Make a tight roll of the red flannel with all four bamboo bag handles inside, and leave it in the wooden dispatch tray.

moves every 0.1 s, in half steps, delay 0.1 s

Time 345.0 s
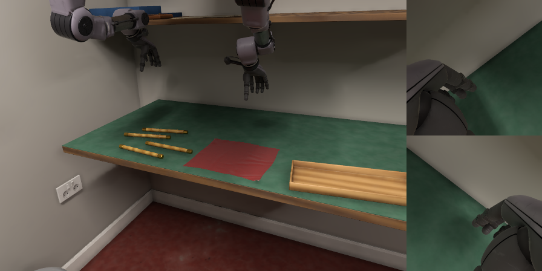C523 R547580552500600500543500590096t515488623i526605624m505606625r484606622l460602603e534485462 L441553577500600500457500410096t515512623i526395624m505394625r484394622l460398603e409503478

hold
R506500500502502498500 L488506499500494500500t500497501i500503501m500504500r500504500l501503501
R516500501508502495500 L472518498500486500500t500493501i499507501m500507500r501507500l501505503
R524498500513504491500 L460524497500482500500t500490501i499510501m500510500r501510500l501507503
R528498498517504489500 L458526495500480500500t500490500i499510500m500510500r501510500l501506503
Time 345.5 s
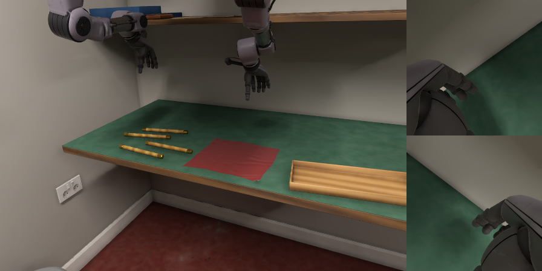C523 R549580552503600504544495590096t515488623i526605624m505606625r484606622l460602603e534486461 L437555577500600500463500407091t515507624i525401626m505399625r484399622l461402605e407503477

R534492501523504486500 L470518498500484500500t500490500i499509500m500511500r501510500l501505502
R540488499527504484500 L486508499t500490500i499510500m500511500r501510500l501506502
R538480497531502482500 Lt500489500i499510500m500511500r501511500l502508502
R533474494535498483500 Lt500489500i499510500m500510500r501511500l502509501
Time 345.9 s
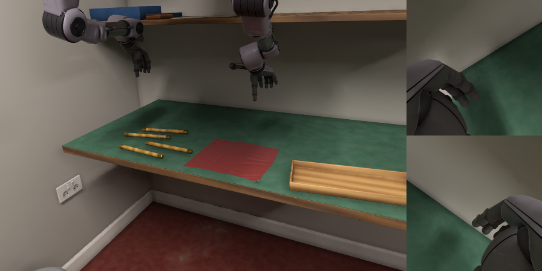C523 R557578553513597521545476586096t515488623i526605624m505606625r484606622l460602603e533491454 L432558577500600500471500404065t515494624i524414626m505413625r486413622l463410608e404502476

R523470490535494485500 Lt500489500i499510500m500510500r501511500l502509501
R515464485535490485500 Lt500499500i500502500m500501500r500505500l502509500
R505460482535486487500 Lt500492499i500505499m500503499r500505500l502509500
R496460476531484488500 Lt500501500m500502500r500502500l500499500
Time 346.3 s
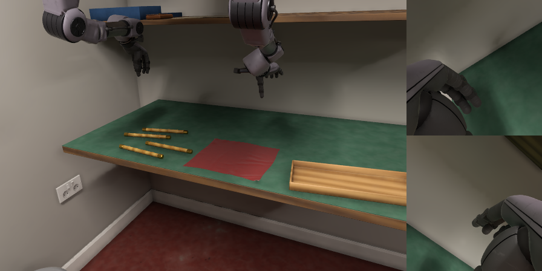C523 R562570551523586545536449578096t515488623i526605624m505606625r484606622l460602603e530498443 L432558577500600500471500404047t515484624i523423626m505422625r487424622l466422609e404502476

R490462473527482490500e478522444 Lt500497500i500505500m500505500r500503500l500499500
R484468475521482494500e472518452 Lt500500501i500499500m500501500l501503500
R482470479516484497500 Lt501486497i500506499m500502499l501505500
R478470472514482497500 Lt500498500i500501500m500502500l500501500
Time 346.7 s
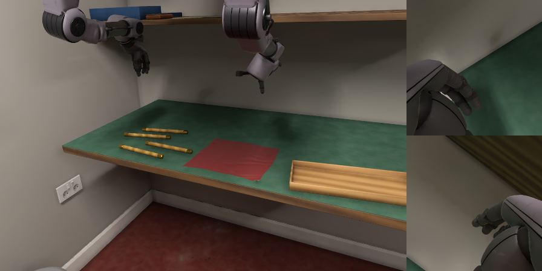C523 R559563547520575563523434572096t515488623i526605624m505606625r484606622l460602603e526502432 L432558577500600500471500404040t515481625i523426625m505426625r487427622l466425610e404502475

R469468462514476495500 Lt500493499i500503500l500501500
R460468451512470495500 Lt499504501i500498501
R456470447508470497500
R454472442504470498500
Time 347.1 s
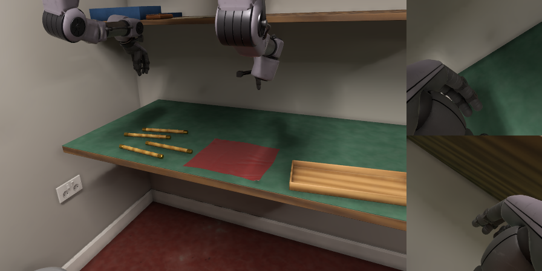C523 R551556539510568572508427568096t515488623i526605624m505606625r484606622l460602603e522505421 L432558577500600500471500404032t515476624i523429625m505428625r487427622l466427610e404502476

R452474438500470500500
R453478430496470500500 Lt500501500
R455482428492472499500
R457484425486474499500
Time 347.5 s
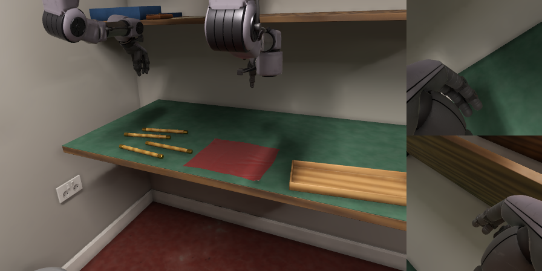C523 R541551525495569572492428569096t515488623i526605624m505606625r484606622l460602603e516506407 L432558577500600500471500404035t515478624i523428626m505428625r487427622l466427610e404502476

R462486421482476499500
R466488417478478498500
R472488414474482500500
R478486412472486500500
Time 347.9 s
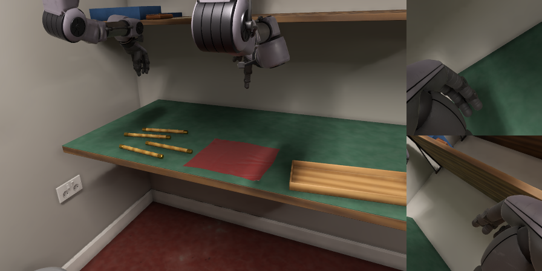C523 R532548507484579559479439576096t515488623i526605624m505606625r484606622l460602603e510504394 L432558577500600500471500404035t515478624i523428626m505428625r487427622l466427610e404502476

R485486411470490498500
R490486415470494498500
R494484415468498498500
R500484426472502496500
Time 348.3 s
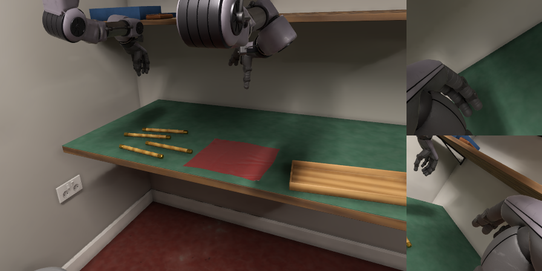C523 R529545488482590540474457586096t515488623i526605624m505606625r484606622l460602603e505500382 L432558577500600500471500404035t515479624i523428626m505428625r487427622l466427610e404502476

R503484438476504496500
R504486452480504497500
R503488462484504499500
R502492474490502499500
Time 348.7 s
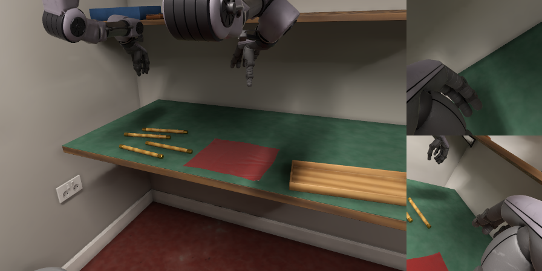C523 R529542474485596524476473593096t515488623i526605624m505606625r484606622l460602603e501497374 L432558577500600500471500404035t515479624i523428626m505428625r487427622l466427610e404502476

hold
hold
R500500500
hold
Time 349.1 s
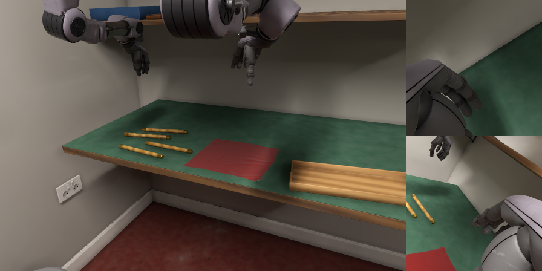C523 R529542472485597522476475594096t515488623i526605624m505606625r484606622l460602603e501496373 L432558577500600500471500404035t515479624i523428626m505428625r487427622l466427610e404502475

B500496500
B499483500
B499467500
B499455500
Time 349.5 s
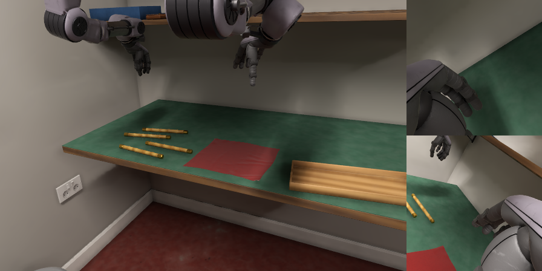C523 R533542470485597522476475594096t515488623i526605624m505606625r484606622l460602603e503496371 L435558575500600500471500404035t515479624i523428626m505428625r487427622l466427610e406502474

B499455500
B499463500
B499479500
hold
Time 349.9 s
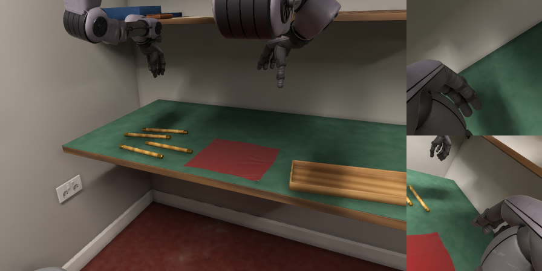C523 R549542462486597522476475594096t515488623i526605624m505606625r484606622l460602603e519496363 L452558566500600500471500404035t515479624i523428626m505428625r487427622l466427610e422502466

hold
R498500502
hold
hold
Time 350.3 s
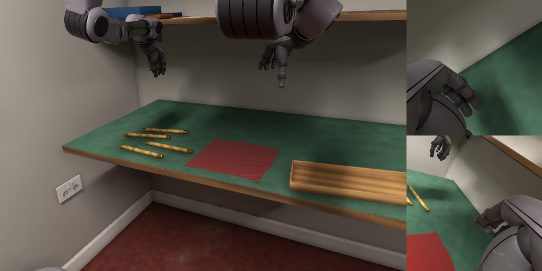C523 R549542462485597522476475594096t515488623i526605624m505606625r484606622l460602603e520496362 L452558566500600500471500404035t515479624i523428626m505428625r487427622l466427610e424502465

hold
R500502500 L500502500
R500510500e500510500 L500510500e500510500
R500522500e500522500 L500522500e500522500
R500532500e500534500 L500532500e500534500
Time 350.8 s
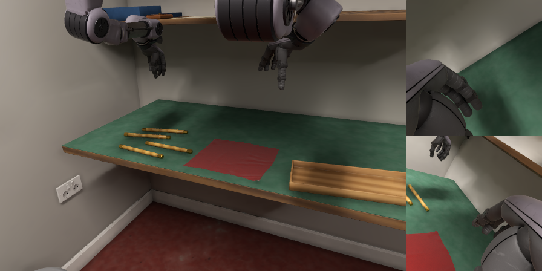C523 R549543462485597522476475594096t515488623i526605624m505606625r484606622l460602603e520496362 L451559567500600500471500404035t515479624i523428626m505428625r487427622l466427610e424503465

R500540500e500540500 L500540500e500540500
R500548500e500542500 L500548500e502544500
R500554500e502544500 L500554500e504544500
R500550500e502544500 L500550500e502544500
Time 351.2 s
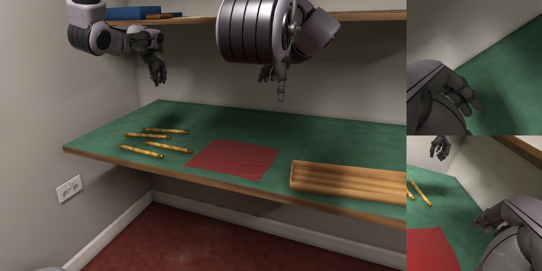C523 R549553462485597522476475594096t515488623i526605624m505606625r484606622l460602603e520504362 L452569566500600500471500404035t515479624i523428626m505428625r487427622l466427610e424511465

R500542500e500542500 L500542500e500542500
R500542500e500542500 L500542500e500542500
R500542500e500542500 L500542500e500542500
R500540500e500542500 L500538500e500542500
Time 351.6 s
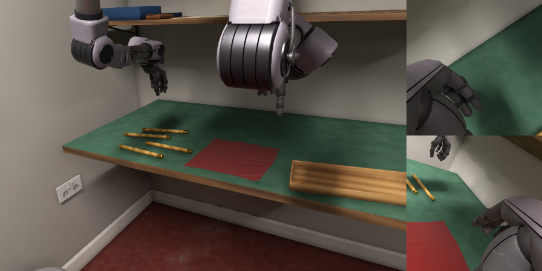C523 R549562462485597522476475594096t515488623i526605624m505606625r484606622l460602603e520514362 L452579566500600500471500404035t515479624i523428626m505428625r487427622l466427610e424520465

R500542500e500542500 L500540500e500542500
R500540500e500542500 L500540500e500542500
R500542498e500542500 L500544500e500542500
R500542500e500542500 L500542500e500542500
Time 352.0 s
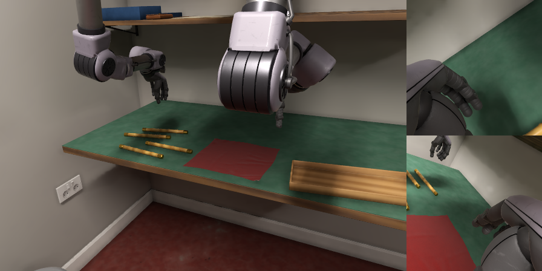C523 R549571462485597522476475594096t515488623i526605624m505606625r484606622l460602603e520523362 L452587566500600500471500404035t515479624i523428626m505428625r487427622l466427610e424529465

R500542500e500542500 L500542500e498542500
R500538500e500542500 L500540500e500542500
R500542500e500542500 L500544500e500542500
R500542500e500542500 L500542500e500542500
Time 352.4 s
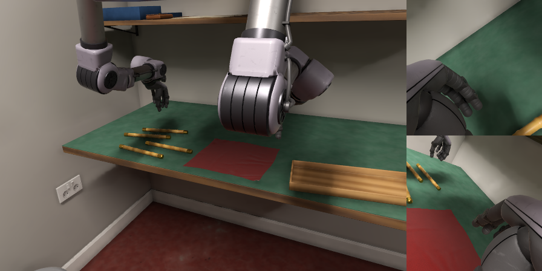C523 R549580462485597522476475594096t515488623i526605624m505606625r484606622l460602603e520531362 L452596567500600500471500404035t515479624i523428626m505428625r487427622l466427610e424538465

R500542500e500542500 L500540500e500542500
R500542500e500542500 L500540500e500542500
R500542500e500542500 L498542500e498542500
R500538500e500542500 L500540500e498542500
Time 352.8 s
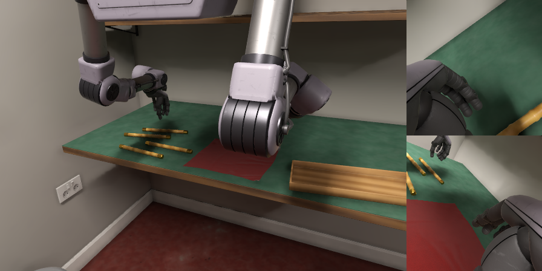C523 R549589462485597522476475594096t515488623i526605624m505606625r484606622l460602603e520540362 L452605566500600500471500404035t515479624i523428626m505428625r487427622l466427610e424547465

R500534500e498542500 L500534500e498542500
R500526500e498538500 L500526500e496538500
R500514500e500522500 L500516500e498522500
hold
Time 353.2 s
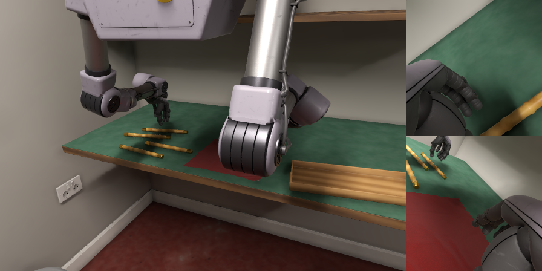C523 R549596462485597522476475594096t515488623i526605624m505606625r484606622l460602603e520549362 L451612566500600500471500404035t515479624i523428626m505428625r487427622l466427610e424556465

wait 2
R500502500
hold
L500506500
L500522498500504500500
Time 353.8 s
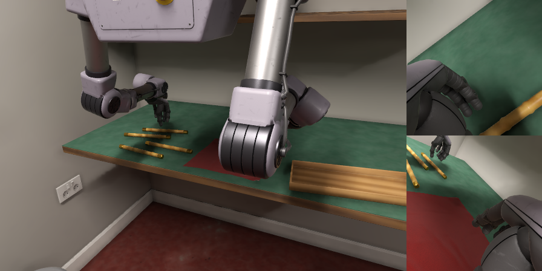C523 R549596462485597522476475594096t515488623i526605624m505606625r484606622l460602603e520550362 L452612567500600500471500404035t515479624i523428626m505428625r487427622l466427610e424557465

L502536498500508500500t500498500i500504500m500502500r500503500l500502500
L502542498500508500500t500494500i499507500m500506500r501506500l501506500
L502538498500506500500t500491500i499510499m500509500r501509500l502508500
L500530498t500489500i499506499m500510500r501510500l502510500
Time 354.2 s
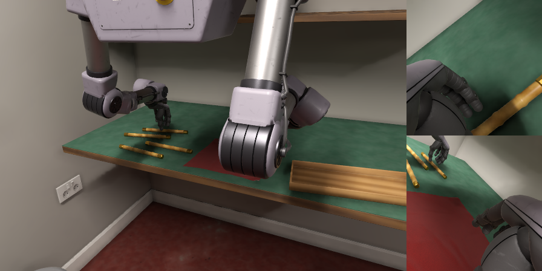C523 R549596462486597522476475594096t515488623i526605624m505606625r484606622l460602603e520550362 L452618566500600500467500406030t515476624i522431626m505430625r487430622l467429610e425557466

L500520500t500494500i499505500m500505500r500505500l501505500
L500512500i500499500m500505500r500505500l501505500
Lt501497499i500502500m500501500r500504500l501504500
Lt501490497i500505498m500502499
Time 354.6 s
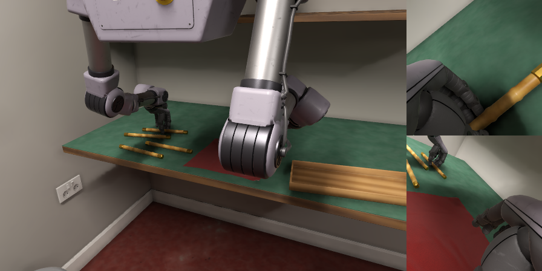C523 R549596462485597522476475594096t515488623i526605624m505606625r484606622l460602603e520550362 L452622566500600500466500406016t515469625i522437626m505439625r488439622l469438610e426557467

Lt502483494i499508497m500503498
Lr500503499
Lt502483495i499507498m500504499l500501500
L500496500r500503499
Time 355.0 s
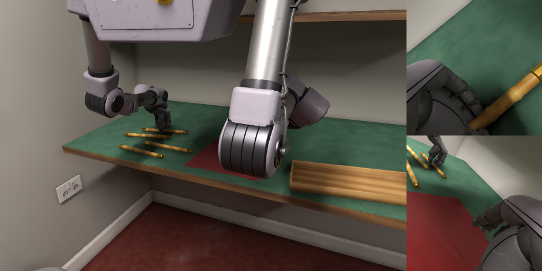C523 R549596462485597522476475594096t515488623i526605624m505606625r484606622l460602603e520550362 L452623566500600499466499406014t515468624i522438625m505440625r488441622l470442610e426557467

L498478500t501484495
L486466497i499509497m500504498r500503499
L457470491502502500500
L435486485
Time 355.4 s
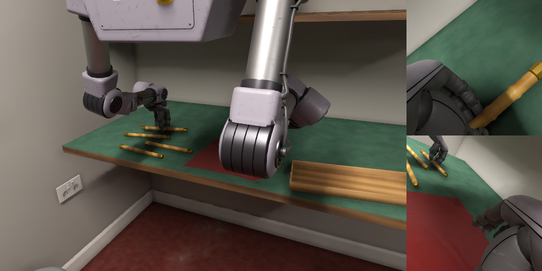C523 R549596462485597522476475594096t515488623i526605624m505606625r484606622l460602603e520550362 L451619566500600500466500406013t515467624i522438625m505439625r488442622l470443610e424557466

L431500485500502500500
L445512488
L468524494
L488528497t500491497i500505498m500503499r500502499
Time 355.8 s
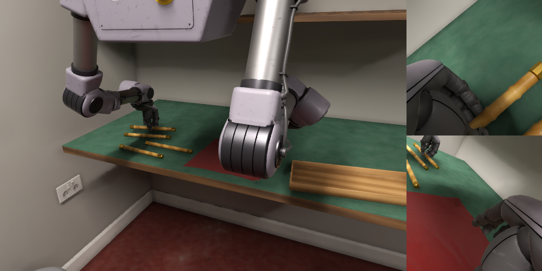C523 R549596462485597522476475594096t515488623i526605624m505606625r484606622l460602603e520550362 L438618563500600500464500407013t515467624i522438625m505440625r488442622l470443610e411554463

L500520500t500498500i500501500m500501500r500501500
L502508500t500501500i500499500m500499500r500499500
L500502500l500499500
Li500499500m500499500r500498500l500498500
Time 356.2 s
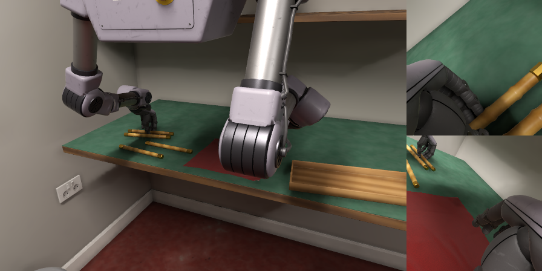C523 R549596462485597522476475594096t515488623i526605624m505606625r484606622l460602603e520550362 L437622563500600500464500407016t515469624i522437625m505439625r488441622l470443610e412554463

Lt500500499i500499500m500498500
L500494500t500501500i500498500m500498500r500498500l499497500
L500478500t500506500i501494500m500494500r499494500l499494500
L498466496t500509500i501491500m500491500r499488500l498491500
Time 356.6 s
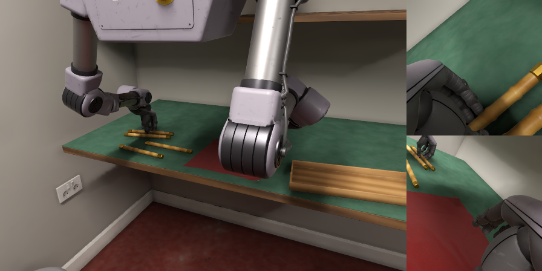C523 R549596462485597522476475594096t515488623i526605624m505606625r484606622l460602603e520550362 L436622563500600500464500407018t515469624i522436625m505437625r488440622l469441610e411554463

L497468492500498500500t500511500i501489500m500489500l497486500
L497480486500496500500t500512500i501489500m500488500r499490500l497488500
L497492484500494500500t500512500i501489500m500489500r499489500l498488500
L495502484500492500500t500511500i501490500m500489500r499488500l498488500
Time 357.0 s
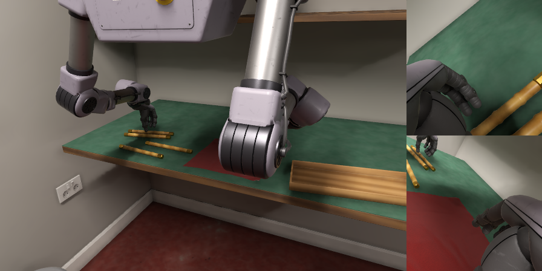C523 R549596462485597522476475594096t515488623i526605624m505606625r484606622l460602603e520550362 L436616561500600500466500406043t515481624i523423625m505424625r487427622l466426610e408553461

L497516488500492500500m500493500r499490499
L499526492t500492500i500505500m500505500r501507499l501504499
L500532496t500486500i499511500m500511500r501512500l502510500
L500528500t500486500i499512500m500512500r501511500l502509499
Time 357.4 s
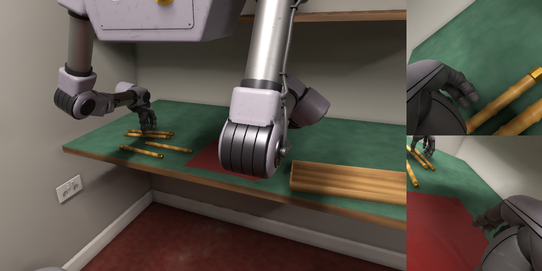C523 R549596462485597522476475594096t515488623i526605624m505606625r484606622l460602603e520550362 L435619558500600500470500405059t515490624i524415625m505416625r486417622l464417610e408554458

L500516500t500501500l502508500
Lt501495500i500498500m500498500r500500499l500502500
Lt501492499i500502500m500500499r500502500l501502500
Lt501489498i500503499m500501499r500503500l500502500
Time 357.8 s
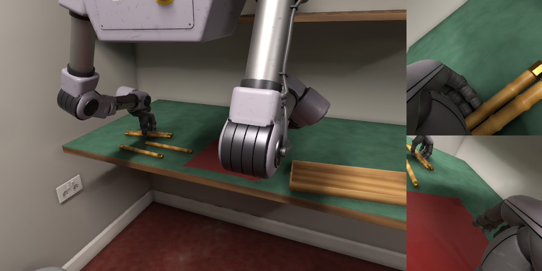C523 R549596462486597522476475594096t515488623i526605624m505606625r484606622l460602603e520550362 L435622558500600500470500405041t515482624i523426625m505426625r487428621l467428609e410554458

Lt500490498i500505499m500503499
L500500500t500491499i500506499m500504500l501503500
Lt500491499
Lt500490498i499507499m500504500r500503499
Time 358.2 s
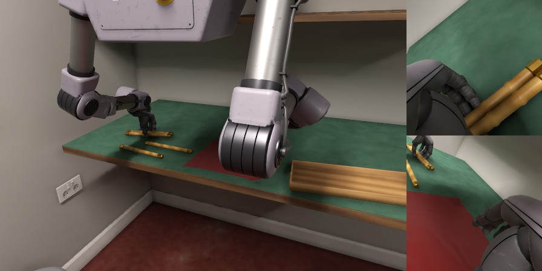C523 R549596462485597522476475594096t515488623i526605624m505606625r484606622l460602603e520550362 L435622558500600500470500405033t516475623i523427625m505427625r487429622l467430609e410554458

Lt501487497i499508499m500504499l500502500
Lt501486497i499509499m500505499
Lt501485496
Lt501489497i500506499m500503499r500501500
L500498500t500497500i500502500m500501500
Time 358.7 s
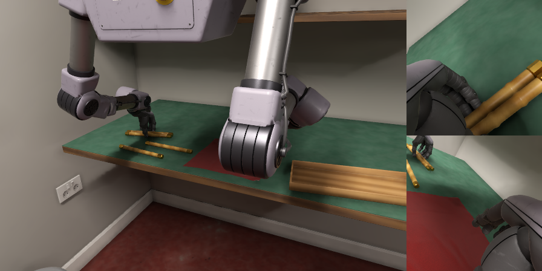C523 R549596462485597522476475594096t515488623i526605624m505606625r484606622l460602603e520550362 L435622558500600500470500405031t515475624i523428625m505429625r487430621l468432609e410554458

L500496500t500501500i500499500m500499500r500499500l500499500
Lm500499500l500498500
Li500499500m500498500r500499500
Lt500501500i500499500r500498500l500498500
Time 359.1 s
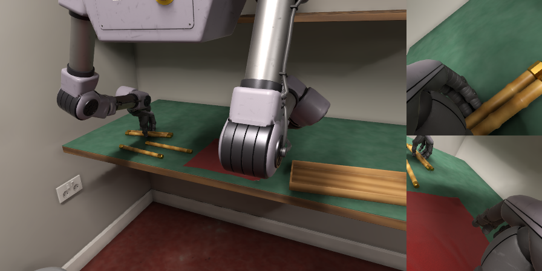C523 R549596462485597522476475594096t515488623i526605624m505606625r484606622l460602603e520550362 L435622558500600500470500405035t515477624i523427626m505428625r487429621l467432609e410554458

L500494500t500503500i500496500m500497500r500496500l499496500
L500476500t500504500i500496500m500497500r500496500l499496500
L502458496t500499500i500502500m500502500r500501500l500501500
L511454483498504500500t500499500i500505500l500499500
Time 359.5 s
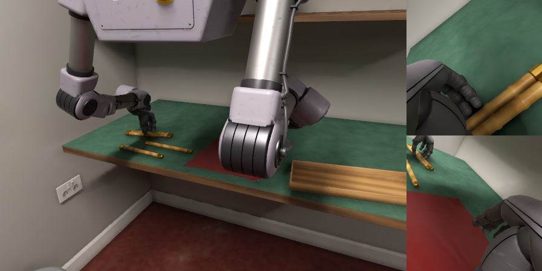C523 R549596462485597522476475594096t515488623i526605624m505606625r484606622l460602603e520550362 L435620558500600501470500405040t515479624i523423626m505425625r487425621l467428609e409554458

L525462464498508500500
L543476441500514500500
L556488422500518500500
L560494416500520498500
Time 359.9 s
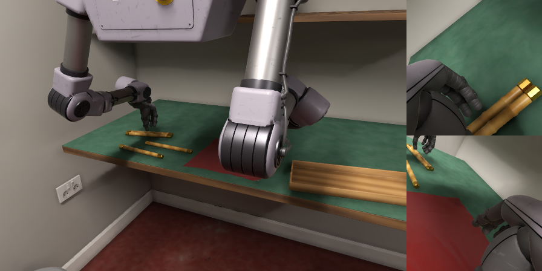C523 R549596462485597522476475594096t515488623i526605624m505606625r484606622l460602603e520550362 L440612551499600500465500406035t515478624i523428626m505428625r487428621l466427609e406554452

L560494416500518498500
L558494416498518500500
L558494420498518500500
L547496437500516500500
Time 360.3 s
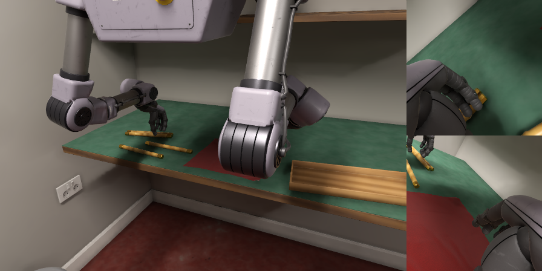C523 R549596462485597522476475594096t515488623i526605624m505606625r484606622l460602603e520550362 L453610533500600500453500412035t515478624i523428626m505428625r487428621l466427609e414556436

L531496454500512500500
L516498477
L504500494
hold
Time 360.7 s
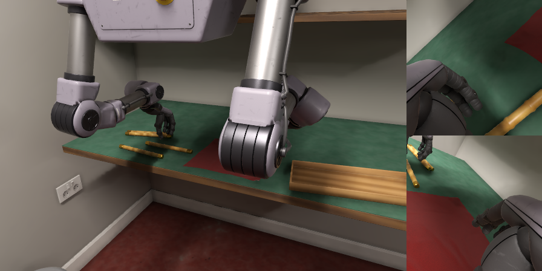C523 R549596462486597522476475594096t515488623i526605624m505606625r484606622l460602603e520550362 L460609522499600501445500416035t515478624i523428626m505428625r487428621l466427609e421556426

hold
L502520498
L504538498t500499500i500502500m500502500r500501500l500501500
L506548496t500496500i499506500m500505500r500505500l501505500
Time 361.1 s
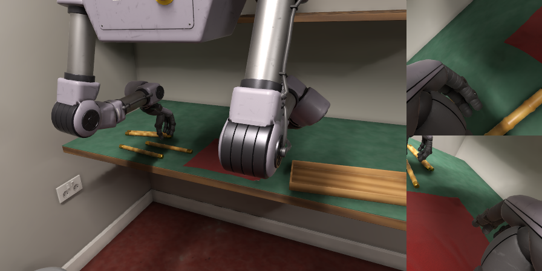C523 R549596462485597522476475594096t515488623i526605624m505606625r484606622l460602603e520550362 L460611522500600500445500416035t515478624i523428626m505428625r487428621l466427609e421556426

L506548498t500492500i499509500m500508500r501508500l502508500
L504540498t500490500i499510500m500510500r501510500l502510500
L500528500t500490500i499506500m500505500r500505500l501505500
L498514500t500497500i500502500m500505500r500505500l501505500
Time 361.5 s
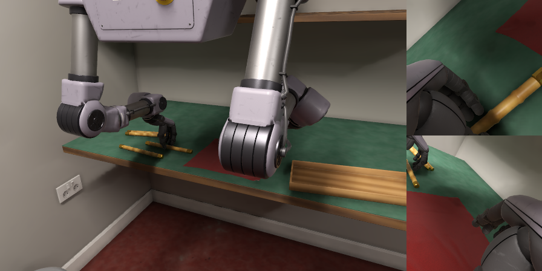C523 R549596462486597522476475594096t515488623i526605624m505606625r484606622l460602603e520550362 L461621522500600500445500416020t515471624i522437626m505436625r488436622l468435610e424557427

Li500504499m500501500r501506500l501505500
Lt501493497i499508497m500502499r501506500l501506500
Lt501486495i499511496m500503498
Lt501484494m500503498r500502499
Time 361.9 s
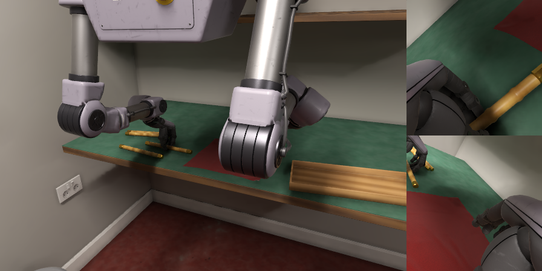C523 R549596462485597522476475594096t515488623i526605624m505606625r484606622l460602603e520550362 L461622522500600500445500416015t515469624i522439626m505439625r488442622l470442610e424557427

L500500500t501483495i499510497m500503499r500503499l500501500
L500496500l500501500
L500478500t502484495r500503499
L498458504500498500500
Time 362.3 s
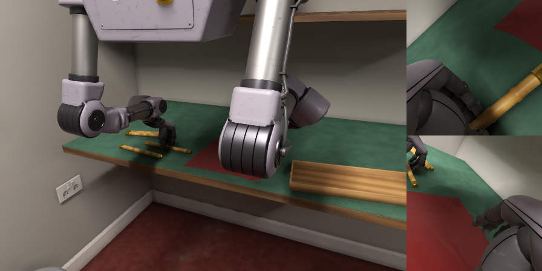C523 R549596462485597522476475594096t515488623i526605624m505606625r484606622l460602603e520550362 L461622522500600500445500416013t515468624i522440626m505440625r488442622l470444610e424557427

L479456516500494500500
L458466531498492500500
L439480542498488500500
L428490551500486500500
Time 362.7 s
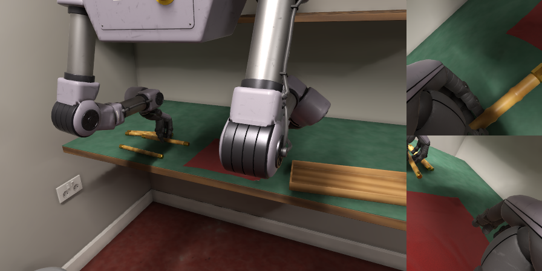C523 R549596462485597522476475594096t515488623i526605624m505606625r484606622l460602603e520550362 L457614525500600500448500414013t515468624i522439626m505440625r488442622l470444610e418556429

L426498553502486500500
L426500553500486500500
L430500551500486500500
L434502547502486500500
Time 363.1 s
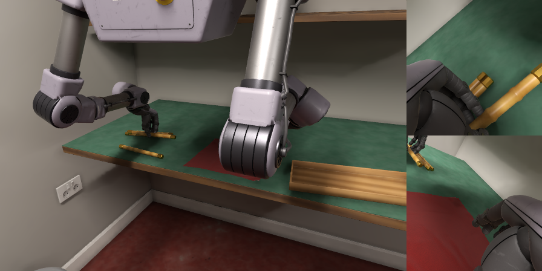C523 R549596462485597522476475594096t515488623i526605624m505606625r484606622l460602603e520550362 L441613536500600500457500410013t515468624i522439626m505440625r488442622l470444610e402552440

L455518533502490500500
L477534516500494500500
L494542504
L500538500t501488497i499508498
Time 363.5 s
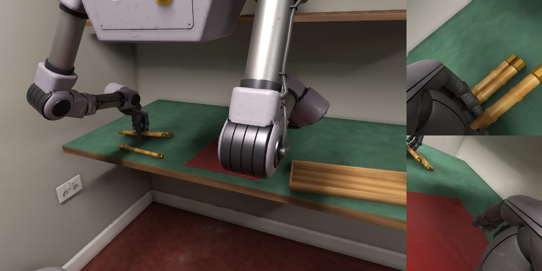C523 R549596462485597522476475594096t515488623i526605624m505606625r484606622l460602603e520550362 L431617544500600500464500407013t515468624i522439626m505440625r488442622l470444610e397550446

L500526500t500496499i500503499m500501500r500501500
L500512500t500501500i500499500m500499500r500499500
Ll500499500
Li500499500m500499500r500499500l500498500
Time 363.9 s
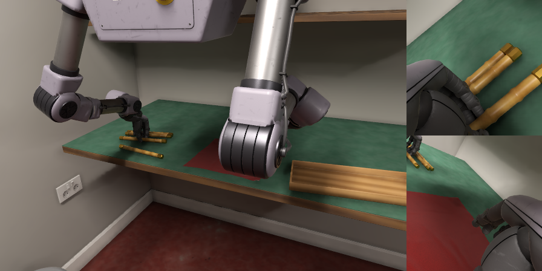C523 R549596462486597522476475594096t515488623i526605624m505606625r484606622l460602603e520550362 L431622544500600500464500407015t515470624i522439626m505440625r488442622l470444610e400551447

Lt500501500i500499500m500498500r500498500
Lt500503500i500497500m500497500r500497500l499497500
L500500500t500505500i501492500m500494500r499493500l499494500
Li501492499r499492500l499494500
Lt500501500i501493499l499493500
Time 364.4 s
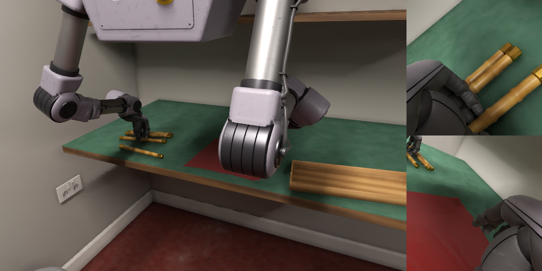C523 R549596462485597522476475594096t515488623i526605624m505606625r484606622l460602603e520550362 L431622544500600500464500407022t515473624i522435626m505436625r488437622l469440610e400551446

L500496500i500499500l499493500
L500480500i500502500
L500460498t500503500i500500501m500497500r500497500l499495500
L501448492500502500500t500504500i500497500m500495500r500496500l499495500
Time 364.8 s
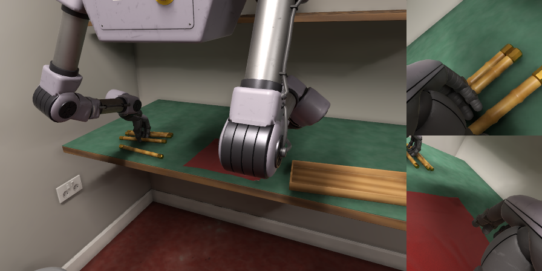C523 R549596462485597522476475594096t515488623i526605624m505606625r484606622l460602603e520550362 L431621544500600500464500407027t515474624i523430625m505433625r487432622l467431610e400551446

L502448478500506500500t500504500
L504466448500516500500
L506484420500524500500
L505494406500526500500
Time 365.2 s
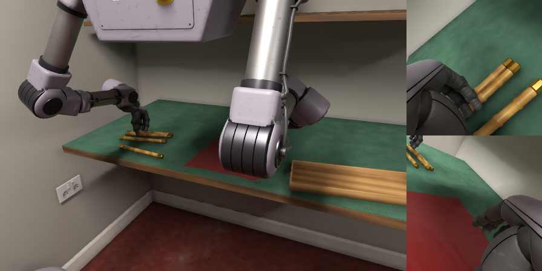C523 R549596462485597522476475594096t515488623i526605624m505606625r484606622l460602603e520550362 L432611538500600500459500409035t515478624i523428625m505428625r487428622l466427610e392546442

L507494408498526500500
L506496424498522500500
L504496446500516498500
L502498470
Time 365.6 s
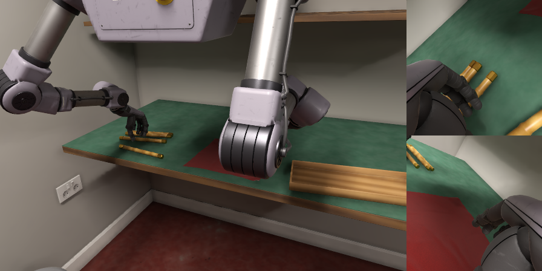C523 R549596462485597522476475594096t515488623i526605624m505606625r484606622l460602603e520550362 L433610520499600500443500418036t515478624i523428625m505428625r487428622l466427610e384539431

hold
hold
hold
hold
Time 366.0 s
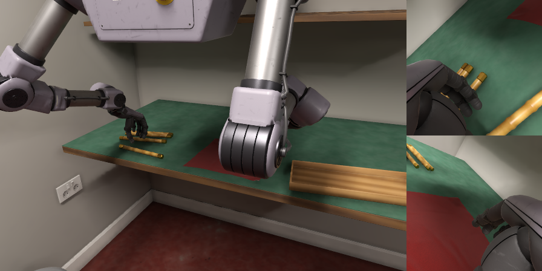C523 R549596462485597522476475594096t515488623i526605624m505606625r484606622l460602603e520550362 L433609516500600500441501420036t515479624i523428625m505428625r487428622l466427610e382537428

L502520498
L506538496t500498500i500501500m500501500r500503500l500501500
L509548493t500495500i500504500m500505500r501506500l501504500
L507548492t500491500i499508500m500508500r501509500l502508500
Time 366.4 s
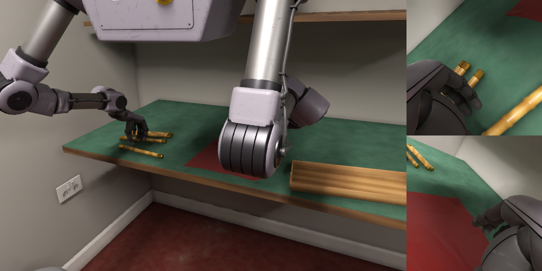C523 R549596462485597522476475594096t515488623i526605624m505606625r484606622l460602603e520550362 L433613516500600500441500420035t515478624i523428625m505428625r487428622l466427610e385539427

L504540496500498500500t500490500i499510500m500510500l502510500
L502528500i499508500m500504500l501505500
L500514500t500497499i500502500r500504499l501505500
Lt501492497i500503498m500501499
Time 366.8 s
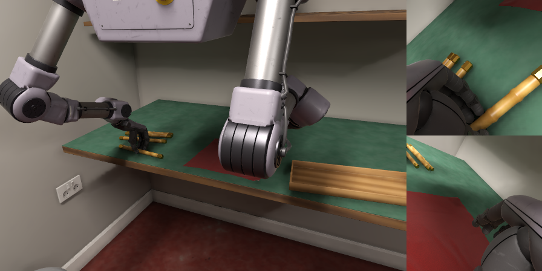C523 R549596462486597522476475594096t515488623i526605624m505606625r484606622l460602603e520550362 L435622515500600500441500419016t515469624i522437625m505437625r488437622l468436610e392544426

Lt501486495i500506497m500503498
Lm500503499
Li499508498m500504499r500502499l500501500
hold
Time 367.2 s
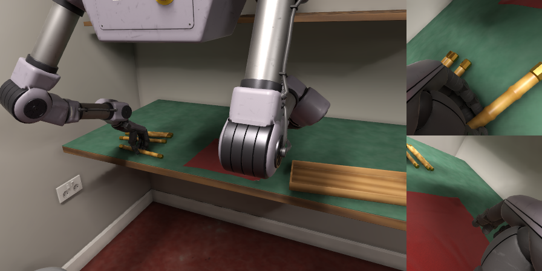C523 R549596462485597522476475594096t515488623i526605624m505606625r484606622l460602603e520550362 L434622515500600500441500419014t515466623i522437625m505438624r488439621l469439610e392544426

L500496500
L500476502t501487496i499509498l500501500
L500458506
L498456526500496500500
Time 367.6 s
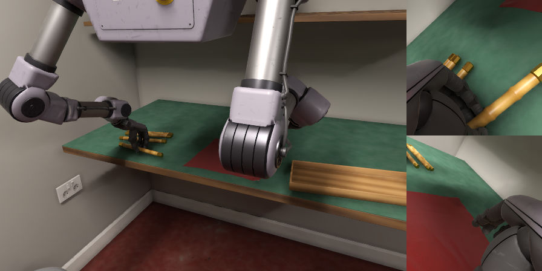C523 R549596462485597522476475594096t515488623i526605624m505606625r484606622l460602603e520550362 L434619515500600500441500419013t515466623i522437625m505438625r488439621l469440610e391543426

L500464552500490500500
L502478578500486500500
L503490592500484500500
L501494598500484500500
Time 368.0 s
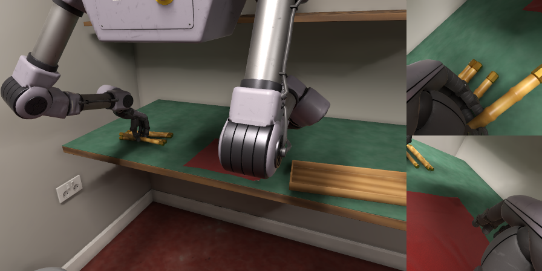C523 R549596462485597522476475594096t515488623i526605624m505606625r484606622l460602603e520550362 L435613527500600500448500415013t515466623i522438625m505438625r488439621l469441610e389543433

L501494596500484500500
L501494596500484502500
L501496592500484502500
L502496578502486500500
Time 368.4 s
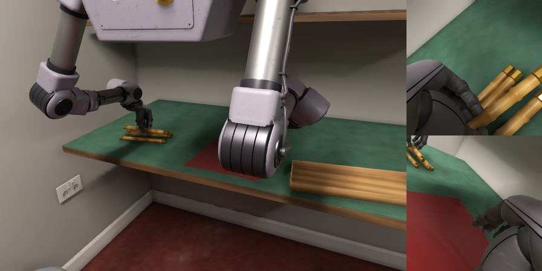C523 R549596462486597522476475594096t515488623i526605624m505606625r484606622l460602603e520550362 L435612548500600499458500409013t515466623i522438625m505438625r488439621l469441610e397549449

L500496560502488500500
L500498530
L501500510
hold
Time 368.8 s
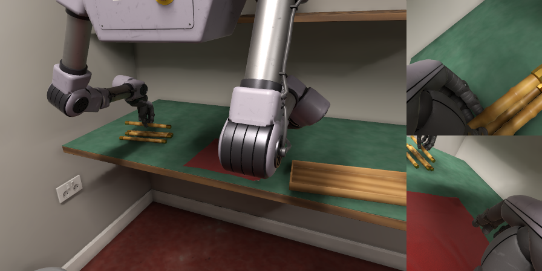C523 R549596462486597522476475594096t515488623i526605624m505606625r484606622l460602603e520550362 L435611559500600500464500407013t515466623i522438625m505438625r488439621l469441610e403552459

hold
L500510498
L500522496500498500500
L500528496
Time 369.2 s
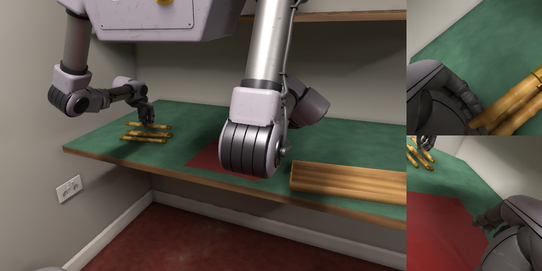C523 R549596462485597522476475594096t515488623i526605624m505606625r484606622l460602603e520550362 L435613558500600500464500407013t515466623i522438625m505438625r488439621l469441610e404552459

L498526498500498500500t501491497i500506498m500503499r500501500
L498516500t500497499i500502499m500501499
L500506500t500501500i500499500m500499500r500499500
Ll500499500
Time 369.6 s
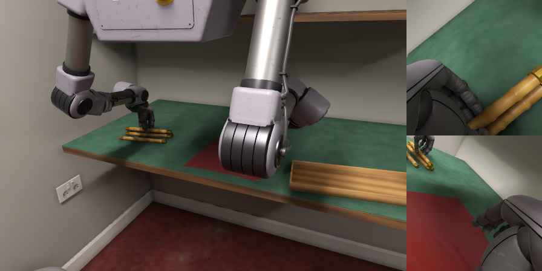C523 R549596462485597522476475594096t515488623i526605624m505606625r484606622l460602603e520550362 L435618558500600500466500406015t515467623i522437625m505438624r488439621l469441610e406553458

L500500502i500499500m500499500r500499500l500498500
Lt500501500i500499500m500499500r500499500
Lt500503500i500497500m500497500r500497500l499497500
Lt500504500i500497500m500496500r500496500l499496500
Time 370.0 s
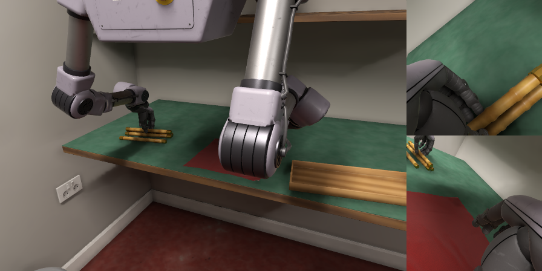C523 R549596462485597522476475594096t515488623i526605624m505606625r484606622l460602603e520550362 L435618558500600500466500406018t515469623i522435625m505436625r488438621l469439610e407553458

Lm500497500
Li500498500r500496500l499497500
Lt500502501l499495500
R498502498 L500496500m500499501
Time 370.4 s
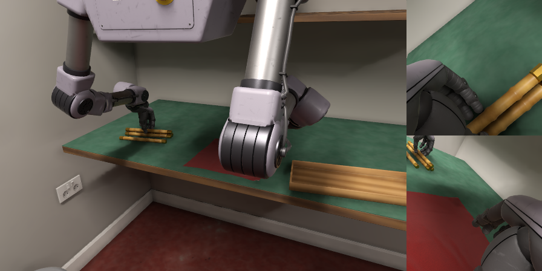C523 R549596462485597522476475594096t515488623i526605624m505606625r484606622l460602603e520550362 L435618558500600500466500406025t515472623i522432625m505433625r487433621l468434610e407553458

R490516493502502502500 L500476500t500502501
R483530487502502506500 L500454498t500502500i500499500m500498500r500498500l500498500
R477540480502502506500 L502438494t500505500i500495500m500495500r500495500l499495500
R477542480504504506500 L507438484500504498500t500508500i501492500m500492500r499492500l498492500
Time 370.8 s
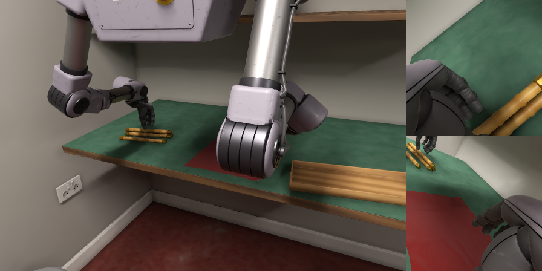C523 R546600460483596523477474594096t515488623i526605624m505606625r484606622l460602603e519549361 L435611558500600500466500406029t515475624i522431625m505431625r487431621l467430610e404552458

R477542480504504506500 L523462458502514494500t500511500i501490500m500490500r499490500l498490500
R477542480503504508500 L539488429503524490500t500511500i501490500m500489500r499489500l498492500
R479538480504502506500 L551508412503528488500t500511500i501490500m500489500r499489500l498491500
R483532483504502506500 L553512410503528486500t500511500i501489500m500489500r499490500l498490499
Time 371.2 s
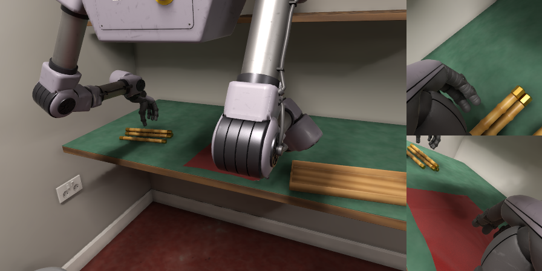C523 R541609456479594526481470594096t515488623i526605624m505606625r484606622l460602603e517547357 L441604547505600502455504411054t515487625i524419626m505418625r486418621l465419610e398550452

R489518491 L551512410503528486500t500511500i501489500m500489500r499490500l498490498
L553512410503530486500t500512500i501489500m500489500r499490500l498491497
R500500500 L553512410505530486500t500511500i501492500m500490500r499490500l498492496
L553512410503530486500t500511499i501490499m500490500r499492500l498493497
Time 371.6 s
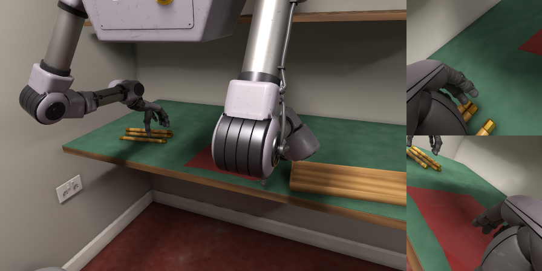C523 R539612455477594527483469593096t515488623i526605624m505606625r484606622l460602603e517546356 L453607528514599503437511423083t515502625i525404626m505404626r485404622l462406607e397549437

L553514408503528486500t500508499i501492499m500491500r499493500l499493497
L553514408503530486500r499494500l499494497
L553514410503530486500
L553512412503530486500r500498500
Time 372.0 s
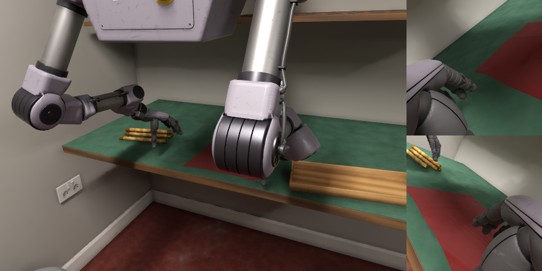C523 R539612454477594527483469593096t515488623i526605624m505606625r484606622l460602603e517546356 L464609508524597502424520438096t515512623i526394624m505394626r484395622l460399604e401548423

L553512410503528486500
L553512412503528486500
L544510427503524490500
L532508448503518492500
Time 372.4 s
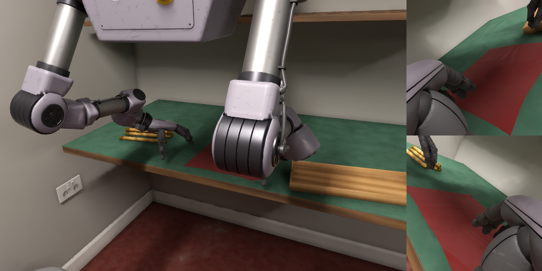C523 R539612454477594527483469593096t515488623i526605624m505606625r484606622l460602603e517546356 L475611489532595499415528455096t515512623i526395624m505393626r484394622l460398603e407547412

L518504471500510494500
hold
hold
hold
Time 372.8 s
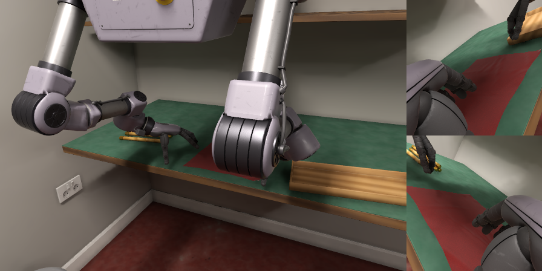C523 R539612454477594527483469593096t515488623i526605624m505606625r484606622l460602603e517546356 L478612484535594497414531461096t515512623i526395624m505393626r484394622l460398603e410546408

R500520502 L500522500
R500540502 L500542500
R502552502500498500500 L500552500500498500500
R502552500 L500550500
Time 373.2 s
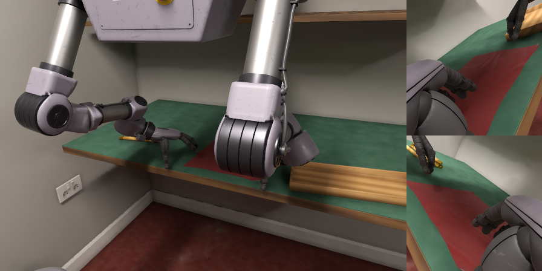C523 R539618455477593527483469593096t515488623i526605624m505606625r484606622l460602603e518547357 L478618484535594497414531460096t515512623i526395624m505393626r484394622l460398603e411547410

R502544500 L500544500500498500500
R500534500 L500534500
R500526500 L500526500
R500524500 L500524500
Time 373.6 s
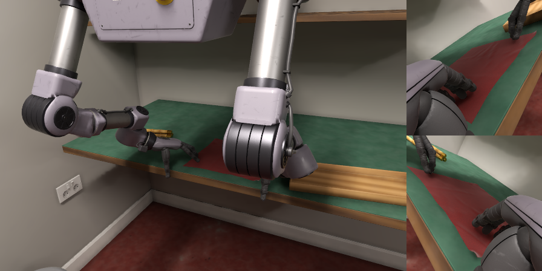C523 R539626455477593527482469593096t515488623i526605624m505606625r484606622l460602603e522549359 L478626484535594498414531459096t515512623i526395624m505393626r484394622l460398603e413549413

R500514500 L500514500
R498510498 L498510498
R493510487496498500500 L495508488m500502501
R488508473m500498501 L488508473
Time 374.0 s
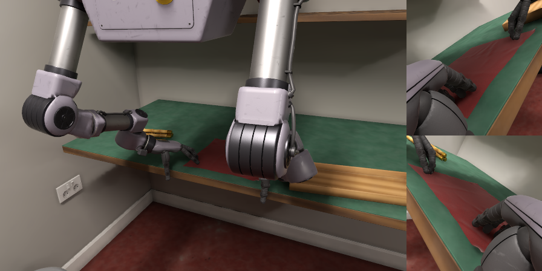C523 R539628455477593529482467593096t515488623i526605624m505608624r484608621l460602603e523549360 L478628484537593499415533460096t515512623i526395624m505392625r484392621l460398603e412549413

R481508460r500497501 L483508459m500503501
R477506454m500495502 L478506450m500505501r500504501
R479506454m500493502r501495502 L477506452m500507501
R479506454m500491502r501494502 L479506452m500508501r501506502
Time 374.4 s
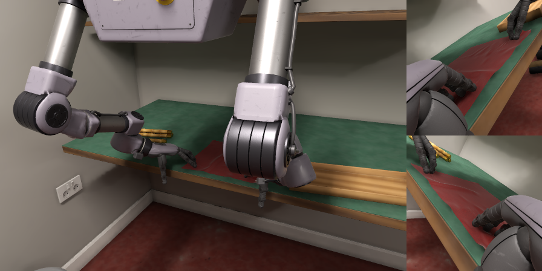C523 R537628449477593528481467593096t515488623i526605624m505612624r484610621l460602603e521547356 L475628478536593499415533459096t515512623i526395624m505389624r484390620l460398603e410546409

R479506452m500490502r501493502 L479506452m500509502r501507502
R477506452m500489502r501492502 L478506450m500509502
R479506454m500489502r501492502 L477506454m500509502r501508503
R481508456m500489502r501492502 L479506456m500510502
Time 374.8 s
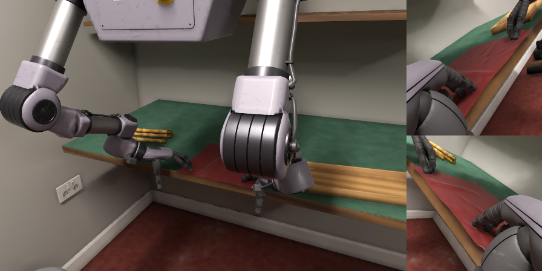C523 R533628442477593529481467593096t515488623i526605624m505610625r484609621l460602603e520543350 L471628470536593499415533459096t515512623i526395624m505390625r484391621l460398603e407542404

R486508469m500488502 L486508469m500510502r501508503
Rr501492502 Lm500510502
Rm500487502 L493508487m500511502r501509502
Rr501492502 Lr501509502
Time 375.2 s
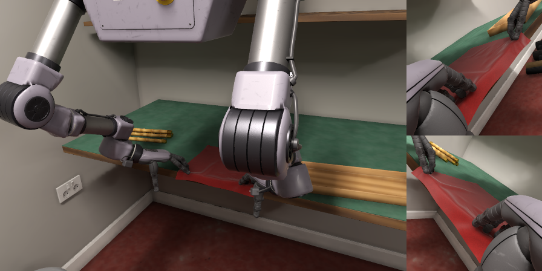C523 R532628438477593529482467592096t515488623i526605624m505609625r484607621l460602603e519540347 L470628467537593499415533459096t515512623i526395624m505392625r484392622l460398603e405540402

Rm500487502 Lr501509502
Lm500511501r501509502
R495496488t500508501i500497501m500495501r500497501l501498501 L491494487t500496501m500504500r500503501l500502501
R497472490t500511501i499493501m500497500r500498501l501495503 L489472491t500498501i500503501m500508501r501507500
R500452500t500512501i499491501r500501500l501493503 L488448499
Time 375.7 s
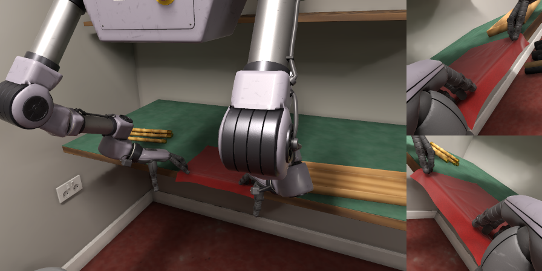C523 R531627437477593528481468593096t515493624i526604625m505605626r484605622l461600604e519540347 L469627466536593498414532460096t515510624i526395624m505397625r484396622l461399604e405539402

R511438519t500511500i499491500m500502500l501494503 L493430514498498502500m500501500r500500499
R518444531498498496500t500511500i499491500l501494503 L488436529498494504500m500498499
R525454540496496494500t500511500i499490500l501494503 L476448548498486506500
R526464550496496494500t500511500i499490500l502492502 L465466572497478508500m500498500r500499500
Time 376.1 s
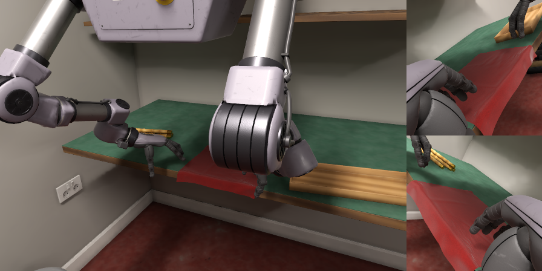C523 R534615441478594526480470593076t515507624i524590626m505606625r484606622l462592608e516538345 L466614469534594498415529456096t515510624i526397625m505398625r484398621l461400604e400535399

R530464554498496494500t500509500i499490500l502491501 L457480591497472510500
R530466552498496494500t500508500i499490500l502491500 L457488599497470512500
R532464551498494494500t500504500i500500499m500499500l500499500 L454492601497468514500
R530466550498494494500t501513498i500496499m500494500r500498500l499507499 L454492601497468514500
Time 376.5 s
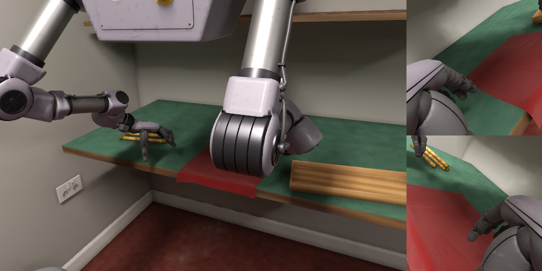C523 R541608452482595523475472593059t515519624i523578626m505606625r484606622l465580610e517544353 L457609488527596501424522439096t515510624i526397625m505396625r484397621l461400604e393536407

R532464553498496494500t499500500i500496500m500497500r500497500l500499499 L452492603497468514500
R528466550498496494500t499498500m500495500r501494500l502493499 L452494603497468514500
R527470544498496496500i500497500m500494500r501492500l502490500 L454494603497468514500
R520478532498496496500m500491500r501491500l501497500 L452494603497468514500
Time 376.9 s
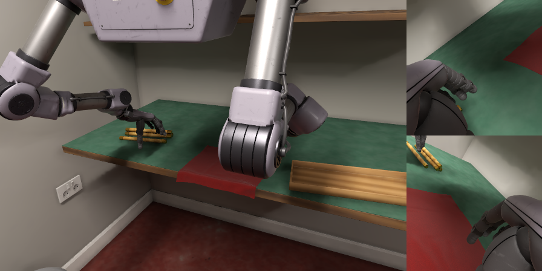C523 R546601461484596522471474592052t515522624i523575625m505602625r484602622l465580609e520550362 L449608507519598503436515425096t515510624i526397625m505396625r484397621l461400604e389539419

Rm500490500r501490500l501497500 L452492603497468514500
R500498504m500489500r501490500 L450492603497468514500
Rm500489500r501489500 L452494603495466514500
Rm500489500r501489500 L461496595497470514500
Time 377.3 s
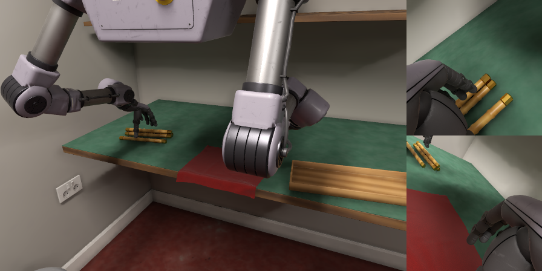C523 R549598465486597521469476592046t515520624i523573625m505587625r486588622l466574609e522552367 L437606532508600503456506410096t515510624i526397625m505396625r484397621l461400604e388543435

Rm500490500r501489500 L469498588497476512500
Rt501503500i500498500m500499500r501491500 L485506571497484508500
Rt502517497i499491499m500498499 L502512554500492504500
Rt500500501i500501500m500497500r500499500 L509514535
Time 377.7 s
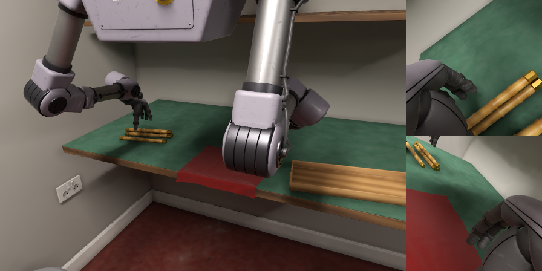C523 R549598465486597521469476592039t515522624i523572625m505579625r487575622l466574609e522552367 L432606549501600501470502404096t515510624i526397625m505396625r484397621l461400604e394548449

Rt500501500i500501500m500497500r500499500 L507508515
Rt499491501i500505500m500496500
Ri500502500
hold
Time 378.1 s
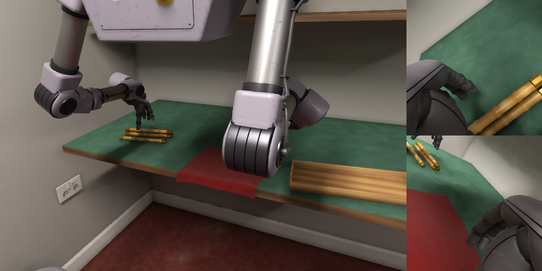C523 R549598465486597521469476592036t515523624i523572625m505574625r487573622l466574609e522552367 L434607552501600502471502404096t515510624i526397625m505396625r484397621l461400604e398550452

L500512500t500501500i500499500m500499500r500499500l500499500
L498534498
L498552498i500499500r500499500
L500560498
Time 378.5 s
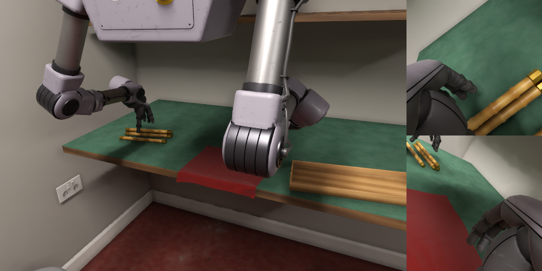C523 R549598465486597521469476592038t515520624i523573625m505573625r487573622l466574609e522552367 L433612552501600502471502404096t515511623i526397625m505396625r484396622l461400604e400551451

L500554498t500496501i500502500m500503500r500504500l501503501
L500540500t500492501i499506500m500507500r501508500l501505502
L500526500t500490501i499509500m500510500r501510500l501507503
L500512500t500490500i500501500m500510500r501510500l501506502
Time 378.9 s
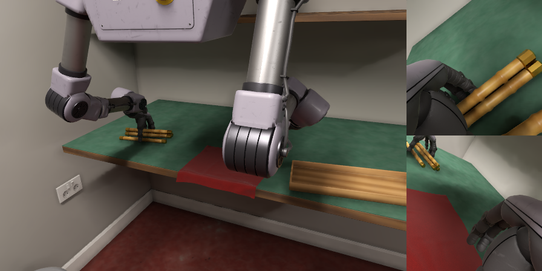C523 R549598465486597521469476592038t515520624i523573625m505573625r487573622l466574609e522552367 L434622552501600502471502404089t515504625i525401625m505401625r485402622l462407608e405553452

Lt500496500i500497500m500510500r501510500l501506501
Lt501500500i500502500m500499500r500504500l500501500
Lt500495501i499508501m500498500l499496499
Lt500487501i499512501m500501500r500501500l499495499
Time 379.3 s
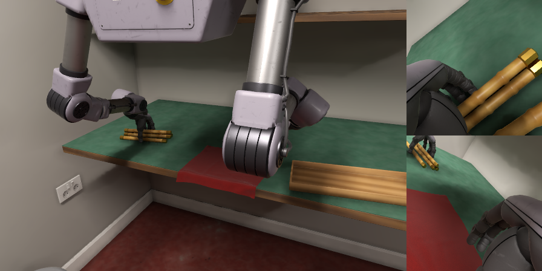C523 R549598465486597521469476592038t515520624i523573625m505573625r487573622l466574609e522552367 L434622552501600502471502404080t515500625i525403625m505407626r485411621l464416610e406554452

Lt501482501i499511501m500505500
Lt501483500
Lt501485500i500506500m500504500r500502500l500502500
Lt501486499i500505499m500504500r500503500l501503500
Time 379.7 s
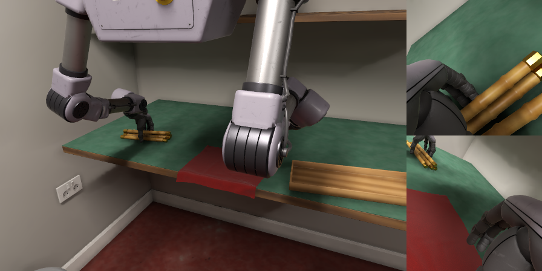C523 R549598465486597521469476592038t515520624i523573625m505573625r487573622l466574609e522552367 L433622551501600501471501404063t515491625i524415627m505411625r486412621l463412609e406553452

Lt501486498i500506499m500505499r500504500l501504500
Lt501486498i500506499m500505499r500505500l501504500
Lt501484497i499510499m500508499r501507500l501507500
Li499511499m500508500r501508500l502507500
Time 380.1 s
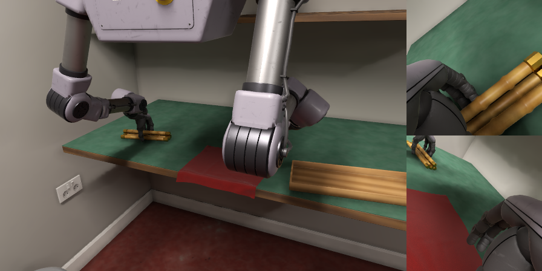C523 R549598465486597521469476592038t515520624i523573625m505573625r487573622l466574609e522552367 L433622551501600501471501404052t515485624i524419626m505417625r486417621l465418610e406554452

Lt501484498i499511499m500506500r501507500l501506500
Lt501483498i499511499m500505500r500502500l501504500
hold
Lr500501500
Lt501482497
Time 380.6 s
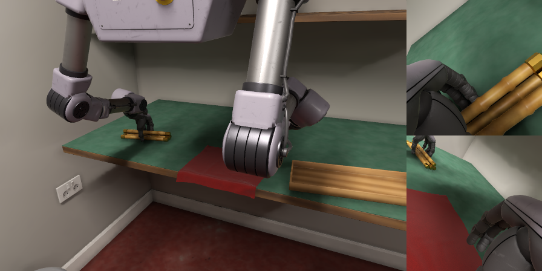C523 R549598465486597521469476592038t515520624i523573625m505573625r487573622l466574609e522552367 L433622551501600501471501404049t515485624i523421626m505421625r486422622l466426609e406554452

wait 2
Lm500504499
L500498500
L500486500
L502470500t502482497
L511458491
L520458477500504500500
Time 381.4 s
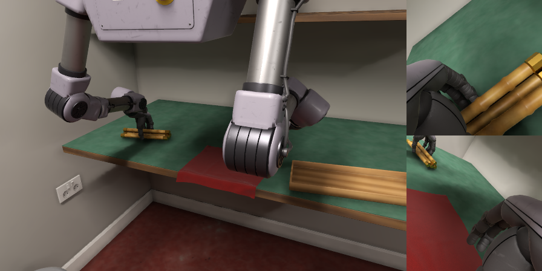C523 R549598465486597521469476592038t515520624i523573625m505573625r487573622l466574609e522552367 L434620551501600502471502404049t515485624i523421626m505421625r486421622l466426609e405553451

L535472460500506500500
L546486447500508500500
L553494440500510500500
L553494440500510500500
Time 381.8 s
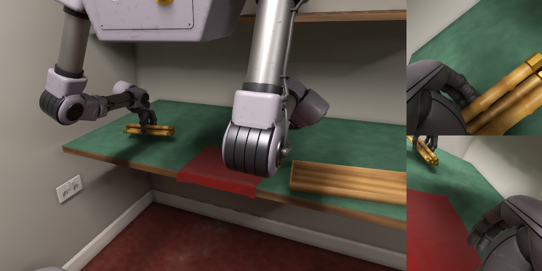C523 R549598465486597521469476592038t515520624i523573625m505573625r487573622l466574609e522552367 L440614544500600502467502405049t515485624i523421626m505421625r486421622l466426609e405553444

L551496440500510500500m500505499
L550496442500510500500
L550494442498510500500
L550494442498508498500
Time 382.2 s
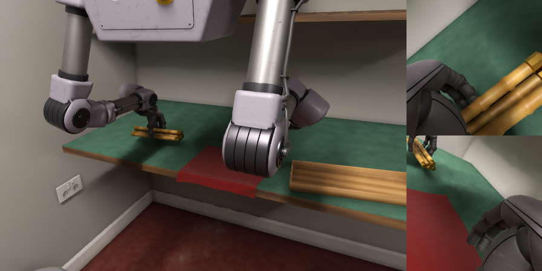C523 R549598465486597521469476592038t515520624i523573625m505573625r487573622l466574609e522552367 L451613531500600502461502408049t515485624i523421626m505421625r486421622l466426609e414555432

L550494444500508498500
L550496442500510500500
L544496449500508500500r500502499
L535496460500506500500
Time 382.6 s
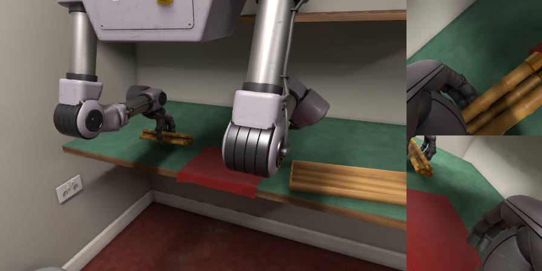C523 R549598465486597521469476592038t515520624i523573625m505573625r487573622l466574609e522552367 L461612518500600502455502411049t515485624i523421626m505421625r486421622l466426609e427555419

L520496479
L507498492
hold
hold
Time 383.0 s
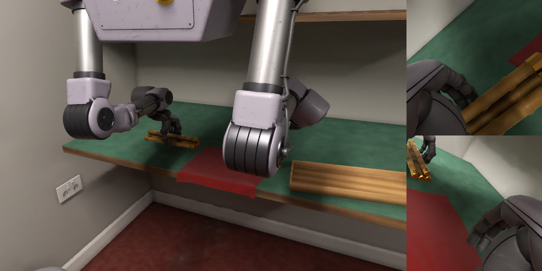C523 R549598465486597521469476592038t515520624i523573625m505573625r487573622l466574609e522552367 L466611512500600502452502412049t515485624i523421626m505421625r486422621l466426609e434553413

hold
hold
Lr500501500 B500494500
B500483500
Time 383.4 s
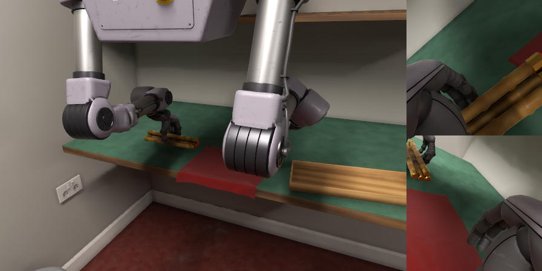C523 R549598465486597521469476592038t515520624i523573625m505573625r487573622l466574609e522552367 L466611512500600502452502412049t515485624i523421626m505421625r486422621l466426609e434553413

B500468500
B499455500
B499446501
B499440501
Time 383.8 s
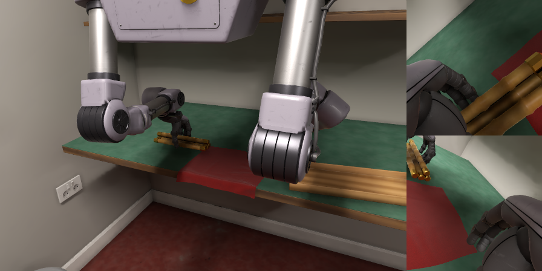C523 R562598459486597521469476592038t515520624i523573625m505573625r487573622l466574609e532552362 L479611506501600502452502412049t515485624i523421626m505421625r486421621l466426609e444553408

B500437500
B499437500
B499439501
B499446501
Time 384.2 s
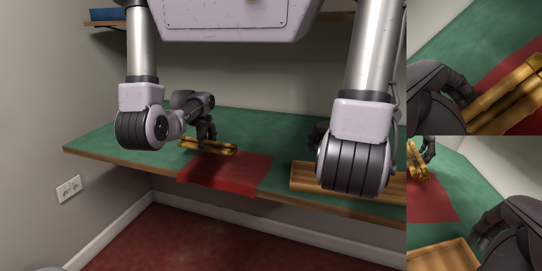C523 R586598447486597521469476592038t515520624i523573625m505573625r487573622l466574609e556552350 L503611494501600502452502412049t515485624i523421626m505421625r486421621l466426609e468553397

B500455500
Lt501483498 B500467500
Li500510499 B500480500
hold
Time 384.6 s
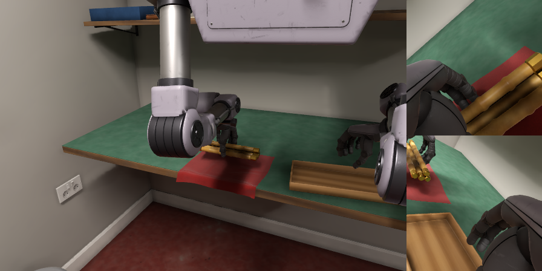C523 R603598439486597521469476592038t515520624i523573625m505573625r487573622l466574609e574552341 L519611486501600502453502412049t515485624i523421626m505421625r486421621l466426609e486553388

Li500510499
hold
hold
hold
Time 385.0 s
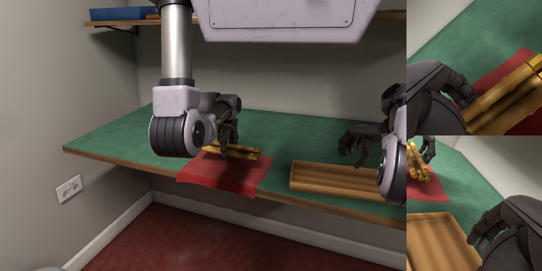C523 R602598439486597521469476592038t515520624i523573625m505573625r487573622l466574609e575552341 L519611486500600502452502412049t515485625i523420626m505421625r486421621l466426609e487553387

hold
hold
L500500500
Lm500505498
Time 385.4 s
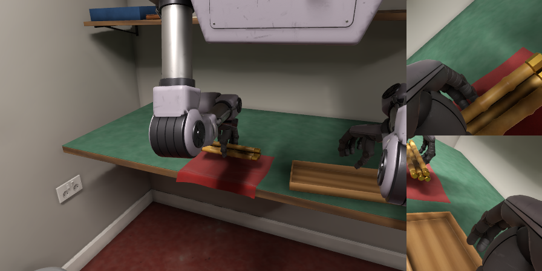C523 R602598439486597521469476592038t515520624i523573625m505573625r487573622l466574609e575552341 L519611486501600502452502412049t515485625i523420626m505421625r486421621l466426609e487553387

hold
hold
Lt502483497
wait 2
L500520502
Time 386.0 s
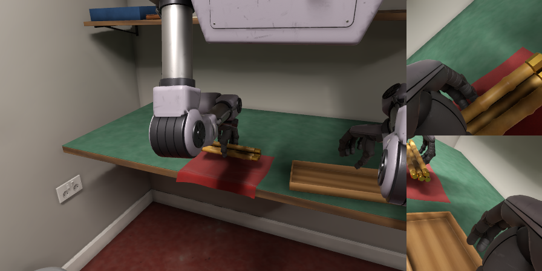C523 R602598439486597521469476592038t515520624i523573625m505573625r487573622l466574609e576552341 L519611486501600502452502412049t515485624i523420626m505421624r486421621l466426609e487553387

L500542504500502500500i500510498
L500548504
L500542504t501487498i500508499m500504499
L500526502t500496500i500503500m500501500r500501500
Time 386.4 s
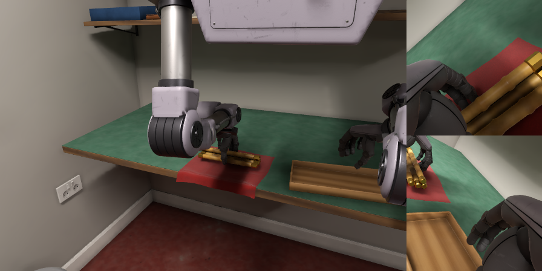C523 R602598439486597521469476592038t515520624i523573625m505573625r487573622l466574609e576552341 L519619487501600502452502412049t515485624i523420625m505421624r486421621l466426609e486554389

L500512502t500501500i500500501m500499500r500499500
L500502500i500499500l500499500
Li500499500m500499500r500498500l500498500
L500500498498500500500t500501500i500499500m500499500
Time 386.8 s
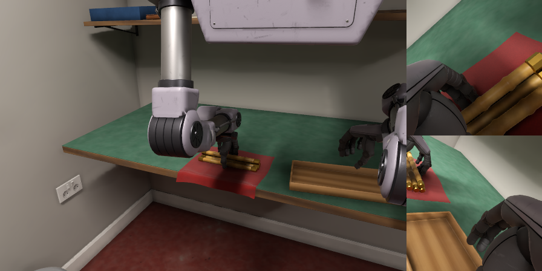C523 R602598439486597521469476592038t515520624i523573625m505573625r487573622l466574609e575552341 L519622487501600502452502412053t515487625i524419626m505420624r486421621l466426609e486554390

Lt500502500i500497500m500497500r500497500l499496500
Lt500507500i501493500m500493500r499494500l498492500
L500500500t500508500i501492500m500491501r499492500l498488500
Li500496500m500494501
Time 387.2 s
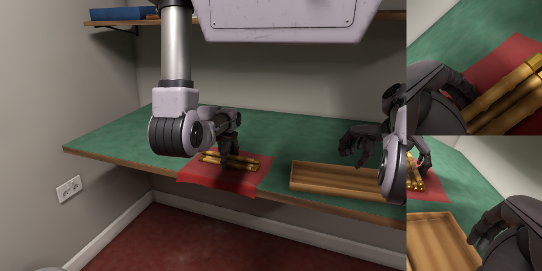C523 R602598439486597521469476592038t515520624i523573625m505573625r487573622l466574609e575552341 L519622487501600501452501412062t515491625i524413626m505414625r486415621l465418610e486554390

Lm500498501
R502500504 L500496500l500499500
R506504523498492498500 L500474500m500501500
R511510545496486496500 L500450500t500498500m500502500r500502500l501503500
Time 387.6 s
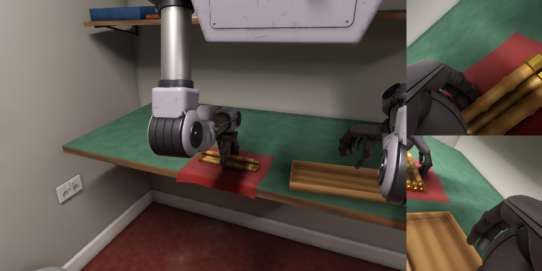C523 R603598440486597521469476592038t515520624i523573625m505573625r487573622l466574609e576552341 L519621487501600501452501412070t515496625i524411626m505410626r485411621l463411609e486555390

R513512561496482494500 L506432504500504500500t500495500i500503500m500505500r501506500l501506500
R515514565494480494500 L511432509500508500500t500491500i499507500m500508500r501509500l502508500
R515514567494478494500 L525454516500520500500t500490500i499510500m500510500r501510500l502509500
R517512567495478492500 L540482523500530500500t500489500i499510500m500510500r500505500l501505500
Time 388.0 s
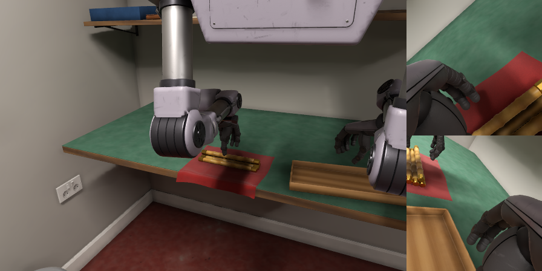C523 R606601452487598515455481587038t515520624i523573625m505573625r487573622l466574609e580558356 L521608488500600502448502415057t515489625i524416626m505417626r486419621l465419609e488554389

R517514565495478492500 L548498528500536500500t500496500i500504500m500506500r500505500l501505500
R515514565494480494500 L550502528500538498500t500497500i500504500m500504500r500504500
R515514565496480494500 L548504528500538498500t500501500m500501500
R515514567496480494500 L548502528500538500500t500492499i499506499m500503499r500502500
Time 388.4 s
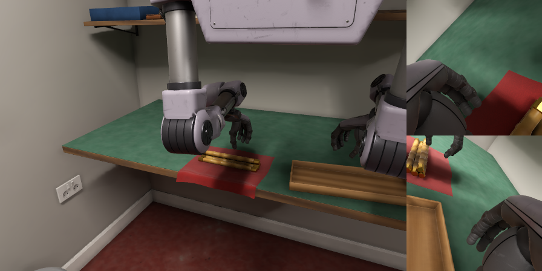C523 R609605466490599510441487580038t515520624i523573625m505573625r487573622l466574609e586560375 L531607493501600502427502432042t515482625i523424626m505425626r487425622l466425609e491557398

R515514565495480492500 L548502528498538500500t500499500i500502500m500501500
R515512567495478492500 L552504528498538500500t500497500i500503500m500502500
R515512567494478494500 L550504530500538500500t500501500i500499500m500499500
R517514563494480494500 L550504526500536498500
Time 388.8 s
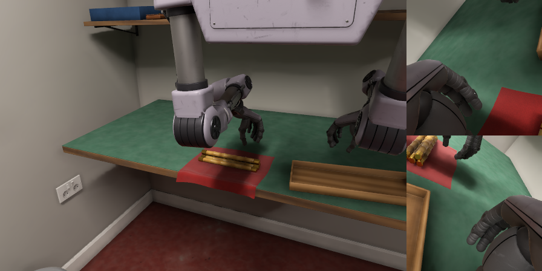C523 R613608480494600505428493569038t515520624i523573625m505573625r487573622l466574609e592557393 L541608499501600501411501454036t515479624i523428626m505427625r487426622l466425609e496559411

R516514557496482494500 L550504526500536498500m500499500
R510510549498484494500 L548504528500538500500
R506506531498490496500 L548502528500538500500
L548502528498538500500
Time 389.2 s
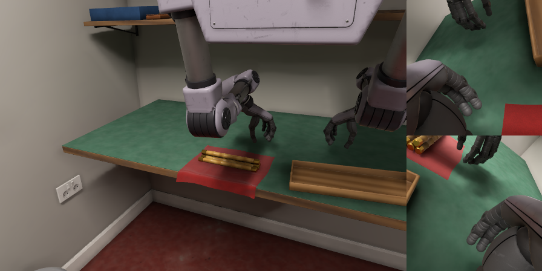C523 R616610491498600501420498560038t515520624i523573625m505573625r487573622l466574609e598551409 L552609504501600501402501481038t515479624i523427625m505426625r487426622l466425609e503559424

L548504526498536500500
L550504528500536500500
L550502528500536498500
L546502526500536498500
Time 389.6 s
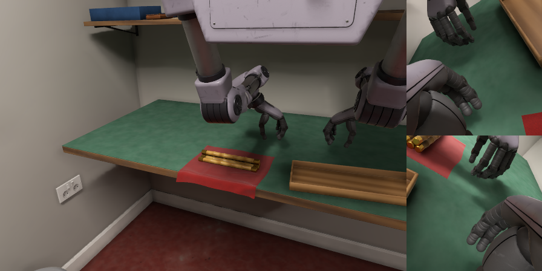C523 R616610491498600501420498559038t515520624i523573625m505573625r487573622l466574609e599550411 L563610510501600500400501508038t515479624i523427625m505426625r487426622l466425609e511556439

L539500521500530500500
R500500500 L529500516500522500500
L515500509500512500500
hold
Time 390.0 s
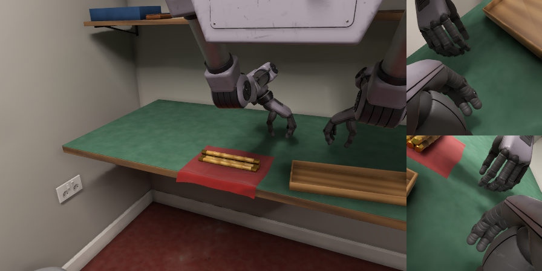C523 R616610492498600501420498560038t515520624i523573625m505573625r487573622l466574609e599550411 L571610514502600499404502528038t515479624i523427625m505426625r487426622l466425609e519550451

hold
hold
B500501500
B498507500
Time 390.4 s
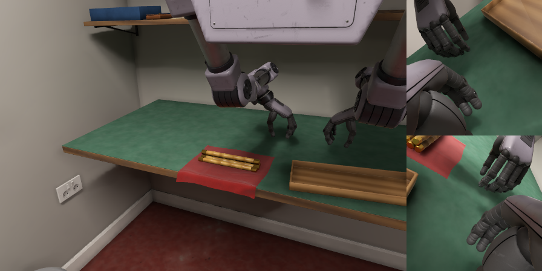C523 R616610492498600501420498560038t515520624i523573625m505573625r487573622l466574609e599550411 L571610514502600499404502528038t515479624i523427625m505426625r487426622l466425609e519549451

B494517500
B489530500
B485541500
B482550500
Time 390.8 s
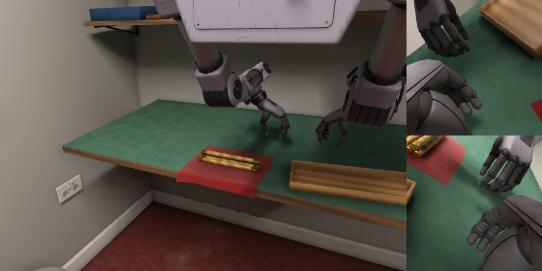C523 R607610492498600501420498560038t515520624i523573625m505573625r487573622l466574609e592550412 L562610515502600499404502528038t515479624i523426625m505426625r487426622l466425609e512549452

B480557500
B479561500
B479562500
B479560500
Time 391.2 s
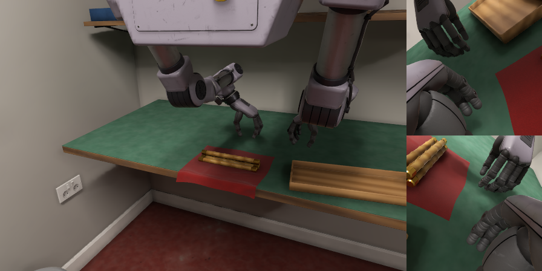C523 R581610495498600501420498560038t515520624i523573625m505573625r487573622l466574609e568550415 L536610518501600499404501528038t515479624i523426625m505426625r487426622l466425609e488549455

B481555499
B484547499
B487538500
B491525500
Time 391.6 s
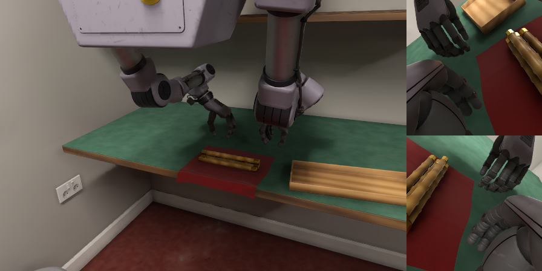C523 R558610498498600501420498560038t515520624i523573625m505573625r487573622l466574609e543550417 L512610521501600499404502528038t515479624i523426625m505426625r487426622l466425609e463549458

B495512500
L508500499
hold
hold
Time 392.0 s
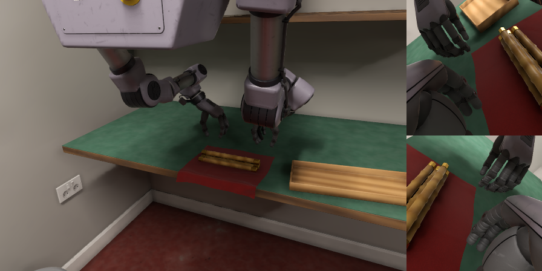C523 R553610498499600501420498560038t515520624i523573625m505573625r487573622l466574609e535550418 L508610521502600499404502528038t515479624i523426625m505426625r487426622l466425609e456549458

hold
hold
hold
R496522498 L496522498
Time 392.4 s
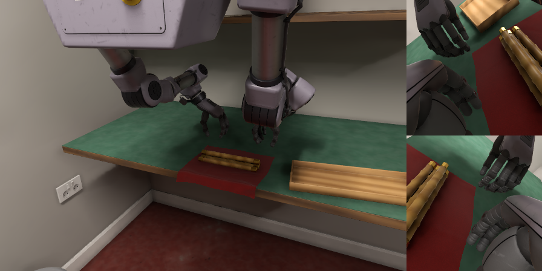C523 R553610498498600501420498560038t515520624i523573625m505573625r487573622l466574609e536550418 L508610521502600499404502528038t515479624i523426625m505426625r487426622l466425609e456549458

R490544497500498500500 L490544495500498500500
R490548495 L490548495
R494538498500498500500 L494540498
R500532500 L500530500
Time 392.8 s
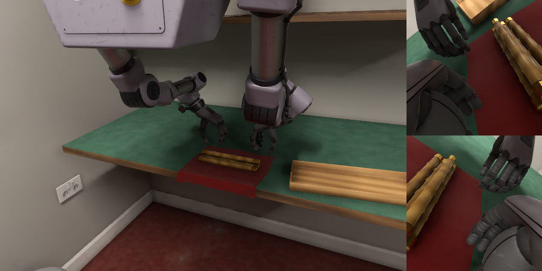C523 R552618498498600501419498559038t515520624i523573625m505573625r487573622l466574609e536550419 L506618520501600499404502528038t515479624i523426625m505426625r487426622l466425609e455549459

R500526500 L500526500
R500514500 L498516500
hold
hold
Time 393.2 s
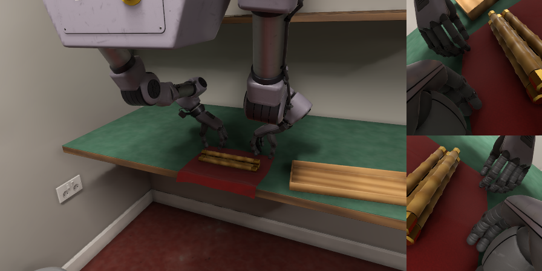C523 R552622498498600501419498559038t516520624i523573625m505573625r487573622l466574609e537549420 L506622520501600499404502528037t516479624i523427625m505426625r487426622l466425609e455548460

R498504498
hold
Lt499501501
Rt499501500m500499500r500498500l500498500 L500502498t499500501i500502500m500502500r500501500l500502500
R496504500t499504500i500496500m500495500r500494500l501495500 L502502498t499496500i500505500m500505500r500505500l501505500
R494504502l501495500 L504504496t499495500m500505500
R492504503m500495500r500494500l501495500 L506504496t499494500i500505500m500505500r500505500l501505500
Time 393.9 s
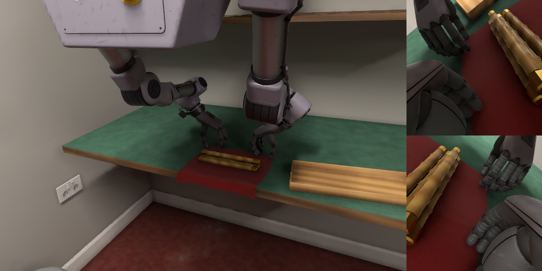C523 R552622498499600500419499559036t516520624i523571625m505570625r487569622l467571609e537549420 L506622520501600499404501527034t516479625i523430625m505430625r487429622l467429609e455548460

R492504503t500501500i500497500m500495500r500494500l501495500 L508504497i500505500m500505500r500505500l501505500
R492504503i500497500m500495500r501494500l501495500 L510504497500500498500t500492499i500505500m500505500r500505500l501505500
R492504503i500497500m500495500r501494500l501495500 L510504495t499490499i500505500m500505500r500505500l501505500
R492504503i500497500m500495500r501494500l501495500 L510504495i500505500m500505500r500505500l501505500
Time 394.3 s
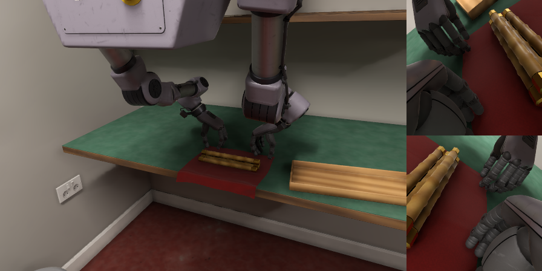C523 R551622499499600500419499559036t516515625i522567625m505564625r488562622l468564609e536549421 L507622520501600500404501527028t515479625i522436625m505436625r488436622l468435609e456548460

R490504503t499504499i500497500m500495500r501494500l501495500 L508504495t500491499i500505500m500505500r500505500l501505500
R490504503i500497500m500495500r501494500l501495500 L510504495t500490499i499505500m500505500r500505500l501505500
R492504503i500497500m500495500r501494500l501495500 L511504493t500489499i499505500m500506500r500505500l501505500
R492504503i500497500m500495500r501494499l501495500 L511504493t500490499i499506500m500506500r500505500l501505500
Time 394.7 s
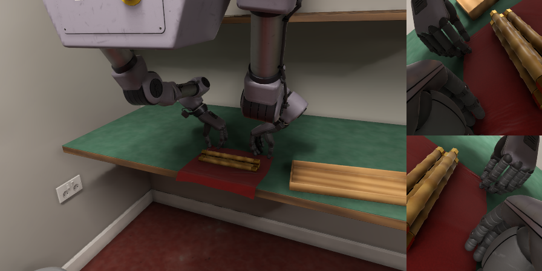C523 R549622500499600500419499559033t515513624i522563625m505558625r489554622l470558609e536548421 L509622520501600500404501527018t514476625i521442626m505442626r488442622l469441609e457548460

R492504503t500505500i500497500m500495500r501494499l501495500 L508506495t501490499i499506500m500506500r500505500l501506500
Ri500496500m500495500l501495500 L508506495t501489499i499506500m500506500r500505500l501506500
R494504502m500495500l501494500 Lt501488499i499506499m500506500r500505500l501506500
R496504500i500496500m500495500 L506506494t500486498r500505500
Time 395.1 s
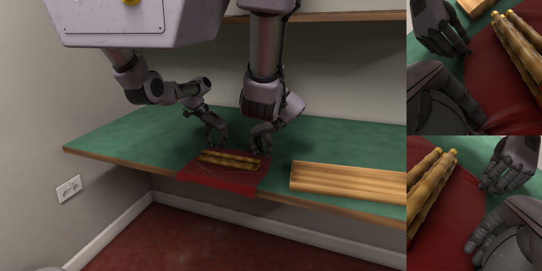C523 R548622500499600500419499559028t515512624i522559625m505552625r489548621l471552610e535548422 L510622520500600500404500527010t515474626i521449626m505450626r489448622l471448610e458548460

R498502498502500502500i500496500m500495500 L506504494t500484498i500503499m500503499r500504500
R499496492506500504500i500496500m500497500 L503498490499500492500t500485498
R499488488509500509500i500496500 L499490488499500486500t501488499
R495480484513500511500i500496500 L491480487501500482500t501489497i500504499m500502499
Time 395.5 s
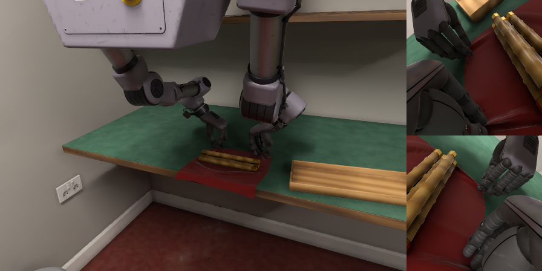C523 R548622500497600503419496559019t515517624i521555625m505547626r489547621l472548609e535549421 L511622518504600500404504527000t514464626i521451625m505453626r489453622l472451610e458548459

R495474486515498511500i500496500 L489474487501500480500t503477491i499512495m500506497
R497478486513498511500i500495500 L493476487499500482500t505465483i498519491m500509495
R499482490511500509500i500495499 L495484492499502486500t506465482i498519491m500510495
Rt500514499i500497499m500502499r500504500l499504500 L498490498t506466482
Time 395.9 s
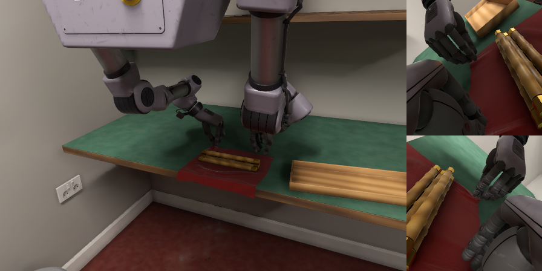C523 R546617497490599513419484557015t515518624i521550625m505547625r489547621l472548609e535552414 L509617516516599500405516527000t513458624i520452625m505453625r489453622l472451610e452552454

R500498500502500502500t502527494i499492496m500499497 L498498500500500496500m500510494
Rt500507500i500503501m500503500 Lt502501500i500498500m500497499r500496500l499497500
Rt500500501 L500500500
Rt500501502m500503502 Lt502495499i500502499m500499499
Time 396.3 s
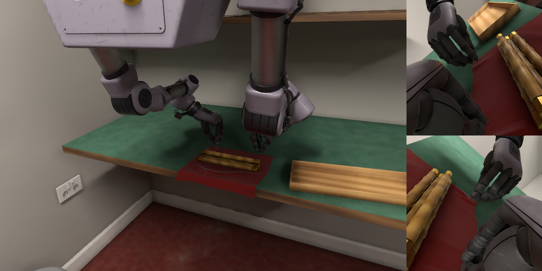C523 R546616497488598515420482557000t515533623i520548624m505548624r489551621l471552609e535553412 L509616516519598500406519528000t514458624i521450625m505451625r489451622l471450609e450553454

Rt500505501 Lt503476490i499512495m500505497r500499500
Rt500506500 Lt503482493i499510496m500504498
Rt500506500 Lt502494498i500505498m500502499
Rt500505500 Lt501500499i500502499m500501500
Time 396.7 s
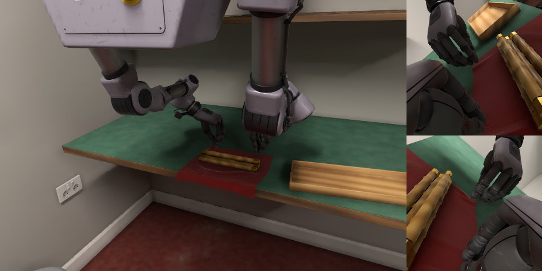C523 R546616497488598515420482557000t515537624i521550625m505550626r489551621l471552609e535553412 L509616516519598500406518528000t514456624i521449626m505450625r489449622l471448610e450553454

Rt500505500 Lm500501500
Rt500507498i500496498m500499499 Lt501497499
Rt502519492i499489495m500495497
Rt502517493i499490496
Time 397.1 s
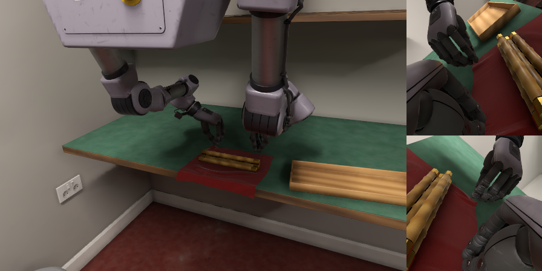C523 R546616497488598515420482557000t515541624i521551625m505550625r489551621l471552609e535553412 L509616516519598500406518528000t514458624i521448625m505450625r489449622l471448610e450553454

Rt502510497i499494498m500498499
R502502500498500498500t501504498i500498499m500502500r500503501l499503500 L500502502500500504500t500500499i500499500m500498500r500498500l499497500
R506502500494500496500t500492500i501509501m500507500r499512501l498511501 L498504506499500508500t500508500i501491501m500490500r499492500l498490501
R510504503490500493500t500481500i502519500m500518500r499515501l497515500 L499504508499500512500t500516500i501486501m500486500r499487500l497487500
R510504503490500493500t500479501m500520501r498517500l497516500 L497506508499500512500t500516500i501485500m500489499r499485500l497486500
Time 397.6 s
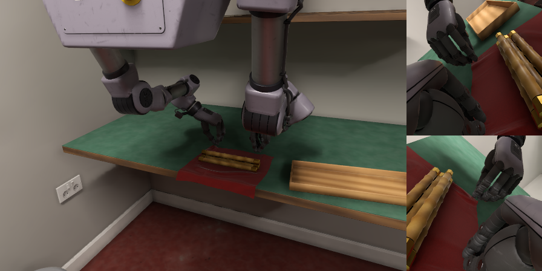C523 R547616497490599513419484557000t515541623i521553626m505552625r488556622l470556610e535553413 L509616516517599500405516528000t514460624i521446626m505447625r489446622l470444610e451552454

R510506503490500493500i501513499m500513500 L499506508499500512500m500490500r499491500l498492499
R510506503492500493500t500494500m500506500l499506499 L497506508501500512500t500504500r500495500l499496499
R510504503492500493500 L497506508501500512500
R508506501490502493500l500501500 L498508506499500510500i500501499m500499500l500499500
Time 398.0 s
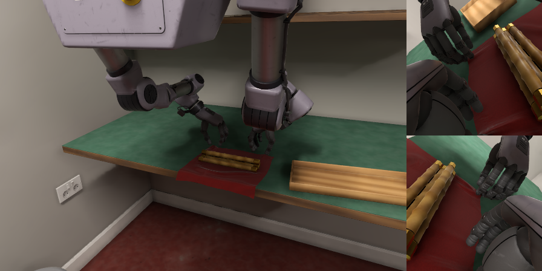C523 R549618498494600506419492558035t515521624i523572625m505571625r487572622l467572610e536551416 L508618518508600500404508528028t514475624i522431626m505432625r487432622l467432609e454551456

R506510502492502493500 L500512504499500508500
R504512504496500496500 L500516504
R504518500 L500518502500500502500
R500522498 L498518500
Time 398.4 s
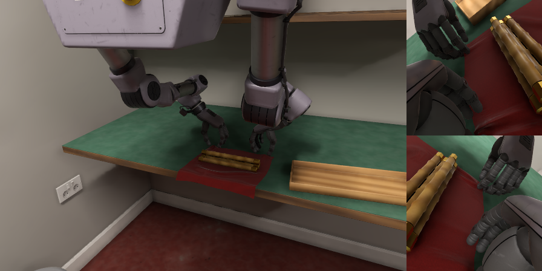C523 R551619498498600501419498559037t515521624i523573625m505572625r487573622l466573610e536550419 L508620519502600499404502528028t514475624i522432625m505432625r487431622l467431609e456549458

R500516498 L500512500
hold
Lt500501500i500498500
Rt500500501 Lt500496500i500501500m500501500r500503500l501503500
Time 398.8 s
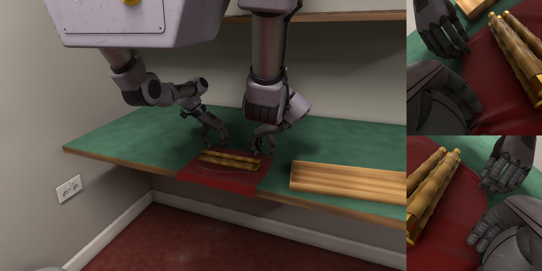C523 R551622498499600501419498559036t515521624i523573625m505572625r487573622l466573610e537549419 L507622519502600499404502528028t515475624i522432625m505432625r487431622l467431609e456549459

Lt501491498i500504499m500503499r500505500l501505500
Lt501485497i499507499m500504499
Lt500502501i500499501m500499501r500497500l499497500
Lt499508502m500497501l499496500
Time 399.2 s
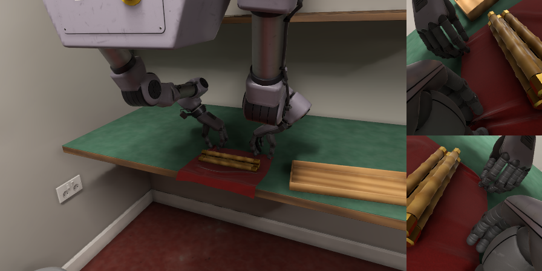C523 R551622498499600501419498559036t515522625i523573625m505572625r487573622l466573610e536549419 L508623519502600499404502528014t516465622i522436624m505435624r488436622l468435609e456549459

Li500495501
Lt499508501
Lt499507501
R498504500 Lt499507501
Rt499498500 Lt499507501
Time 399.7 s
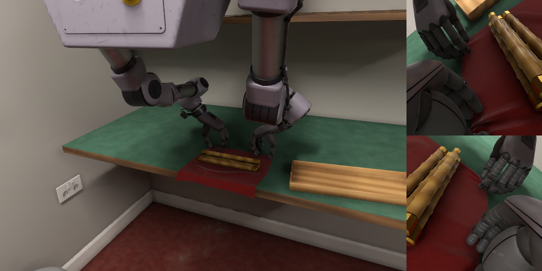C523 R551622498499600501419499559035t516522625i523573625m505572625r487573622l466573610e536549419 L508622519502600499404502528026t515472624i522431625m505431625r487431622l467431609e456549459

Rt499503500i500498500m500497500r500496500l500498500 Lt500501501i500503500m500503500r500503500l501502500
R496504500t499505500i500496500m500495500r501494500l501496500 L500502498t500497501i500505500m500505500r500505500l501505500
R494504502i500496500m500495500r501494500l501496500 L502502496m500505500r500505500
R490504503t499506499i500496500m500495500r501494500l501495500 L504504496t500495500i500505500m500505500r500505500l501505500
R490504505t500502499i500496500m500495500r501494500l501495500 L506504496t500493499i500505500m500505500r500505500l501505500
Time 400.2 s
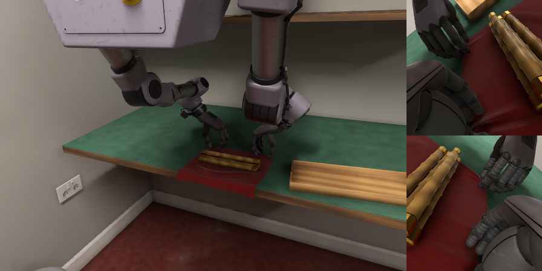C523 R551622498499600501419499559031t515522625i522569625m505567625r487567622l467570610e536549420 L508622519502600500404502528022t515473625i522436625m505436625r488436622l468435609e456549459

R490504505t500502499i500496500m500495500r501494500l501495500 L506504496t500492499i500505500m500505500r500505500l501505500
R492504503i500496500m500495500r501494499l501494500 L508504495t500491499i500505500m500506500r500505500l501505500
R492504501t500503500i500496500m500495500r501494499l501494500 L508504495i500505500m500506500r500505500l501505500
R492502501i500496500m500495500r501494500l501494500 L508504495t500492499i499506500m500506500r500505500l501505500
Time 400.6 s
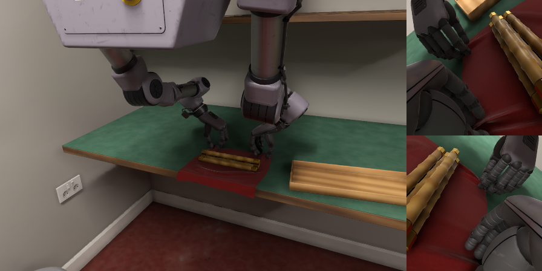C523 R550622499499600501419499559029t515519625i522564625m505561625r488559622l469563610e535549421 L509622519501600500404501528013t515470625i521441626m505442626r488442622l469441609e457548459

R492504503i500496500m500495500l501494500 L506504494t500492500i499506500m500506500r500505500l501505500
R492504503i500495500m500495500r500495500l501494500 L506504496t500491499i499506499m500506499r500506500l501505500
R492504503t500504499i500495500m500495500r500494500l501494500 Lt500490499i499506499m500506500r500506500l501505500
R492504503i500495500m500495500r500494500l501494500 Lt500488498m500504500r500505500l501504500
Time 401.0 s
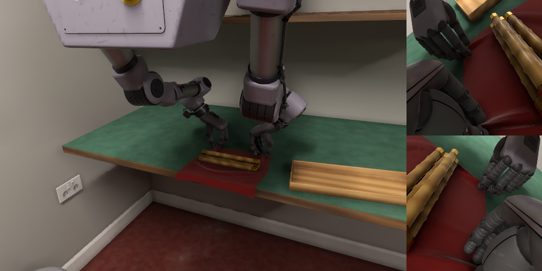C523 R549622500499600501419499559024t515518625i522559625m505555625r489553622l470555610e535548421 L510622518501600500404501528003t515467626i521449626m505450626r489448622l471447609e458548459

Ri500495500m500495500l501495499 Lt500488498i500503499
R494502502i500495500m500495500 Li500501500
Ri499495500 L502506496t502481494i499506498m500504498
Ri500495499 Lt504469487i499513494m500508495
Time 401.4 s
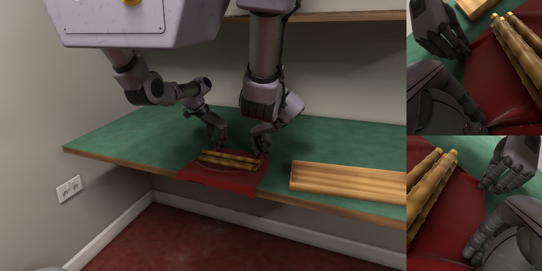C523 R548622500499600501419499559017t515519624i521553626m505549626r489547622l472549609e534548422 L510622519501600500404501528000t514465627i521451625m505452626r489453622l472451609e458548459

Rt500510499i500497499m500499499 Lt506459479i498519490m500511493
Rt502523495i499492496m500495497 Li498519491
R500502498t503533490i499487494m500492496 Lm500511494
Rt504532488i499485493m500492496
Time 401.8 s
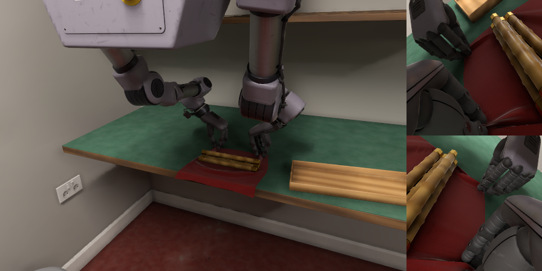C523 R547622500499600501419498558002t515529623i520547624m505546624r489547622l472549609e534548422 L511622518502600500404502528000t514463626i521450625m505452626r489453622l472451609e458548459

Rt503528488i499484493 Lt506460480
Rt503528488i499483492
Rt503529487i499482490
Ri499482491
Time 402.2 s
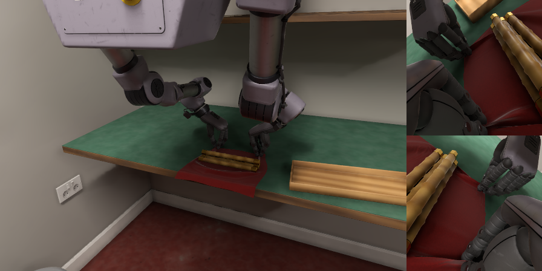C523 R547622500498600501419498558000t515535623i520547624m505545625r489547622l472549609e534548422 L511622518502600500404502528000t514463626i521451625m505452626r489453622l472451609e458548459

R500498496502500502500t504529487 L498500496500498496500
R499490492506500506500m500492495 L497492492501500490500
R497482488511500509500 L493484487499500486500
R497476488515500511500t504529487 L491476489499500484500
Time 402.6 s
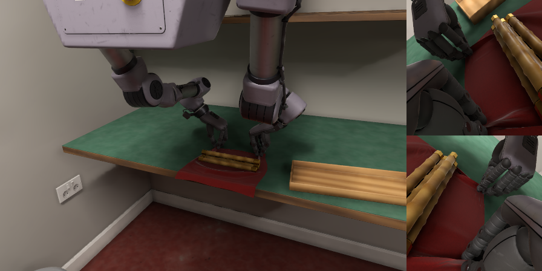C523 R547622500497600503419496558000t515535623i520547625m505545625r489547622l472549609e535549420 L511622517505600500404505527000t514463626i521451625m505452626r489453622l472451609e457549457

R497476486513500511500 L491478489501500482500
R497480488511500509500 L493480491501500484500
R497486492508500507500 L494486494501500490500
R498494498504500504500 L498492498500500494500
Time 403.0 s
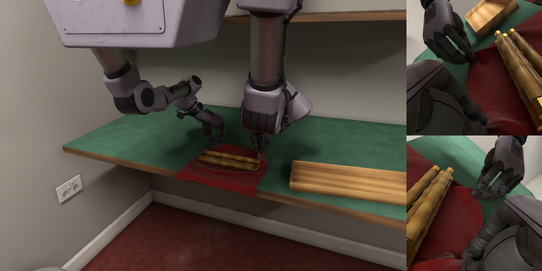C523 R546617497490599513420484557000t515536623i520548625m505545625r489547622l472549609e534553413 L509617515516599500405516527000t514463626i521451625m505452626r489453622l472451609e451553453

hold
hold
hold
hold
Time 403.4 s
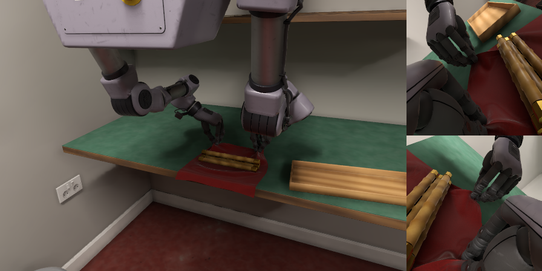C523 R546616497488598514420482557000t515536623i520548625m505545625r489547622l472549609e535553412 L509616515519598500406518527000t514463626i521451625m505452626r489453622l472451609e450553452

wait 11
R497494492510498499500 L495494492506502494500
R493488481518498497500 L491488483513502489500
R488486469526498496500 L484486471519502481500
R486486467532498496500 L482486469524502478500
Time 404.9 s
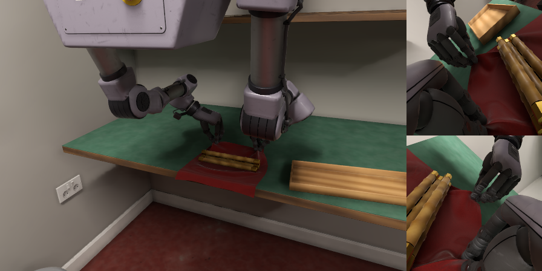C523 R545614496489597521419479555000t515536623i520548625m505545625r489547622l472549609e533555407 L509614514523597505407521529000t514463626i521451625m505452626r489453622l472451609e448555449

R484486467535498495500 L482486467526502476500
R485490465535498495500 L483490465526502478500
R485494463535496495500 L481492464528504478500
R485498461535496495500 L481496464528504478500
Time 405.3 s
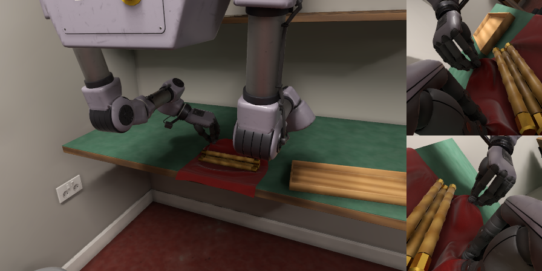C523 R542611490493590543417470548000t515536623i520548625m505545625r489547622l472549609e528559392 L505611507539590521411530535000t514463626i521451625m505452626r489453622l472451609e439559435

R483500463535496493500 L483500465528504478500
R483502463535498491500 L481504462528502478500
R483508461535498491500 L481508462530502480500
R483512461533498490500 L481512462529502482500
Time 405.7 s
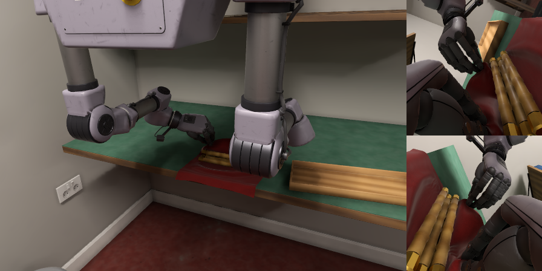C523 R539610482496576564414465537000t515536623i520548625m505545625r489547622l472549609e525560377 L502610500553576537418536544000t514463626i521451625m505452626r489453622l472451609e428560424

R486516467527498490500 L486516467525502486500
R488520473523498490500 L488520473523502488500
R490522479519500491500 L490522477519502489500
R491518483515500493500 L491520483515500493500
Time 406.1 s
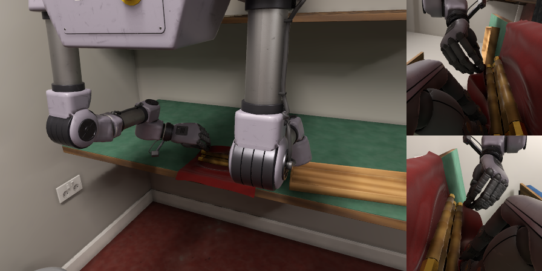C523 R536613476501562579411465529000t515536623i520548625m505545625r489547622l472549609e525559367 L499613494561562550422535552000t514463626i521451625m505452626r489453622l472451609e421559417

R495512490508500497500t503522491i499485493m500494497 L495512490508500497500
Rt503523491
Rt504526489i499483492m500493496
Rt504528487i499482491m500492495
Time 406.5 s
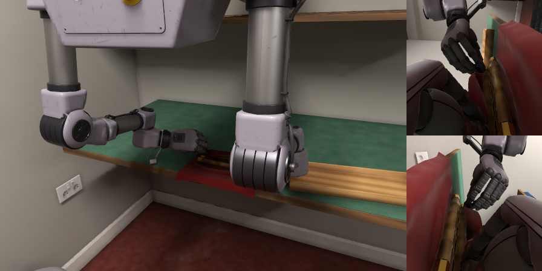C523 R535615473503556583410466527000t515536623i520548625m505546625r489547622l472549609e525559364 L498615491563556554423534554000t514462626i521451625m505452626r489453622l472451609e419559415

hold
Rt504529486i498481490
hold
R500500500t503525488i499484492m500494496r500502500l500502501 L500500500t506465483i499516492m500508495r500498500l500498500
R498500498t502512496i500500499m500505499r499507500l498509501 L498500498t503482492i500501499m500497498r499490501l499493501
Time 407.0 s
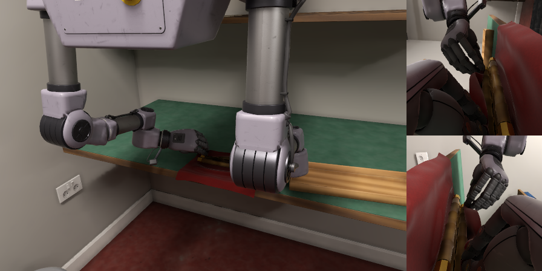C523 R535615474503556583410466527000t515536623i520548625m505546625r489547622l472549609e525559364 L498615491563556554423534554000t514462626i521451625m505452626r489453622l472451609e419559416

R498500496t500496501i501513501m500513501r498517500l496518501 L498502496t502504498i501488500m500483501r499486500l497487501
R498500496t500489502i502517501m500516501r499514500l496519500 L498502496t501513499i501485500m500481501r499486500l497486500
R498500496t500485502i502517500m500513500r499508499l498510499 L498500496t501517500i502483500m500486500
R498500496t500491501i501509499m500510500r499506500 L498498496t500510501i501491500m500495499r499492500
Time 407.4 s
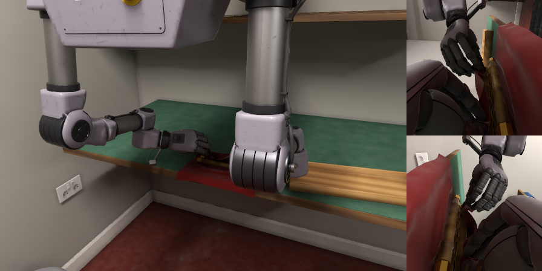C523 R534615473503556583410465527010t515534623i522559626m505558625r488561622l468565610e525559364 L497615491563556554423534554010t515464624i522441625m505437626r488440622l469439610e419559415

R496500496t500497500 L498500496i500498500l499495499
R498500496i500499500 L498500496
R493500485 L493500485t500499500
R486500467 L484498469l500499500
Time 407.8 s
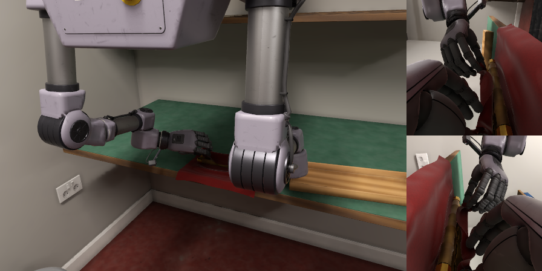C523 R534615472503556583410465527027t515526624i522568625m505568625r487567622l468568609e524558363 L497615490563556554423534554027t515475625i522432626m505432625r487432622l468432609e418558414

R479500454500502506500t500496500i500504500m500504500r500505500l499505500 L477498454496498496500t500502500i500497500m500497500r500498500l499497500
R481498452501506514500t500493500i501508500m500508500r499508500l498508500 L475498454489492491500t500506500i501494500m500494500r499494500l499494500
R487498459502512522500t500491500i501509500m500509500r499509500l498509500 L477498464483488485500t500509500i501491500m500491500r499491500l498492500
R491498465502516530500 L480498472477486480500l499494500
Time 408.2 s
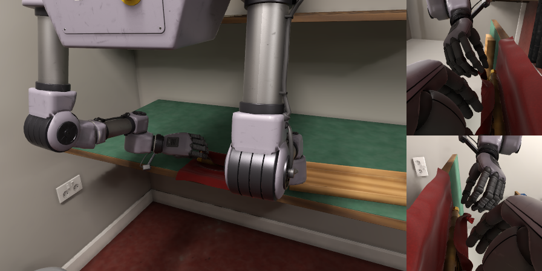C523 R530615464502556583412461528034t515522624i523571625m505572625r487572622l467572609e522556355 L493615482564556553423538551031t515476625i523430626m505429625r487429622l467428609e413556408

R494498471501516534500 L482500477476484476500
R496498476501516534500i500501500 L483500481476482476500t500502500
R498500476502516532500 L483498481476482478500
R496500474502516532500 L481500481476484478500
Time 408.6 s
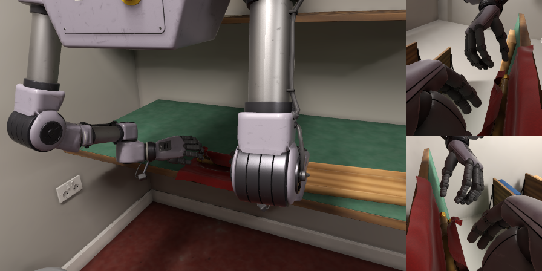C523 R529614458499555583427442537046t515516624i523577625m505578625r487577622l465578609e524554348 L489614477566555551426558534045t515483624i523423626m505423625r487423622l466423609e407554405

R496500474501516534500 L481500481476484476500
R498500476501518534500 L483500483476484476500
R496500476502518532500 L485498481476484478500
R496500476502516532500 L483500481476482478500
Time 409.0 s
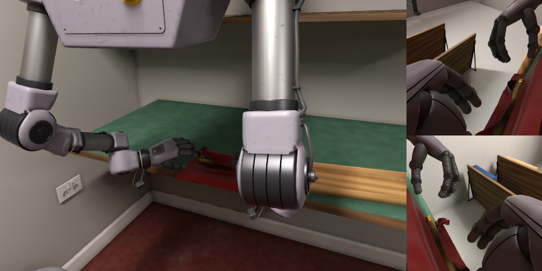C523 R528614452496554584449426544046t515516624i523577625m505578625r487577622l465578609e526553344 L485614473569553549434574513045t515483624i523423626m505423625r487423622l466423609e403553404

R496500476502516532500 L483500481476482478500
R498500476501516534500 L483500481476482476500
R496500474501518534500 L483500481476484476500
R496498476502518532500 L483500481476484478500
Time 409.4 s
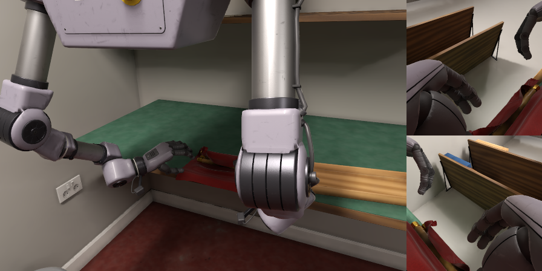C523 R527614447494552585474417548046t515516624i523577625m505578625r487577622l465578609e525551342 L482614469571551549446584490045t515483624i523423626m505423625r487422622l466423609e401551401

R496498478502514528500 L485498483479484480500
R497500482502512522500 L489498485483488485500
R499500490501508516500 L495500492489492489500
hold
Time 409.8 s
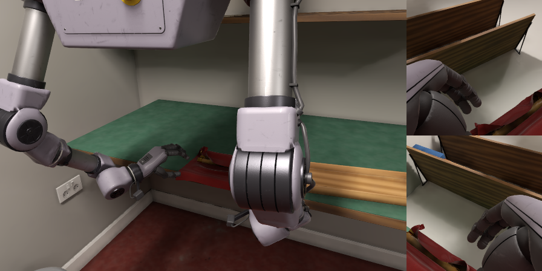C523 R526614442493549587497413549046t515516624i523577625m505578625r487577622l465578609e522550340 L479614465573549549460587472045t515483624i523423626m505423625r487422622l466423609e401550398

hold
R500500500
hold
R500510500 L500512500
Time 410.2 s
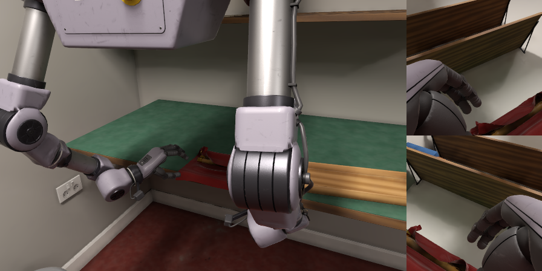C523 R526614442492549587501413549046t515516624i523577625m505578625r487577622l465578609e522550339 L478614465573548549463587469045t515483624i523423626m505423625r487422622l466423609e401550397

R502530500 L502530500
R504548502 L504546502
R504558502 L504558502
R506554506 L506554504
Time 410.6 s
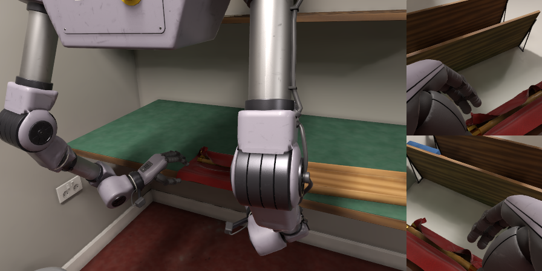C523 R526621442492548587501413549047t515516624i523577625m505578625r487577622l465578609e524553344 L479621465573548549463588469045t515483624i523423626m505423625r487422622l466423609e404552401

R507544513 L507542513
R511528519 L510528521
R512514525 L512514527
R514504529 L514504527
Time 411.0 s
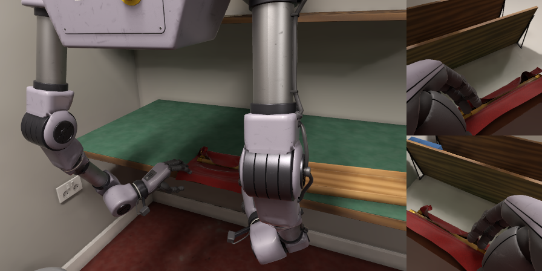C523 R528629445492548587501412548047t515516624i523577625m505578625r487577622l465578609e528557355 L481629468573548549463588469045t515483624i523423626m505423625r487422622l466423609e411557411

R514502529 L514502527
R510498521t500503500i500497500m500497500r500497500l501497500 L510500523t500497500i500503500m500503500r500503500l501502500
R505496508t500505500i500498500m500499500 L503496510t501493499i500504499m500501500
R500494496t501514498i500494499m500497499r500495500l501495500 L496494500t500498500i500502500l501503500
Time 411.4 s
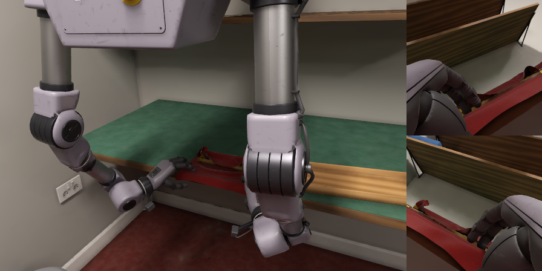C523 R531629450492548587501413549044t515517624i523575625m505576625r487576622l466576609e530558359 L483629473573548549463588469042t515482624i523425626m505424625r487424622l466424609e413558415

R498494494t500501500i500498500m500498500r500498500 L494494496t500497500i500503500m500503500r500504500l501504500
R500494496t500501500i500496500m500496500r500496500l501495500 L496494498t500497500i500504500m500505500r501506500l501506500
R502494498t499500501i500497501m500496501r500495500l501496500 L498494498t500496500i500505500r501506500l501505500
R500494496i500496500m500494500r500495500l501495500 L498494498t500496500i500505500m500505500r501506500l501505500
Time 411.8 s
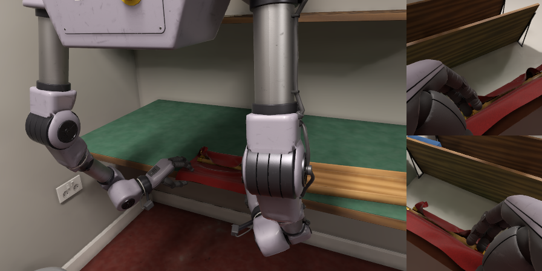C523 R531628449492549587501413549034t515523624i523571625m505573625r487571622l467571609e529557357 L482628473573548549462587469033t515477624i523429625m505428625r487430622l467429609e412557414

R500494496t500503500i500496500r500495500l501495500 L496494498t500497500i500505500m500505500r500505499l501504500
R500494496t500504500i500495500m500495500r500495500l501496500 L496494498t500496500i500505500m500505500r501506499l501504500
R500494496i500496500m500495500r500495500l501496500 L496494498t500496500i500505500m500505500l501504500
R500494496t500506500i500495500m500493500r500495500l501496500 L498494498t500494500i500505500m500505500r500504500l501504500
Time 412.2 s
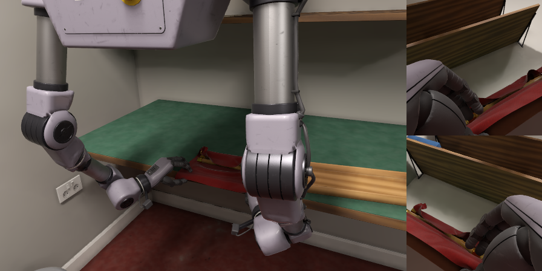C523 R531627449492549587501413549024t515527624i522566625m505567625r488565622l468565609e529557355 L482626472573548549462587469023t515473624i522435625m505434625r488437621l468435609e411557412

R500494496t500504500i500495500r500495500l501496500 L498494498t500496500i500505500m500505500r500504500l501504500
R500494496t500504500i500495500m500495500r500495500l501496500 L498494498t500496500i500505500m500505500r500504500l501504500
R500494496t500503500i500495500m500495500r500495500l501496500 L496494498t500496500i500505500m500505500r500504500l501504500
Rt500504500i500495500m500495500r500495500l501496500 L496496498t500496500i499505500m500505500r500504500l501504500
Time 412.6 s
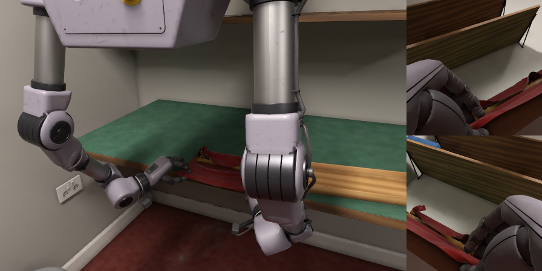C523 R531625448492549587501413549013t515532624i522560625m505559625r488558622l469560609e528556353 L481625472573548549462587469011t515468624i521442625m505440625r488442621l469440609e410556410

Rt500504500i500495500m500495500r500495500l501496500 Lt500496500i499506500m500505500r500504500l501504500
R500498500t500504500i499495500m500495500r500495500l501496500 Lt500496500i499506500m500505500r500504500l501504500
Rt500504500i499494500m500495500r500494500l501496500 Lt500495500i499506499m500505500r500504500l501504500
Rt500504500i499494499m500494499r501494500l501496500 Lt500495500i499506498m500505500r500504500l501504500
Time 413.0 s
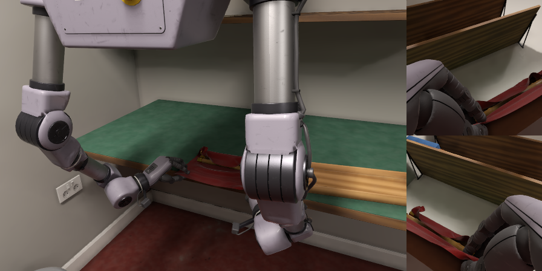C523 R531625448492549587501413549002t515537624i521554626m505554626r489552622l470555609e528556353 L481625471573548549462587469001t515463624i521448626m505446626r489447621l470445609e409556410

Rt500504500i499494498m500494499l501495500 Lt500495500m500506500r500505500l501504500
R500494502t500505500m500494499l501495500 L502492502t500493500m500506500r500505500l501504500
R502478506t500506500 L504476506t500492499m500501499l501504500
R503466508t501507499r500498499 L505464508t501489496i500505498m500504497
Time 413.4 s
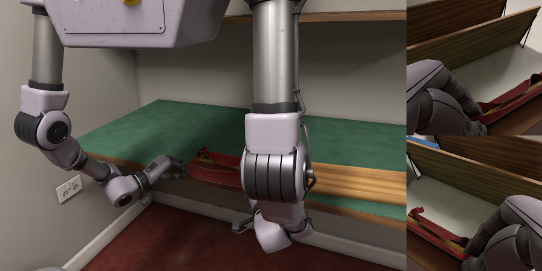C523 R531623448492549587500413549000t514538625i521550625m505549626r489548622l471549609e528556352 L481623472573548549462587469000t514461626i521449626m505450627r489452622l471450609e409556409

R505460510t502515495i499493498m500495498 L505460510t503474490i499513495m500509496l500501500
R505468510t504527488i499486494m500491495 L505468510t505466484i498519492m500512495
R502484504t503525490i499487495m500492496 L502484504t504473489i499514494m500509496
Rt502519493i499490496m500494497 Lt503479493i499511496m500507497
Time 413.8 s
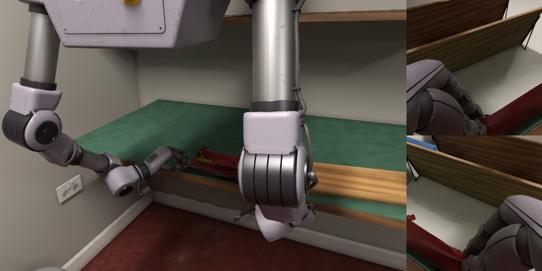C523 R532617450492549587500413549000t515540625i521550626m505548626r489547622l472548609e526554347 L482616474573548549462587469000t514461626i521450625m505452626r489453621l472452609e405554405

Lt503479492
R500500502502500500500 Lt503478492
Ri499490496
R500500500
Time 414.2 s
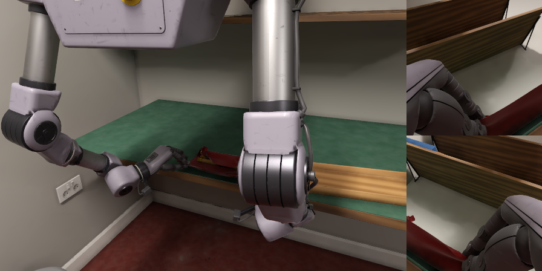C523 R532616450492548587501412548000t514540625i521550625m505548626r489547622l472548609e526554346 L482616474573548549462587469000t514461626i521451625m505452626r489453621l472452609e405554404

hold
R502498502496496500500 L502498504498504502500
R505492508490492501500 L505492510492510505500
R509484517484486505500 L507484517485516511500
R510478521477480506500 L508478521481520515500
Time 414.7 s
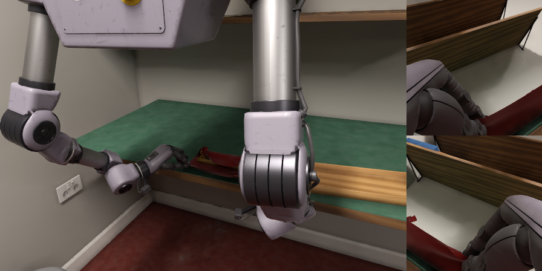C523 R532616450489551585499414551000t514540625i521550625m505548626r489547622l472548609e527553345 L483616474574551545460586468000t514461626i521451625m505452626r489453621l472452609e404553404

R512476523473478506500 L510474525481522517500
R514474525472478504500t503522492i499489496 L510474527481522517500
R514474527472478504500t503525490i499487495m500493496 L510474529479522518500t503475490i499512495m500507496
R516474529472480504500t504528488i499486494m500492496 L512474531476520520500t504471488i499514494m500508495
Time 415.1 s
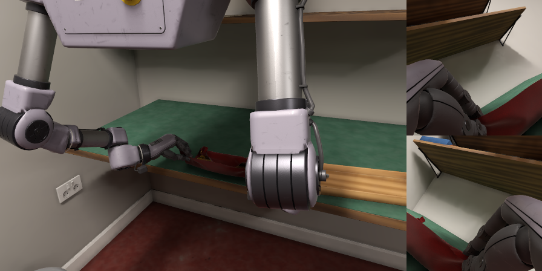C523 R534612455475564572494424565000t514540625i521550625m505548626r489547622l472548609e529552343 L485611478573564525445576465000t514461626i521451625m505452627r489453621l472452609e401552405

R517474535470484504500t504531486i499484493m500491495 L517474535478516522500t505468486i499516493m500509494
R519474542466488499500t504529487 L521474542478512526500t505465484i499517492m500510494
R521478548464492497500t504531486 L524478548480508531500t506462482i498519491m500511494
R522484552462498495500t505534483i499482492m500490494 L524484552482502533500t506462480i498521490m500512493
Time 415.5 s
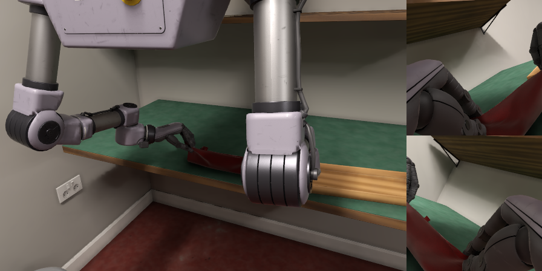C523 R537606461465577553486440579000t514540625i521550625m505548626r489547622l472548609e527555350 L488606485563577505430560462000t514460626i521450626m505451626r489453621l472452609e407555408

R524494552462502493500t505532484i499483492 L526494554482498533500
R524504554465502491500t505534484i499482492 L526504554482498533500
R522516554467502491500t506536481i498480490m500489493 L526516552484498531500
R521524548471504492500m500489494 L523524546488496529500
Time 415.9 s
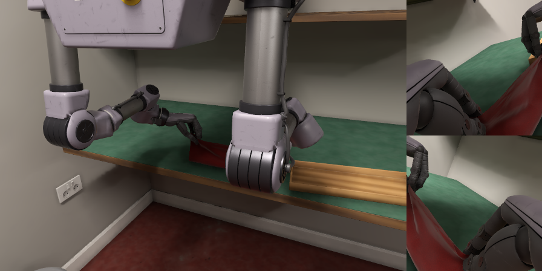C523 R541605470467588533484460590000t514541625i521550626m505548626r489547622l472548609e523559367 L492605494546588495419540457000t514459625i521450626m505451627r489453621l472452609e424559415

R513530535473506492500 L518530533490494525500t506466483i498520491m500511494
R510530525479508490500 L514532523492492521500t506464482m500512493
R507528517482508493500 L509530515495492518500t506463481i498521490
R505528510486506493500t504528487i499483493m500491495 L505528510497494516500t505470486i499517492m500510494
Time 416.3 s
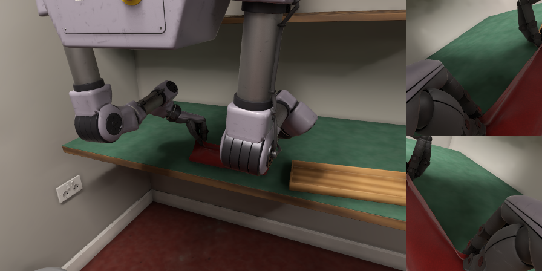C523 R546611479473595514486482597000t514542625i521551626m505549626r489547622l472548609e521559382 L497611503528595487415518450000t514459625i521449626m505451627r489453621l472452609e437559423

R504520506490504495500t503520492i499487495m500493496 L503520508497496510500t503478491i499513495m500508496
R500510502t503517494i499489496m500494497 L502510504500498504500t503481493i499512495m500507496
R500504500 L498504500
Rt503520492i499488495m500493496 L498502498
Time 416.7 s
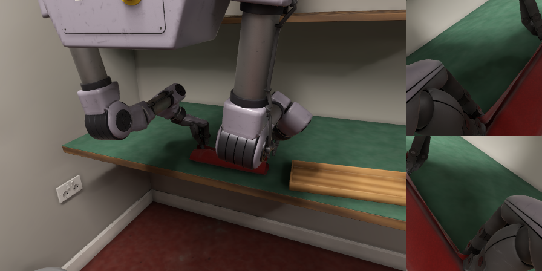C523 R546615481476597508489490599000t514542625i521551626m505549626r489547622l472548609e519559387 L497615505521597486416511447000t514459625i521449626m505451627r489453621l472452609e441559425

Rt503523490i499486494m500492496 Lt503478492i499512495m500508496
Rt504526488i499484493m500491495 Lt504475489i499514494
Rt504529486i499482492m500490495 Lt504471487i499516493m500509495
Rt505532484i498480491m500489494 Lt505468485i499518492m500510494
Rt505534482i498479490m500488494 Lt505465483i498519491m500511494
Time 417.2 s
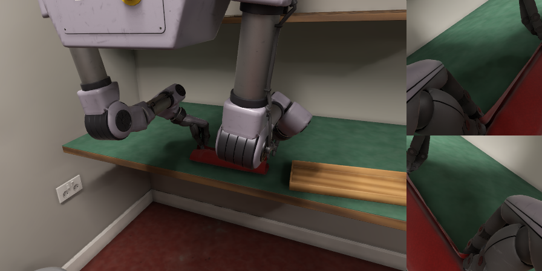C523 R547615481476597508489490599000t514542625i521551626m505549626r489547622l472548609e519559387 L497615505521597486416511447000t514460625i521450625m505451627r489453621l472452609e441559425

Lt506462481i498521490m500512493
hold
hold
hold
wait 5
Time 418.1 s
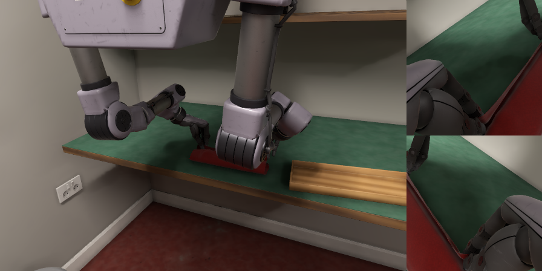C523 R547615480476597508489490599000t514542625i521551626m505549626r489547622l472548609e520559387 L497615505521597486416511447000t514459625i521449626m505451627r489453621l472452609e441559425

hold
hold
hold
hold
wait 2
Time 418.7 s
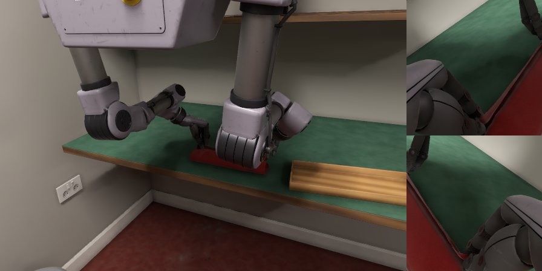C523 R547615480476597508489490599000t514542625i521551626m505549626r489547622l472548609e520559387 L497615505521597486416511447000t514459625i521449626m505451627r489453621l472452609e441559425

hold
hold
hold
hold
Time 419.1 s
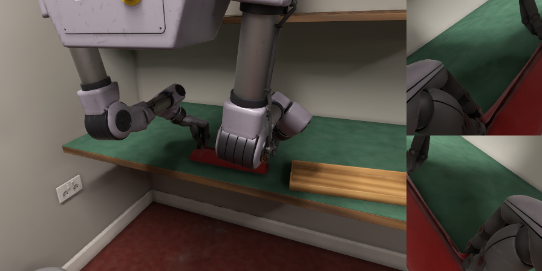C523 R547615480476597508489490599000t514542625i521551626m505549626r489547622l472548609e520559387 L497615505521597486416511447000t514459625i521449626m505451627r489453621l472452609e441559425

hold
hold
hold
hold
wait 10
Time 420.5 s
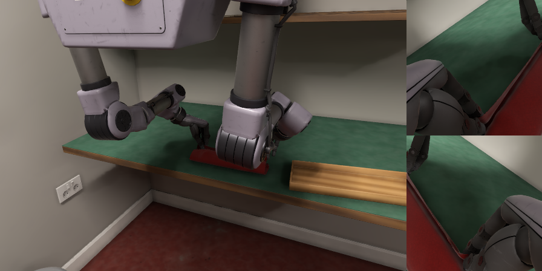C523 R547615480476597508489490599000t514542625i521551626m505549626r489547622l472548609e520559387 L497615505521597486416511447000t514459625i521449626m505451627r489453621l472452609e441559425

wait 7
R500500502t505531485i499482492m500491495r500502500l500502500 L502500502t505467483i498519491m500510494r500498500l500498500
R500500504t503514493i500497498m500501497r499508500l498507501 L504500504t503485492i500506496m500499497r499492501l499496500
R500502506t501494499i501509500m500510499r499514500l497514501 L504500504t501506498i501491500m500489500r499485501l498488501
R500502506t501485500i501513500m500515500r498517501l497515500 L504500504t501513500i501486501m500486500r498482501l497486500
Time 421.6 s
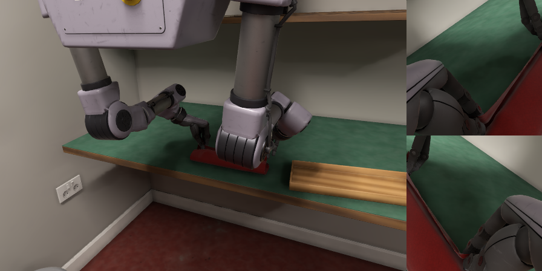C523 R547615481476597508489490599000t514543624i521552626m505550626r489550622l471551609e520559387 L498615505521597486416511447000t514458625i521448626m505450626r489451622l471450609e441559425

R500500506t500483501i501514499m500514500r499510500 L504500504t501516501i501486500m500486500r499489500l498490500
R502500506i501508500m500508500r500505500l499505499 L506500504t500510501i501492499m500493499l499495499
R502500506t500493500i500502500l499502500 L506500502t500503500i500498499l499496500
R502500506 L506500504
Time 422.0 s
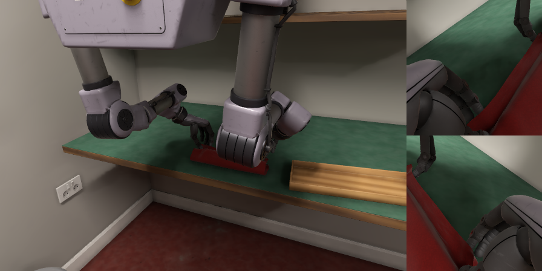C523 R547615482476597508489490599023t515529624i522566625m505565625r488565622l468565609e520559388 L498615506521597486416511447022t515472624i522434625m505434625r488434622l469437609e442559426

R503502512t500499500 L505504510
R505506516t500502500 L507506515
R507512517t500505500i500497500m500499500r500497500l501498500 L507510517
R507514513t501510498i500494498m500498499r500495500l501495500 L507512515
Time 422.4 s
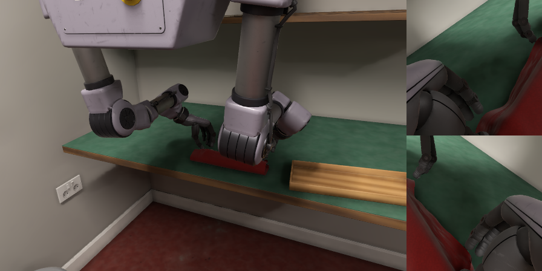C523 R547616484476597507489490599025t515526624i522566626m505566625r488565622l468566610e521559391 L500616508521597486416511447023t515472624i522434625m505434625r488434622l468434609e443559429

R504510506t500501500i500501500m500499500r500501500l500501500 L503510508
Ri500503500
Rt499496501m500501501
hold
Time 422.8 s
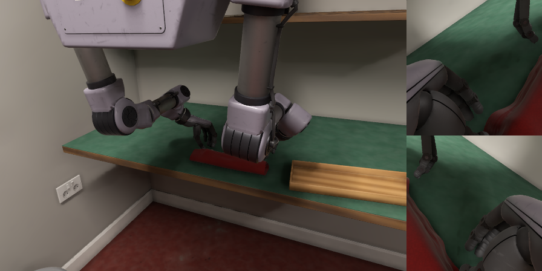C523 R548618486476597508489490599019t515530624i522565625m505565625r488565622l468566610e523559392 L501618510521597486416511447023t515472624i522434625m505434625r488434622l468434609e444559431

hold
R506478502502502498500t500498500i500502500m500502500r500502500l500502500 L498476506502498500500
R514456503502504496500t500494500i500505500m500505500r500505500l499505500 L493452512506496500500
R518444501504506494500t500491500i501508500m500508500r499508500l498508500 L489440513508496501500
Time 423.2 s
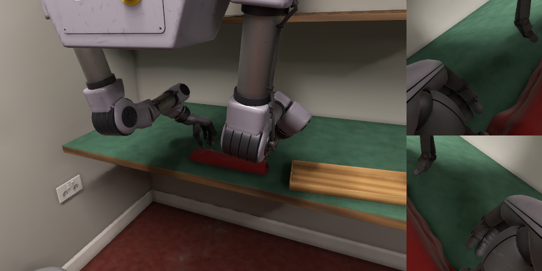C523 R549615487477597509490489599024t515528624i522567625m505566625r487567622l468568610e522559392 L500615511521597488416511447023t515472624i522434625m505434625r488434622l468434609e444559431

R520444496504508494500t500489500i501510500m500510500r499510500l498509500 L485438509508496501500
R522454478501512492500t500489500i501511500m500511500r499511500l498510500 L475444490506502498500
R527468458495520492500t500489500i501511500m500511500r499511500l498509500 L466456471506506498500
R529484438493526491500t500489500i501510500m500511500r499511500l498510500 L457466459506510496500
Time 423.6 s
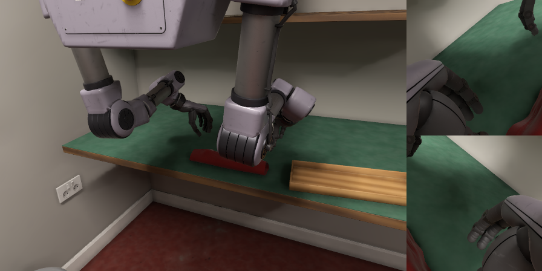C523 R554604484483598512497488599050t515515624i523579625m505579626r486580622l465580610e520559389 L496602511521597493417515447023t515472624i522434625m505434625r488434622l468434609e442559427

R532496424491530489500t500489500i501510500m500511500r499510500l498507499 L457474453504512496500
R532502418489532489500t500489500i501510500m500511500r499510500l499507498 L456476451504512496500
R532502420489532489500t500490500i501509500m500509500r499509500l498507497 L458476451502512496500
R534502422489530489500l499507498 L461478455502512496500
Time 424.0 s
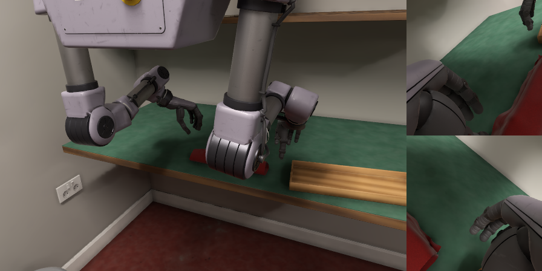C523 R561603468492599507518494598077t515501624i525593625m505593626r485593622l463590608e515559377 L487596501523597496413519454023t515472624i522434625m505434625r488434622l468434609e432560419

R534502424489530489500i500503500 L467480463502510498500
R527502436491526491500 L480490476
R519502455492518493500 L492498493500502500500
R512502479496510498500 L502500502
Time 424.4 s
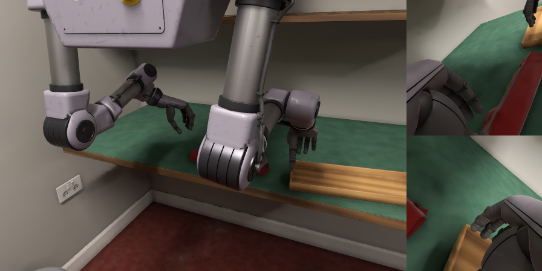C523 R567603453499600501537499593086t515496624i525597625m505597626r485597622l462596606e511557366 L481593494524597496411520459023t515472624i522434625m505434625r488434622l468434609e422559413

R502502494
hold
hold
R500500500
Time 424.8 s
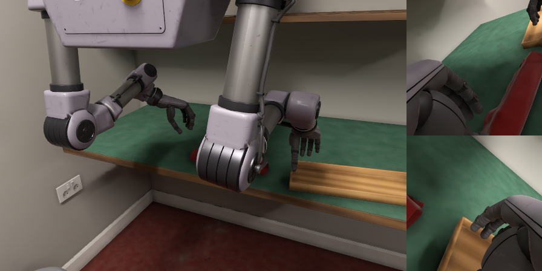C523 R568604451500600500540500592086t515496624i525597625m505597626r485597622l462596606e511557364 L481593495524597496411520460023t515472624i522434625m505434625r488434622l468434609e422559413

L500500500 B501506500
B503518500
B505532500
R494500506500500500500 B507545500
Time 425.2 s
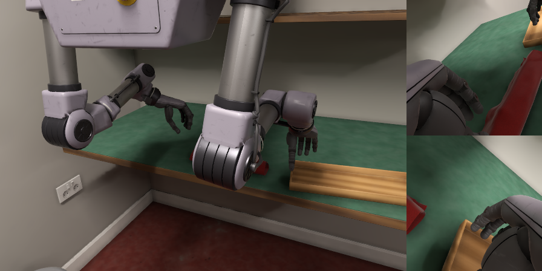C523 R565604453500600500540500592086t515496624i525597625m505597626r485597622l462596606e509557366 L478593497524597496411520460023t515472624i522434625m505434625r488434622l468434609e420559415

B509554500
B510560500
B510563500
B510563500
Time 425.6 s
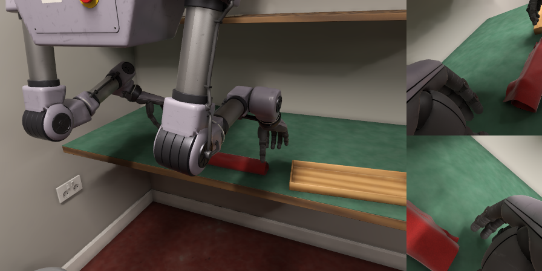C523 R545604467500600500540500592086t515496624i525597625m505597626r485597622l462596606e491557379 L458593511524597496411520460023t515472624i522434625m505434625r488434622l468434609e402559428

B510560500
R500500500 B509552500
B507543500
B505531500
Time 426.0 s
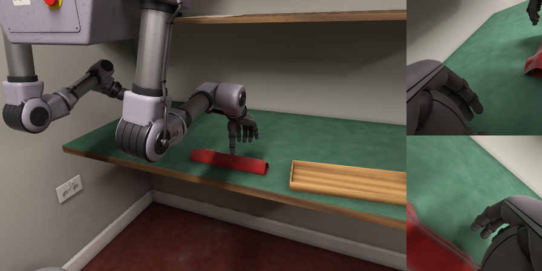C523 R524604482500600500540500592086t515496624i525597625m505597626r485597622l462596606e469557394 L437593525524597496411520460023t515472624i522434625m505434625r488434622l468434609e380559442

B503518500
hold
hold
hold
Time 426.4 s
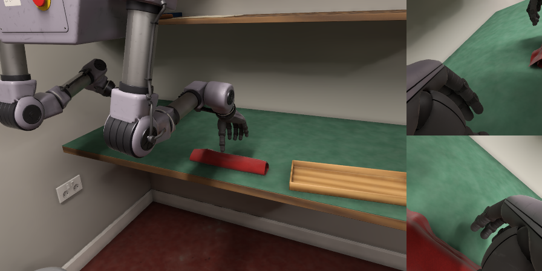C523 R519604485500600500540500592086t515496624i525597625m505597626r485597622l462596606e462557399 L432593529524597496411520460023t515472624i522434625m505434625r488434622l468434609e373559448

hold
hold
hold
hold
R498520502
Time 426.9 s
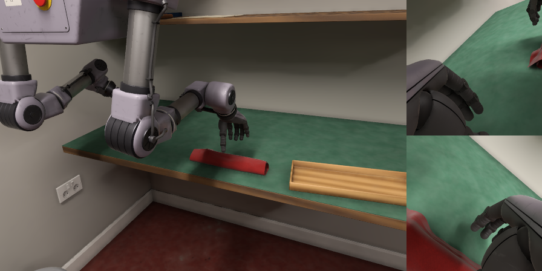C523 R519604485500600500540500592086t515496624i525597625m505597626r485597622l462596606e462557399 L432593529524597496411520460023t515472624i522434625m505434625r488434622l468434609e373559447

R496540504502500498500
R496554502
R498554500502502498500
R500552500
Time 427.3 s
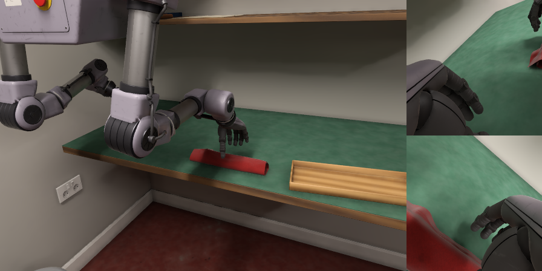C523 R519611486501600501540499592086t515496624i525597625m505597626r485597622l462596606e462557398 L432593529524597496411520460023t515472624i522434625m505434625r488434622l468434609e373559447

R500550502
R500540502
R500528500
R500514498
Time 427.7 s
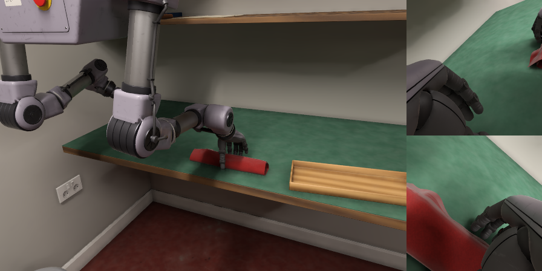C523 R518621486501600501541498591086t515496624i525597625m505597626r485597622l462596606e463557399 L432593529524597496411520460023t515472624i522434625m505434625r488434622l468434609e373559447

hold
R500502500
Rt500502500i500498500m500499500l500501500
Rt500506500i499494500m500495500r500496500l500498501
Rt500509500i499491500m500492500r501493500l501495502
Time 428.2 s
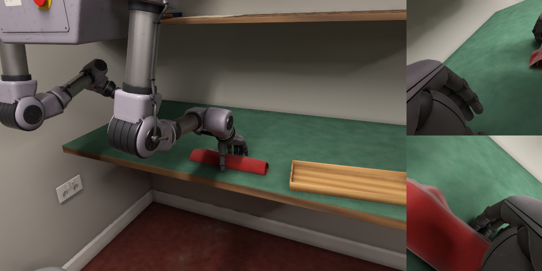C523 R519623486501600502541498591085t515496624i525596625m505597625r485597622l462596606e463557399 L432593529524597496411520460023t515472624i522434625m505434625r488434622l468434609e373559447

Rt500512500i499490500m500489500r501490500l502492503
Rt500514500i499490500m500488500r501490500l502491502
Rt501514500i499490500m500488500r501490500l502491501
Rt501514501i500495500m500489500r501489500l502491500
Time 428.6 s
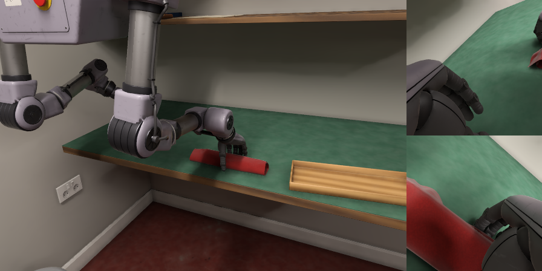C523 R519623486501600501541498591064t514505624i524583625m505585625r486585622l464585610e463557399 L432593529524597496411520460023t515472624i522434625m505434625r488434622l468434609e373559447

Ri500495500m500495500r500495499l501496500
Rt501502500i500499500m500500499r500495499l501496500
Rt501508500i500497500m500499500r500496500l501495500
Rt501515499i500494499m500497499
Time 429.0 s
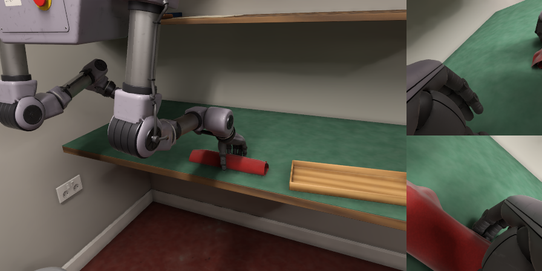C523 R519622486501600501541499591056t514508624i523579625m505579625r487577621l465578610e463557399 L432593529524597496411520460023t515472624i522434625m505434625r488434622l468434609e373559447

Rt501520498i499492499m500495499
R500504500502500500500t501521498i499492499r500497500l500498500
Ri499491499m500496500r500496500l500498500
Rt502521498
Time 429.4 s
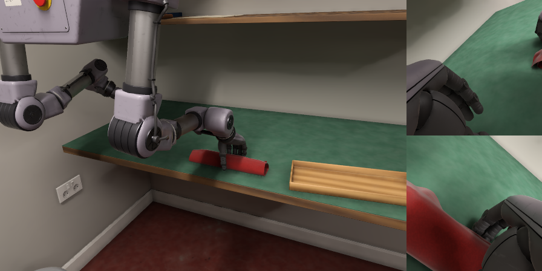C523 R519622486501600501541499591053t514509624i523577625m505577625r487576622l466574609e464557399 L432593529524597496411520460023t515472624i522434625m505434625r488434622l468434609e373559447

Rm500495499l500499500
Ri499491499r500496499l500499500
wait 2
R498486500
R498468500
R500450502l500499500
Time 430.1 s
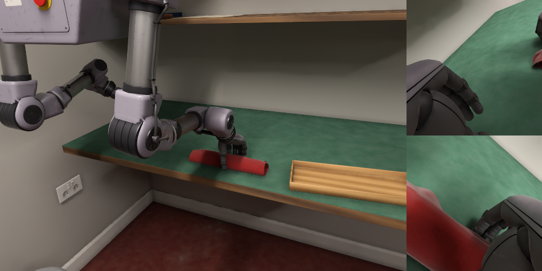C523 R518622486501600501540499591053t515509625i523577625m505576625r487575622l467573609e463557399 L432593529524597496411520460023t515472624i522434625m505434625r488434622l468434609e373559447

R506440500
R521442494
R539454483500498500500
R564476471500496500500
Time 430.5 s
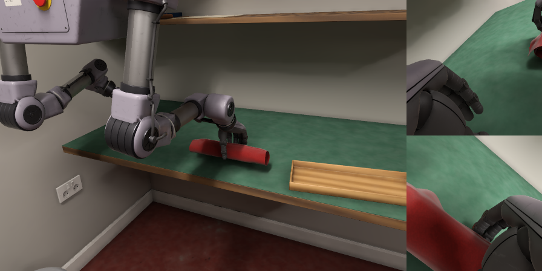C523 R520611485501600502541498591053t515509625i523577625m505577625r487575622l467572609e463557397 L432593529524597496411520460023t515472624i522434625m505434625r488434622l468434609e373559447

R585490464500496500500
R593498461500496500500
R593498461500496500500
R591498463500496500500
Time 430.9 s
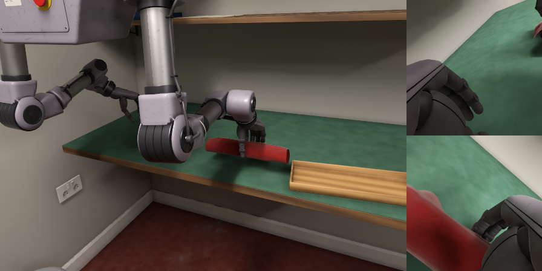C523 R536608478501600502538498593053t515509625i523577625m505577625r487575622l467572609e485555386 L432593529524597496411520460023t515472624i522434625m505434625r488434622l468434609e373559448

R593500461500496500500
R595500461500494500500
R593498461r500497499
R593498461500496500500
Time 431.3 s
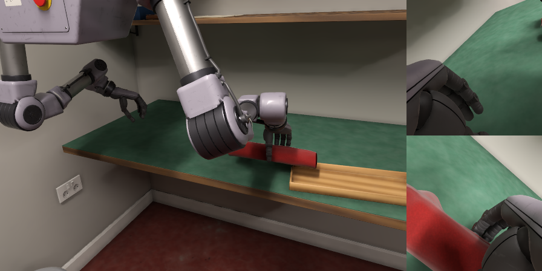C523 R555608470500600502534498594053t515509625i523577625m505577625r487575622l467572609e510546375 L432593529524597496411521460023t515472624i522434625m505434625r488434622l468434609e373559448

R593498461500496498500
R593498461500496498500
R593498459500496500500r500498500
R593498461500496500500
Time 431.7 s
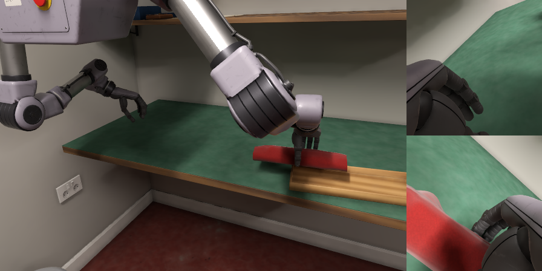C523 R575608461500600502532498595053t515509625i523577625m505577625r487576622l467572609e527533371 L432593529524597496411520460023t515472624i522434625m505434625r488434622l468434609e373559447

R591498463500496500500
R593500461498496500500
R591498461498496500500r500497499
R574498469500496498500
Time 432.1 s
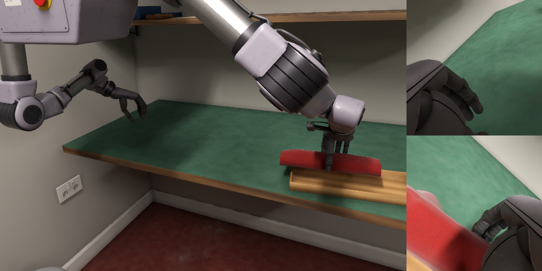C523 R595608452500600502529498596053t515509625i523577625m505577625r487576622l467572609e539524375 L432593529524597496411520460023t515472624i522434625m505434625r488434622l468434609e373559447

R556498476
R531500486500498500500
Rr500498500
hold
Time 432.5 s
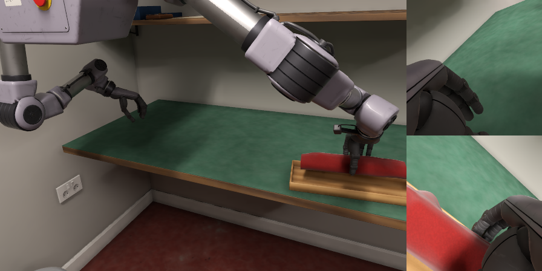C523 R607607447501600502526498596053t515509625i523578625m505577625r487576622l467572609e544523380 L432593529524597496411520460023t515472624i522434625m505434625r488434622l468434609e373559447

hold
hold
hold
hold
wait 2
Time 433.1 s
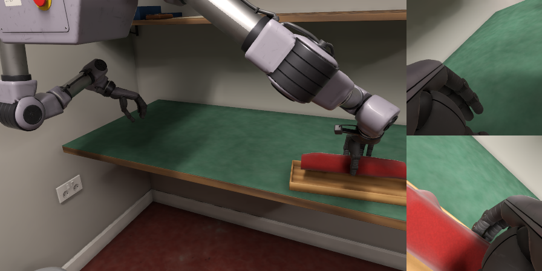C523 R607608447500600502526498596053t515509625i523578625m505577625r487576622l467572609e543523380 L432593529524597496411520460023t515472624i522434625m505434625r488434622l468434609e373559447

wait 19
R502520500
R504542500500498500500
R502552502
R502548502
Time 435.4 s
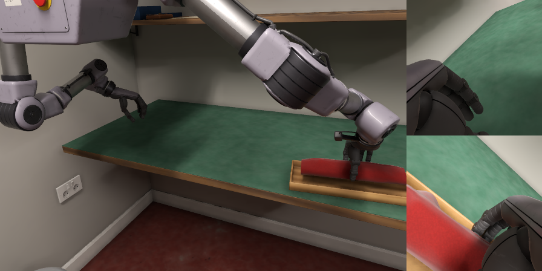C523 R607613447500600502526498597053t515509625i523578625m505577625r487576622l467572609e542527384 L432593529524597496411520460023t515472624i522434625m505434625r488434622l468434609e373559447

R502538500
R500530498
Rt501515499i500495500m500499500r500501500l499504501
R500504500t500503500i500504500m500506500r499508500l498509501
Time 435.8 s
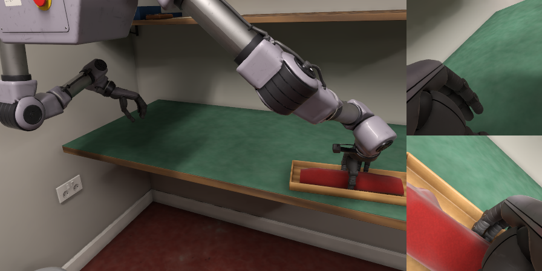C523 R607621447500600502525498597053t515509625i523578625m505577625r487576622l467572610e541532392 L432593529524597496411520460023t515472624i522434625m505434625r488434622l468434609e373559447

R500502500t500495500i501510500m500511500r499512500l497515500
Rt500494500i501511500m500511500r499511500l498510499
Rt500493500
Rt500494500i500502500m500502500l499503499
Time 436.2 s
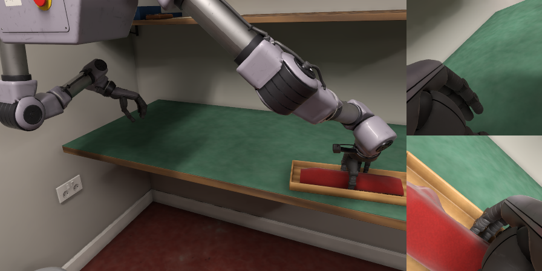C523 R607621447500600502525498597067t515507625i524589626m505589625r486589622l464586610e540532392 L432593529524597496411520460023t515472624i522434625m505434625r488434622l468434609e373559447

hold
hold
Rt500498499
Rt500499499
hold
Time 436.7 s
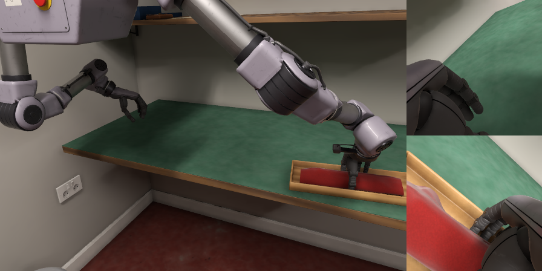C523 R607621447500600502525498597072t515502624i524589626m505589625r485590622l463589609e540532392 L432593529524597496411520460023t515472624i522434625m505434625r488434622l468434609e373559447

Rt500501500
R500496500
R500476500
R502454500t500502501
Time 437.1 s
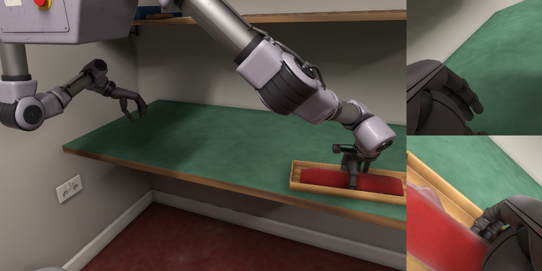C523 R607621447500600502526498597072t515502624i524589626m505589625r485590622l463589609e540532392 L432593529524597496411520460023t515472624i522434625m505434625r488434622l468434609e373559447

R502440498
R498436500
R484432499t500501500
R470432496
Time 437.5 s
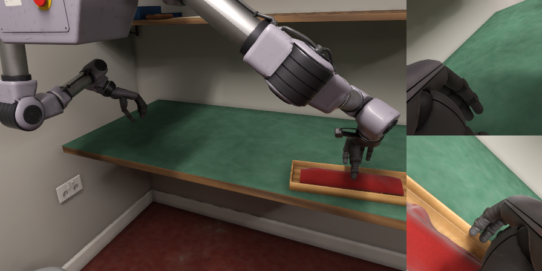C523 R607608447501600502526498597071t515504625i524589626m505589625r485590622l463589609e543525382 L432593529524597496411520460023t515472624i522434625m505434625r488434622l468434609e373559448

R456434493500500500500
R448438492
R452448494500500500500
R462466499
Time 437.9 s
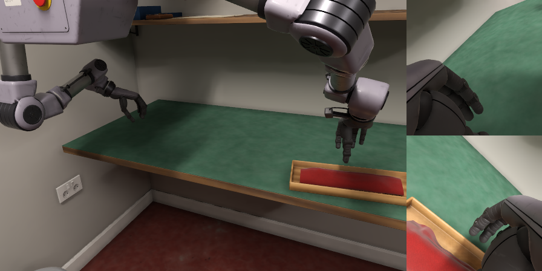C523 R598594445502600501526498597070t515505625i524589626m505589625r485590622l463589609e550502370 L432593529524597495411520460023t515472624i522434625m505434625r488434622l468434609e373559448

R474486504502500504500
hold
hold
hold
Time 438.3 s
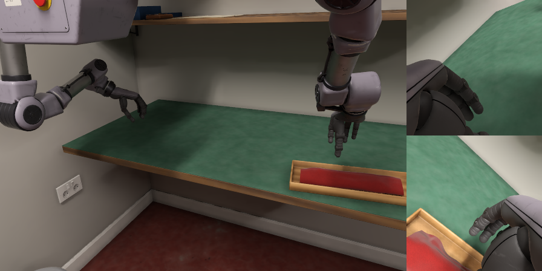C523 R594591446500600502525498597070t515505625i524589626m505589625r485590622l463589609e556486373 L432593529524597496411520460023t515472624i522434625m505434625r488434622l468434609e373559447

hold
hold
R502500498
hold
hold
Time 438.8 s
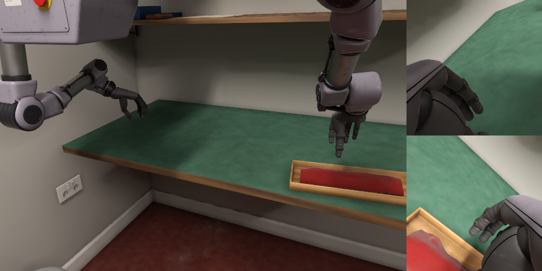C523 R594591446500600502526498597070t515505625i524589626m505589625r485590622l463589609e556486373 L432593529524597496411520460023t515472624i522434625m505434625r488434622l468434609e373559447

hold
hold
hold
hold
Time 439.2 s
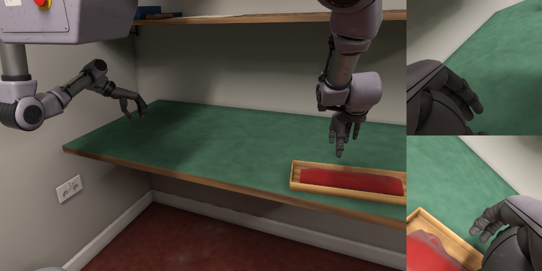C523 R594591445500600502526498597070t515505625i524589626m505589625r485590622l463589609e556486373 L432593529524597496411520460023t515472624i522434625m505434625r488434622l468434609e373559447

hold
hold
hold
hold
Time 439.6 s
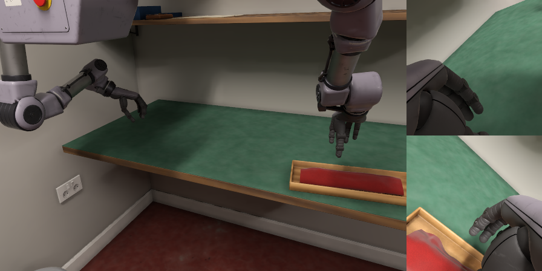C523 R594591445500600502526498597070t515505625i524589626m505589625r485590622l463589609e556486373 L432593529524597496411520460023t515472624i522434625m505434625r488434622l468434609e373559447

done
